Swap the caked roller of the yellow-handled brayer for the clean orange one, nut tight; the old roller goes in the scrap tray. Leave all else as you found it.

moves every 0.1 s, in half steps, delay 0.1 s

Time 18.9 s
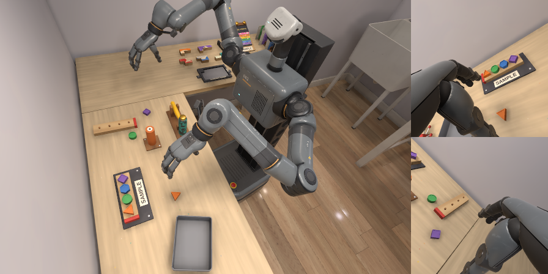C553 R452653464501600500417500445096t517487622i529606624m506607625r482607621e531611547 L498660345500600499584500555096t517513622i529394623m506393625r482393621e594654329

hold
B495500500
B482500500
B468500500
B461500500
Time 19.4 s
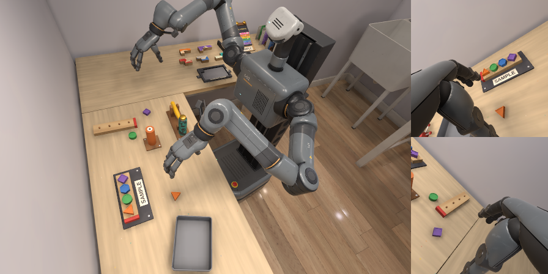C553 R457654467501600500417501445096t517487622i529606623m506607625r482607621e537611551 L503661348501600500584499555096t517513622i529394623m506393625r482393621e599654333

B466500499
B480500499
hold
hold
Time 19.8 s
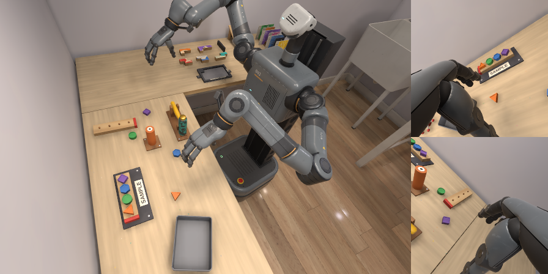C553 R467653474500600499417500445096t517487622i529606623m506607625r482607621e545611557 L513659355500600499584501555096t517513622i529394623m506393625r482393621e607654339

hold
hold
hold
hold
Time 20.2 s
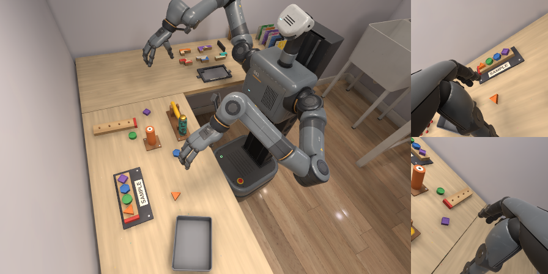C553 R466653474500600500417500445096t517487622i529606623m506607625r482607621e545611556 L512659355500600499584500555096t517513622i529394623m506393625r482393621e607654338

hold
hold
hold
hold
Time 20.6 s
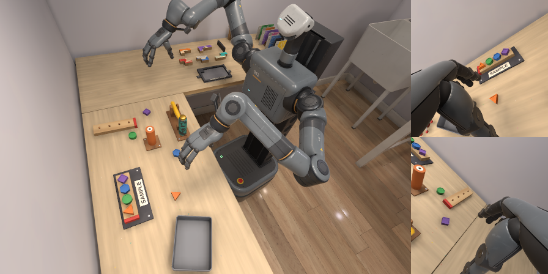C553 R465653473501600500417500445096t517487622i529606623m506607625r482607621e545611556 L511660354500600499584500555096t517513622i529394623m506393625r482393621e607654338

Rm500497500
Rm500480498r501487501
Rm500453484r503461495
Ri500499500m500445461r505440469
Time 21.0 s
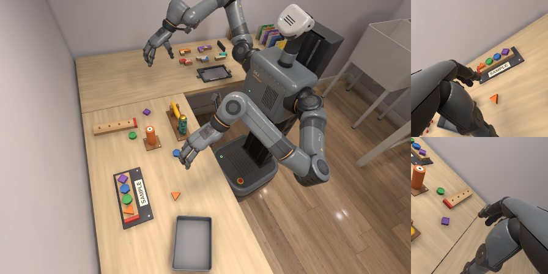C553 R465653473501600500417500445084t517487622i529606624m506570615r485577619e545611556 L511660354500600499584500555096t517513622i529394623m506393625r482393621e607654338

Rm500462456r503450452
Rm500485469r501476454
hold
Rm500499496r500500491
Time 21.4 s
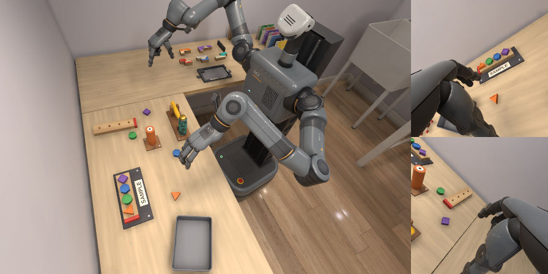C553 R465653473501600500417500445071t517487622i529605624m506544577r487540569e545611556 L511660354500600499584500555096t517513622i529394623m506393625r482393621e607654338

hold
Rm500500499
Lr501513502
Lr504545493
Lr505560469
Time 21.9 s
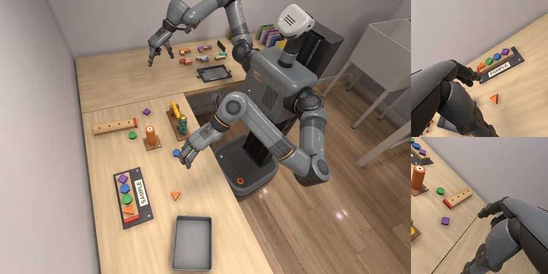C553 R465653474501600500417500445071t517487622i529605624m506544575r487540567e545611556 L511660354500600499584500555096t517513622i529394623m506393625r485426619e607654338

Lr503547451
Lr501521456
hold
hold
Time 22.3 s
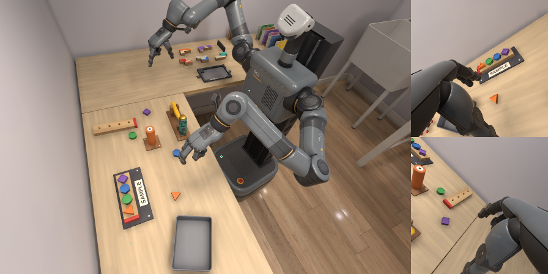C553 R465653474501600500417500445071t517487622i529605624m506544575r487540567e545611556 L511660354500600499584500555096t517513622i529394623m506393625r487460570e607654338

R512506477t500501500i500497501 L513496479500494500500r500500497
R525514452t500506502i499488502 L525494456500488500500
R535522431t500512502i498484499 L537492435500484500500
R540526419502498500500t500514502i499487497 L543490427502484500500
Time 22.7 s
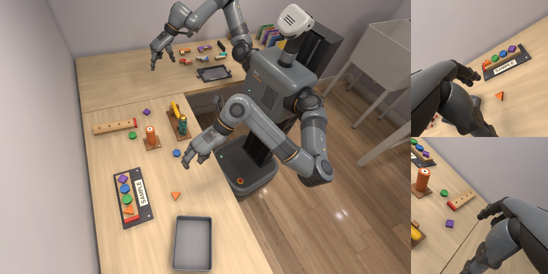C553 R471656463500600500417501445054t517496624i528590624m506544575r487540567e539613556 L517658344500600499578500562096t517513622i529394623m506393625r487460567e612654337

R535522429500500500500t500510499i499490490e383616496 L534490441502486500500
R524516448t500508494i499489486e391624484 L519496465500490500500
R521514452t500509488i499489488e416594470 L511496479498492500500
R526516448t500511485i499491494e431566457 L513496481500494500500
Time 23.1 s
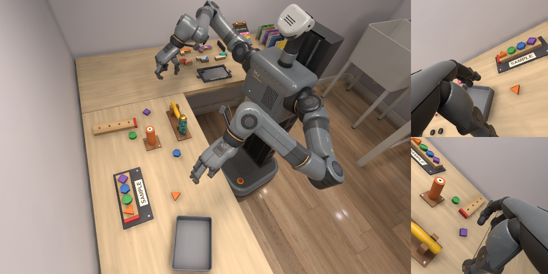C553 R477660451500600499416500445033t517510616i527576609m506544575r487540567e517636552 L522657337500600500574500568096t517513622i529394623m506393625r487460567e618653336

R535520433t500510489i500497499 L511498483500496500500
R542524417t500503500i500497499
R545528406t501511500i499487496m500500498r500500498
R545528406t500502498i500499500m500500499r500500499e445526404
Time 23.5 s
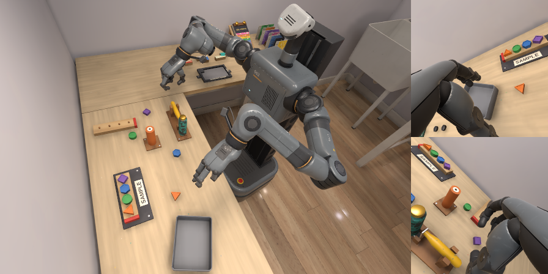C553 R486665433500600500417500445018t518520611i526566607m506544574r487540566e502647536 L523657335500600500573500569096t517513622i529394623m506393625r487460567e619653336

R548528408t500499496m500500501e457514405
R548526410t500497498m500500501r500500501e465514404
R537522427t500501499
R526516448
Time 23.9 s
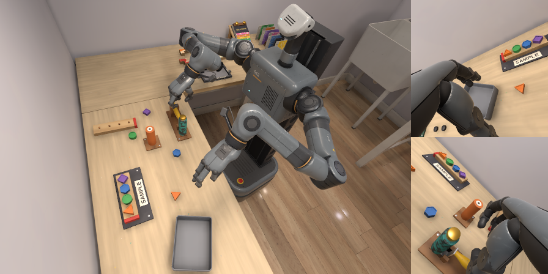C553 R495670416500600500417500445022t518519607i526572609m506544575r487540567e494650516 L523657335500600500573500569096t517513622i529394623m506393625r487460567e619653336

R514508473t500502500
hold
R500500500
hold
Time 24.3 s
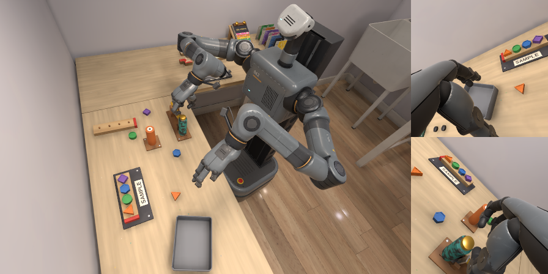C553 R496671413500600500417500445021t518521607i526572609m506544575r487540567e493651512 L523657335500600500573500569096t517513622i529394623m506393625r487460567e619653336

R500500500
hold
R498506500
R496520498
R496532498
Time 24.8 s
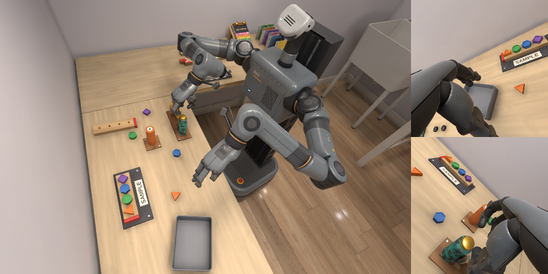C553 R496672413500600500417500445021t518521607i526572609m506544575r487540567e494652512 L523657335500600500573500569096t517513622i529394623m506393625r487460567e619653336

R496538498
R498536498
R500530500
R500524502
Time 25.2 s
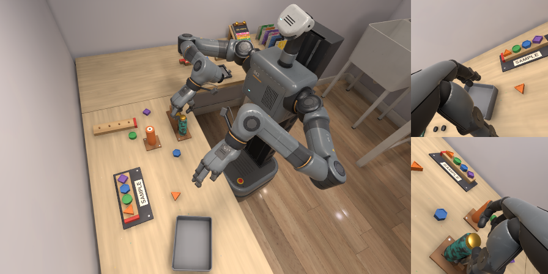C553 R495680412500600500417500445021t518521607i526572609m506544575r487540567e494656513 L523657335500600500573500569096t517513622i529394623m506393625r487460567e619653336

R500512500500502502500
R500506500
R502502500500500500500
hold
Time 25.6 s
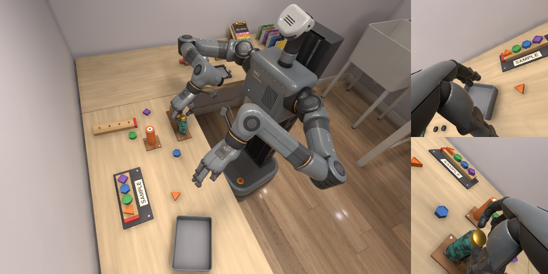C553 R495682412500600500416500445021t518521607i526572609m506544575r487540567e494657513 L523657335500600500573500569096t517513622i529394623m506393625r487460567e619653336

hold
Rt500504500i500495500
hold
Rt500504500i500495500
Ri500495500
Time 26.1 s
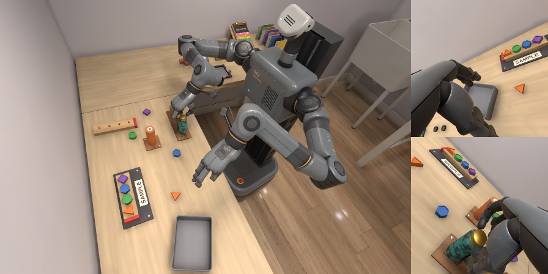C553 R495682412500600500416500445015t518524608i526568609m506544575r487540567e494657513 L523657335500600500573500569096t517513622i529394623m506393625r487460567e619653336

Rt500502500i500495500
Ri500500499
Rt500509497i499491495m500500499r500500499
Rt502521491i498480488m500500497r500500497
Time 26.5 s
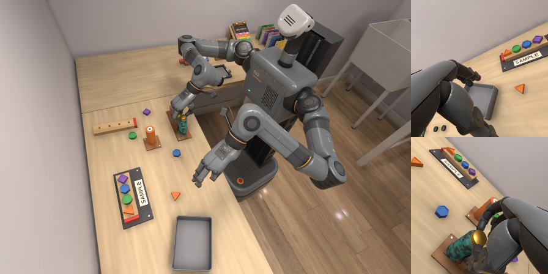C553 R495682412500600500416500445012t518525608i526565609m506544575r487540567e494656513 L523657335500600500573500569096t517513622i529394623m506393625r487460567e619653336

Rt505530484i498473481
Rm500500497r500500497
Rt506531483i498471480m500500497r500500497
Rm500500497r500500497
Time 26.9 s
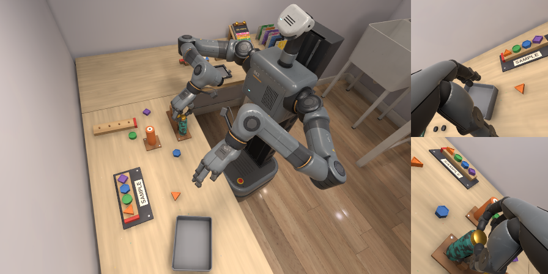C553 R495682412500600500416500445010t516528607i526564608m506544571r487540563e494657513 L523657335500600500573500569096t517513622i529394623m506393625r487460567e619653336

Ri498471479m500500497r500500497
Ri498470478m500500497r500500497
hold
R500500500502496500500m500500497r500501498
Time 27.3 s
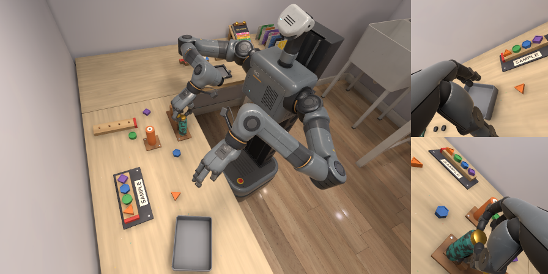C553 R495682412500600500416499446009t517529608i526565609m506544567r487540559e494656513 L523657335500600500573500569096t517513622i529394623m506393625r487460567e619653336

R498500500502490500500
R498500500500486500500
R500502500500480498500m500501498r500501499
R500502500500476498500
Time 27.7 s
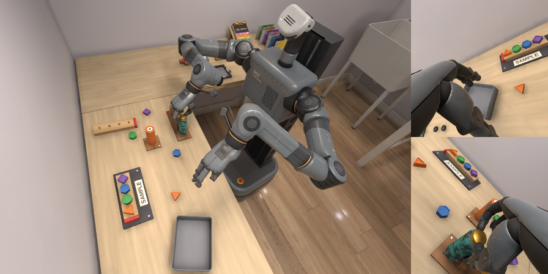C553 R495682412499600500420499440009t517529608i526565609m506544565r487541558e494656515 L523657335500600500573500569096t517513622i529394623m506393625r487460567e619653336

R500502498500474500500
R500500498500470500500 L500500500
R500500498502468500500
R500502498502466500500
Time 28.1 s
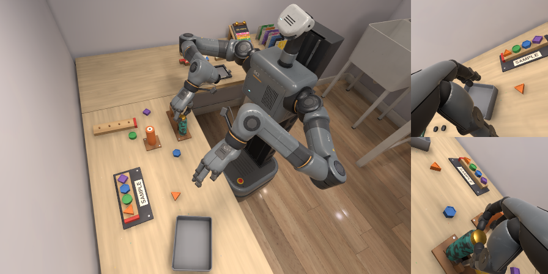C553 R495682412500600500434500425009t517529608i526565609m506545563r487542557e495657519 L523657335500600500573500568096t517513622i529394623m506393625r487460567e619653336

R500502498500464500500e506490522
R500502498500456498500
R500502498502446498500
R500502498502434500500
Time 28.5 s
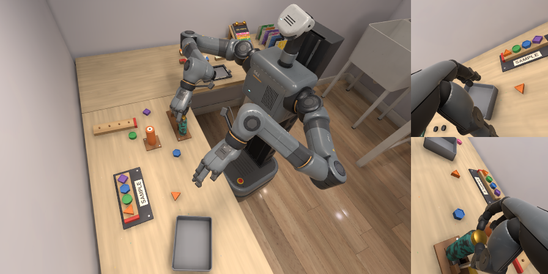C553 R495682412500600500464500407009t515529608i526565609m506545563r487542557e496655523 L523657335500600500573500569096t517513622i529394623m506393625r487460567e619653336

R500502498500420500500
R500502498502408500500
R500500498502398500500
R502500496502394500500
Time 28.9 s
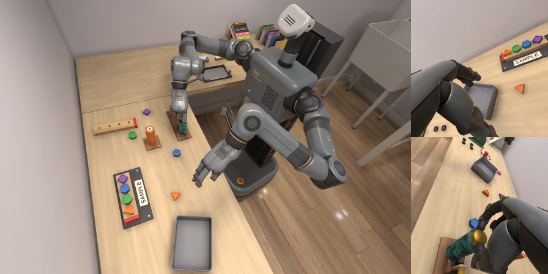C553 R496682411499600500520500402009t515529608i526565609m506545563r487542557e495657520 L523657335500600500573500569096t517513622i529394623m506393625r487460567e619653336

R502500496502390500500
R504500496502388500500
R504500498502388500500
R504500500502392502500e499486400
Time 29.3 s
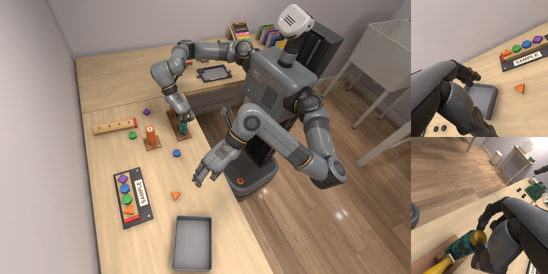C553 R496682411500600499585499447009t515529608i526565609m506545563r487542557e493660501 L523657335500600500573500569096t517513622i529394623m506393625r487460567e619653336

R506500500502392502500e502448414
R504500500502406502500e503430430
R502500502502432502500e507438453
R500500502502462502500e504458472
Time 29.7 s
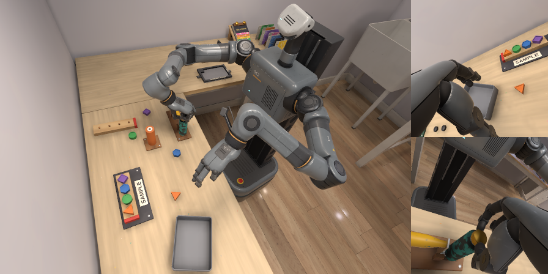C553 R497682411501600499598499521009t515529607i526565609m506545563r487542557e494649486 L523657335500600500573500569096t517513622i529394623m506393625r487460567e619653336

R498500502502484502500t509529482i498470477r500501499
hold
hold
hold
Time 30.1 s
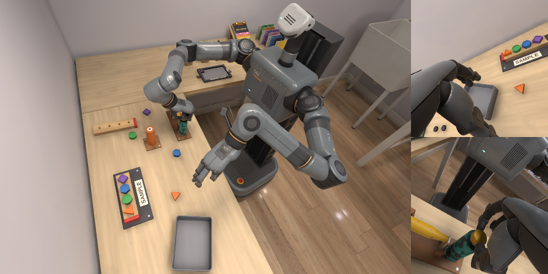C553 R497682411500600500596499528009t516529607i526565609m506545563r486543556e494646485 L523657335500600500573500569096t517513622i529394623m506393625r487460567e619652336

R500500498500506502500t505517492i499481489
R500498498500514500500t500502499i500498499e499484510
R498498500500530500500t500499500i500501500e498474528
R498500500498548500500t500499500i500502500
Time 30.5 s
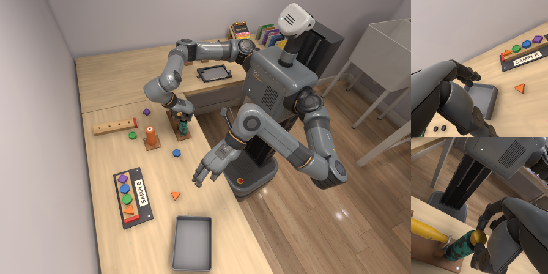C553 R497682411500600500598500520010t515528608i526565610m506545563r486543556e494643487 L523657335500600500573500569096t517513622i529394623m506393625r487460567e619653336

R498500500498568500500t500498500i500502500
R496498500500586500500t500497500i500502500
R496498500500598500500t501492500i501506500m500499504r500499503
R496500502500606500500t501494500i500505499m500500506r500499505
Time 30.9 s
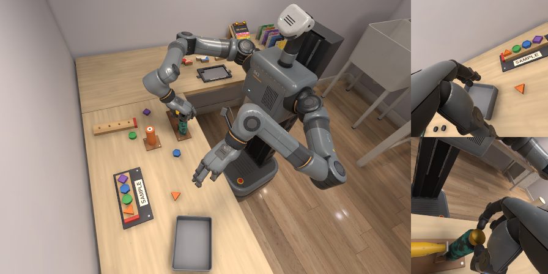C553 R496682410500600501594500467015t515525608i526568610m506545564r486543556e493643503 L523657335500600500573500568096t517513622i529394623m506393625r487460567e619653336

R496500502498610500500t501497500i500503499m500500506r500499505
R496498504498608500500t501500500m500500506r500499506e525464594
R498498504498602500500t501500500m500499505r500499505
R498498502498598500500m500499504r500499504
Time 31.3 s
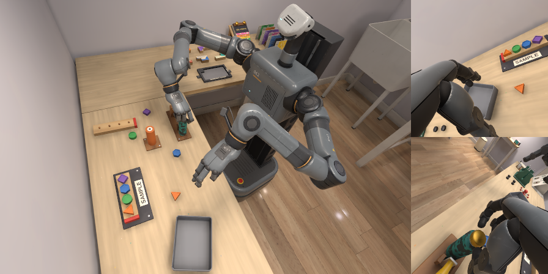C553 R495682411500600501542501409021t517521608i526572609m506544572r487541563e497636521 L523657335500600500573500568096t517513622i529394623m506393625r487460567e619653336

R500500502498596500500
R500500504498594500500
R500498504500596502500
R500500504500602500500
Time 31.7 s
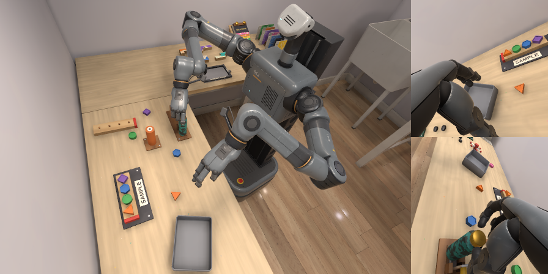C553 R495682412500600500472501404021t517520608i526572609m506543574r487540566e500633526 L523657335500600500573500569096t517513622i529394623m506393625r487460567e619653336

R500500502500604500500e485494453
R502500502500606502500
R502498502500608502500
R502498502500608502500e489478401
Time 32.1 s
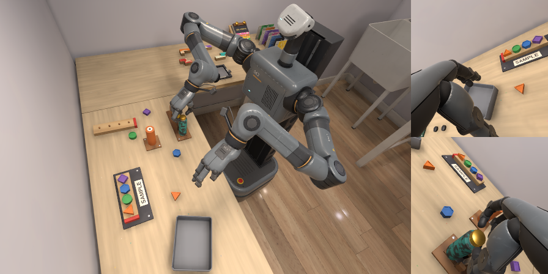C553 R496682412501600500413500451021t517520608i526572609m506543574r487540566e496632513 L523657335500600500573500569096t517513622i529394623m506393625r487460567e619653336

R502498502502596502500
R504498502504568502500e501482430
R502500502502542500500e505480456
R500498502502520500500
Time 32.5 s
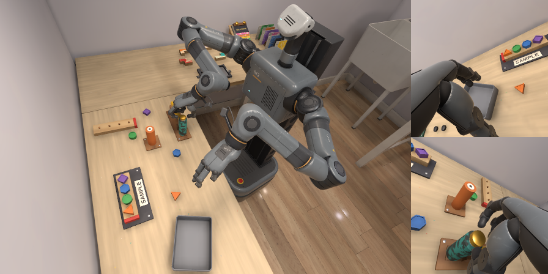C553 R496682413500600500401500510021t517520608i526572609m506543574r487540566e496627498 L523657335500600500573500569096t517513622i529394623m506393625r487460567e619653336

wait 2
R500500500500500500500
hold
Rt500505500i499496500
R502500498i499495500e504492496
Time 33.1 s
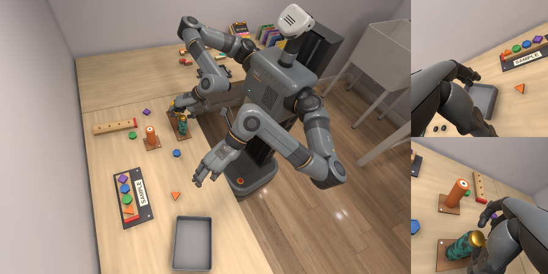C553 R496681413500600500401500515021t517521608i526572609m506543574r487540566e496627498 L523657335500600500573500569096t517513622i529394623m506393625r487460567e619653336

Ri499495500e504488498
R500500498t500502500i499495500
Ri499495500
Rt500502500i499495500
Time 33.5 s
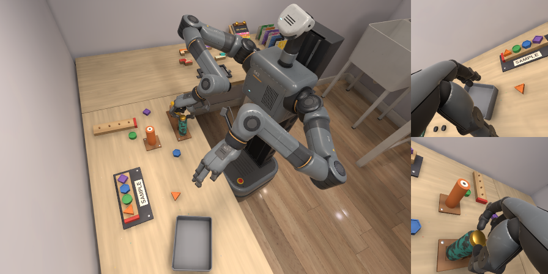C553 R496681412500600500401500515012t517525608i526566609m506543574r487540566e497625497 L523657335500600500573500569096t517513622i529394623m506393625r487460567e619653336

Rt500499499i500499499
R500500500500494500500t501505498i500495497m500500498r500500499
R500500500500478500500t501510496i499491495m500500497r500500497
R498500500500456500500t501512496i499490495m500500497
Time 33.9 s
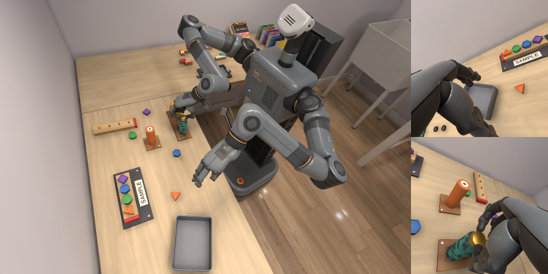C553 R496681412500600500401500512011t517526607i525563608m506544573r487540566e496625499 L523657335500600500573500569096t517513622i529394623m506393625r487460567e619653336

R498500500500426500500t501510496m500500497r500500497
R498500500500404500500t502509497i499490496m500500497r500500497e509508592
R498502500500392500500t502511496i499488495m500500497
R498502500500390500500t502512496i499487494m500500497r500500497
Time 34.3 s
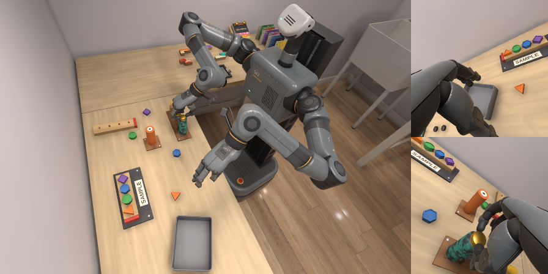C553 R496681412500600500411500455010t517527607i525564609m506544569r487540562e498628516 L523657335500600500573500569096t517513622i529394623m506393625r487460567e619653336

R498502498500394500500t502514495i499485493m500500497
R498502498500398498500t503514494i499485492m500500497r500501497e515504547
R498502498498402498500m500500497
R498502498498408498500m500501498r500501498
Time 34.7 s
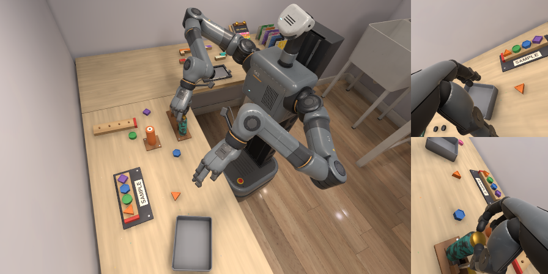C553 R496681411499600501477500403010t516527608i525563609m506544565r487541558e501629526 L523657335500600500573500569096t517513622i529394623m506393625r487460567e619653336

R498502498500410500500
R500502498500408500500e480532469
R502502498502404498500m500501499r500501499
R504502498502396498500
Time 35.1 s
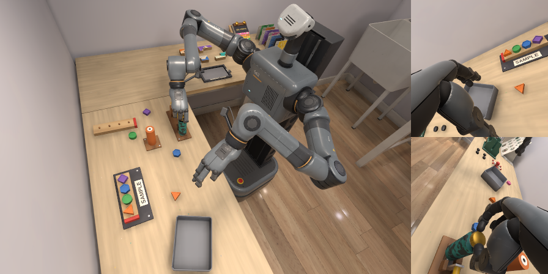C553 R496681411499600500535501406010t516527608i525564609m506545564r487542557e497635520 L523657335500600500573500569096t517513622i529394623m506393625r487460567e619653336

R506502498502390498500
R506502498502388498500
R506502500502388498500e491518396
R506502500502390498500e501502398
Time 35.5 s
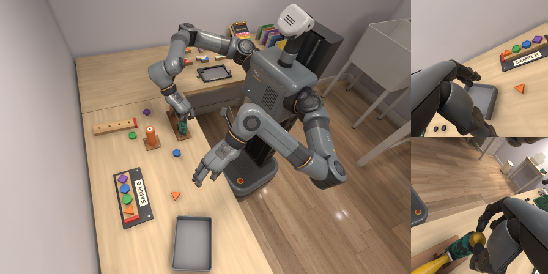C553 R496681411499600500592501460011t517527608i525564609m506545563r486543556e493641501 L523657335500600500573500569096t517513622i529394623m506393625r487460567e619653336

R506502500502400498500t502510496i499490495
R506502500502426500500t501502499i500497499
R504502500502458500500t500499500i500501500e505500462
R502502502502496500500t500498500i500502500
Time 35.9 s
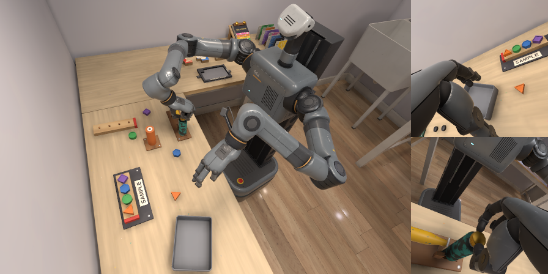C553 R497681411500600499598501522011t517527608i525564609m506545563r486543556e494641487 L523657335500600500573500569096t517513622i529394623m506393625r487460567e619653336

R500502500502534500500t499497500i500502500
R498502500500570500500t499497500i500503500e494494561
R496500500500594500500t500493502i501507500m500499503r500499503
R496498500500608500500t501495500m500499507r500498506e501484598
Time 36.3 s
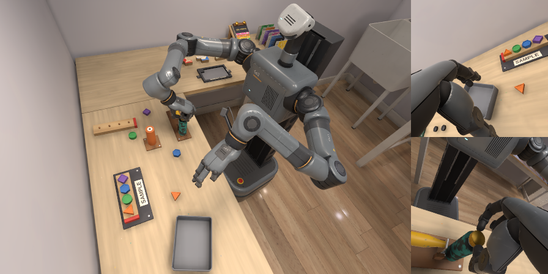C553 R497682411499600500599501488016t516523608i526567609m506545563r486543556e493640497 L523657335500600500573500569096t517513622i529394623m506393625r487460567e619653336

R496498500498612500500t501498500m500498507r500498507
R496498502498612500500m500499507r500499506e519468603
R496498502498608498500m500500505r500500504
R496498502498604498500r500500503
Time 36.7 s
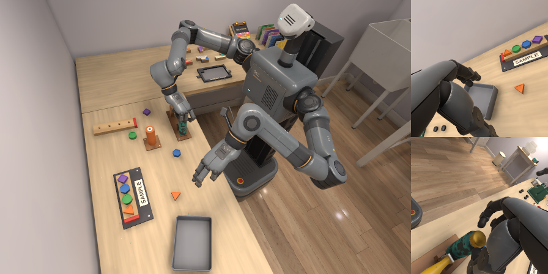C553 R496681411499600501559501419021t517520608i526572609m506543572r487540564e497634518 L523657335500600500573500568096t517513622i529394623m506393625r487460567e619653336

R498500502498596500500
R500500502498592500500m500500501
R502498502498590500500e516478523
R502498502498592502500
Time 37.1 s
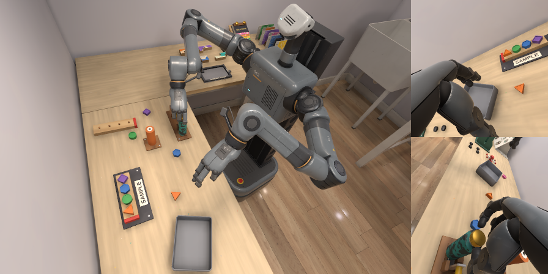C553 R495682412500600501492501400021t517520608i526572609m506544574r487540566e501629526 L523657335500600500573500569096t517513622i529394623m506393625r487460567e619653336

R500500502500596502500
R500500502500602500500
R502500502498608500500e483488437
R502500502500610500500t500504500i500496500
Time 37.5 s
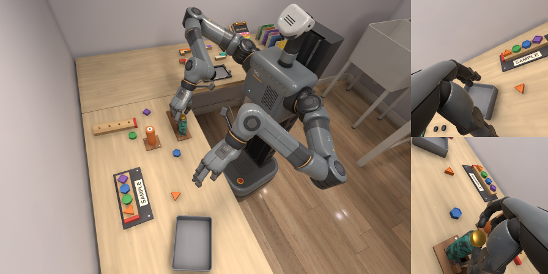C553 R495681412501600500428501431021t517520608i526572609m506544575r487540566e499627519 L523657335500600500573500569096t517513622i529394623m506393625r487460567e619653336

R504500502502610500500t500505500i499494500
R504498500502600502500e493484400
R502498500502576502500i499494499
R502500502502550502500t500502499i499494499
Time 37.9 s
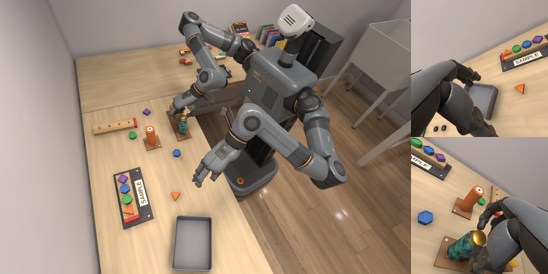C553 R496681412500600499400500499014t517525608i526567609m506544575r487540566e497625501 L523657335500600500573500569096t517513622i529394623m506393625r487460567e619653336

R502500502502524500500i500495500
Rt500499500i500499500
R500500502t501505498i500495497m500500499r500500499
Rt501511496i499490494m500500497r500500497
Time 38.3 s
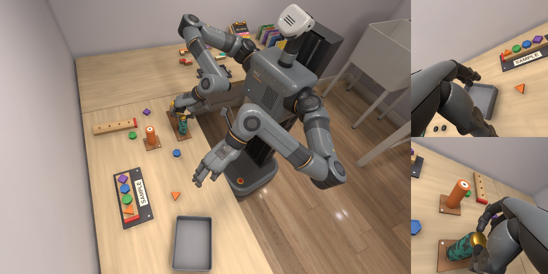C553 R496681412500600500401500515011t517525607i525563609m506544575r487540566e497624497 L523657335500600500573500569096t517513622i529394623m506393625r487460567e619653336

Rt502513495i499488493
Rm500500497r500500497
R500502500500490500500t502515494i499484492m500500497r500500497
R500502500500474500500m500500497r500500497
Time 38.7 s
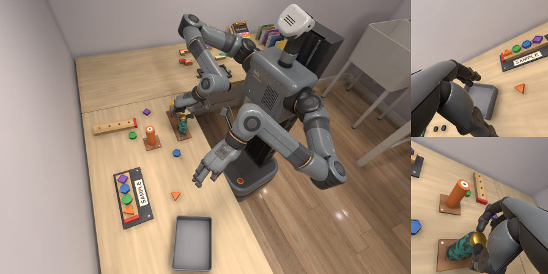C553 R496681412500600500401500512010t517527608i525563609m506544571r487540562e497625498 L523657335500600500573500569096t517513622i529394623m506393625r487460567e619653336

R498502500500448500500m500500497r500500497
R498502500500418500500e504508578
R498502500500398500500i499484491m500500497r500501497
R500502500500388500500
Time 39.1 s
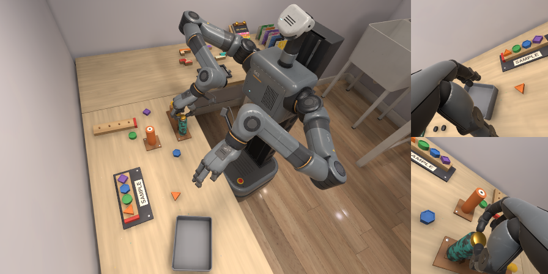C553 R496681412500600500413500450010t517527608i525563610m506544567r487541558e498626512 L523657335500600500573500568096t517513622i529394623m506393625r487460567e619653336

R500502500500388500500m500500497e520512585
R500502498500392500500r500501499
R500502498498398500500
R500502498498404498500m500501499r500501499
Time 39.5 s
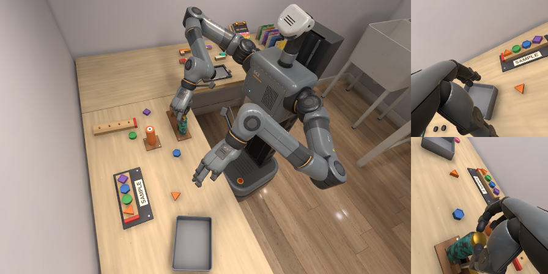C553 R496681412499600501465501406010t517527608i525563610m506544564r487542557e501628526 L523657335500600500573500568096t517513622i529394623m506393625r487460567e619653336

R498502498500410498500
R500502498500408500500
R502502498500408500500
R502502498500402500500
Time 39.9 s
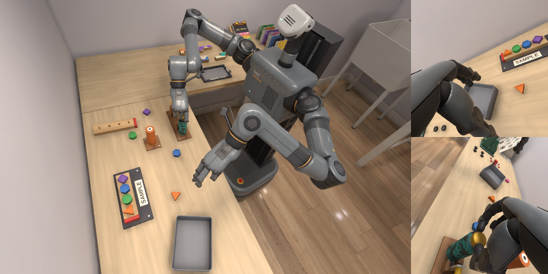C553 R496681412499600501531501405010t517527608i525563610m506545564r486543556e499632522 L523657335500600500573500569096t517513622i529394623m506393625r487460567e619653336

R502502498500394498500
R504502498500390498500
R504502498502388500500e483526401
R504502500502388500500
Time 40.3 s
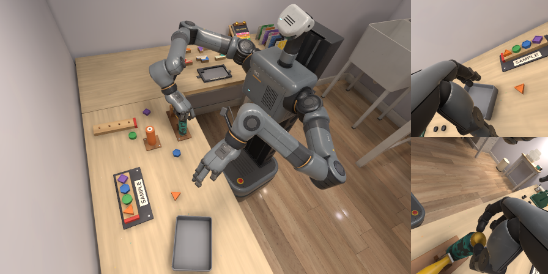C553 R496681412499600499590500456010t517527608i525563610m506545564r486543556e494639505 L523657335500600500573500568096t517513622i529394623m506393625r487460567e619653336

R504502500502390500500
R504502500502408500500t501507498i499491496e506506417
R502502500502434500500t500500501i500499500
Rt500499500i500501500
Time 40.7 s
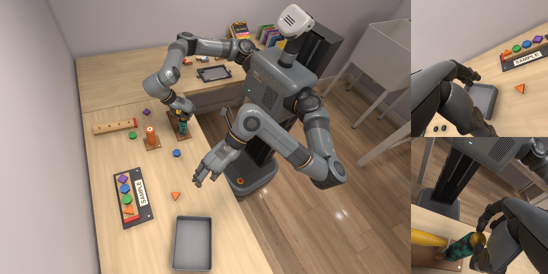C553 R497681411500600499598500521010t517527608i525563610m506545564r486543556e494641488 L523657335500600500573500569096t517513622i529394623m506393625r487460567e619653336

R500502500502508502500t500498500i500502500
R498502500502548502500t499497500i500503500
R496502500500580500500t500497500i500503500
R496500500500600500500t500493500i501508499m500499504r500499504e496490588
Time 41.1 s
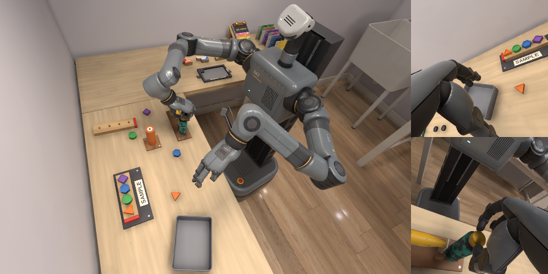C553 R497681411500600500600500492015t516524608i526566610m506545564r486543556e493641494 L523657335500600500573500569096t517513622i529394623m506393625r487460567e619653336

R494498500500610500500t501495500i501506499m500499507r500498506
R494498500500614500500t500498500m500499507r500498507e513470601
R496500502498612500500t500501500m500500506r500499505
R496498502498608500500m500500504r500500504
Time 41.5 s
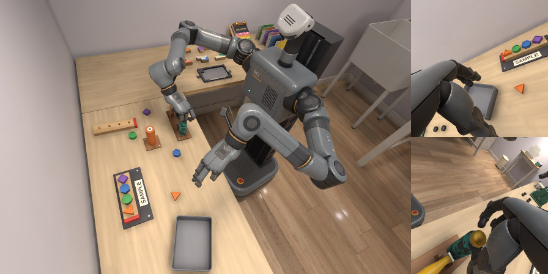C553 R496681411499600501562501422021t517520608i526572609m506543572r487540564e496635515 L523657335500600500573500568096t517513622i529394623m506393625r487460567e619653336

R498498502498600500500m500500503
R498498502498596500500e526468548
R500500502498592500500r500500501
R500500502498590500500
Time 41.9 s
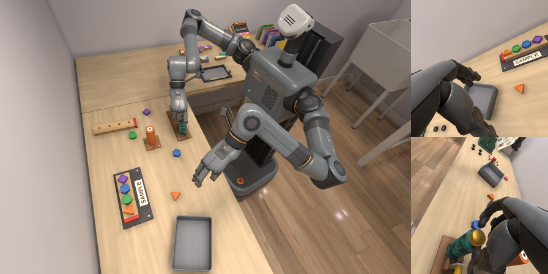C553 R495681412500600501495501400021t517520608i526572609m506543574r487540566e501629526 L523657335500600500573500569096t517513622i529394623m506393625r487460567e619653336

R500500502498592502500
R500498502498598502500e494490478
R502500502500602500500
R502500500500608500500
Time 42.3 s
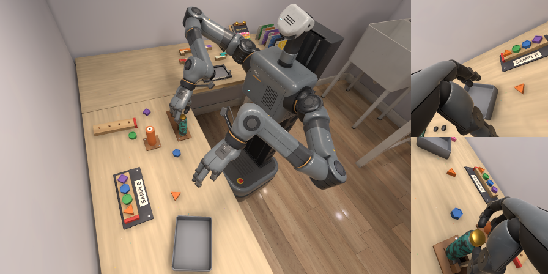C553 R495681413501600500430501428021t517520608i526572609m506543574r487540567e500628522 L523657335500600500573500569096t517513622i529394623m506393625r487460567e619653336

R502500500500610500500t500505500i499495500e483482409
R502500500500608502500
R502498502502594502500i499495500
R504500502502568500500i499495500
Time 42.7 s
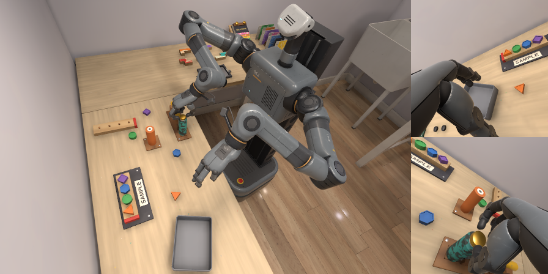C553 R496681412500600499400500497014t517525608i526568609m506543574r487540567e497625503 L523657335500600500573500569096t517513622i529394623m506393625r487460567e619653336

R502498502502542500500t500501500i499495500
Rt500502500i499495500
R500500500502504500500t501501499i500498499
Rt501506497i499494496m500500498r500500498
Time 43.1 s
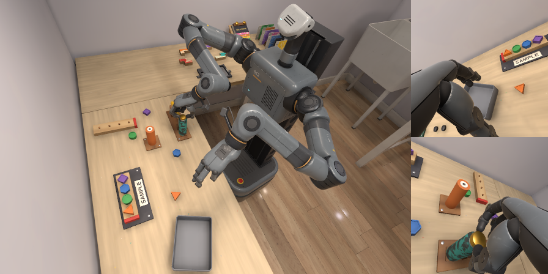C553 R496681413500600500401500515011t517525608i525563609m506543574r487540567e497625498 L523657335500600500573500569096t517513622i529394623m506393625r487460567e619653336

Rt502511495i499490494m500500497r500500497
R500500502500492500500m500500497
R500500502500476500500t502512496i499487494m500500497r500500497
R498502500500452500500t502513496m500500497r500500497e501500542
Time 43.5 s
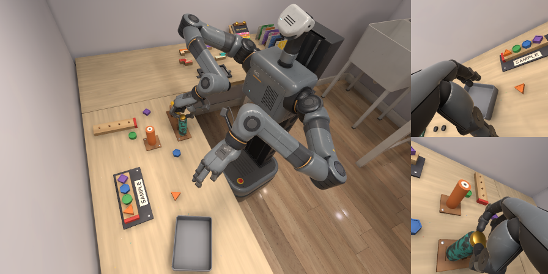C553 R496681413500600500400500508010t517527607i525563609m506543571r487540563e497625500 L523657335500600500573500569096t517513622i529394623m506393625r487460567e619653336

R498502500500424500500t502513495i499486493m500500497r500500497
R498502498500402500500t502514494i499485492m500500497r500500497
R498502498500392500500m500500497
R500502498500388500500m500500497r500501497e520512587
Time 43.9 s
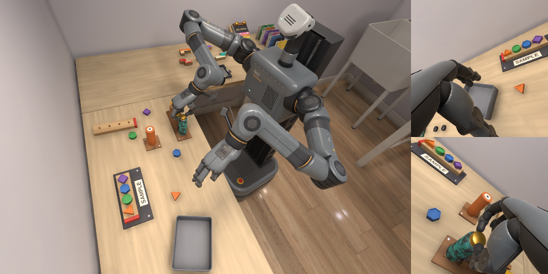C553 R496681412500600500416500445009t517527608i525563609m506544567r487540560e498627517 L523657335500600500573500568096t517513622i529394623m506393625r487460567e619653336

R500502498500392500500
R500502498498398500500m500501498
R498502498498404500500r500501499
R498502498500408500500
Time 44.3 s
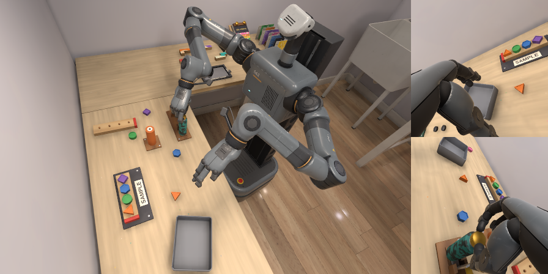C553 R496681412499600500478500403010t516527607i525563609m506544564r487542557e501629527 L523657335500600500573500568096t517513622i529394623m506393625r487460567e619653336

R500502498500408500500
R502502498500408498500e477534464
R502502498500404498500
R504502498500396498500
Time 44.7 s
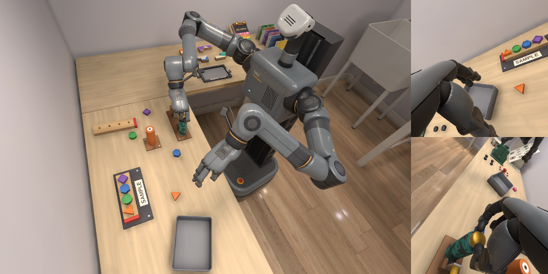C553 R496681411499600500545501411010t516527608i525563609m506545564r487542557e497634520 L523657335500600500573500569096t517513622i529394623m506393625r487460567e619653336

R504502498502390498500
R506502498502386498500e480528395
R506502500502386498500
R506502500502390500500e501504400
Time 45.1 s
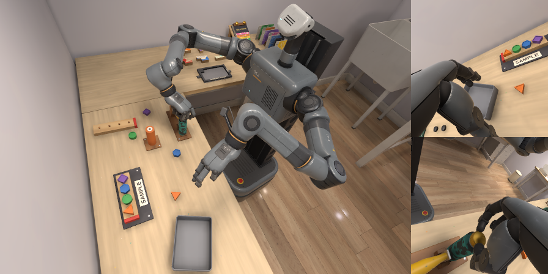C553 R496681411500600500598500481010t516527607i525563609m506545564r487542557e493641500 L523657335500600500573500569096t517513622i529394623m506393625r487460567e619653336

R506502500502402500500t502509497i499490495
R504502500502428500500t500501499i500498499e507498433
R504502500502462498500t500499500i500501500
R502502500500502500500t500498500i500502500
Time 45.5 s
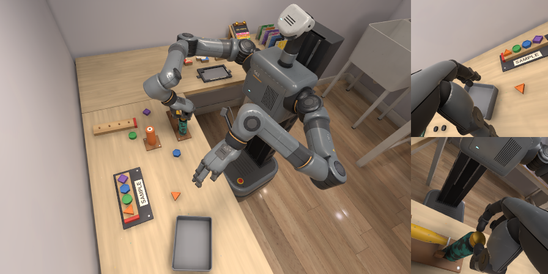C553 R497681411500600500597500524010t517527607i525564609m506545564r487542557e494640487 L523657335500600500573500569096t517513622i529394623m506393625r487460567e619653336

R500502500500538500500t500497500i500502500
R496502500500574500500t499497500i500503500e492494559
R496500500500596500500t500492502i501507500m500499503r500499503
R496498500500606498500t501494501m500500506r500499505e503482596
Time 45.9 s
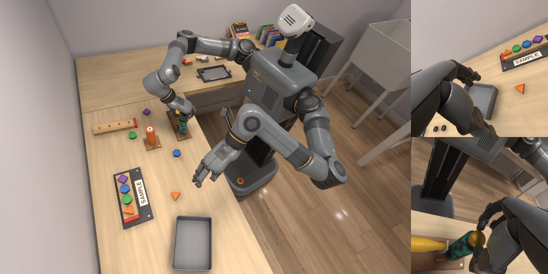C553 R496681411499600500597501476017t516522608i526568609m506544565r487542558e493639498 L523657335500600500573500569096t517513622i529394623m506393625r487460567e619653336

R496498500498612498500t501498500m500499507r500498506
R496498500498612500500m500500506r500499506
R498500502498610500500m500500505e526464586
R498500502498602500500r500500503
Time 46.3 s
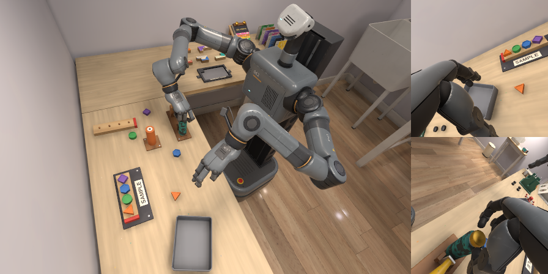C553 R495681411499600501549501413021t517520608i526572609m506544573r487540565e497634518 L523657335500600500573500568096t517513622i529394623m506393625r487460567e619653336

R498498502498596500500
R500498502498592500500
R500498502498590500500
R500500502498590500500e506486504
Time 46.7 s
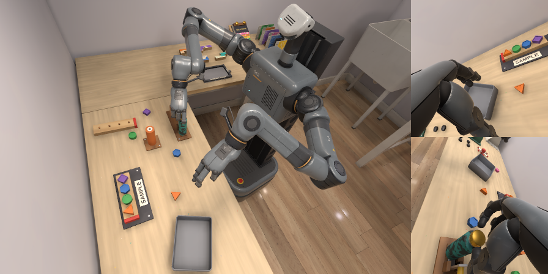C553 R495681412500600501482501402021t517520608i526572609m506544575r487540566e501629526 L523657335500600500573500569096t517513622i529394623m506393625r487460567e619653336

R500500502498596500500
R502500502498602500500
R502500502500606500500
R502500502500612500500t500504500i499496500e482482411
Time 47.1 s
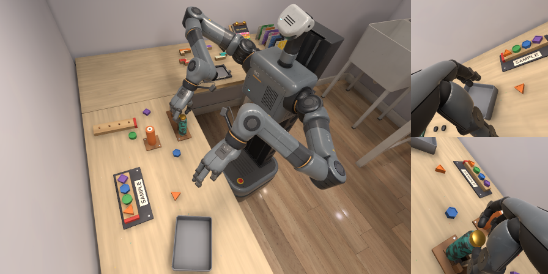C553 R495681413500600500420500440021t517520608i526572609m506544575r487540566e499627519 L523657335500600500573500569096t517513622i529394623m506393625r487460567e619653336

R502500500500610500500t500505500i499495500
R504500500502598502500i499495500
R504500502502574500500i499494500
R502500502502546500500t500502500i499494500e503492452
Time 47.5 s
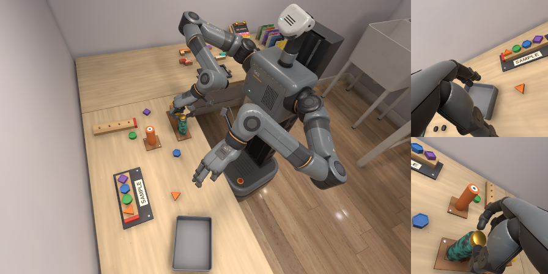C553 R496681412500600499400500506013t517525608i526566609m506544575r487540566e497624501 L523657335500600500573500569096t517513622i529394623m506393625r487460567e619653336

R502500502502522500500t500502500i499494500
Rt501501499i500497498
Rt501508497i499492495m500500497r500500498
Rt502514494i499488492r500500497
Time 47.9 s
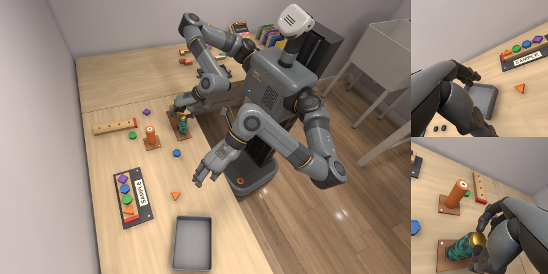C553 R496681413500600500401500515011t517526608i525563609m506544574r487540566e497623498 L523657335500600500573500569096t517513622i529394623m506393625r487460567e619653336

R500502500500494500500i499487493m500500497r500500497
R498502500500480500500t502515494i499485492m500500497r500500497
R498502500500460500500t502511496i499488494m500500497r500500497
R498502500502430500500t503512495i499486493m500500497r500500497
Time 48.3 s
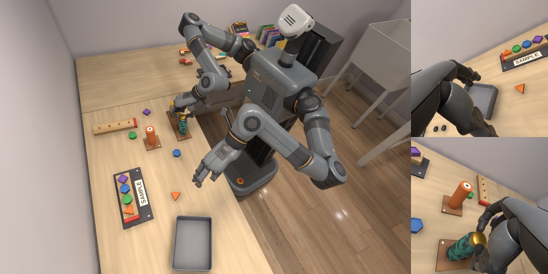C553 R496681412500600500400500493010t516527608i525563609m506544569r487540561e497624502 L523657335500600500573500569096t517513622i529394623m506393625r487460567e619653336

R498502500502404500500t504514494i499485492m500500497r500500497e506512590
R498502500500392500500i499484491m500500497
R500502498500390500500m500500497r500501498
R500502498500392500500m500500497r500501498e519510571
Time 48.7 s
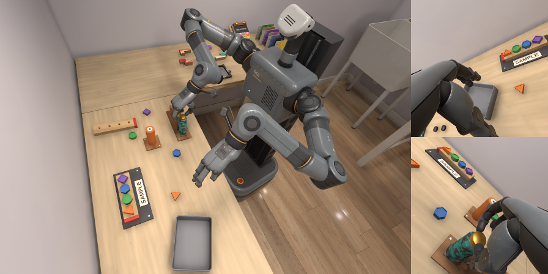C553 R496681412500600501427500432010t516527608i525563609m506544566r487541559e499627520 L523657335500600500573500568096t517513622i529394623m506393625r487460567e619653336

R500502498498396500500m500501498
R500502498498402498500
R500502498500406498500m500501499r500501499
R498502498500408500500
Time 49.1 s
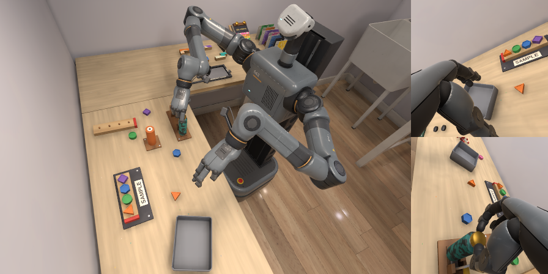C553 R496681412500600501491501400010t516527608i525563609m506545564r487541557e501628526 L523657335500600500573500568096t517513622i529394623m506393625r487460567e619653336

R500502498500404500500
R502502498500402500500
R504502498500394498500
R504500498500388498500
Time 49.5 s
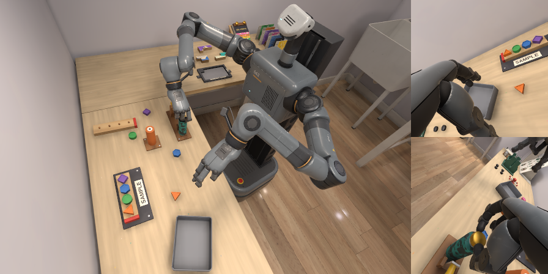C553 R496681411499600500560501420011t517527608i525563609m506545563r487542557e496634516 L523657335500600500573500569096t517513622i529394623m506393625r487460567e619653336

R504500498500388498500e479532401
R506500500500388500500
R506500500502392500500e499514400
R504500500502400500500t502510496i499489495
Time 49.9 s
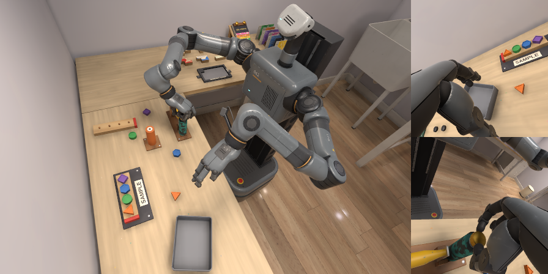C553 R497681411500600499599500489010t517527608i525563609m506545563r487542557e493640496 L523657335500600500573500569096t517513622i529394623m506393625r487460567e619653336

R502500500502426500500t501502499i500497499
R502500502502458500500t500499500i500501500
R500502502502498502500t500498500i500502500
R498502500500534502500t499497500i500502500e496492526
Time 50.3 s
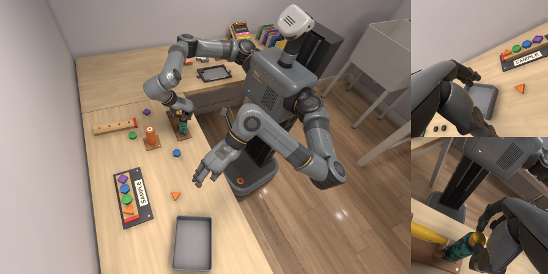C553 R497681411500600500598500518013t517526608i526565610m506545563r487542557e494641487 L523657335500600500573500569096t517513622i529394623m506393625r487460567e619653336

R496500498500570500500t499497500i500503500
R496500500500596500500t500493500i501507499m500499503r500499502
R496500502500610500500t501495500m500500506r500499505e501484600
R494498502498612500500t501498500m500500506r500499505
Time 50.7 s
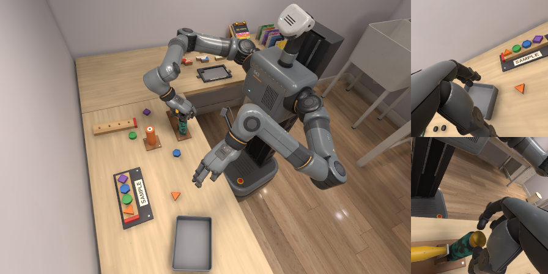C553 R496681411499600501587501450022t517519608i526572609m506545568r487541560e493639503 L523657335500600500573500569096t517513622i529394623m506393625r487460567e619653336

R494498500498612500500m500500506r500499506e521466603
R496500500498610500500t500501500m500499505r500499505
R498498502498604500500m500499504
R498500504498596500500m500500503r500500502
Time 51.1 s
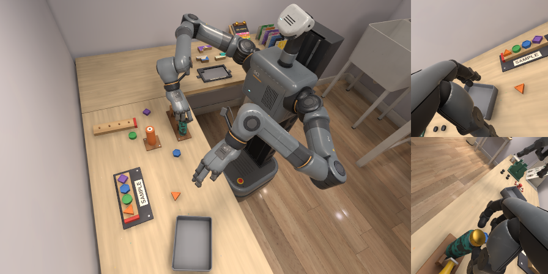C553 R495681411499600501534501406021t517520608i526572609m506544573r487540565e498632521 L523657335500600500573500568096t517513622i529394623m506393625r487460567e619653336

R498498502498592500500
R500498502498590500500m500500501
R502500502498590500500
R502500502498596500500e499486484
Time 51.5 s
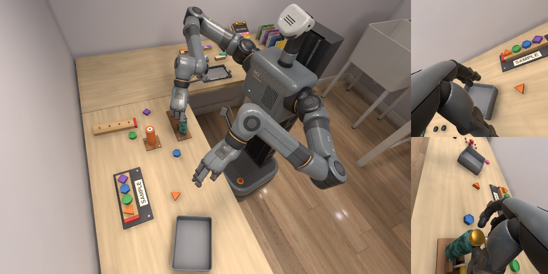C553 R495681412500600501467501406021t517520608i526572609m506544575r487540566e501628527 L523657335500600500573500569096t517513622i529394623m506393625r487460567e619653336

R502500502498602500500
R500500502500608500500
R502500502500610500500t500503500i500497500
R502500500500610500500t500505500i499495500e485484401
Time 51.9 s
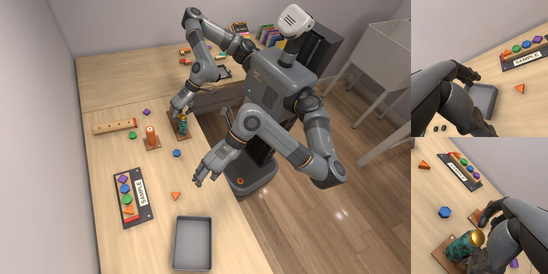C553 R495681413501600499410500456020t517521608i526572609m506544575r487540566e498626515 L523657335500600500573500569096t517513622i529394623m506393625r487460567e619653336

R502500500502600500500
R502498502502576502500t500503500i499495500
R502498502502548502500i499495500
R502500502502524500500t500502500i499495500
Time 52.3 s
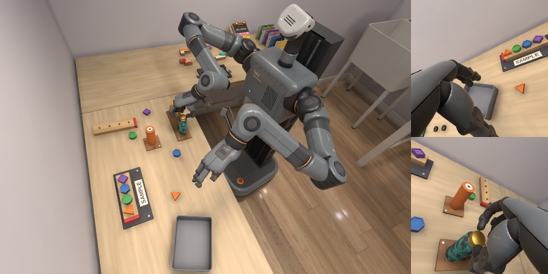C553 R496681413499600499401499514012t517525608i526564609m506544575r487540566e497624499 L523657335500600500573500569096t517513622i529394623m506393625r487460567e619653336

Rt500501500i500495500
Rt501502499i500497499
Rt501503498m500500498r500500498
R500502500500496500500t501504498i500496498m500500497
R500502500500482500500t500504499m500500497r500500498
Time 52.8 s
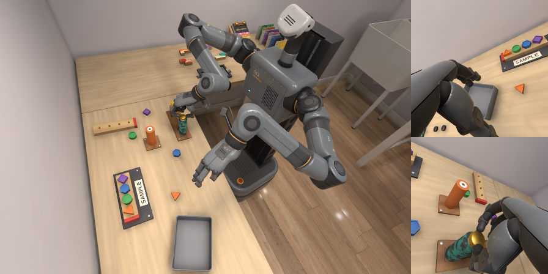C553 R496681413500600500401500515010t517526607i525564609m506544574r487540565e497624498 L523657335500600500573500569096t517513622i529394623m506393625r487460567e619653336

R498502500500462500500i499494498m500500498e501500536
R496502500500432500500t500504499m500500498r500501498
R496502498502406500500t501505498i500493497
R496502498502392500500e513514595
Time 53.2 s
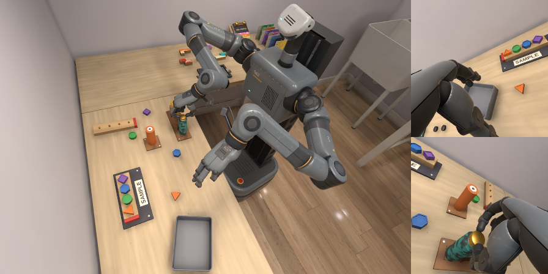C553 R496681412500600500403500478010t517527608i525563609m506544571r487541563e497625510 L523657335500600500573500569096t517513622i529394623m506393625r487460567e619653336

R498504498500390500500t501506498i499492496m500500498r500500499
R498502498498392500500
R498502496500396498500t500508497i499491495r500500498
R498502496500402500500
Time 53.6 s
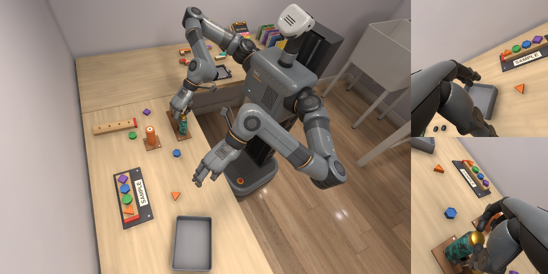C553 R495681412500600501456501410010t517527608i525563609m506544569r487541562e501628525 L523657335500600500573500568096t517513622i529394623m506393625r487460567e619653336

R500502496498406500500t501509497i499490495m500500499e502500506
R500502498498408500500
R500502498500404500500t501510496i499488494m500500498r500501499e480528467
R502502498500400498500
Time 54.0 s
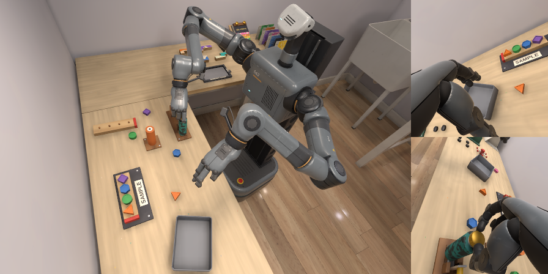C553 R495681411499600501523501403010t517527608i525564609m506544568r487541560e499630523 L523657335500600500573500569096t517513622i529394623m506393625r487460567e619653336

R502502498500394498500t502511496i499487494r500501499
R504502498500390498500e474532414
R506502498502388498500t502512495i499486493m500501499r500500499
R506502498502388500500
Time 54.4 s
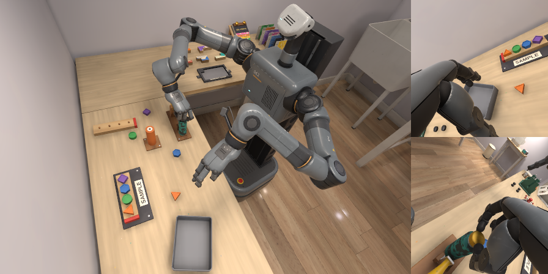C553 R496681411499600500580500440010t517527608i525563609m506544567r487542559e494638506 L523657335500600500573500569096t517513622i529394623m506393625r487460567e619653336

R506502500500390500500t502514495i499485492m500500498r500500498e497516396
R506502502500398500500t501510496i499489494m500500499r500500499
R506502502502422500500t501503499i500497499m500500501r500500501
R504502500502452500500t500499500i500501500m500500501
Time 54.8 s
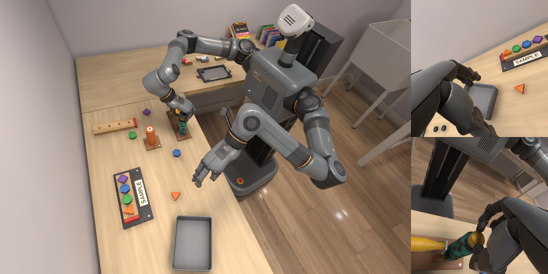C553 R497680411499600499599501517010t517527608i525563610m506545565r487542558e494640488 L523657335500600500573500569096t517513622i529394623m506393625r487460567e619653336

R502502500502492500500t500498500i500502500r500500501
R500502500502530500500t499497500i500502500e498494522
R496502500500568500500t500497500i500503500
R496500500498592500500t500494500i501507500m500500502r500499501
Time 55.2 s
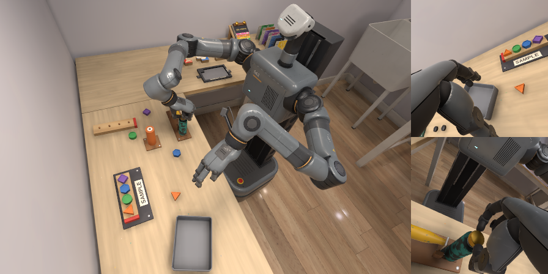C553 R497681411499600500600501508014t517524608i526565610m506545566r487542559e494640492 L523657335500600500573500569096t517513622i529394623m506393625r487460567e619653336

R496500502498606498500m500499505r500499504e501482600
R496498502498610498500t500497500m500500506r500499505
R496498500498612500500t500501500m500500505r500499505
R496498500498612500500t500501500i500500499m500500504r500499504
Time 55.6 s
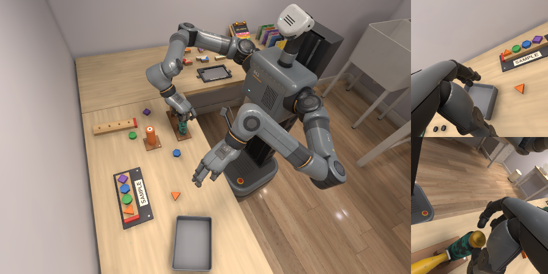C553 R496681411499600501576501435022t517519608i526572610m506544571r487541563e495636513 L523657335500600500573500568096t517513622i529394623m506393625r487460567e619653336

R496498502498604498500e529460574
R498498504498598500500
R500498502498592500500m500500501
R502500502498590500500
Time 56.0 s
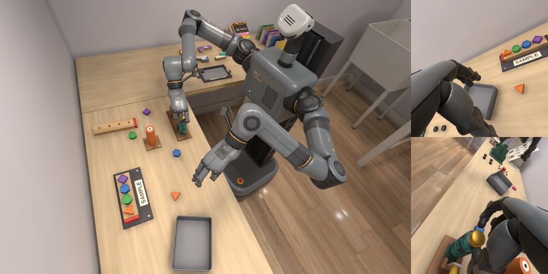C553 R495681412500600501510501400021t517520608i526572609m506544574r487540566e501628525 L523657335500600500573500568096t517513622i529394623m506393625r487460567e619653336

R500500502498590500500
R500500502498596500500
R502500502500600500500
R502500502500606500500e484488439
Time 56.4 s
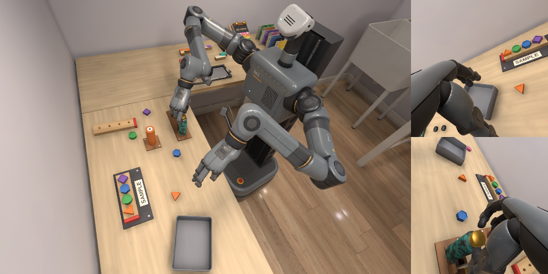C553 R495681412500600500444500417021t517520608i526572609m506544575r487540566e500627523 L523657335500600500573500569096t517513622i529394623m506393625r487460567e619653336

R500500502500610500500t500503500i500498500
R502500502500610502500t500505500i499495500
R504500502502604502500e491482400
R504498502502580500500t500503500i499495500
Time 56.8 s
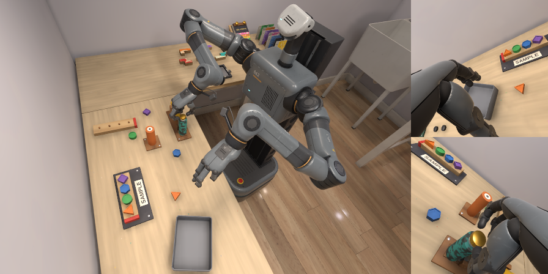C553 R496681413500600499402500482016t517524608i526569609m506544575r487540566e497624505 L523657335500600500573500569096t517513622i529394623m506393625r487460567e619653336

R502498500502550500500i499495500
R500500502502526500500t500502500i499495500
Rt500498500i500500501
Rt501504498i500496498m500500499r500500499
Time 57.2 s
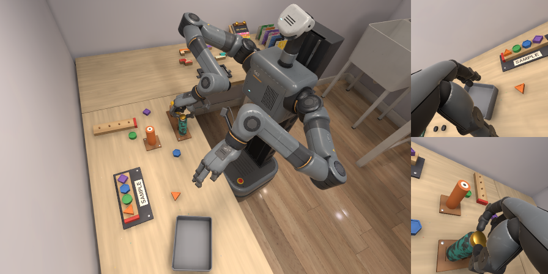C553 R496681413500600500401500515012t517525608i525564609m506544575r487540566e497623498 L523657335500600500573500569096t517513622i529394623m506393625r487460567e619653336

Rt501510496i499491495m500500497r500500497
R502500500500496500500t502515495i499487493
R500502500500484500500t501511496i499489494m500500497r500500497
R498502500500464500500t502514495i499486493m500500497r500500497
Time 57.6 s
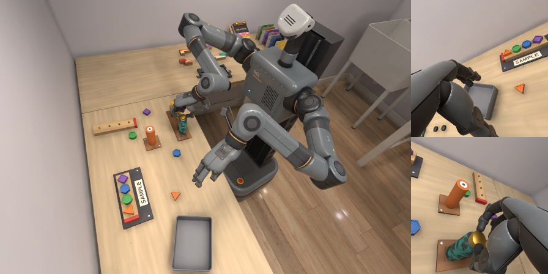C553 R496681413500600500401500513010t517527607i525563609m506544572r487540564e497624499 L523657335500600500573500569096t517513622i529394623m506393625r487460567e619653336

R498502500500434500500i499485493m500500497r500500497e502504560
R498502498500408500500t503514495i499485492m500500497r500500497
R498502498500394500500
R498504498500388500500m500500497r500501497
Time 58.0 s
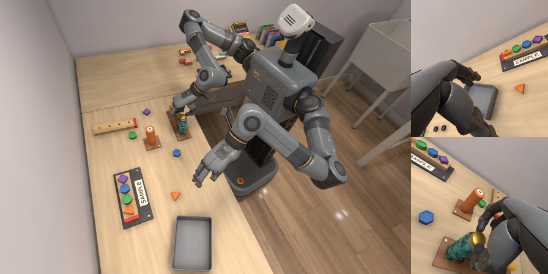C553 R496681412500600500408500461009t516527607i525563609m506544568r487540560e498626515 L523657335500600500573500568096t517513622i529394623m506393625r487460567e619653336

R500502498500390500500e520512577
R500502498500396500500m500500497
R500502496498402500500m500500497r500501499
R498502496498408500500
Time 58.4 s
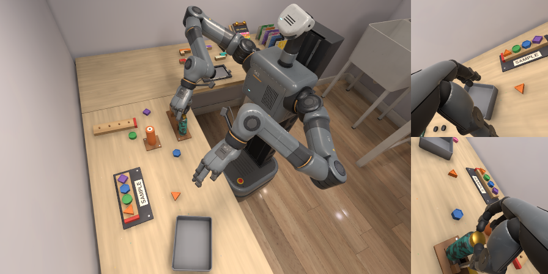C553 R496680412500600501463501407009t516527608i525563609m506544565r487541558e501628526 L523657335500600500573500568096t517513622i529394623m506393625r487460567e619653336

R498504498500408500500
R500502496500406500500
R502502498500402498500
R504502498500396498500
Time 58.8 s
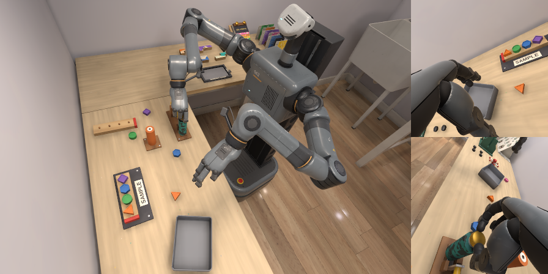C553 R496680411499600501530501405009t517527608i525563609m506544563r487542557e498632521 L523657335500600500573500569096t517513622i529394623m506393625r487460567e619653336

R504502498500390498500
R504502498500388500500e479530405
R506502500500388500500
R506502500502388500500
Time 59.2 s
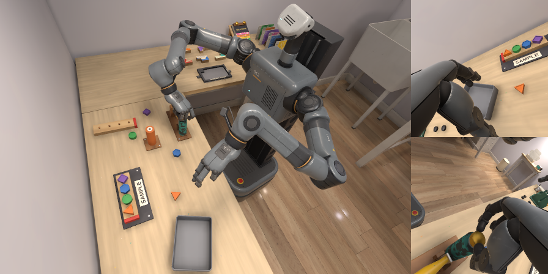C553 R496680411499600499594501465009t517527608i525563609m506544563r487542557e493639502 L523657335500600500573500569096t517513622i529394623m506393625r487460567e619653336

R506502500502396500500t502511496i499488494m500501500r500501499e503512404
R504502500502422500500t501504499i500496498r500501500
R502502502502448500500t500499500i500501500m500499500r500499500
R502502502502474500500t500498500m500499500r500499501
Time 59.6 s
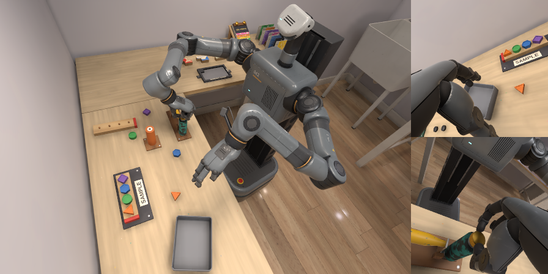C553 R497680411500600499598500520010t517527608i525563609m506545563r486543557e494640487 L523657335500600500573500569096t517513622i529394623m506393625r487460567e619653336

R500498502502490500500t499497500i500502500
R498482500i500503500
R500470500t500495500i501507500m500500502r500500501
R502476500i501507500m500500506r500499505
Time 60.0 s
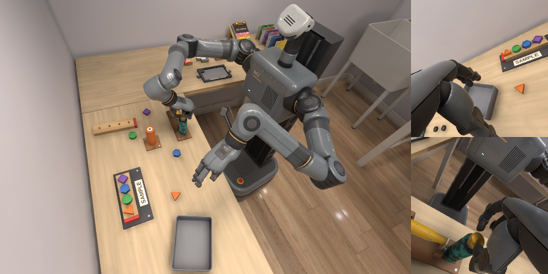C553 R497677411500600500596500528015t516523608i526568609m506544564r487542558e495639485 L523657335500600500573500569096t517513622i529394623m506393625r487460567e619653336

Rt501497500m500500508r500498506
Rr500499506
Rm500500505r500500504
Rr500500503
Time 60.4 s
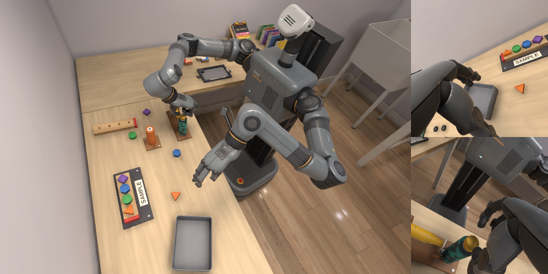C553 R497676411500600500596500528021t517521608i526572609m506544572r487540564e495639485 L523657335500600500573500569096t517513622i529394623m506393625r487460567e619653336

Rt500499502i500502503m500500504
Rt500492510i501511512m500503519
Rt500479515i502524515m500523541
Rt500472512i502525510m500545544
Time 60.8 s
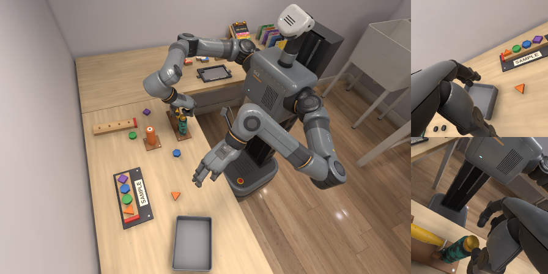C553 R497676411500600500596500528030t517516614i527581619m506544587r487540566e495639485 L523657335500600500573500569096t517513622i529394623m506393625r487460567e619653336

Rt500476504i502519502m500554530
Ri501509498m500539509
Rm500523501
Rm500510499
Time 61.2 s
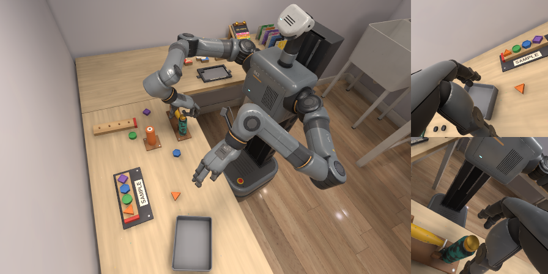C553 R497676411500600500596500528096t517488622i529603625m506603625r487540566e495639485 L523657335500600500573500569096t517513622i529394623m506393625r487460567e619653336

Rt500501501i500501500m500498500
R498506502500512500500t500507502i500495500m500489500
R494514506500528500500t500512502i499490500m500489500e496498532
R494512506500556500500t500513501i499489500m500489500e494494557
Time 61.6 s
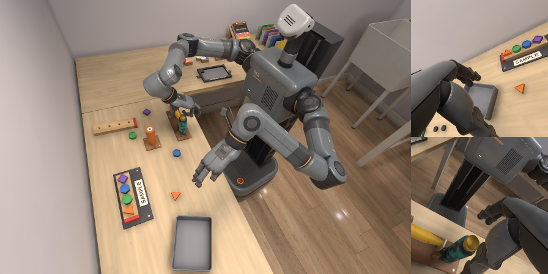C553 R497678412500600500598500518086t517494624i528596625m506597625r487540566e494639488 L523657335500600500573500569096t517513622i529394623m506393625r487460567e619653336

R498504502500580500500i499490499m500489499e495492577
R500500502500596500500i499490500m500489500
R502500500500602500500t500505499i499489500m500488500
R502498500498602500500t500510499i499488500m500488500e513478595
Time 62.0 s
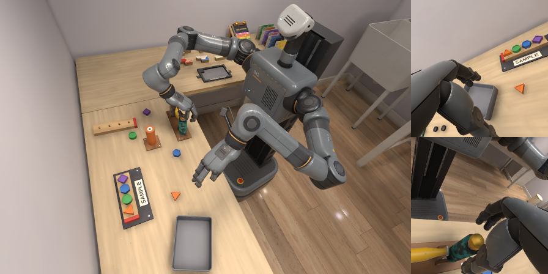C553 R496678412499600501592501462065t517503624i527584625m506585625r487540566e494637505 L523657335500600500573500568096t517513622i529394623m506393625r487460567e619653336

R500500500498602500500t500511500i499488500m500488500
R500498500498602500500t500511500i500495500m500495500
R502498500498602500500t500511500i500496500m500496500e529466566
R502498498498598500500t500501500
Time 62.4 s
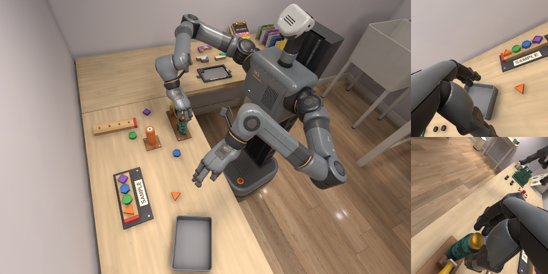C553 R496678412500600501531501405038t517518624i526573625m506573625r487540566e499630522 L523657335500600500573500568096t517513622i529394623m506393625r487460567e619653336

R502498498496592500500t500499500
R502500498498592500500t500503500
R500500498500590500500t500506499i500498499m500498499
R500500498498582502500t500504500i500501500m500501500e497488482
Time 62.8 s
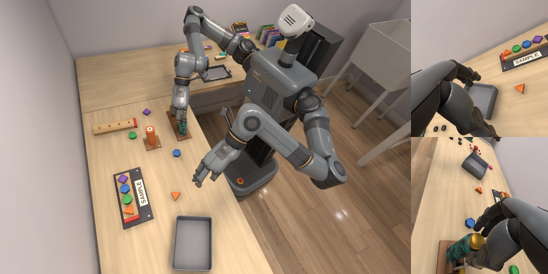C553 R496678412500600501464501407033t517520624i526570625m506570624r487540566e501627526 L523657335500600500573500569096t517513622i529394623m506393625r487460567e619653336

R500500498498560502500t500502500i500501500m500501500
R500498498498536500500
R500500500500516500500
R500500500
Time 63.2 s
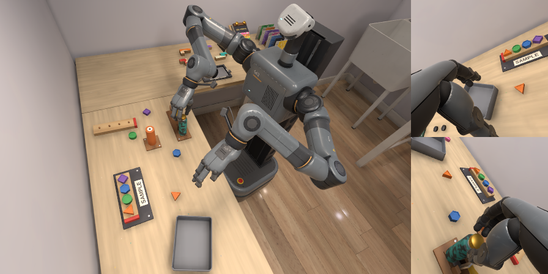C553 R496678411500600500438500422032t517522624i526571625m506571624r487540566e501626523 L523657335500600500573500569096t517513622i529394623m506393625r487460567e619653336

hold
R502500500500500500500
hold
R500500500
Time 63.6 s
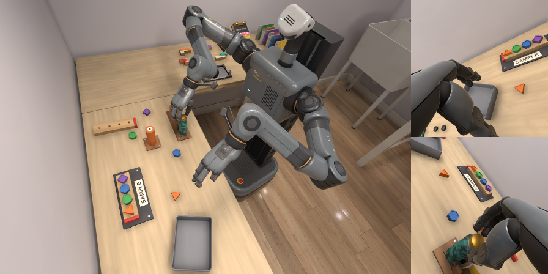C553 R496678411500600500437500422032t517522624i526571625m506571624r487540566e500626523 L523657335500600500573500569096t517513622i529394623m506393625r487460567e619653336

hold
R502500500
Rt500502500i500498500m500498500
Rt500505500i500495500m500495500
hold
Rt500504500i500495500m500495500
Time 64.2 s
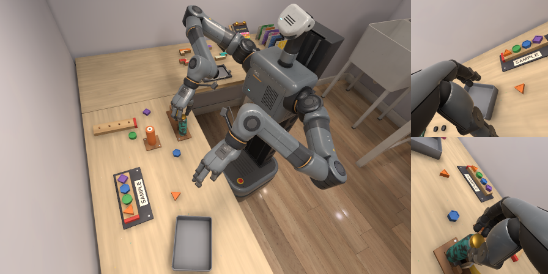C553 R497678411500600500437500422025t517526624i525567625m506567624r487540566e500626523 L523657335500600500573500569096t517513622i529394623m506393625r487460567e619653336

Rt500504500i500495500m500495500
Rt500499500i500495500m500495500
Rt500501500i500499500m500499500
Rt500506499i500499500m500498499
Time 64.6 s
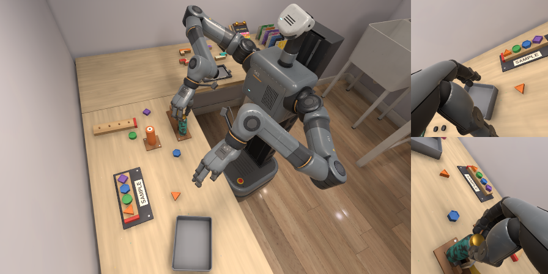C553 R497678411500600500437500422021t517525624i525563625m506564625r487540566e500626523 L523657335500600500573500569096t517513622i529394623m506393625r487460567e619653336

R502500502t501513497i500497499m500497498r500500497
Rt501515496i500494498m500494497
Rr500500497
Ri499493498m500492498r500500497
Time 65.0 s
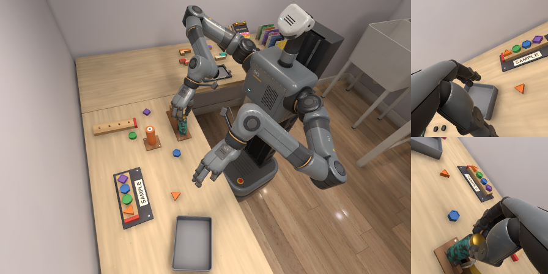C553 R497678412500600500437500422019t517529623i525564625m506565624r487540564e501626523 L523657335500600500573500569096t517513622i529394623m506393625r487460567e619653336

Rr500500497
R500498500r500500497
hold
Rm500493497r500501497
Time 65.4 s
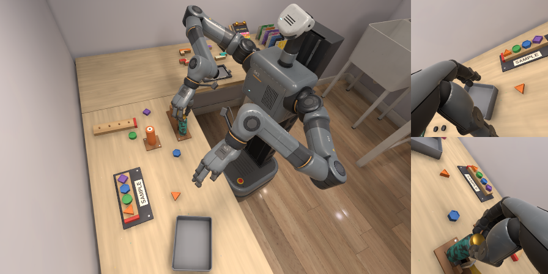C553 R497678412500600500437500422018t517529623i525563625m506564625r487540560e501626523 L523657335500600500573500569096t517513622i529394623m506393625r487460567e619653336

R500498500500488500500
R500498500500474500500
R500498502500456500500r500501499
R500498502500440500500
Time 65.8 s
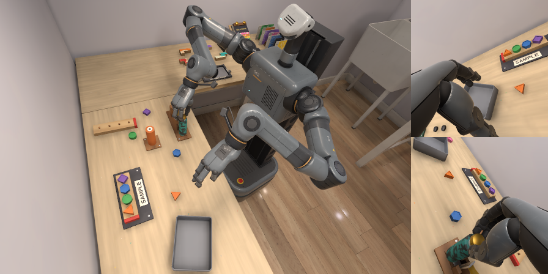C553 R497678412500600500453500412018t517528623i525563625m506564625r487541557e501626525 L523657335500600500573500569096t517513622i529394623m506393625r487460567e619653336

R500498502500434500500
R500498502500434500500
R500498500500434500500
R500498500500430500500e493502482
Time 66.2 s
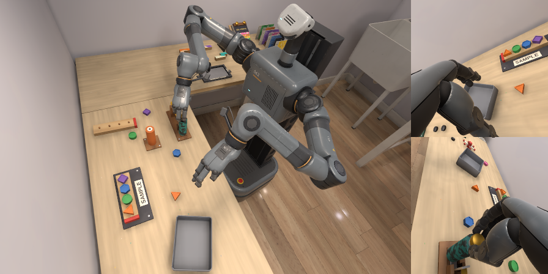C553 R497678412500600500494500400018t517528623i525563625m506564625r487542557e501628526 L523657335500600500573500569096t517513622i529394623m506393625r487460567e619653336

R500498502500430500500
R500498502500432500500
R500498502500432500500
R500498500500432500500
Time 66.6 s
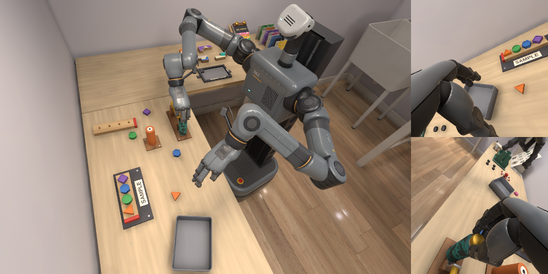C553 R497678412500600500544500410018t517528623i525563625m506564625r487542557e498631520 L523657335500600500573500569096t517513622i529394623m506393625r487460567e619653336

R500500500500432500500
R500500500500432502500
R500498502500432502500e488512439
R500500502502432500500
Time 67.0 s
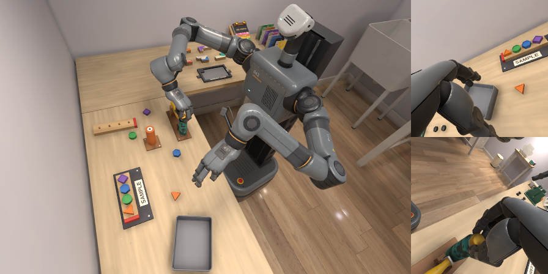C553 R497678412500600499586500448018t517528623i525563625m506564625r487542557e494636508 L523657335500600500573500569096t517513622i529394623m506393625r487460567e619653336

R500500500502434500500
R500500500500436502500
R500498500500444502500e500502446
R500496500502454502500
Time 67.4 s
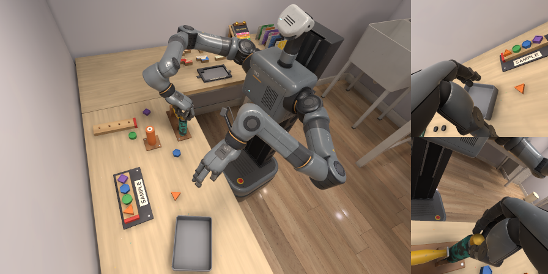C553 R497678412500600499599500488018t517528623i525563625m506564625r487542557e494638495 L523657335500600500573500569096t517513622i529394623m506393625r487460567e619653336

R500494500502460500500
R500494500500464500500
R500494500500466500500
R500494502500472502500
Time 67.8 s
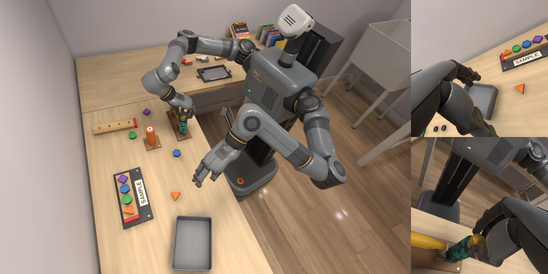C553 R496677412500600500598500518018t517528623i525563625m506564625r487542557e494638488 L523657335500600500573500569096t517513622i529394623m506393625r487460567e619653336

R500494500500484502500
hold
hold
hold
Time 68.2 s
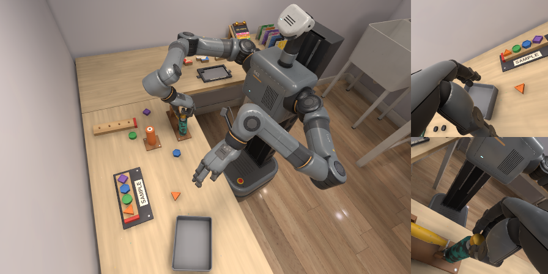C553 R496676412500600500596500528018t517528623i525563625m506564625r487542557e495638486 L523657335500600500573500569096t517513622i529394623m506393625r487460567e619653336

R500484500500516500500e501484512 L492504525500502500500t500495501i500504501m500505500
R500466502500530500500 L484510551500504500500t500490502i499510501m500511500
R491452515500538500500 L476514580500504500500t500486502i499511501m500512500
R480450530500538500500 L469518596500506500500t500488501i499512500m500512500
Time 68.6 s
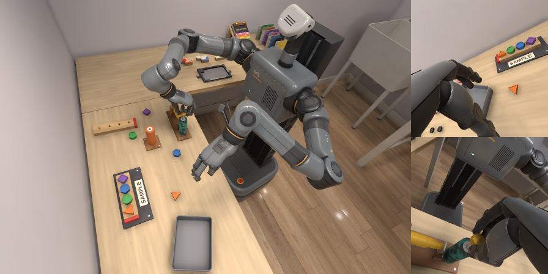C553 R496670413499600500599501510018t517528623i525563625m506564625r487542557e495635491 L520659345500600500574500567085t517505623i528404625m506403625r487460567e615654337

R465464547500538498500 L465518603500506500500t500493500i499511500m500512500
R456482557500538498500 L465520603500506500500i499511500m500512500e443502514
R452492564500538500500 L465520601500506500500t500497498i500504500m500505500e449478514
R453494566500538500500 L467520603500508500500t500492499i500504500m500504500e443478518
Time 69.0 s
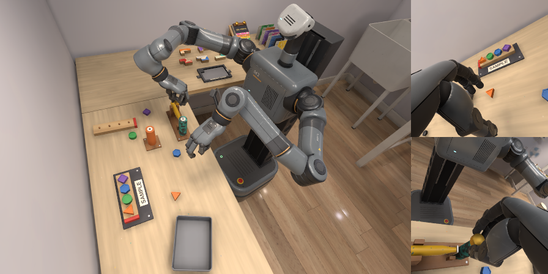C553 R487665425500600500598500481018t517528623i525563625m506564625r487542557e495633505 L512663367500600500577500564063t517496624i527416625m506416625r487460567e602653340

R453492566500538500500 L467518603500508500500t500487500i499507500m500507499r500500499e443480522
R452492564500536500500 L467518601502506500500t500499500i500502500m500502500r500500499e442476524
R452494564500536500500 L467520599502506500500t500497500i500501500m500501500e438484531
R452494564500538500500 L467520599500506500500t500501500i500497500m500497501r500500501
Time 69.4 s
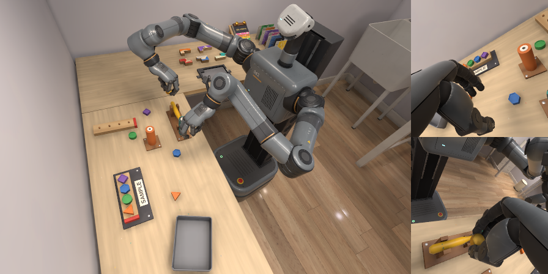C553 R476663438500600500589500455018t517528623i525563625m506564625r487542557e498632520 L505667388500600500580500560053t517489624i527420625m506420624r487460566e589649345

R453492566500538500500 L467520601500506502500m500498500e435484545
R454492563500536500500e524490550 L469518596500506502500i500499500e445472544
R456492561500536500500 L476514578500506500500e455482537
R460492555500538500500 L482510555502504500500e466492531
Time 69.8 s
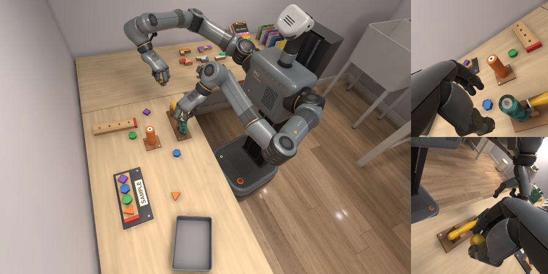C553 R466662452500600500573500432018t517528623i525563625m506564625r487542557e503630531 L498671408500600499583500556054t517488624i527418625m506418624r487460567e576645355

R469496542500538500500 L492506529e485500513
R478496528500534502500 L499502508
R489498515500520502500 L502500500500502500500
hold
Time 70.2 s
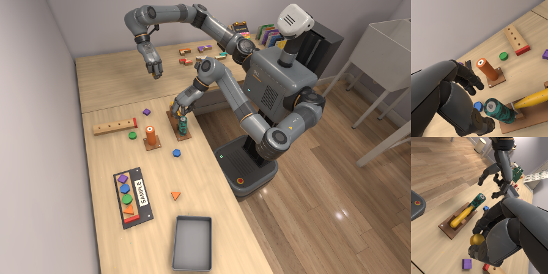C553 R461661459500600500555500417018t517528623i525563625m506564625r487542557e507629538 L497672412500600500583500555054t517488624i527418625m506418624r487460567e574645357

L500500498
R500500498500500500500
hold
R502498500
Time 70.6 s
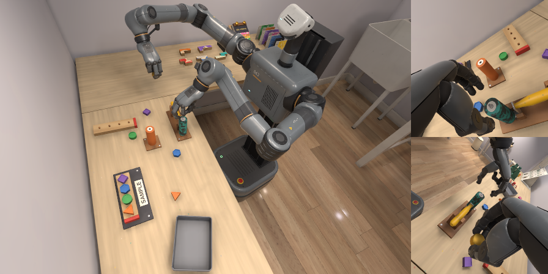C553 R461661459500600500555500416018t517528623i525563625m506564625r487542557e507629538 L497672412500600500584500555054t517488624i527418625m506418624r487460567e574645357

hold
R502498500
R502498500
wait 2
L496520498
L492540499t500497500i500503500m500503500
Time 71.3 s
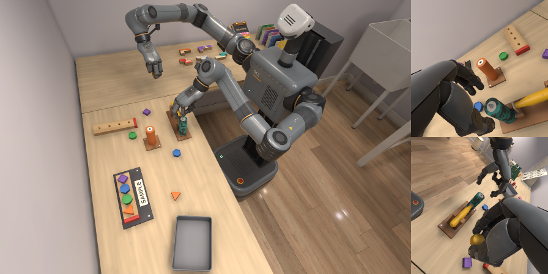C553 R461661459500600500555500417018t517528623i525563625m506564625r487542557e507629538 L497672412500600500584500555054t517488624i527418625m506418624r487460567e574646357

L492550499t500495500i500505500m500505500
L496546498500498502500m500505500
L498542500t500496500i499505500m500505500
L500534500t500496500i499505500m500505500
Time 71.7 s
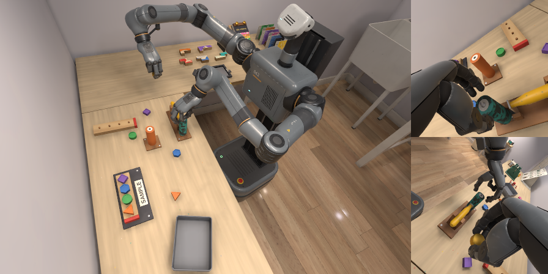C553 R461661459500600500555500416018t517528623i525563625m506564625r487542557e507629538 L495683412500600500583500556045t517484624i526423625m506423624r487460567e574651356

L500522500t500496500i499506500m500505500
Lt500496500i499506500m500505500
Lt500496500i499506500m500505500
Lt500496500i499506500m500505500
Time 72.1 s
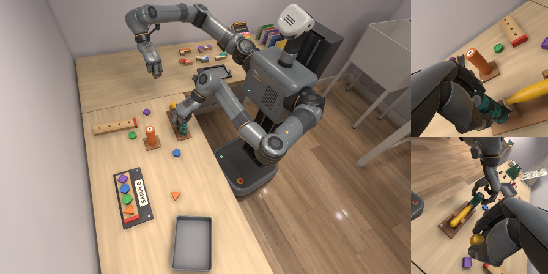C553 R461661459500600500555500416018t517528623i525563625m506564625r487542557e507629538 L495687412500600500583500556034t517480624i526430625m506429625r487460567e575652356

Lt499500500i500502500m500501500
Lt500493499i500504499m500502499r500500499
Lt501485497i499507498m500505498r500500497
Lt502480495i499509497m500508497
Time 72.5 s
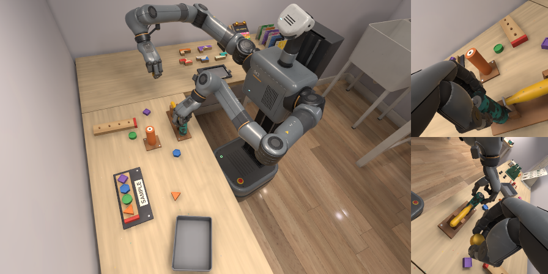C553 R461661459500600500555500416018t517528623i525563625m506564625r487542557e507629538 L495686412500600500583500556031t517479624i525432625m506431624r487460567e575652356

Lr500500497
Lt502481495i499511497m500509497r500500497
L502498500r500500497
L502494500r500500497
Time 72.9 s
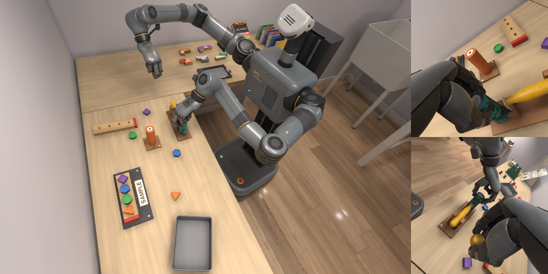C553 R461661459500600500555500416018t517528623i525563625m506564625r487542557e507629538 L495687412500600500583500556029t517477623i525432625m506431624r487460562e575652356

L502472500
L500446500r500500497
L500420500e494460506
L502406500e495450508
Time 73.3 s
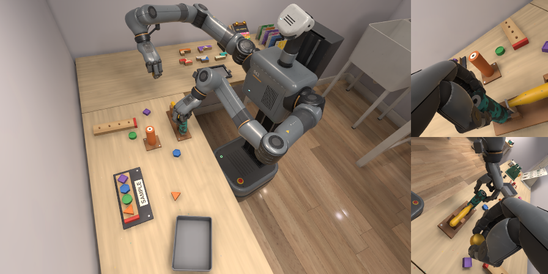C553 R461661459500600500555500416018t517528623i525563625m506564625r487542557e507629538 L495679412500600500583500556029t517477623i525432625m506431624r487460559e574648357

L502398500r500499498e497442510
L502402496e505430508
L504412476e518436497
L508430449r500498499
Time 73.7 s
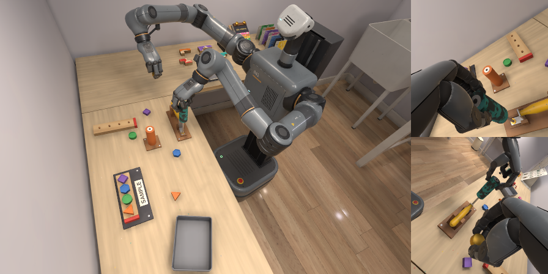C553 R461661459500600500555500417018t517528623i525563625m506564625r487542557e507629538 L495658411499600500583501556029t517477623i525432625m506431624r487459557e575634358

L510462419
L513488399
L514502393
L514502391
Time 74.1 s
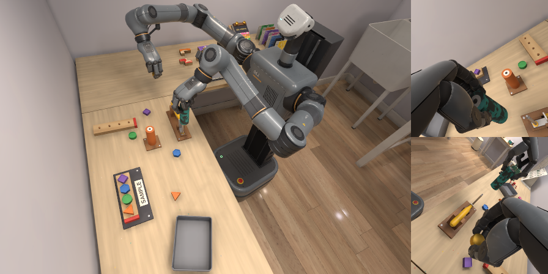C553 R461661459500600500555500416018t517528623i525563625m506564625r487542557e507629538 L498651393499600500583500556029t517477623i525432625m506431624r486457556e586635349

L514502393e560510464
L514502393e558504470
L514502393
L512502393
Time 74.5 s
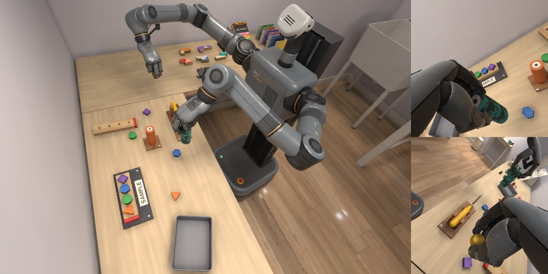C553 R461661459500600500555500417018t517528623i525563625m506564625r487542557e507629538 L501652366500600500583500556029t517477623i525432625m506431624r486457556e598637342

L512502393
L514502395
L514502395
L514500393
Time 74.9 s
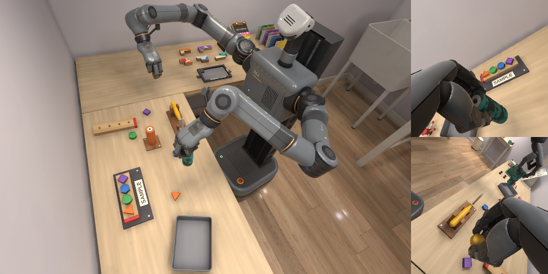C553 R461661459500600500555500416018t517528623i525563625m506564625r487542557e507629538 L504652346500600500583500556029t517477623i525432625m506431624r486457556e607639339

L514500393
L514502393t503482496
L512502395
L512502395
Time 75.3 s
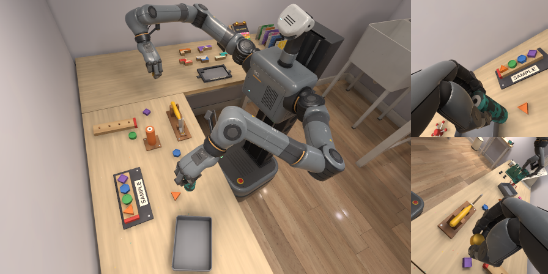C553 R461661459500600500555500416018t517528623i525563625m506564625r487542557e507629538 L507653323500600500583500556029t517477623i525432625m506431624r486457556e611641338

L514502393
L514504393
L513518401
L510538411
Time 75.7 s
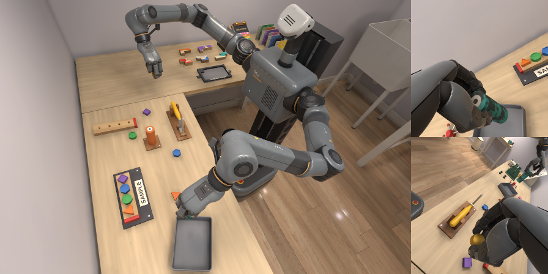C553 R461661459500600500555500416018t517528623i525563625m506564625r487542557e507629538 L510654299500600500583500556029t518478623i525432625m506431624r486457556e609642338

L508570441
Rt500513497m500492497r500501499 L502590474
L501582492e524530494
L500556500e520518497
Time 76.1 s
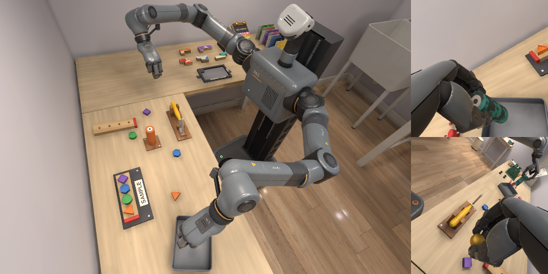C553 R461661459500600500555500416018t516528624i525563625m506564625r486543556e507629538 L511671288500600500583500556029t518478623i525432625m506431624r486457556e611648337

L500530504
hold
hold
hold
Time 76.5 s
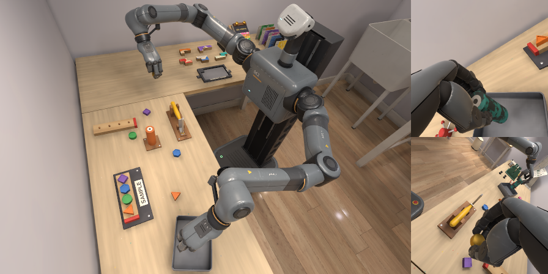C553 R461661459500600500555500417018t516528624i525563624m506564625r486543556e507629538 L511676289500600500583500556029t518478623i525432625m506431624r486457556e612649337

hold
hold
L500496500
hold
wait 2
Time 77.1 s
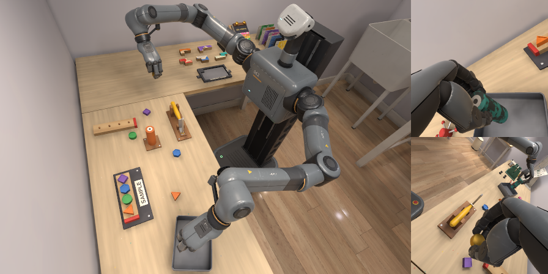C553 R461661459500600500555500416018t516528624i525563624m506564625r486543556e507629538 L511675289500600500583500556029t518478623i525432625m506431624r486457556e612649337

L502520502
L502540502
L502552500
Rt502513497 L500552498
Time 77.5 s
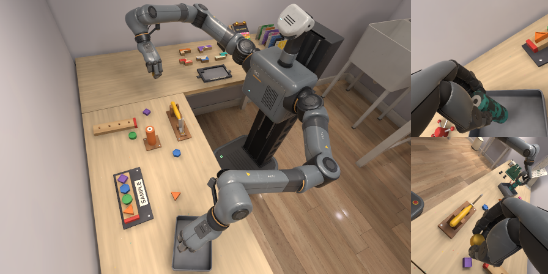C553 R461661459500600500555500416018t516528624i525563624m506564625r486543556e507629538 L511684289500600500583500556029t518478623i525432625m506431624r486457556e613652337

L500540500
L500522502
L500514502
L500514500
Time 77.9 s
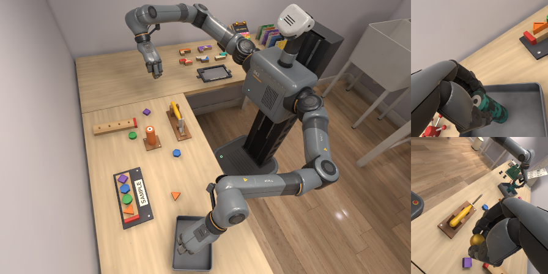C553 R461661459500600500555500416018t517528624i525563625m506564625r486543556e507629538 L511689289500600500583500556029t518478623i525432625m506431624r486457556e614655337

hold
hold
Lt501481495
hold
Lt501486497i499508498m500507498
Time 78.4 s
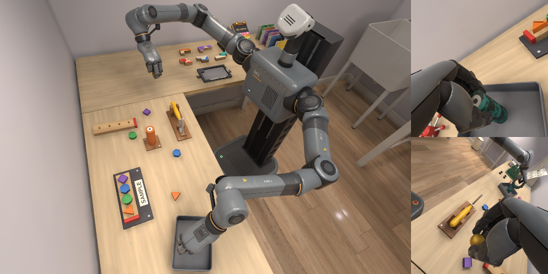C553 R461661459500600500555500417018t517528624i525563625m506564625r486543556e507629538 L511689289500600499583501556029t517478623i525432625m506432624r486457556e614655337

Lt501495499i500503499m500502499
Lt501500500i500499500m500499500
L500502500t501501500i500499500m500499500
L500496500t500502500i500498500m500498500
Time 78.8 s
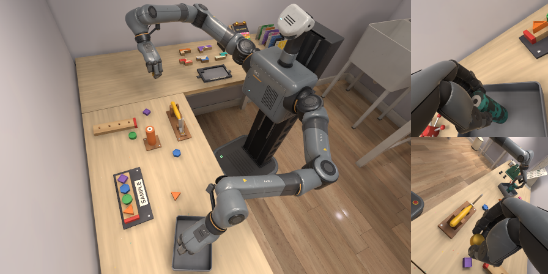C553 R461661459500600500555500416018t517528624i525563625m506564625r486543556e507629538 L511689289500600499583501556032t518479623i526431625m506430624r486457556e614655337

L500474500t500502500i500498500m500498500
L500446500t500505500i501493500m500494500r500501502
L500418504t500509500i501488500m500489500r500501505
L497406512i501490500r500501505e484460503
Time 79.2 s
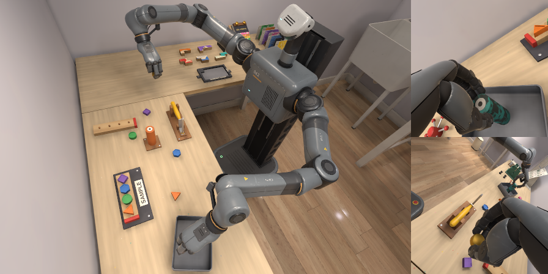C553 R461661459500600500555500417018t517528624i525563624m506564625r486543556e507629538 L511682289500600500583500556041t518483624i526426625m506426624r487458557e612651337

L483424541t499504500r500501505e484466503
L469454570r500501505e484480503
L458482591r500501505
L455496597
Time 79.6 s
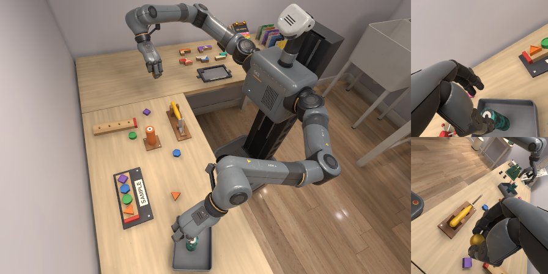C553 R461661459500600500555500417018t517528624i525563625m506564625r486543556e507629538 L506668299500600499583501556054t517489624i527418625m506418624r487459564e609647338

L455500599
L457500599
L457500597
L457502597e463496513
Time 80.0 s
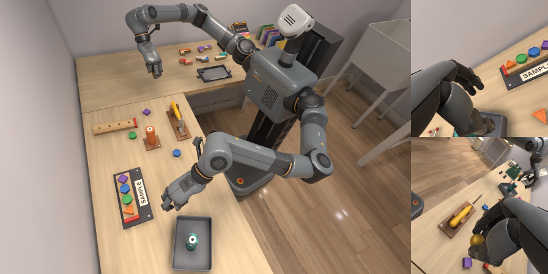C553 R461661459500600500555500417018t517528624i525563625m506564625r486543556e507629538 L497668321500600499583501556054t517489624i527418625m506418624r487459566e603648340

L455502599
L455500597
L455500597
L457500597
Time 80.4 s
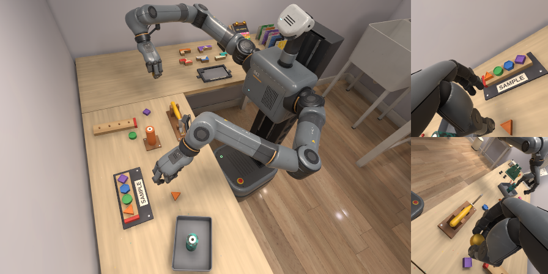C553 R461661459500600500555500416018t517528624i525563624m506564625r486543556e507629538 L487668342500600500583500556054t517489624i527418625m506418624r487459566e592647344

L457500597
L457500597e444494536
L455502599e443490542
L455500599e443492546
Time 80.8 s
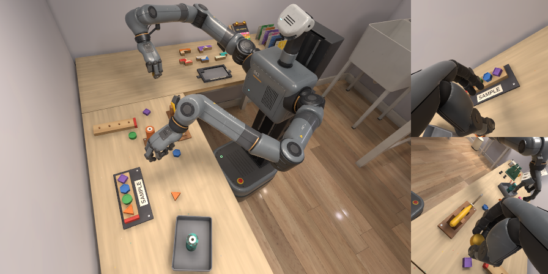C553 R461661459500600500555500417018t517528624i525563625m506564625r486543556e507630538 L477668363500600500583500556054t517489624i527418625m506418624r487459566e580646352

L457500597e445492550
L457500597e446490556
L457502597e448490562
L460502589
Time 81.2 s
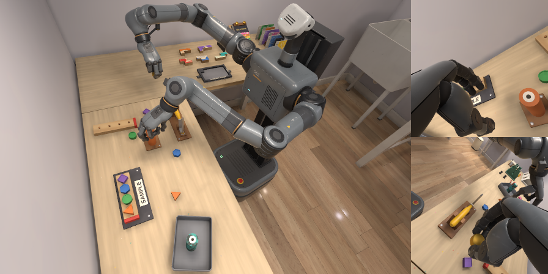C553 R461661459500600500555500417018t517528624i525563625m506564625r486543556e507629538 L467669384500600500583500556054t517489624i527418625m506418624r487459566e568644364

L472520562
L486532529
L496526506
hold
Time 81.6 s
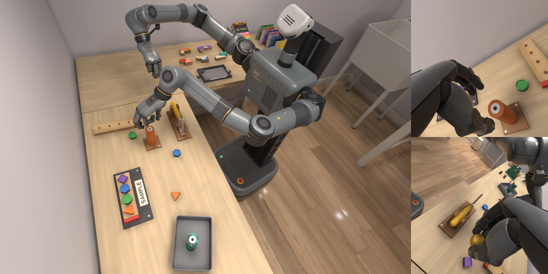C553 R461661459500600500555500416018t517528624i525563625m506564625r486543556e507629538 L462673396500600500583500556054t517489624i527418625m506418624r487459566e563646370

hold
hold
L498520502500502500500
L496540502t500497500i500503500m500502500
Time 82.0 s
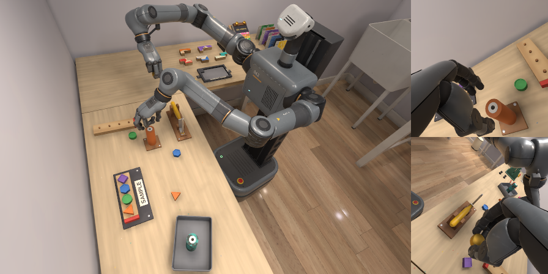C553 R461661459500600500555500417018t517528624i525563625m506564625r486543556e507629538 L462674396499600500583501556054t517489624i527418625m506418624r487459566e563647370

L496550502t500495500i500505500m500505500
L496546502t500495500
L500542502t500496500i500505500m500505500
L502536500502500500500t500496500i500505500m500504500
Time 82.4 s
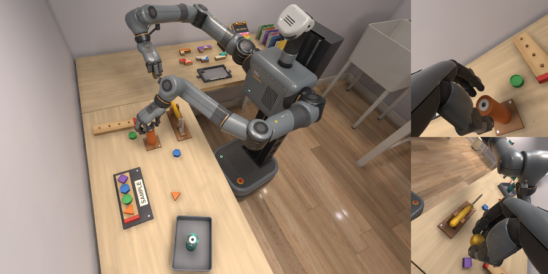C553 R461661459500600500555500417018t517528624i525563625m506564625r486543556e507629538 L461684396500600500584500555045t517484624i526422625m506422624r487459566e563652370

L500522500t500496500i500505500m500504500
L500506500t500496500i499505500m500504500
Lt500496500i500505500m500504500
Lt500496500i499505500m500504500
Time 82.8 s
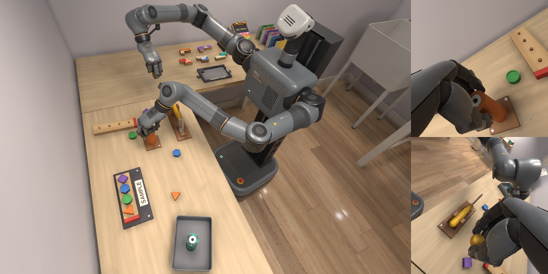C553 R461661459500600500555500416018t517528624i525563625m506564625r486543556e507629538 L461688396500600501584500555035t517480624i526429625m506428624r487459566e564653370

Lt500496500i499506500m500504500
Li500502500m500501500
Lt501490498i500504499m500503499r500500498
Lt501483496i499508498m500507498r500500497
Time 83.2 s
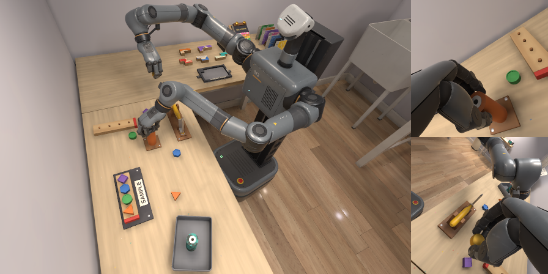C553 R461661459500600500555500416018t517528624i525563624m506564625r486543556e507629538 L461688396500600501584500555032t517479624i525431625m506429625r487459566e564653370

Lt502482495i499509497m500508497
Lt502481496i499512497m500510497r500500497
Lr500500497
hold
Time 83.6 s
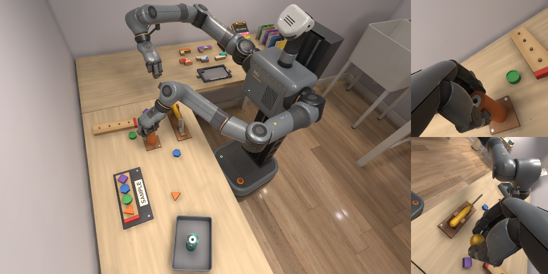C553 R461661459500600500555500416018t517528624i525563625m506564625r486543556e507629538 L461688396500600501584500555029t517477623i525432625m506430624r487459563e564653370

L500488500t502481495i499511497r500500497
L500466500
Re500498500 L500442500e496466504
L502424500r500499498e498456504
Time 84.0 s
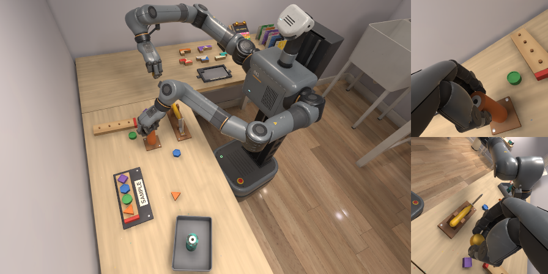C553 R461661459500600500555500416018t517528624i525563625m506564625r486543556e507629538 L461682396500600501584500555029t516477624i525432625m506431624r487459559e563650370

L502410500
L504402502
L517402507r500499499
L539412513
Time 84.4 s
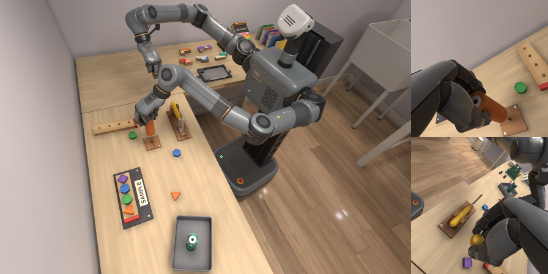C553 R461661459500600500555500416018t517528624i525563625m506564625r486543556e507629538 L462664396500600501584500555029t516477624i525432625m506431624r487458558e563640372

L564436519
Ri500495499 L584464524498500498500e529488460
L594490529e535498453
L596500531e535504455
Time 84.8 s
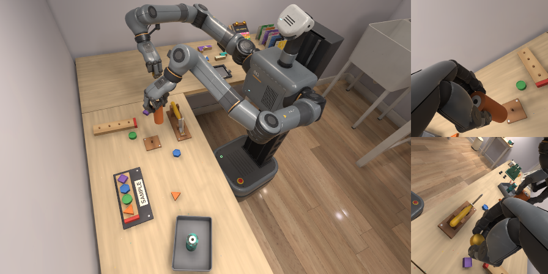C553 R461661459500600500555500417018t517528624i525563625m506564625r486543556e507629538 L476652401500600500584500555029t516477624i525432625m506431624r486458557e568637365

L586502528e535492461
L566502521e532476472
L541502513e525474482
L518504505
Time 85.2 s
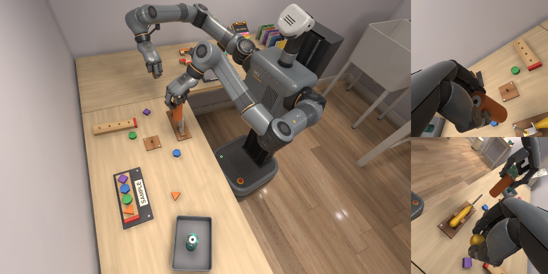C553 R461661459500600500555500417018t517528624i525563625m506564625r486543556e507629538 L492653407500600500584501555029t516477624i525432625m506431624r486458557e575634358

hold
hold
hold
hold
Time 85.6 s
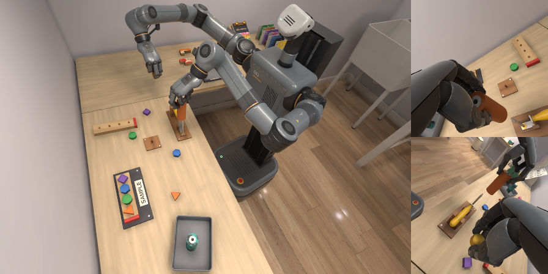C553 R461661459500600500555500416018t517528624i525563625m506564625r486543556e507629538 L494653407500600500584500555029t516477624i525432625m506431624r486458557e575633358

hold
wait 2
L505506516
L510512527
L510520525
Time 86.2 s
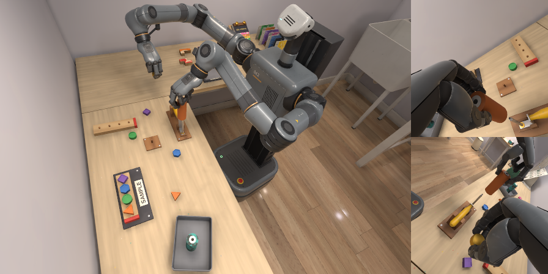C553 R461661459500600500555500417018t517528624i525563625m506564625r486543556e507629538 L494655410500600500584500555029t516477624i525432625m506431624r486458557e574634359

L505524516
L503526508
L502530502
L502542500
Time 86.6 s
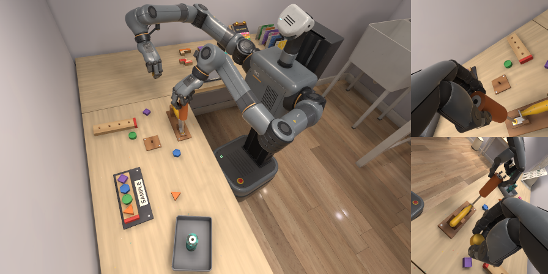C553 R461661459500600500555500416018t517528624i525563625m506564625r486543556e507629538 L495660412500600500584500555029t516477624i525432625m506431624r486458557e574637359

L500554500
L500564500
L502568498
L502570498t503481495e505528492
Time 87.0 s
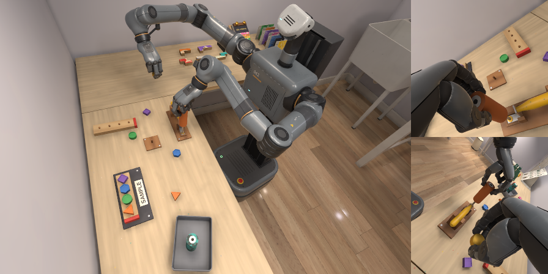C553 R461661459500600500555500417018t517528624i525563625m506564625r486543556e507629538 L495674412501600500584500555029t516477624i525432625m506431624r486458557e574643357

L502564500e505526492
L502548500e504524494
L502536500e504516494
L500524500
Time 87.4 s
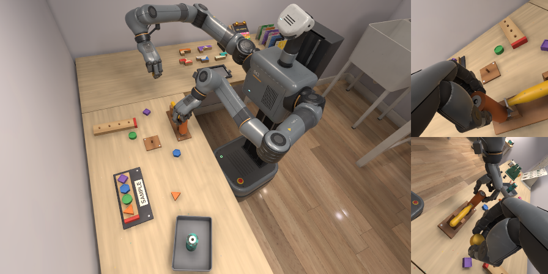C553 R461661459500600500555500417018t517528624i525563625m506564625r486543556e507629538 L495685412500600500584500555029t517477624i525432625m506431624r486458557e575648356

L500516498
hold
L502506500
hold
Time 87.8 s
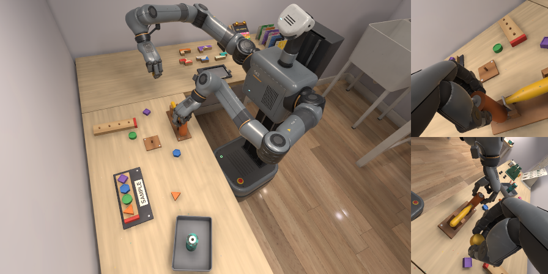C553 R461661459500600500555500416018t517528624i525563625m506564625r486543556e507629538 L495686412500600500584500555029t517477623i525432625m506431624r486458557e575649356

hold
Lt501490498i500505499m500505499
R502500498500504500500 L502504500t500500501i500501500m500501500
R507502489500516500500 Lt500501500i500499500m500499500
R516504477500530500500 L500498498t500501500i500498500m500498500
R527506464500536500500 L502478500500498500500t500501499i500498500m500498500
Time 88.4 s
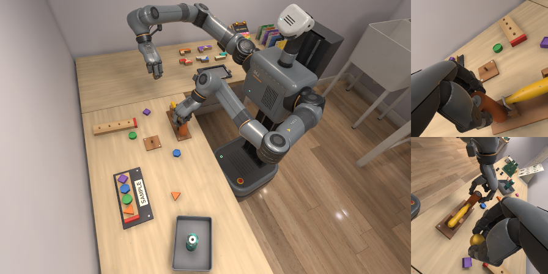C553 R463662456500600500545500411018t517528624i525563625m506564625r486543556e509629540 L495687412500600500584500555033t517479624i526430625m506429625r486458557e575649356

R535508453500536500500 L502450498500496500500t500502500i500497500m500497500
R540510447500536500500 L505426488500494500500t500508500i501491500m500492500r500501504
R542510443498538500500 L508416473500490500500t500509500i501489500m500490500r500501505
R542510443498538500500 L514436445500490500500r500501505e528470478
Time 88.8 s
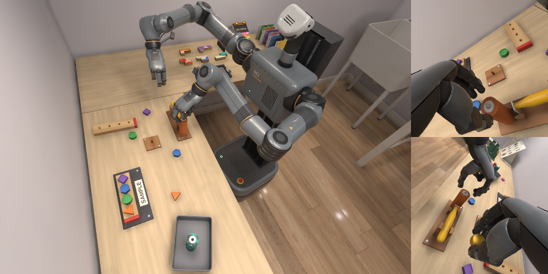C553 R471664446500600500518500402018t517528624i525563625m506564625r486543556e511628543 L496673409500600500581500559048t517486624i526422625m506421625r487459560e576643356

R542512443500536500500 L522462416500492500500t500503500r500501505e551480460
R544512441500536500500 L527478402500492500500r500501505
R544512441500538500500 L527484400500490500500
R542512443498538500500 L525484402500490500500
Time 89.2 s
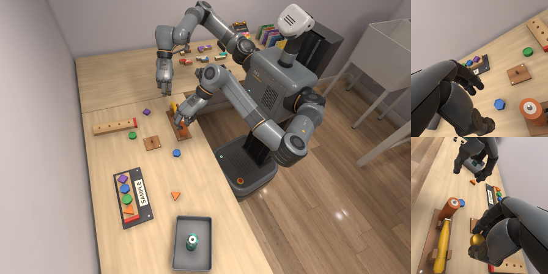C553 R481667432499600501487501401018t517528624i525563625m506564625r486543556e510628542 L502666387500600500576500565055t517489624i527418625m506418625r487460566e588641347

R542512443498538500500 L525484402500490500500
R542512443498536498500e480494467 L525484402500490500500
R542510443498536498500 L527486402500490500500
R540510445500538500500 L527486400500492500500
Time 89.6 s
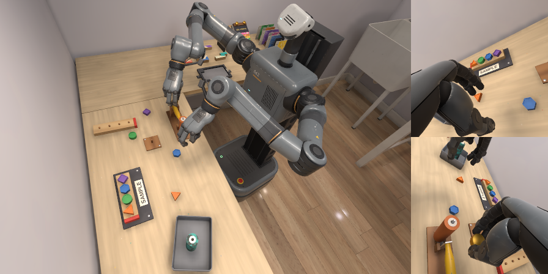C553 R491669419500600500461500408018t517528624i525563625m506564625r486543556e506627535 L508663366500600501571500570055t517489624i527418625m506418625r487460567e601641341

R537510451500538500500 L527484402500492500500
R527508464500538500500 L527484402500490498500e553490488
R516504477498536500500 L525486408498490500500e546488493
R509502487498522500500 L519488426498492500500e534490496
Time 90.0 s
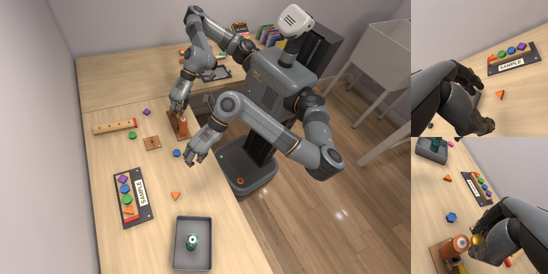C553 R496671412500600500438500421018t517528624i525563625m506564625r486543556e501627525 L513660345500600500567500575055t517489624i527418625m506418625r487460567e612640338

L514490449500494500500e524498496
L506494473e508498499
R498500502500500500500
hold
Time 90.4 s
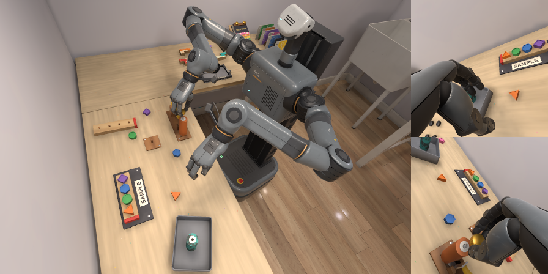C553 R496671412500600500437500422018t517528624i525563625m506564625r486543556e500627524 L515659340500600501565499576055t517489624i527418625m506418625r487460567e615639338

hold
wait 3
R500502500
hold
hold
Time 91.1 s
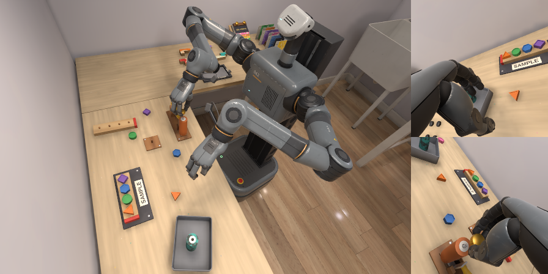C553 R496671412500600500437500422018t517528624i525563625m506564625r486543556e500627524 L514659340500600500565500576055t517489624i527418625m506418625r487460567e615639338

hold
R504510500
R508518497
R506520498
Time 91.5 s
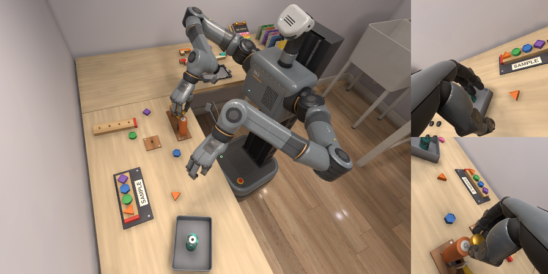C553 R497673412500600500437500422018t517528624i525563625m506564625r486543556e500628523 L515659340500600500565500576055t517489624i527418625m506418625r487460567e615639338

R504518498
R502514498
R502510500
R500508502
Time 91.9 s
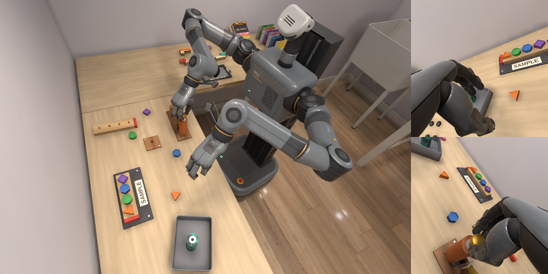C553 R497677411500600500438500422018t517528624i525563625m506564625r486543556e500629523 L515659340500600501565500576055t517489624i527418625m506418625r487460567e615639338

R500508500e502492500 L502500500
R500504500e502492498
Re500500498
hold
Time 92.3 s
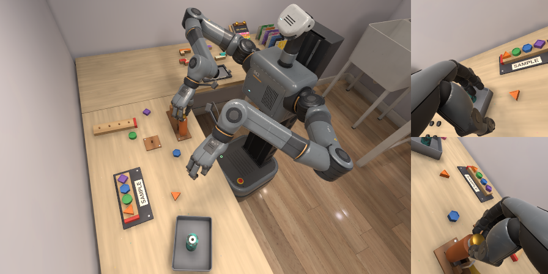C553 R497678411500600500437500422018t517528624i525563625m506564625r486543556e500629523 L515659340500600501565500576055t517489624i527418625m506418625r487460567e616639337

hold
R500502500
R500504500
R500504500
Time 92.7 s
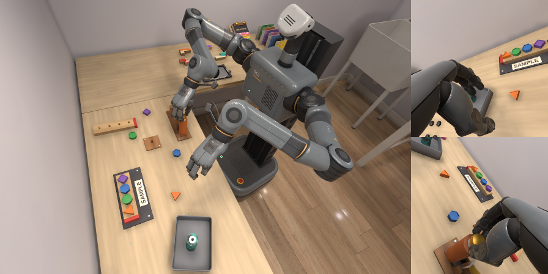C553 R497678411500600500437500422018t517528624i525563625m506564625r486543556e500629523 L515659340500600501565500576055t517489624i527418625m506418625r487460567e616639337

R500504500
hold
hold
R500502500502512500500
R500502500502526500500
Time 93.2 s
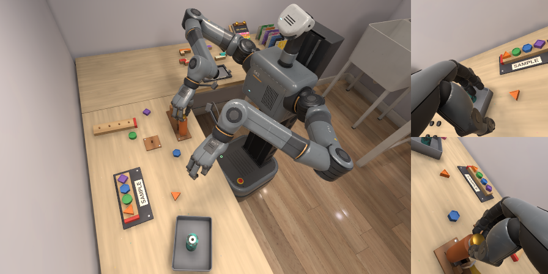C553 R497678411500600500437500423018t517528624i525563625m506564625r486543556e499629522 L515659340500600500565500576055t517489624i527418625m506418625r487460567e616639337

R500502500500540500500
R500502502500552500500
R498500502500560500500
R498500500500560500500e492488446
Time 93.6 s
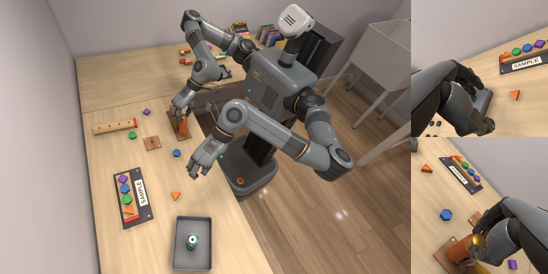C553 R497678412500600500415500447018t517528624i525563625m506564625r486543556e497628514 L515659340500600500565500576055t517489624i527418625m506418625r487460567e616639337

R498502500500560500500
R498500502500558500500t501510498m500495498
R498500502502546500500t500503499i500498499m500498499
R500500500502532500500t500499500i500501500m500501500
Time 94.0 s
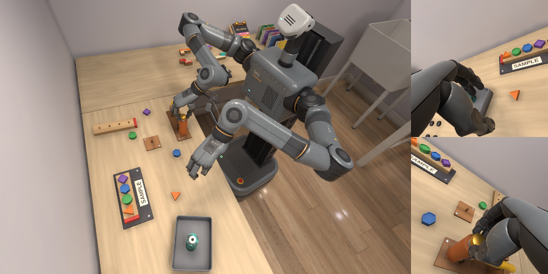C553 R496678412500600500400500491019t517528624i525563625m506564625r486543556e496627503 L515659340500600500565500576055t517489624i527418625m506418625r487460567e616639337

R500500500500516500500t500499500i500502500m500501500
R500496500t500499500i500502500m500502500
R500480500t500498500i500503500m500502500e506484502
R500468500t500495500i501507500m500505500r500499502e508480501
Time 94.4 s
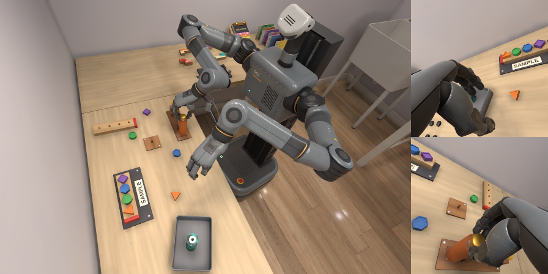C553 R496677412500600500400500498024t516526624i525566625m506567625r486543556e497625501 L515659340500600500565500576055t517489624i527418625m506418625r487460567e616639337

R502474500m500505500r500499505
Rt500498500i500504500r500497506
Ri500501500r500498506
Rr500499505
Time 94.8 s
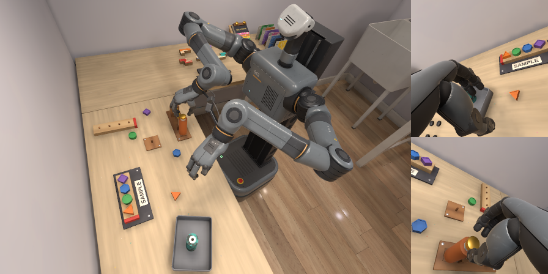C553 R496674412500600500400500498033t516522624i526572625m506571625r487540562e497624502 L515659340500600501565500576055t517489624i527418625m506418625r487460567e616639337

hold
Rt500497500i500505501m500496498
Rt500486501i501516502m500483487r500500501
Rt500474500i502526500m500475470
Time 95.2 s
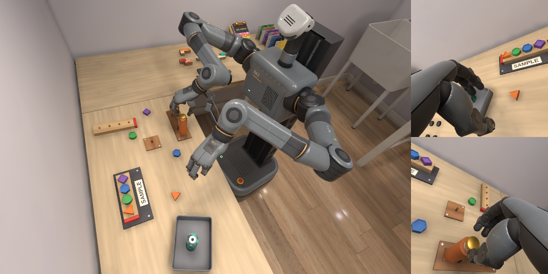C553 R496674412500600500400500498034t516520624i526575626m506568623r487540565e497624502 L515659340500600501565500576055t517489624i527418625m506418625r487460567e616639337

Rt501470498i503527498m500478461r500500501
Rt501478497m500491470
Rm500498481
hold
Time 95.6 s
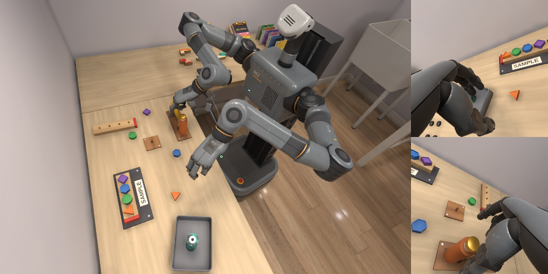C553 R496674412500600500400500498068t517489623i529604624m506544581r487540566e497624502 L515659340500600501565500576055t517489624i527418625m506418625r487460567e616639337

hold
R496528506500486500500t499502501i499493501
R495550508500466500500t500508502i499488501m500500499
R494538506500438500500t500511502i499485499
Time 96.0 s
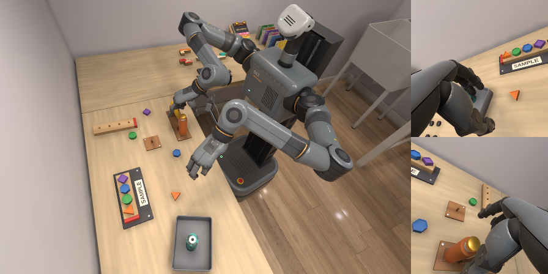C553 R496679412500600500401500486064t517489623i528597625m506544575r487540567e496627505 L515659340500600501565499576055t517489624i527418625m506418625r487460567e616639337

R496514502500412500500t500513501i499488494
R498500500500398500500i499488486e516510589
R500496498498394500500i500489486
R500496496498398500500t500503495i499490491
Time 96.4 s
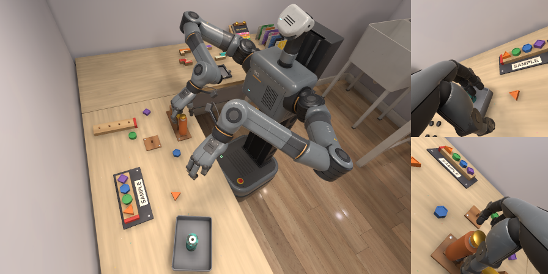C553 R495681412500600501427501431043t517503624i527581615m506544575r487540567e499630522 L515659340500600501565500576055t517489624i527418625m506418625r487460567e616639337

R498498496498402498500t500508489i500496497
R498498496498406498500t500512485i500496500
R500496496498408500500t500510488
R502498496500404500500t500507495i500499500
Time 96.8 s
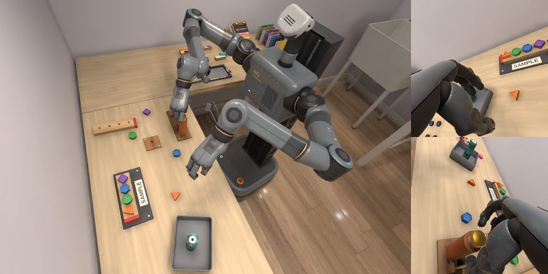C553 R495681412500600501491501400028t517514612i526573609m506544575r487540567e500632526 L515659340500600501565500576055t517489624i527418625m506418625r487460567e616639337

R502498496500398500500t500501501i500495498m500500499r500500499e475538454
R504498496500394498500t500503499i500499500m500500501r500501500
R504500498500394498500t500504497i500497499m500500499
R504498498500392500500t501510496i500494498m500500497r500500498e479528405
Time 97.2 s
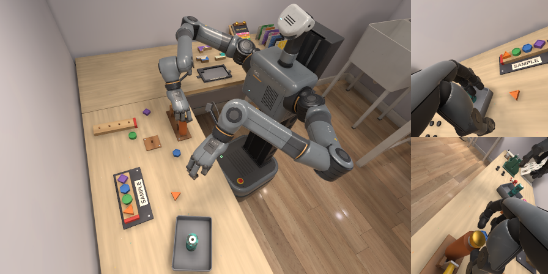C553 R496681411500600500569500427021t517519608i526570609m506544575r487541566e495640513 L515659340500600500565500576055t517489624i527418625m506418625r487460567e616639337

R506500500502392500500t500501499i500502500m500501500r500499500
R506498500502394500500m500500501e497506400
R504500502502396502500m500500502
R504498502502412502500e508496421
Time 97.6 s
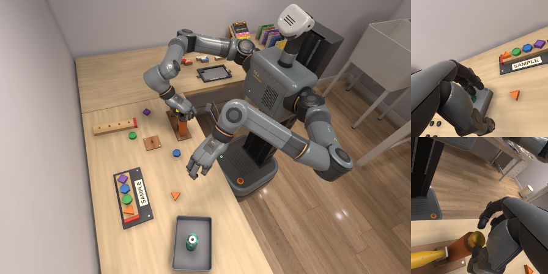C553 R497681411501600499599499487019t517521607i526571608m506544574r487540566e493642493 L515659340500600500565500576055t517489624i527418625m506418625r487460567e616639337

R502498502502438502500
R500498502502464502500
hold
hold
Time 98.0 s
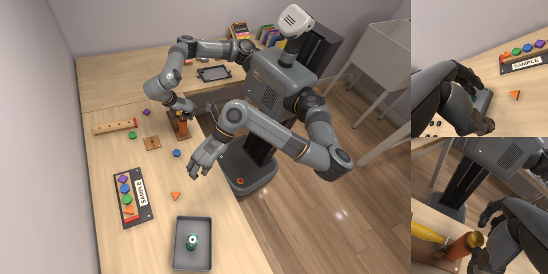C553 R497680411501600500596499528021t517521607i526572609m506544575r487540566e494642485 L515659340500600500565500576055t517489624i527418625m506418625r487460567e616639337

hold
hold
R500500502
R498500504t500502500i500498500
Rt500504500i500495500
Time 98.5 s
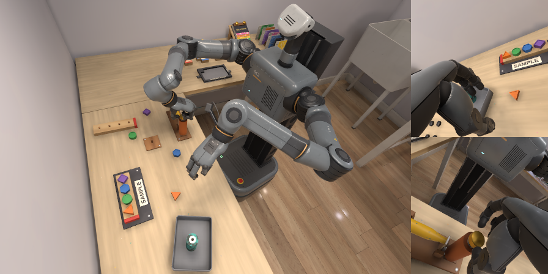C553 R497680412500600500596500528020t517521607i526572609m506544575r487540566e494642486 L515659340500600501565500576055t517489624i527418625m506418625r487460567e616639337

R498500502
R500500502t500503500i500495500
Ri500496500
Rt500502500i500496500
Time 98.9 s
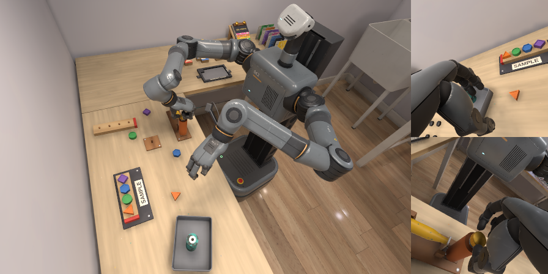C553 R497681412500600500596500528013t517525607i526566609m506544575r487540566e494642486 L515659340500600501565500576055t517489624i527418625m506418625r487460567e616639337

Rt500503500i500496500
Rt500498500i500496500
Rt500502499i500498499
Rt501504499i500498498m500500498r500501499
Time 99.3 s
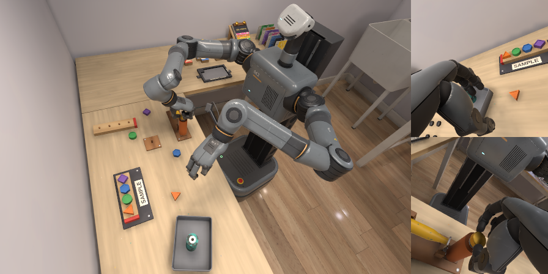C553 R497680412500600500596500528011t517525607i525563609m506544575r487540566e494642486 L515659340500600500565500576055t517489624i527418625m506418625r487460567e616639337

Rt501505499i500497499m500500497r500501498
hold
Rt500503499i499495498m500500498r500500498
Rt500504499i499494498m500500498r500500498
Rt500505498i499494497m500500498r500500498
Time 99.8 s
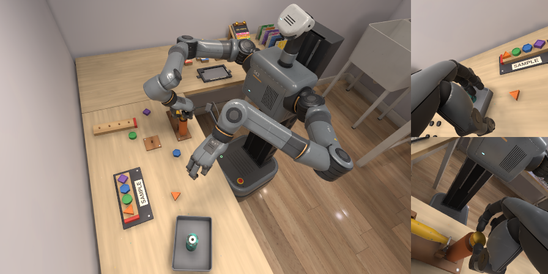C553 R497680412500600500596500528010t517527607i525564609m506544571r487541563e494642486 L515659340500600500565500576055t517489624i527418625m506418625r487460567e616639337

R500502500500502500500
R500502500500516500500t501506498i500492496m500500498r500500499
R500502498500536500500
R498502498500566500500t501507498i499491496r500501498e494494555
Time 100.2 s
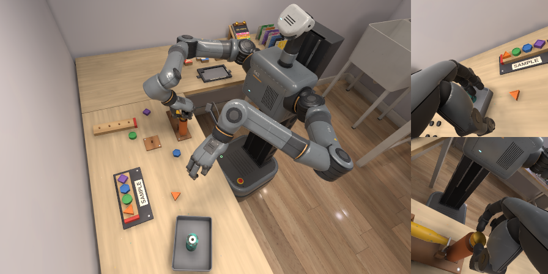C553 R497680412500600501599500515010t517527608i525564609m506544569r487541562e494642489 L515659340500600501565500576055t517489624i527418625m506418625r487460567e616639337

R498502498500592500500
R496504500498606500500t502508497i499490495m500500499
R496504500498612500500e508480606
R496504500498614500500t502510496i499489494m500500498r500500499
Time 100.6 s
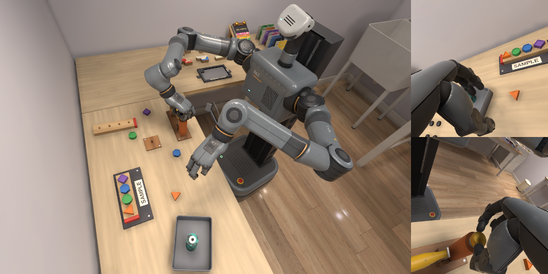C553 R496680412499600501584501445010t516527608i525564609m506544568r487542560e494639508 L515659340500600501565500576055t517489624i527418625m506418625r487460567e616639337

R496504502498612500500
R496504502498604498500t503511496i499488494r500500499e528466578
R498504502498598498500
R498504504500594500500t503512495i499487493m500500499r500501499
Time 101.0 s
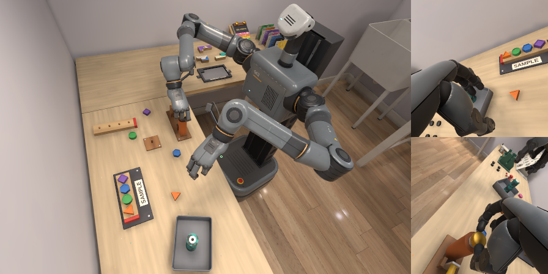C553 R496680412500600501521501402010t516527608i525564609m506544567r487542559e499632524 L515659340500600501565500576055t517489624i527418625m506418625r487460567e616639337

R500504504500594500500
R500506504498596500500t503513494i499486492m500501498r500501498
R500506504498600500500
R500506504500602500500t504514494i499485491e489492463
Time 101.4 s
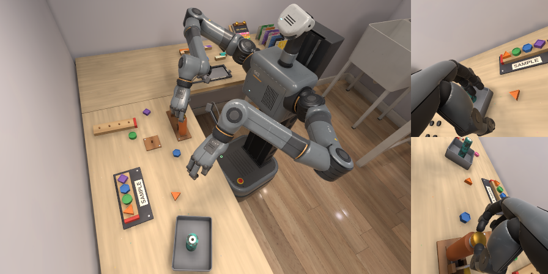C553 R496680412501600500444501417010t516527607i525564609m506545564r486543557e500630526 L515659340500600500565500576055t517489624i527418625m506418625r487460567e616639337

R500506502500606500500
R500506502500610502500
R502506502502610502500e483486401
R502506502502604500500t503511496i499488494m500500499
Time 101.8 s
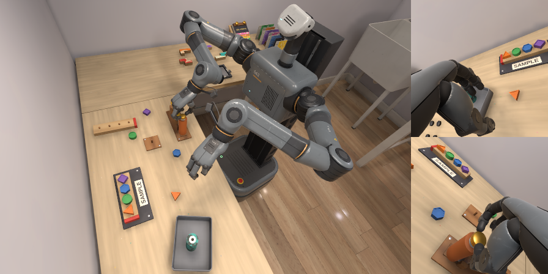C553 R496680413501600500404501472010t516527607i525564609m506545564r486543557e497627510 L515659340500600500565500576055t517489624i527418625m506418625r487460567e615639337

R502506502502580502500t501504499i500496498
R502506502502550502500t500499500i500501500m500500501
R502506502502512500500t500498500m500500501
R500506500500474500500t500497500i500502500
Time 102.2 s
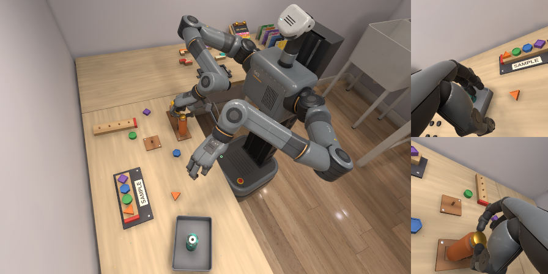C553 R496681413500600500400500510012t516527607i526565609m506545565r486543557e496627499 L515659340500600501565500576055t517489624i527418625m506418625r487460567e616639337

R496502500500436500500t500497500i500503500e502502562
R496498500500408500500t500494500i500507500m500500501r500499501
R498498500500394500500t501495500m500499505r500499505 L500498502
R498498500498390500500t501498500m500499507r500499505e519512593
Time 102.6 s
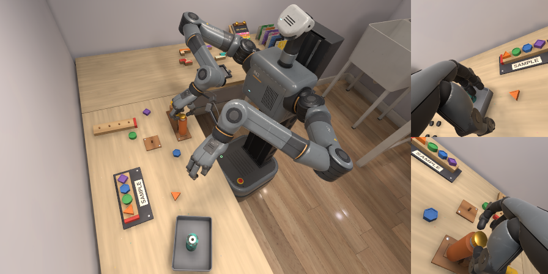C553 R496681413500600501418501443021t516520607i526572609m506544568r487542560e497629515 L515659340500600501565500576055t517489624i527418625m506418625r487460567e616639337

R498498498498390500500m500499507r500499505
R498498498498396500500m500500505r500499505
R498498496498402500500m500500503r500499504
R498496496498406498500
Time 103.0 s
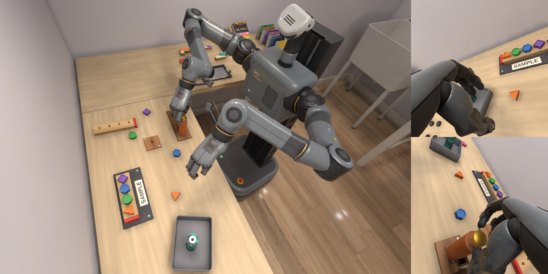C553 R495681412499600501472501404020t517521607i526572609m506544574r487541565e501630527 L515659340500600500565500576055t517489624i527418625m506418625r487460567e616639337

R500498496500410498500m500500501
R502500496500408500500e482528471
R502498498500408500500
R502498500500400498500
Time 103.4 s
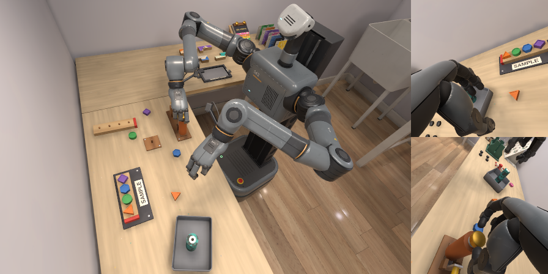C553 R495681412500600501546501411020t517521607i526572609m506544575r487540566e497635521 L515659340500600500565500576055t517489624i527418625m506418625r487460567e616639337

R504498498500392498500
R506500498500388500500
R506500500500386500500t501502501i500498500e486520393
R504500502502390502500t500505501i499495500
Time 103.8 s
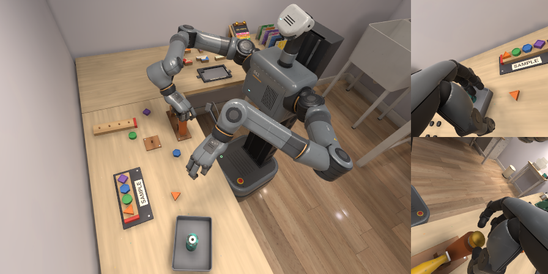C553 R496681411501600499593499464020t517521607i526572609m506544575r487540566e493642502 L515659340500600500565500576055t517489624i527418625m506418625r487460567e615639337

R504500502502396502500t500504500
R502500502502420502500t500503500i500495500
R502500502502446502500t500497500i499495500e507498451
R500498502502472502500i499495500
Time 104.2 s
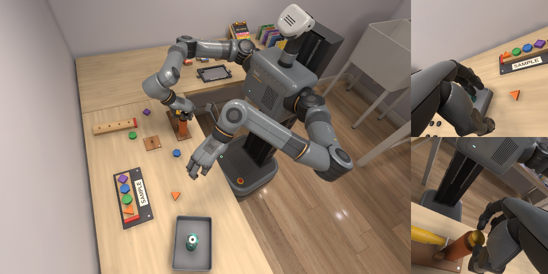C553 R497681412501600500596499527014t517523608i526565609m506544575r487540566e494643487 L515659340500600500565500576055t517489624i527418625m506418625r487460567e616639337

Ri499495500
R500500502i499495500
Ri499495500
Rt501503499i500498499
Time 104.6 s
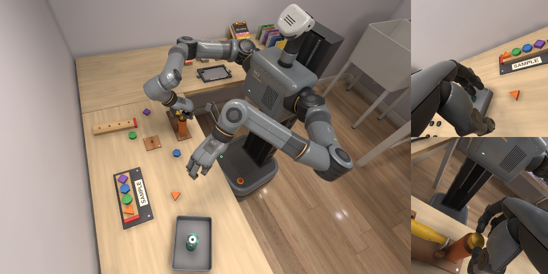C553 R497681412500600500596500528014t517521608i525560610m506544575r487540566e494643486 L515659340500600500565500576055t517489624i527418625m506418625r487460567e615639337

Rt501505499i500498498m500500498r500500499
Rt501506499i500497498r500500498
Rt500504499i500495498m500500497
Rr500500498
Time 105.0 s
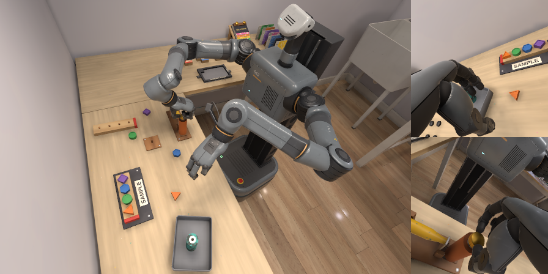C553 R497680412500600500596500528011t517525608i525562610m506544573r487540565e494643486 L515659340500600500565500576055t517489624i527418625m506418625r487460567e615639337

hold
hold
R498502500500516500500
R498504500500536500500
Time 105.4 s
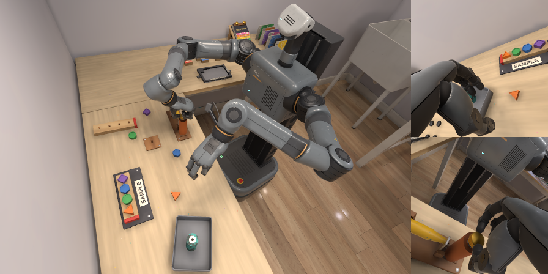C553 R497680412500600500597500523011t517525608i525562610m506544571r487540563e494643487 L515659340500600501565500576055t517489624i527418625m506418625r487460567e615639337

R498504498500566500500e494494557
R496504498500592500500
R494504498500608500500
R494504500498612500500e508482608
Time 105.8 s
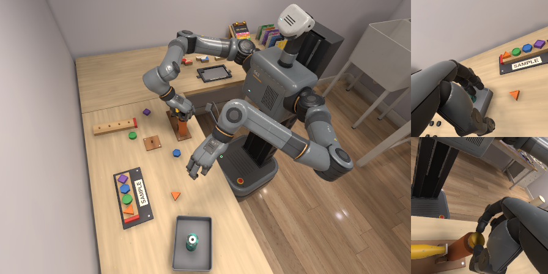C553 R496680411499600501593501463010t516526608i525562610m506544571r487540563e493642502 L515659340500600501565500576055t517489624i527418625m506418625r487460567e616639337

R494504502498612498500
R496504502498610498500t502502499i500493497m500500499
R496506502498608500500
R496506504498602500500i499492496m500500499r500501499e529462564
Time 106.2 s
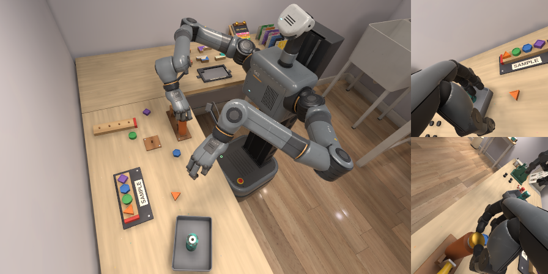C553 R495680411499600501538501407010t516526608i525562610m506544571r487540563e497636521 L515659340500600501565500576055t517489624i527418625m506418625r487460567e616639337

R498506504498598498500
R498506504498596498500t501503499i499491496m500500499r500500499
R500506504498596500500
R500508504500598500500t502504498i499490495m500500498r500500499
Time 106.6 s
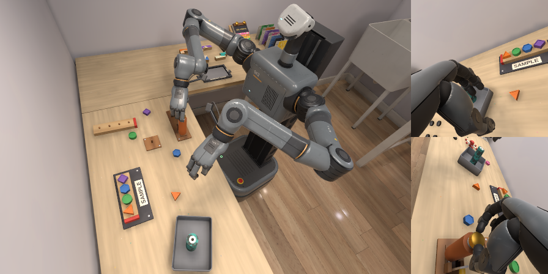C553 R495680412500600501467501405010t516526608i525562610m506544570r487541562e500631527 L515659340500600501565500576055t517489624i527418625m506418625r487460567e615639337

R500508504500602500500
R502508504500608500500
R502508504500612500500e480490417
R504508502500610500500t502505497i499489494r500500499e485484403
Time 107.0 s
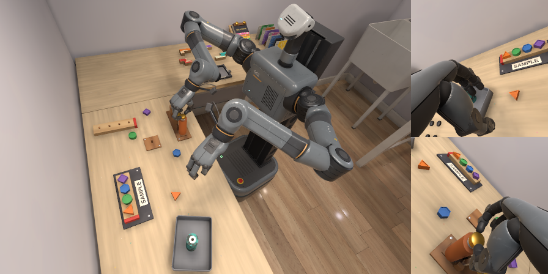C553 R495680413501600500410501456010t516526608i525562610m506544568r487541561e497630515 L515659340500600500565500576055t517489624i527418625m506418625r487460567e615639337

R504508502500600502500t501504498i499492496e491490402
R506508502502576502500t501501500i500497499e496492422
R506508502502546500500t500499500i500501500r500500501e503484454
R502508500502508500500t501498500i500501500e507476489
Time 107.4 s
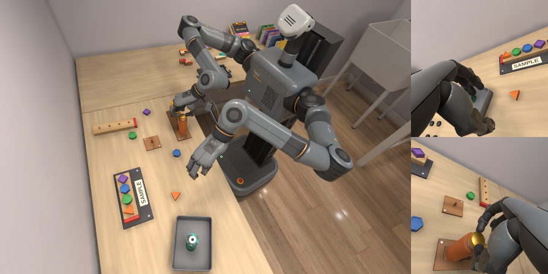C553 R496680413500600500401500511010t516527608i525563610m506544568r487541561e496627500 L515659340500600500565500576055t517489624i527418625m506418625r487460567e615639337

R500508500502470500500t500497500i500502500
R498504500500432500500t500496500i500502500
R496500500500406500500t501493500i501508499m500500501r500500501
R498498500500394500500t501494500i501509499m500500504r500499503
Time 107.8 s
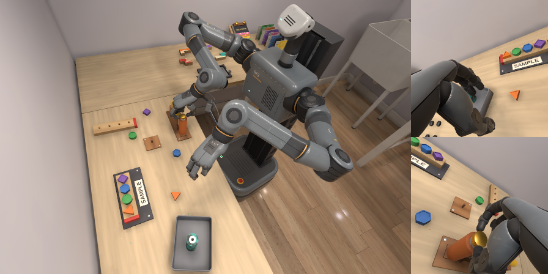C553 R495681413500600501405500468017t516521608i526567610m506544568r487541562e497627511 L515659340500600501565499576055t517489624i527418625m506418625r487460567e616639338

R498498500498390500500t501498500i501506500m500500505r500499504
R498498498498392500500t500502500i500502500m500500504
R498500496498396498500m500500503r500500502
R500498496498402498500
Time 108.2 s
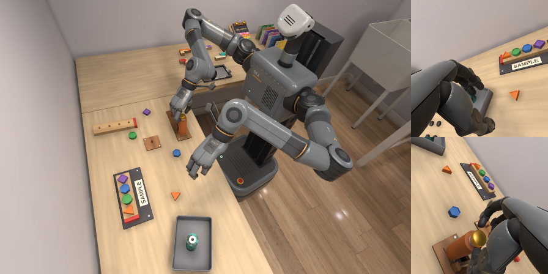C553 R495682413500600501456501410021t517520608i526573609m506544574r487540566e500630526 L515659340500600501565500576055t517489624i527418625m506418625r487460567e615639337

R500496496498408500500
R500498496498410500500
R502498496500408498500e480532471
R502498498500404500500
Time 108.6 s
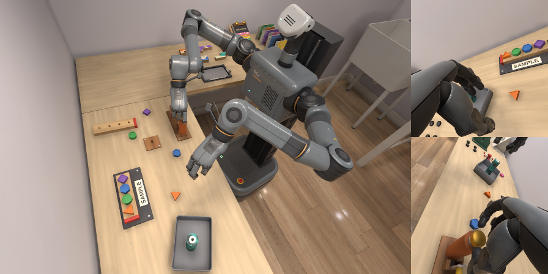C553 R495681412500600501523501403021t517521608i526573609m506544575r487540566e499634524 L515659340500600500565500576055t517489624i527418625m506418625r487460567e615639337

R502500498500398500500
R504500498500392500500
R506500498502390500500
R504500500502390500500t501502500i500497500
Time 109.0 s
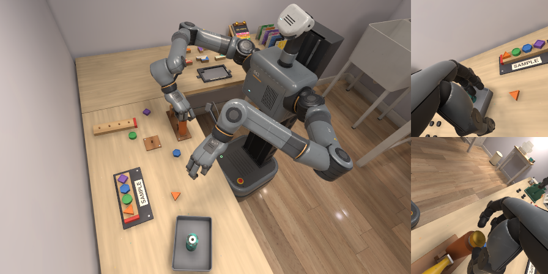C553 R496681412500600500585500447021t517521608i526573609m506544575r487540566e493642507 L515659340500600500565500576055t517489624i527418625m506418625r487460567e615639337

R504500502502390500500t500504500i499495500
R504500502502396500500e505504403
R502500502502420502500t500503500i500495500
R502498502502450502500i499495500e507490455
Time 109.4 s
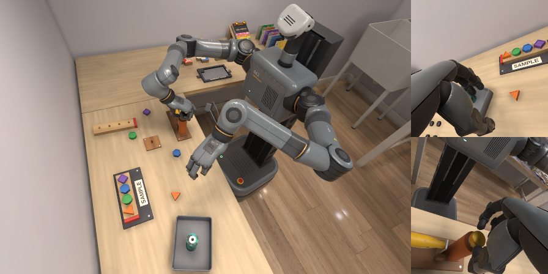C553 R497681412501600499598499521013t517525608i526566609m506544575r487540566e494644488 L515659340500600501565500576055t517489624i527418625m506418625r487460567e616639337

R500498504502476502500t500502500i499495500
R500498502t500499500i499495500
Rt500501499i500498499
R500502500500500502500t501503498i500498498m500500498r500500499
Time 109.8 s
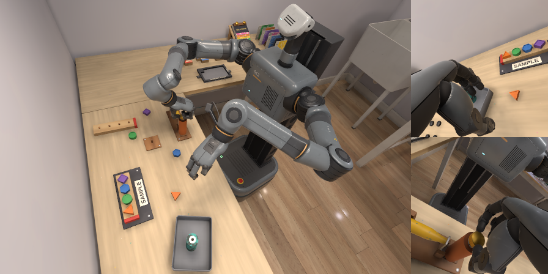C553 R497681412501600500596499528012t517524608i525562609m506544575r487540566e494643486 L515659340500600500565500576055t517489624i527418625m506418625r487460567e616639337

Rt501506498i500497498r500500498
Rm500500497
R498500500500502500500r500500498
R498500500500516500500t500503499i499495498
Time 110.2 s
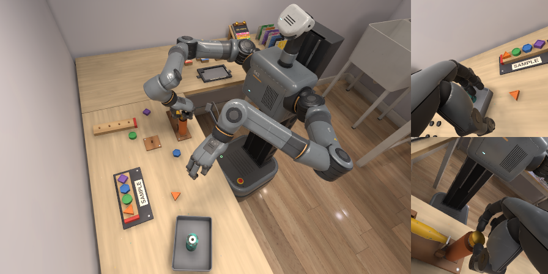C553 R497681412500600500597500526010t517527607i525564609m506544572r487540564e494643486 L515659340500600501565500576055t517489624i527418625m506418625r487460567e615639337

R498502500500536500500e496492530
R498502500500566500500
R498502498500592500500t501504499i499494498m500500499r500501499
R496502498500606500500e499492594
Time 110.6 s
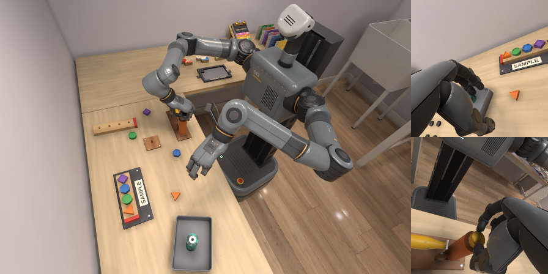C553 R496681412499600500598501482010t516527608i525564609m506544571r487541563e493642497 L515659340500600501565500576055t517489624i527418625m506418625r487460567e615639337

R496502500500610498500t502505498i500492497m500500498r500500498
R496504500498612498500e517472603
R496504502498612500500t502506497i499491496m500500498
R496504502498608500500
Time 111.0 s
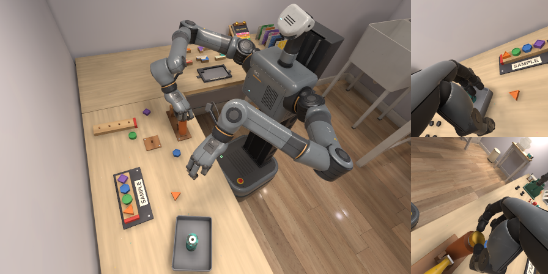C553 R495681412500600501554501416010t517527608i525564609m506544569r487541561e496636517 L515659340500600501565500576055t517489624i527418625m506418625r487460567e615639338

R496504502498600500500t502508497i499490496r500501499
R498504504498596500500
R500504504500594500500t502509497i499489495m500500499r500501498
R500506504500596500500
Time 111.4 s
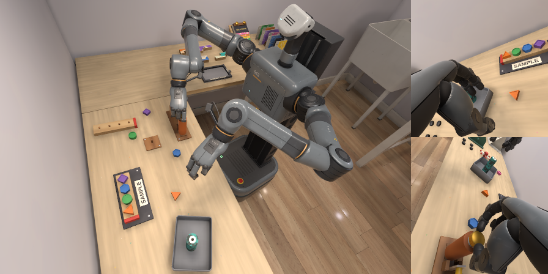C553 R495681412500600501485501401010t517527608i525563609m506544568r487542560e500631527 L515659340500600501565500576055t517489624i527418625m506418625r487460567e615639338

R500506504500598500500t502510496i499488494m500500498e497490486
R502506504500602500500
R502506502500608502500t503512495i499487493m500501498r500500499
R502506502500610502500e478492417
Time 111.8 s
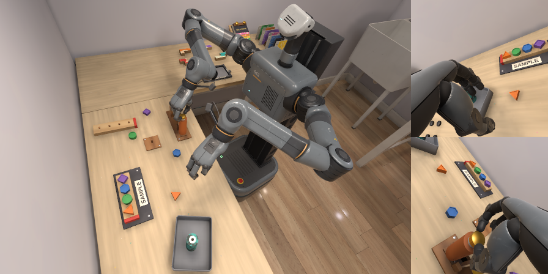C553 R495681413501600500415501447010t516527608i525563609m506544566r487542559e498630520 L515659340500600500565500576055t517489624i527418625m506418625r487460567e615639338

R504506502500610502500t503513495i499486493
R504506502502602502500t502509496i499490495e489488401
R504506500502576500500t501503499i500497499
R504506500502544500500t500499500i500501500e505482452
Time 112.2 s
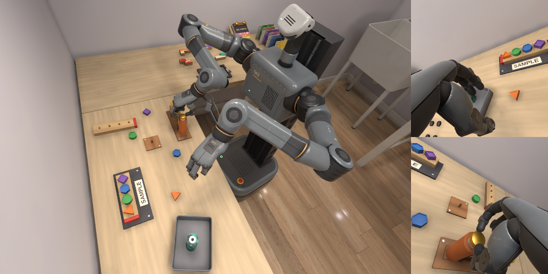C553 R496681413500600499400500505010t515527608i525564609m506545565r487542558e496627502 L515659340500600500565500576055t517489624i527418625m506418625r487460567e615639337

R502506500502506500500t501498500i500501500e509474489
R500504500502470500500t500497500i500502500e506486524
R498502500500432500500t500497500i500503500
R496500500500406500500t501493501i501508500m500499502r500500502
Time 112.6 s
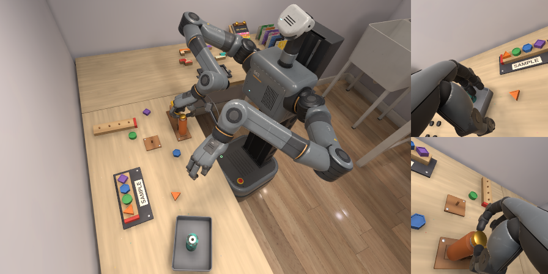C553 R496682413501600500403501477015t516524607i526567609m506545565r487542558e497625506 L515659340500600501565499576055t517489624i527418625m506418625r487460567e616639338

R496498502500394502500t501496500i501506500m500499505r500499505
R498498500498390500500m500499507r500499505
R498498498498392500500m500500506r500499505
R498498496498396500500m500500504r500499504
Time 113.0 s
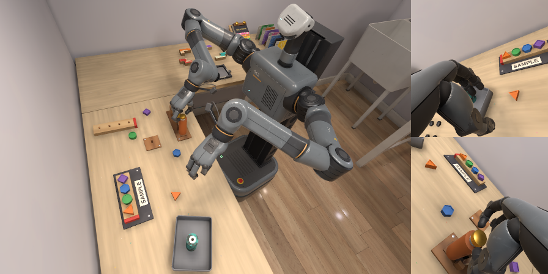C553 R495682413500600501448501414021t517520607i526572609m506544573r487540565e500629524 L515659340500600501565500576055t517489624i527418625m506418625r487460567e615639337

R498498496498402500500t501500500
R498496496498408500500m500500501
R500496496500410500500m500500501
R502498496500408498500e480532469
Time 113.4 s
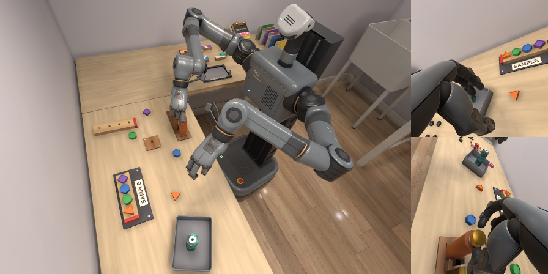C553 R495681412499600501506501400021t517520607i526572609m506544574r487540567e500631526 L515659340500600500565500576055t517489624i527418625m506418625r487460567e615639337

R502498496500406498500
R502500498500400500500
R504498498500392500500
R506500500500388500500
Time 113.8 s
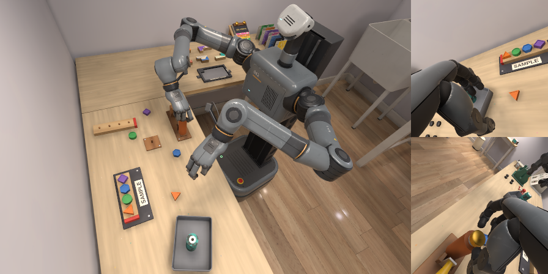C553 R495681412500600500572500430021t517520607i526572609m506543575r487540567e495639513 L515659340500600500565500576055t517489624i527418625m506418625r487460567e615639338

R506500500502386500500t500503500i500497500
R504500502502390500500t500505500i500495500e497512396
R502500502502398500500i500495500
R502498502502422502500i500495500
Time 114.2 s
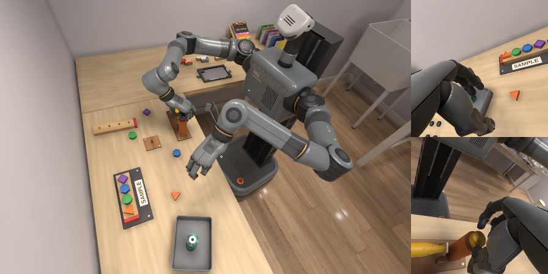C553 R496681412501600499600499504015t517524608i526568609m506544575r487540567e493643492 L515659340500600500565500576055t517489624i527418625m506418625r487460567e615639338

R502500502502450502500t500502500i500495500e507492457
R500498502502474502500t500496500i500495500
Ri500495500
Rt500503499i500497498m500500499r500500499
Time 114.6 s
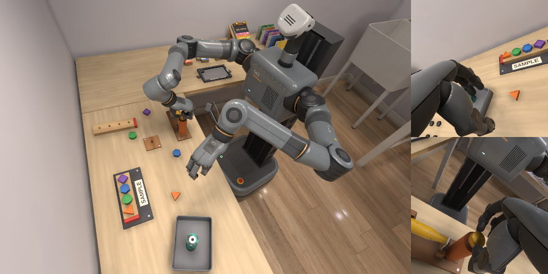C553 R497681412501600500596499528014t517522608i525562609m506544575r487540567e494642486 L515659340500600500565500576055t517489624i527418625m506418625r487460567e616639337

Rt500506499i500498498m500500498r500501498
Ri500498498m500500497
Rr500500498
R500502500500502500500i499495498
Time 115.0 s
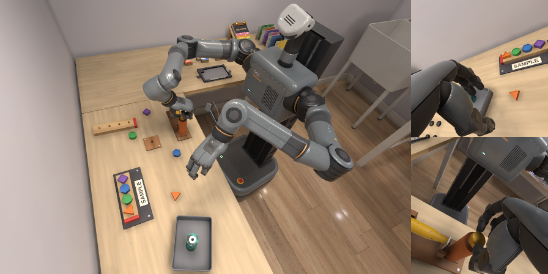C553 R497681412500600500596500528010t517526607i525563609m506544572r487541564e494642486 L515659340500600500565500576055t517489624i527418625m506418625r487460567e616639337

R500502500500516500500m500500499r500500499
R500502500500536500500
R498502498500566500500e494494555
R498502498500592500500
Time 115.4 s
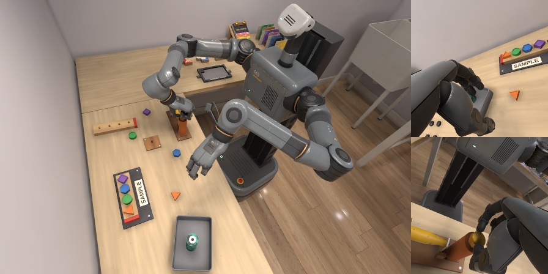C553 R496681412500600501600500501010t517526608i525563609m506544571r487541563e493642492 L515659340500600501565499576055t517489624i527418625m506418625r487460567e616639337

R496504498498606500500
R494504500498610500500t501502499e507480602
R494504500500612500500
R496504500500612500500
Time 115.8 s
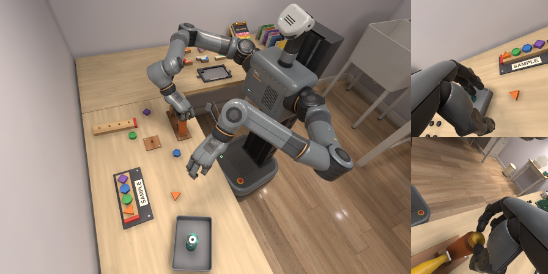C553 R495681412499600501570501429010t517527608i525563609m506544571r487541563e495637513 L515659340500600501565500576055t517489624i527418625m506418625r487460567e616639337

R498506502498606498500e528466578
R498506502496598498500
R498506502498594500500
R498506502500594500500
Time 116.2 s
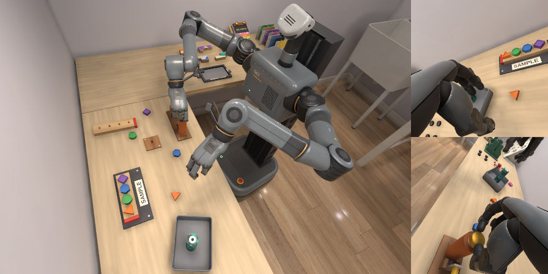C553 R495681412500600501504501400010t517527608i525563609m506544571r487541563e500631526 L515659340500600501565500576055t517489624i527418625m506418625r487460567e616639337

R500506504500596500500
R502506504498598500500
R502508504498602500500e489494465
R502508502500608500500e482490439
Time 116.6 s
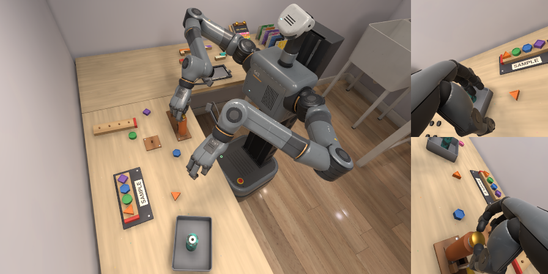C553 R495681413501600500429501430010t517527608i525563609m506544571r487541563e500629524 L515659340500600500565500576055t517489624i527418625m506418625r487460567e616639337

R502508502502610500500e480488415
R504508502502608502500e483488401
R504508502502604502500i500496499e489490399
R504508500502580502500t501500500i500499500e496492418
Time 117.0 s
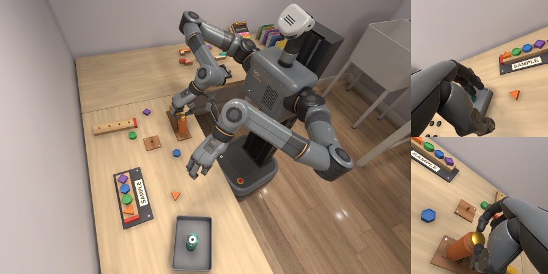C553 R495681413500600500400500491010t516527608i525563609m506544571r487541563e496626505 L515659340500600500565500576055t517489624i527418625m506418625r487460567e615639337

R504508500502548500500t500499500i500501500e498500450
R502508500502510500500t500498500i500501500e499502488
R500506500500474500500t500497500i500502500
R498502500500436500500t500497500i500502500
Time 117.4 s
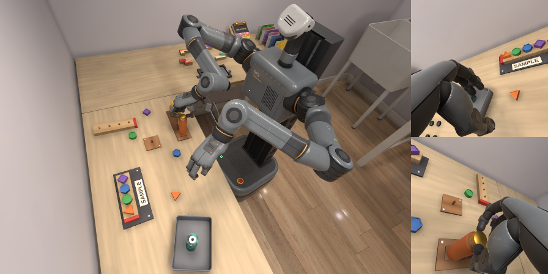C553 R496682413500600500400500502012t516525607i526565609m506544571r487541563e496626501 L515659340500600501565499576055t517489624i527418625m506418625r487460567e615639338

R498500502500408500500t500494500i501507500m500500501
R496498500500394500500t501496500m500500502r500500502e513510599
R496498500498390500500m500500503
R498498498498392500500r500500502
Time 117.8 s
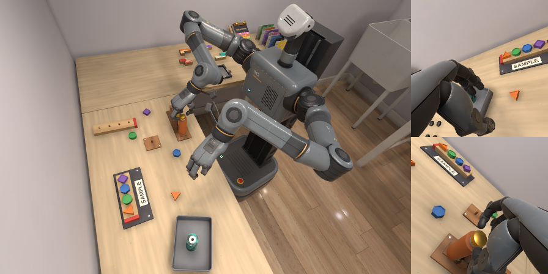C553 R495682413500600501424501435021t517520607i526572609m506543573r487541565e499629520 L515659340500600500565500576055t517489624i527418625m506418625r487460567e615639337

R500500498498396500500r500500502
R498498496498402500500m500500501
R498496496498406500500
R498498496500410498500
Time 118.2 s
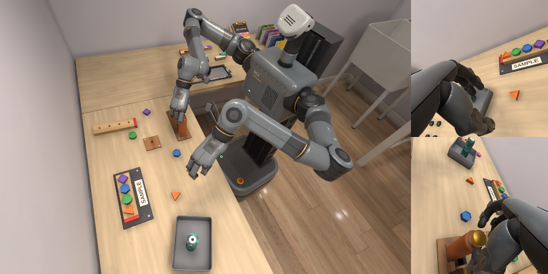C553 R495682412499600501488501401021t517520607i526572609m506543575r487541567e501631527 L515659340500600501565500576055t517489624i527418625m506418625r487460567e615639337

R502498496500410498500
R502498498500406500500e477534458
R502500498500400500500
R504500500500392500500
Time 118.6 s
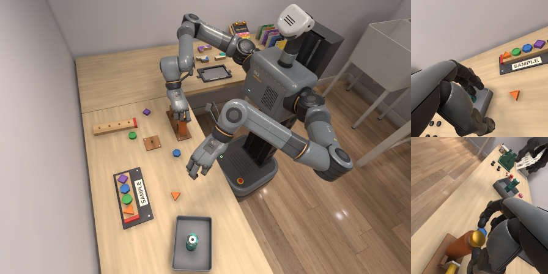C553 R495681412500600500555501416021t517520607i526572609m506543575r487541567e496637518 L515659340500600500565500576055t517489624i527418625m506418625r487460567e615639338

R506500500500388500500
R506500500502386500500t500502500i500498500e486518393
R504500502502390500500t500505500i500495500
R504498502502396500500
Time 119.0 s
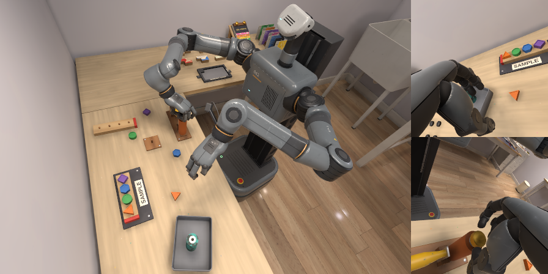C553 R496681412500600499599499483018t517522607i526570609m506543575r487541567e493642497 L515659340500600500565500576055t517489624i527418625m506418625r487460567e615639337

R502500502502418502500i500495500
R500500502502446502500t500502500i500495500
R500500502502472502500t500497500i500495500
R500500502t500496500i500495500e504492494
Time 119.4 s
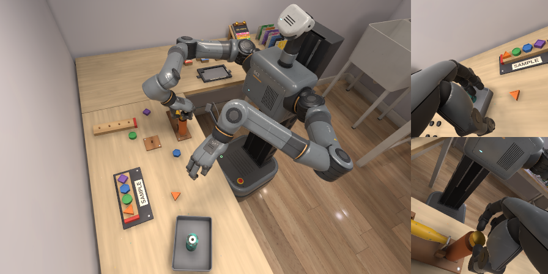C553 R497681412501600500596499528012t517524607i525564609m506543575r487541567e494644486 L515659340500600500565500576055t517489624i527418625m506418625r487460567e616639337

R500500502i500498500
Rt500505499i500498498m500500499r500500499
R500500500500502500500m500500498r500500498
R500500500500514500500i500498499m500500497r500500497
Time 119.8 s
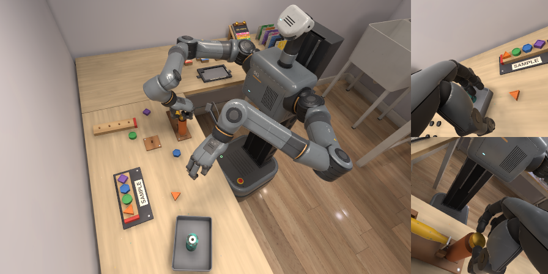C553 R497681412500600500596500528011t517525607i525563608m506544574r487541566e494643486 L515659340500600501565500576055t517489624i527418625m506418625r487460567e615639338

R498500500500534500500i500496499
R498502498500562500500
R498502498500590500500i500494498m500500499r500500499e494494579
R496502498500604500500t501503499m500500499r500500499
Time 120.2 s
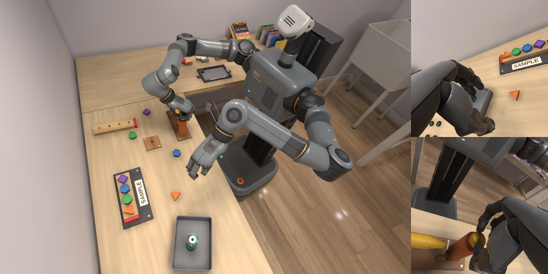C553 R496681412500600500599500484010t517526607i525563609m506544572r487541564e493642497 L515659340500600501565499576055t517489624i527418625m506418625r487460567e615639338

R496504498500610500500e507478602
R496504500500612500500t501504499i499493497m500500498r500500498
R496504500498612500500
R496506500498608500500t501505498i499491496m500500498r500501498
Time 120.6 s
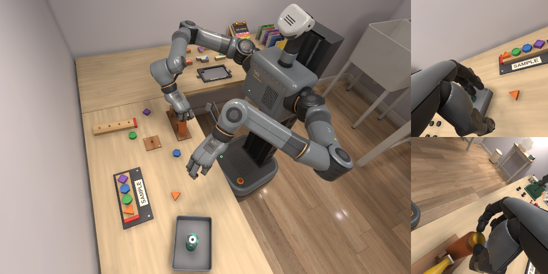C553 R495681412500600501555501417010t517526608i525563609m506544570r487541562e496637517 L515659340500600501565500576055t517489624i527418625m506418625r487460567e615639337

R498506502498600500500
R498506502498596500500t502506497i499490495m500500499
R498506502500594500500e516478527
R500506504500596500500t502507497i499489494m500501499r500500499
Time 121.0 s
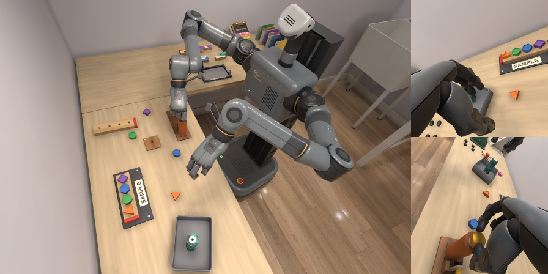C553 R495681412500600501477501403010t517527608i525563609m506544568r487542561e500631527 L515659340500600500565500576055t517489624i527418625m506418625r487460567e615639337

R500506504500596500500
R500508504500602502500t502509497i499488494m500500498r500500499
R500508502500606502500e480496439
R500508502500610500500t502510496i499487493r500501499e480488417
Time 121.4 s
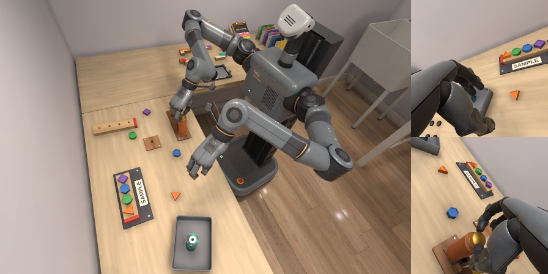C553 R495681413501600500422500437010t517527608i525563609m506544566r487542560e498630520 L515658340500600500565500576055t517489624i527418625m506418625r487460567e615639338

R502508502502608500500e483488403
R502508502504604502500t502508497i499489495m500500499r500500499e489490397
R504508502504578502500t501503499i500496498m500501500r500499500
R504508502502548502500t500499500i500501500m500500501r500499501e502486450
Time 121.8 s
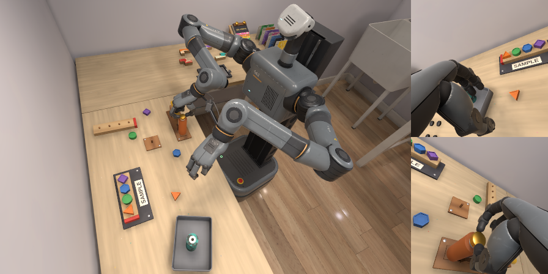C553 R496681413500600499400500503010t516527608i525564609m506544566r487542559e496628502 L515659340500600500565500576055t517489624i527418625m506418625r487460567e615639338

R502506502502510500500t500498500i500501500m500500501e507476487
R498506502502474500500t500497500i500502500
R496504500502436500500t500497500i500502500
R496500500500408500500t501494501i501507500m500500501r500500501
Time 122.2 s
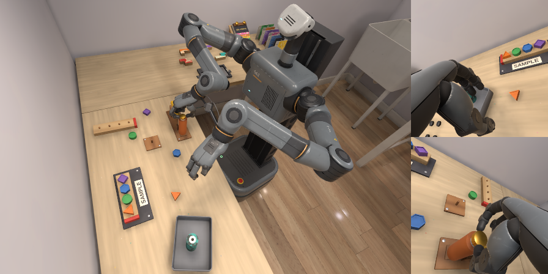C553 R496682413501600500401501488014t516524607i526566609m506544567r487541560e497626505 L515659340500600501565499576055t517489624i527418625m506418625r487460567e616639337

R496498500500394500500t501495500m500500504r500499504
R498498500498390502500t501498500m500500506r500499505
R498498498498392502500m500500506r500499505
R498498498498396500500
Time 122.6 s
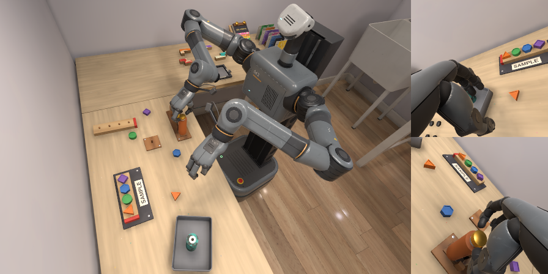C553 R495682413500600501439501421021t517520608i526572609m506544572r487540565e500630524 L515659340500600501565500576055t517489624i527418625m506418625r487460567e616639337

R498496496498402500500m500500502r500500502
R498496496498408500500
R498498498500410500500m500500501
R500498498500408500500e480532467
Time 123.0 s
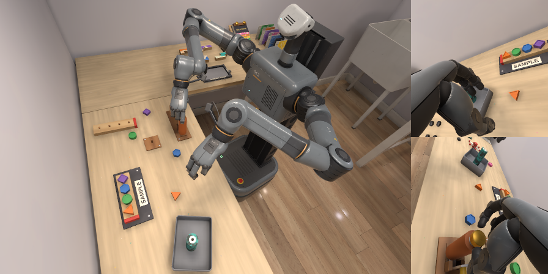C553 R495682412499600501504501400021t517520608i526572609m506544574r487540567e500631526 L515659340500600500565500576055t517489624i527418625m506418625r487460567e616639337

R502498498500406498500
R504500498500398498500
R504500498500392500500
R504500500502388500500
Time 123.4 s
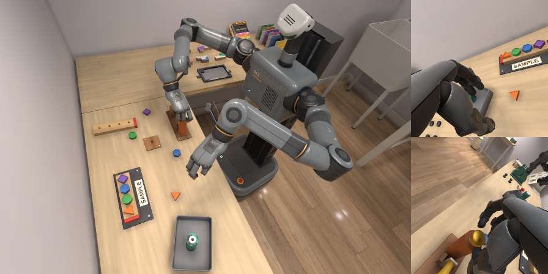C553 R495681412500600499571500430021t517520608i526572609m506544575r487540567e494640513 L515659340500600500565500576055t517489624i527418625m506418625r487460567e616639337

R504500500502388500500t500502500i500498500
R504500502502390500500t500505500i499495500e497512396
R504498502502396502500
R504498502502418502500i499495500
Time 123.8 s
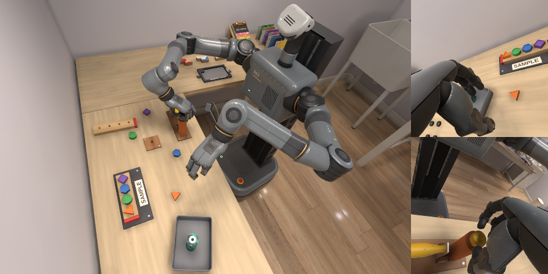C553 R496681412501600499600499502015t517524608i526568609m506544575r487540567e493644492 L515659340500600500565500576055t517489624i527418625m506418625r487460567e615639337

R502498502502444502500t500502500i499495500e509490455
R500500502502472502500i499495500
Rt500498500i499495500
R500500502t501502499i500497498m500500499r500500499
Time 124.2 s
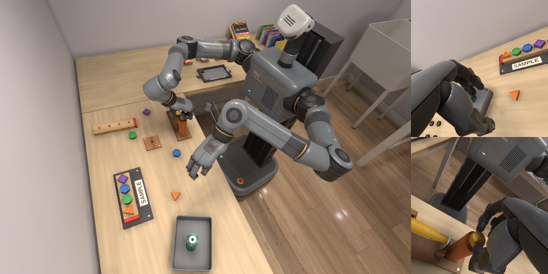C553 R497681412501600500596499528012t517525608i525563610m506544575r487540567e494643486 L515659340500600500565500576055t517489624i527418625m506418625r487460567e615639338

Rt501503499m500500498r500500498
Rt501506498i500497498m500500497
R498500500500514500500t500504499r500500498
R498502500500534500500m500500498
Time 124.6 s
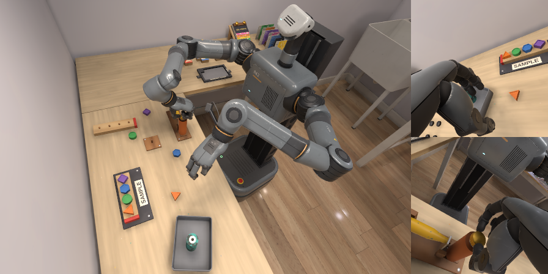C553 R496681412500600500597500524010t517527607i525564609m506544572r487540564e494643487 L515659340500600501565500576055t517489624i527418625m506418625r487460567e615639338

R498502498500564500500i500494498r500501498e494494553
R498502498500590500500
R496504498500606500500
R496504500500610500500e507480604
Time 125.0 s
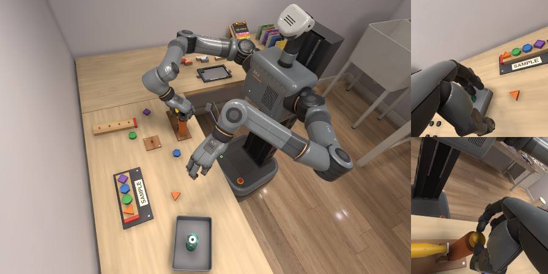C553 R496681412500600501594501465010t516527607i525563609m506544571r487541563e493641502 L515659340500600501565500576055t517489624i527418625m506418625r487460567e615639338

R496504500498612500500t502504499m500500499r500500499
R494504500498612500500
R496504502498604500500t502505498i500493497m500500498
R498506502498598500500e529462562
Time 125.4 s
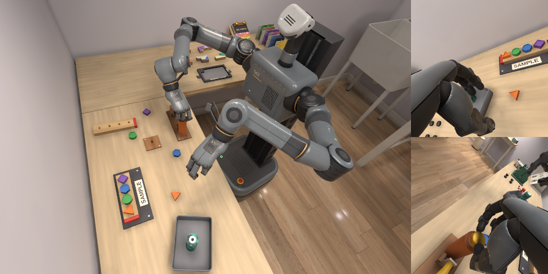C553 R495681412500600501539501408010t516527608i525563609m506544570r487541562e497635521 L515659340500600501565500576055t517489624i527418625m506418625r487460567e616639337

R500506502500594500500
R500506504500594500500t502507497i499491496m500500499r500500499
R500506504498594500500
R500506504498598500500
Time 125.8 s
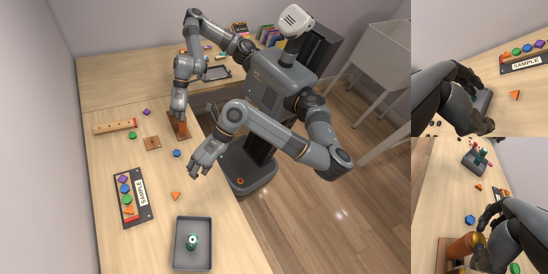C553 R495681412500600501471501404010t516527607i525563609m506544568r487541561e501630527 L515659340500600501565500576055t517489624i527418625m506418625r487460567e616639337

R500506504500602500500t502508497i499489495m500500499r500500499
R500506502500608500500
R502508502502610502500t502510496i499488494m500500498r500501498e478490417
R502508502502610502500e483484401
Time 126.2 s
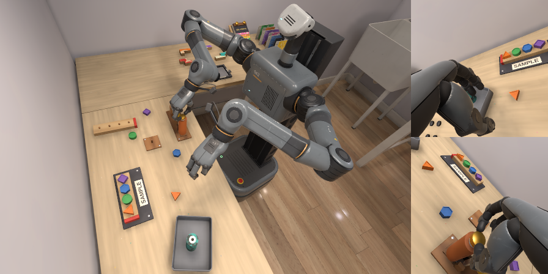C553 R495681413501600500408501462009t516528607i525563609m506544567r487542559e497629516 L515659340500600500565500576055t517489624i527418625m506418625r487460567e615639337

R504508502502604502500t502509497i499490495e489488399
R504506502502582502500t501503499i499496498m500500501r500500501e494494418
R502506502502552500500t500499500i500501500r500499501
R502506500502514500500t501498500
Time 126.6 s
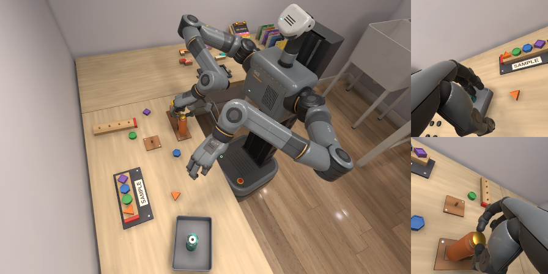C553 R496681413500600499401500510009t515528607i525564609m506544567r487542560e496627500 L515659340500600500565500576055t517489624i527418625m506418625r487460567e615639337

R500506500502478500500t500497500i500502500
R498504502502440500500t500497500i500503500
R496500502500410500500t500495500i500506500m500500501r500500501e506510588
R496498500498394500500t501495500i501507500m500500504r500499504
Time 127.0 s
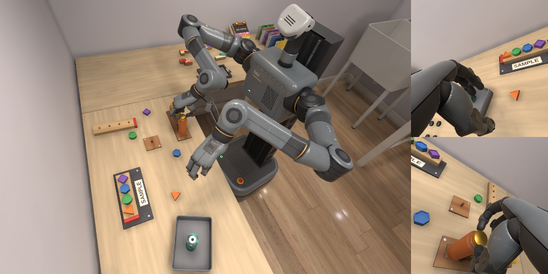C553 R495682413501600501404501472016t515523607i526568609m506544568r487541560e496629510 L515659340500600501565499576055t517489624i527418625m506418625r487460567e616639337

R498498500498390500500i500505500m500500505r500499505e521508595
R498498498498390500500t501499501i500502500m500500505r500499504
R498498496498392500500r500500503
R498498496498398500500m500500502
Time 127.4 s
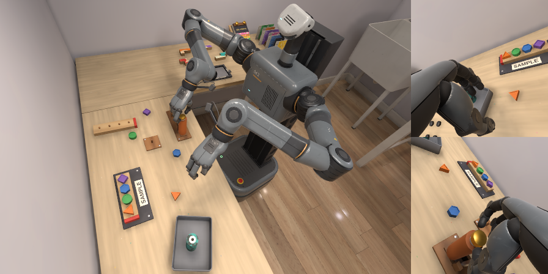C553 R495682413501600501453501412021t517520608i526572609m506544573r487540565e500630526 L515659340500600501565500576055t517489624i527418625m506418625r487460567e615639337

R498498496498402500500
R498498498498406500500m500500501
R500498496500408500500e482528471
R502498498500406500500
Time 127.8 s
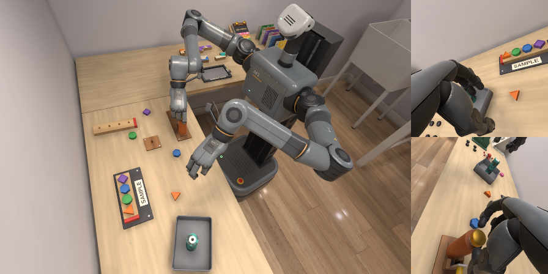C553 R495682412500600501522501403021t517520608i526572609m506544575r487540566e499634524 L515659340500600500565500576055t517489624i527418625m506418625r487460567e615639337

R504498498500400500500
R504498498500392500500
R504500500502388500500
R504500500502390500500t501503500i500497500e486520395
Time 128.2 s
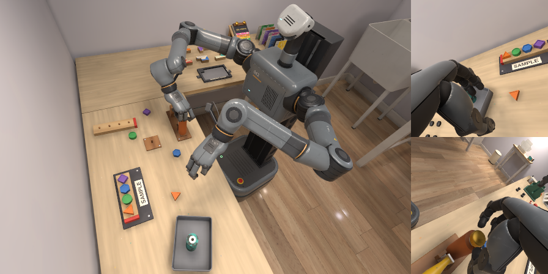C553 R496681412500600500585500447021t517520608i526572609m506544575r487540566e493642508 L515659340500600500565500576055t517489624i527418625m506418625r487460567e615639338

R504500502502392500500t501505500i500495500
R504498502502398500500i499495500
R504498502502420502500i500495500e507500427
R502500502502448502500i500495500
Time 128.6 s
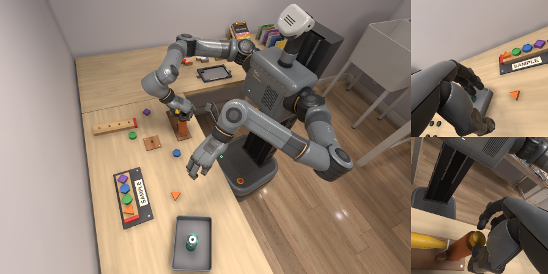C553 R496681412501600499599499515014t518525608i526567609m506544575r487540566e494644489 L515659340500600500565500576055t517489624i527418625m506418625r487460567e616639338

R500500502502474502500t500502500i500495500
Rt500503500i500495500
Rt500501499i500498499
Rt500503498i500497498m500500498r500500499
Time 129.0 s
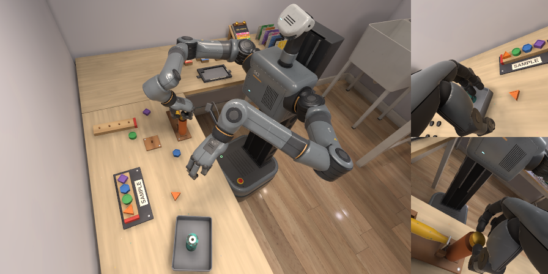C553 R496681412500600500596500526011t518525608i525563610m506544575r487540566e494643486 L515659340500600500565500576055t517489624i527418625m506418625r487460567e615639337

R500502502500504500500t500505498i499495498r500500498
R500500500500516500500m500500498
R498502500500536500500
R498502498500564500500t501505498i499494497m500500499r500500499e494496553
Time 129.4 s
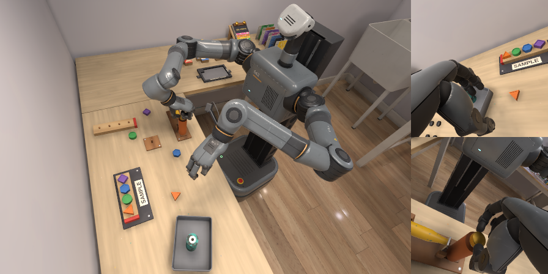C553 R496681412500600500599500513010t517527608i525563609m506544572r487540564e493643489 L515659340500600501565500576055t517489624i527418625m506418625r487460567e615639337

R496502498500590500500i499493497m500500499
R496502498500606500500t502506498m500500499e501486600
R496504500500612500500t502507497i499492496m500500499
R496504500500612500500
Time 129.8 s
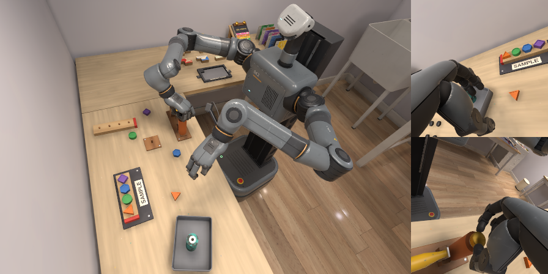C553 R495681412500600501576501435010t517527608i525563609m506544571r487540564e494641508 L515659340500600501565500576055t517489624i527418625m506418625r487460567e615639337

R496504502498612500500t502508497i499491496m500500499r500501499e525466594
R496504502498606500500
R498504502498600500500t502509496i499489495
R498504504498596500500
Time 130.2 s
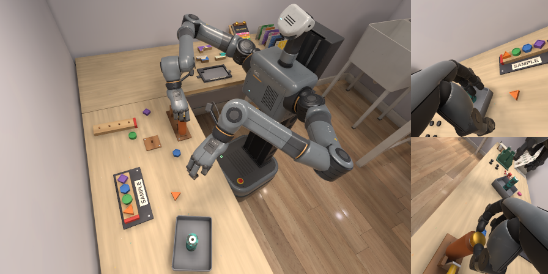C553 R495681412500600501509501400010t517527608i525563609m506544570r487541563e499634524 L515659340500600501565500576055t517489624i527418625m506418625r487460567e616639337

R500504504500592500500t502510496i499488494m500500499r500500499
R500506504500594500500
R500506504500600500500t503511495i499487493
R500506504500606502500e485496459
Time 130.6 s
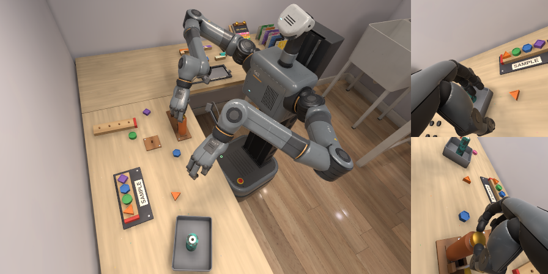C553 R495681413501600500449501414010t516527608i525564609m506544570r487541562e500632526 L515659340500600501565500576055t517489624i527418625m506418625r487460567e615639337

R500506502500610502500t503513495i499486493
R502506502500612500500e480488411
R504506502502610500500t503514495i499485492m500500499r500500499
R504506502502598502500t502509497i499489495
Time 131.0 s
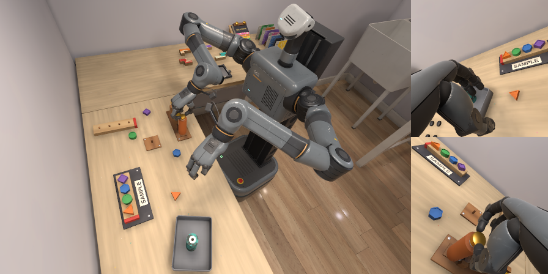C553 R495681413501600499403501477010t516527608i525563609m506544569r487541562e496629509 L515659340500600500565500576055t517489624i527418625m506418625r487460567e615639337

R504506500502574502500t501502499i500497499m500500501r500500501e497492426
R504506500502542502500t500499500i500501500m500500501r500500501e505480454
R502506500502504500500t500498500i500502500e507476491
R500504500502468500500t500497500i500502500e504488530
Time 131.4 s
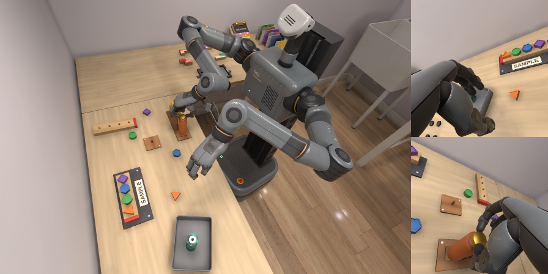C553 R496682413500600500400500509011t516526608i526565609m506544570r487541562e496626500 L515659340500600500565500576055t517489624i527418625m506418625r487460567e615639337

R498500500502434500500t500497500i500503500
R496500502500412500500t501494500i501507500m500500501r500500501
R496500500498400500500t501496500i500506500m500500503r500499503
R496498498500396500500t501498500m500500504r500499503
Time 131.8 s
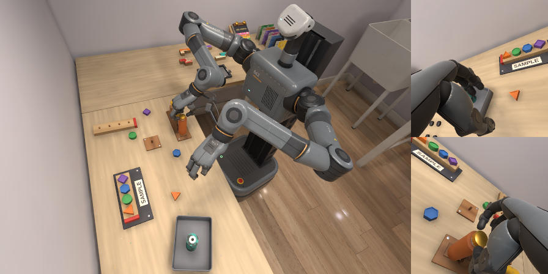C553 R495682413501600501412501452020t517521608i526571610m506544571r487541563e497628515 L515659340500600501565500576055t517489624i527418625m506418625r487460567e616639337

R498498496500398500500i500500499r500499503
R500498496498408500500m500500502
R498498498496432500500r500500501
R498498498498458500500
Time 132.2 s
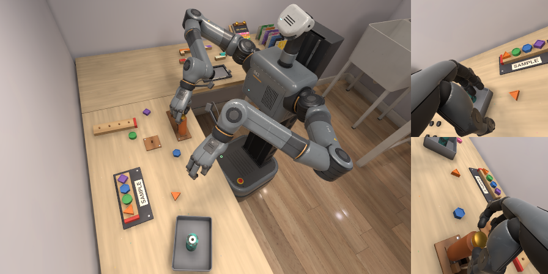C553 R495682412500600500460500408020t517521608i526571609m506544574r487540566e500631526 L515659340500600501565500576055t517489624i527418625m506418625r487460567e615639337

R500498498498480500500
hold
hold
hold
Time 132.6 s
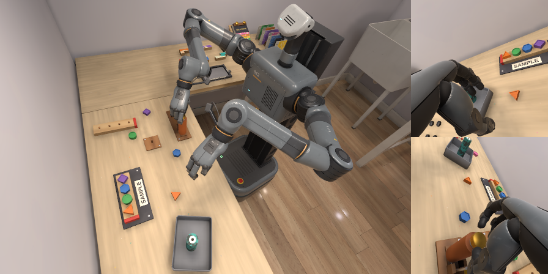C553 R495682412500600500468499405020t517521608i526571609m506544574r487540566e501631527 L515659340500600501565500576055t517489624i527418625m506418625r487460567e615639337

R498500504
R498500506t501503500i500498500
R498500504502500500500t500505500i499495500
R500500502
Rt500503500i500495500
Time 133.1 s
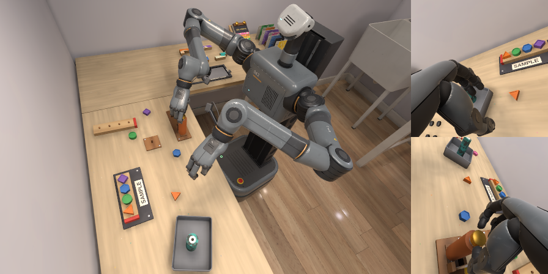C553 R495682413500600500468500405015t517524608i526568609m506544574r487540566e501631527 L515659340500600500565500576055t517489624i527418625m506418625r487460567e615639337

Rt500502500i499495500
Rt500502500
Rt501503498i500495498
Rt502516493i499485491m500500497r500500498
Rt504527486i498476482r500500497
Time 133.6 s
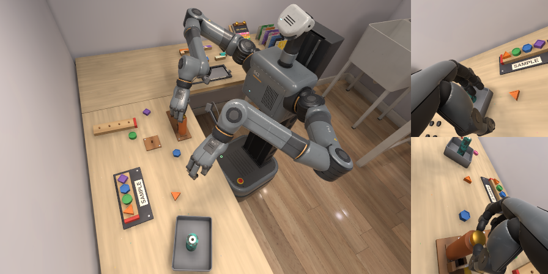C553 R495682413500600500468500405010t517527607i525564608m506544574r487540566e501631527 L515659340500600501565500576055t517489624i527418625m506418625r487460567e615639337

Rt504529485i498474480m500500497r500500497
Rt505529485i498472481m500500497r500500497
Rt505525488i498475484m500500497r500500497
Rt505521490i498478486m500500497r500500497
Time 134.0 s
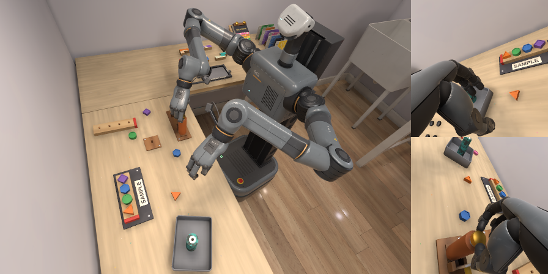C553 R495682413500600500468500405009t515528607i525564609m506544569r487540562e501631527 L515659340500600500565500576055t517489624i527418625m506418625r487460567e615639337

Rt506523488i498476484m500500497r500500497
Rt507526486i498474481m500500497
R498502502500502500500t508530482i498471477m500500497r500501497
R498502502500512500500m500500497
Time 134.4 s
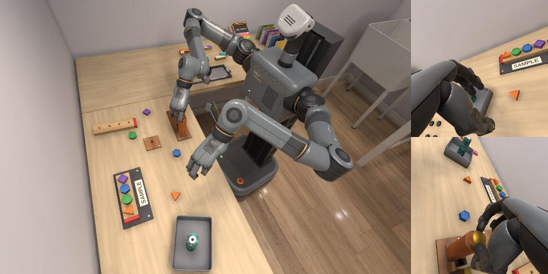C553 R495682413500600500468500405009t515528607i525564609m506544566r487540558e501631527 L515659340500600501565500576055t517489624i527418625m506418625r487460567e615639337

R500502500500522500500m500501498
R500502500500528498500r500501499
R500502500500528500500e497494492
R502502500500528500500
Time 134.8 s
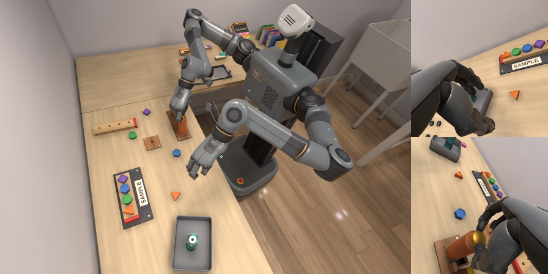C553 R495682413500600500451500413009t515529607i526564610m506545564r487542557e500630526 L515659340500600500565500576055t517489624i527418625m506418625r487460567e615639338

R502504500500528500500
R500504500500528500500
R500504500500528500500
R500504500500530500500
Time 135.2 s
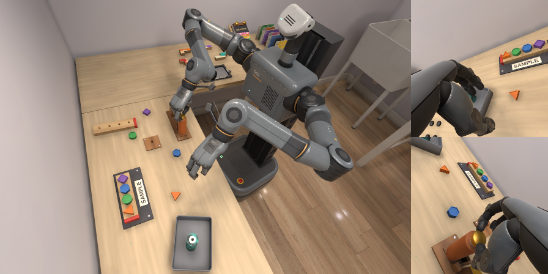C553 R495682413500600500434500425009t514529607i526564610m506545564r487542557e499630523 L515659340500600500565500576055t517489624i527418625m506418625r487460567e615639337

R502504500500528500500
R502504500500520500500
R500504500500514500500
R500504500500512500500
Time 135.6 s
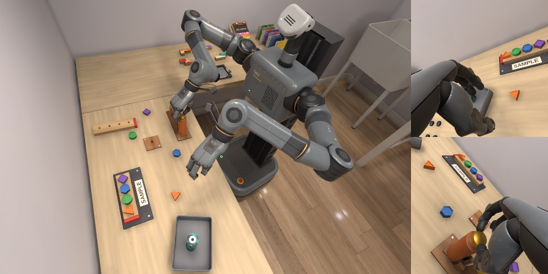C553 R495682413500600500423500436008t512529607i525564610m506545564r487542557e498630520 L515659340500600500565500576055t517489624i527418625m506418625r487460567e616639337

R500500500500498500500
hold
hold
Rt512529482i498470476r500501500
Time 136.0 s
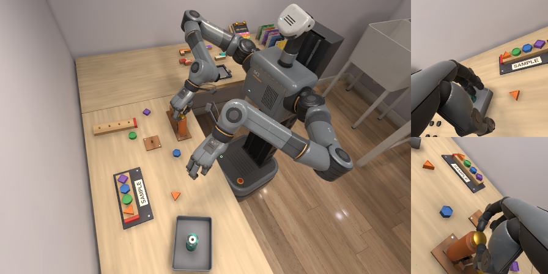C553 R495681413500600500424500435008t513529608i525564610m506545564r486542556e498630520 L515659340500600500565500576055t517489624i527418625m506418625r487460567e616639337

hold
R500500500500502500500
R500502500500512500500
R500502498500522500500
R502502498498526500500
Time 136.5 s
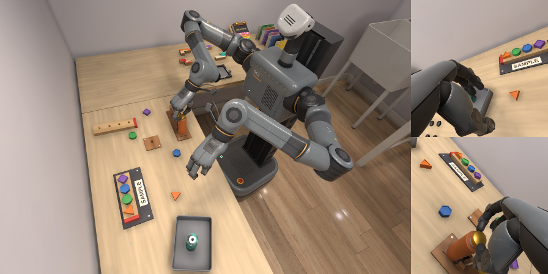C553 R495681413501600501420501441009t513529608i525564610m506545564r486543556e498630519 L515659340500600500565500576055t517489624i527418625m506418625r487460567e615639337

R502504498498528500500
R502504498500528500500
R502504498500526502500
R500504498500520502500
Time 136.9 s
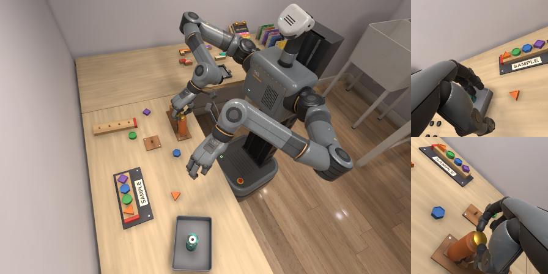C553 R496681413500600500410500457008t511530607i525564610m506545564r486543557e497630514 L515659340500600500565500576055t517489624i527418625m506418625r487460567e615639337

R500504498500514500500
R500500500500500500500t515529482i498470475
hold
hold
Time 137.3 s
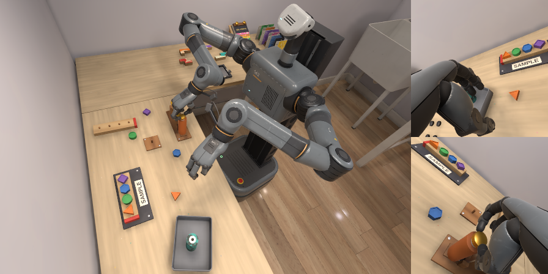C553 R496681413500600500409500458008t510530607i525564610m506545564r486543556e497630513 L515659340500600500565500576055t517489624i527418625m506418625r487460567e616639337

Rt516529481
hold
Rt515530482i498471477
Rt509515494i499484491
R500500500500500500500t500499500i500499500
Ri500501500
R500498500t500498500i500502500
R500482500t500497500i500503500
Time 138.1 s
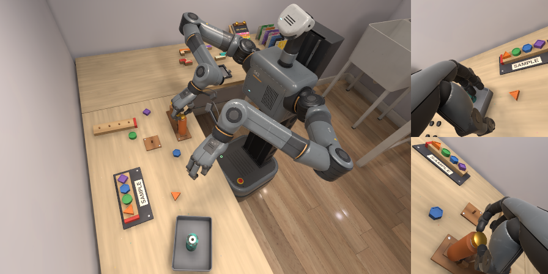C553 R495681413500600500409500458009t510529608i526565610m506545564r486543557e497630514 L515659340500600500565500576055t517489624i527418625m506418625r487460567e616639337

R500456500t500496500i500504500
R500426500t503491501i501508499m500499504r500498504
R502406500t504488502i501512500m500498507r500498506
R502406500t505485508i501515508m500499508r500498507e514460501
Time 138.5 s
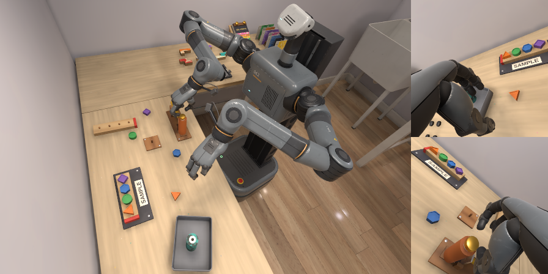C553 R495667413500600500409500458023t513519609i526574610m506544568r487541560e498625514 L515659340500600500565500576055t517489624i527418625m506418625r487460567e616639337

R502426500t504490506i501511507m500500506r500499506e512468499
R500454500t502494505m500501504
R500482500t501498502i500501501r500500502
Rt501499501
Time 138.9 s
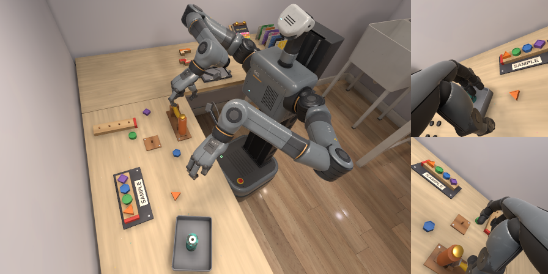C553 R496657413500600500409500458039t516509615i527584617m506544574r487540566e500620513 L515659340500600500565500576055t517489624i527418625m506418625r487460567e615639337

Rt501500500m500500501r500500501
hold
hold
hold
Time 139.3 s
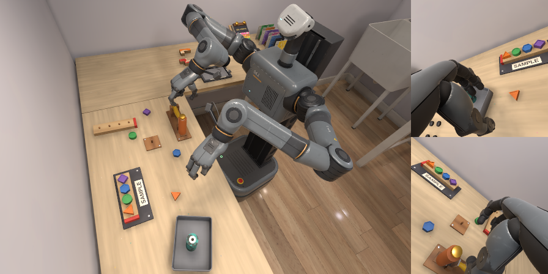C553 R496656413500600500409500458039t517509616i527584617m506544575r487540567e500620513 L515659340500600500565500576055t517489624i527418625m506418625r487460567e615639337

hold
hold
hold
hold
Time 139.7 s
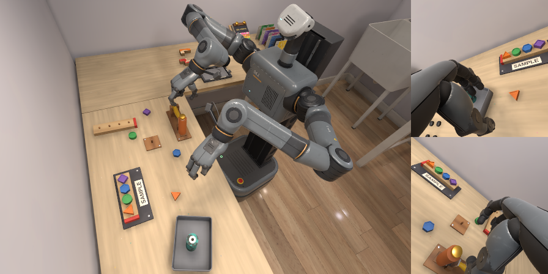C553 R496656413500600500409500458039t517509616i527584617m506544575r487540567e500620513 L515659340500600501565500576055t517489624i527418625m506418625r487460567e615639337

done
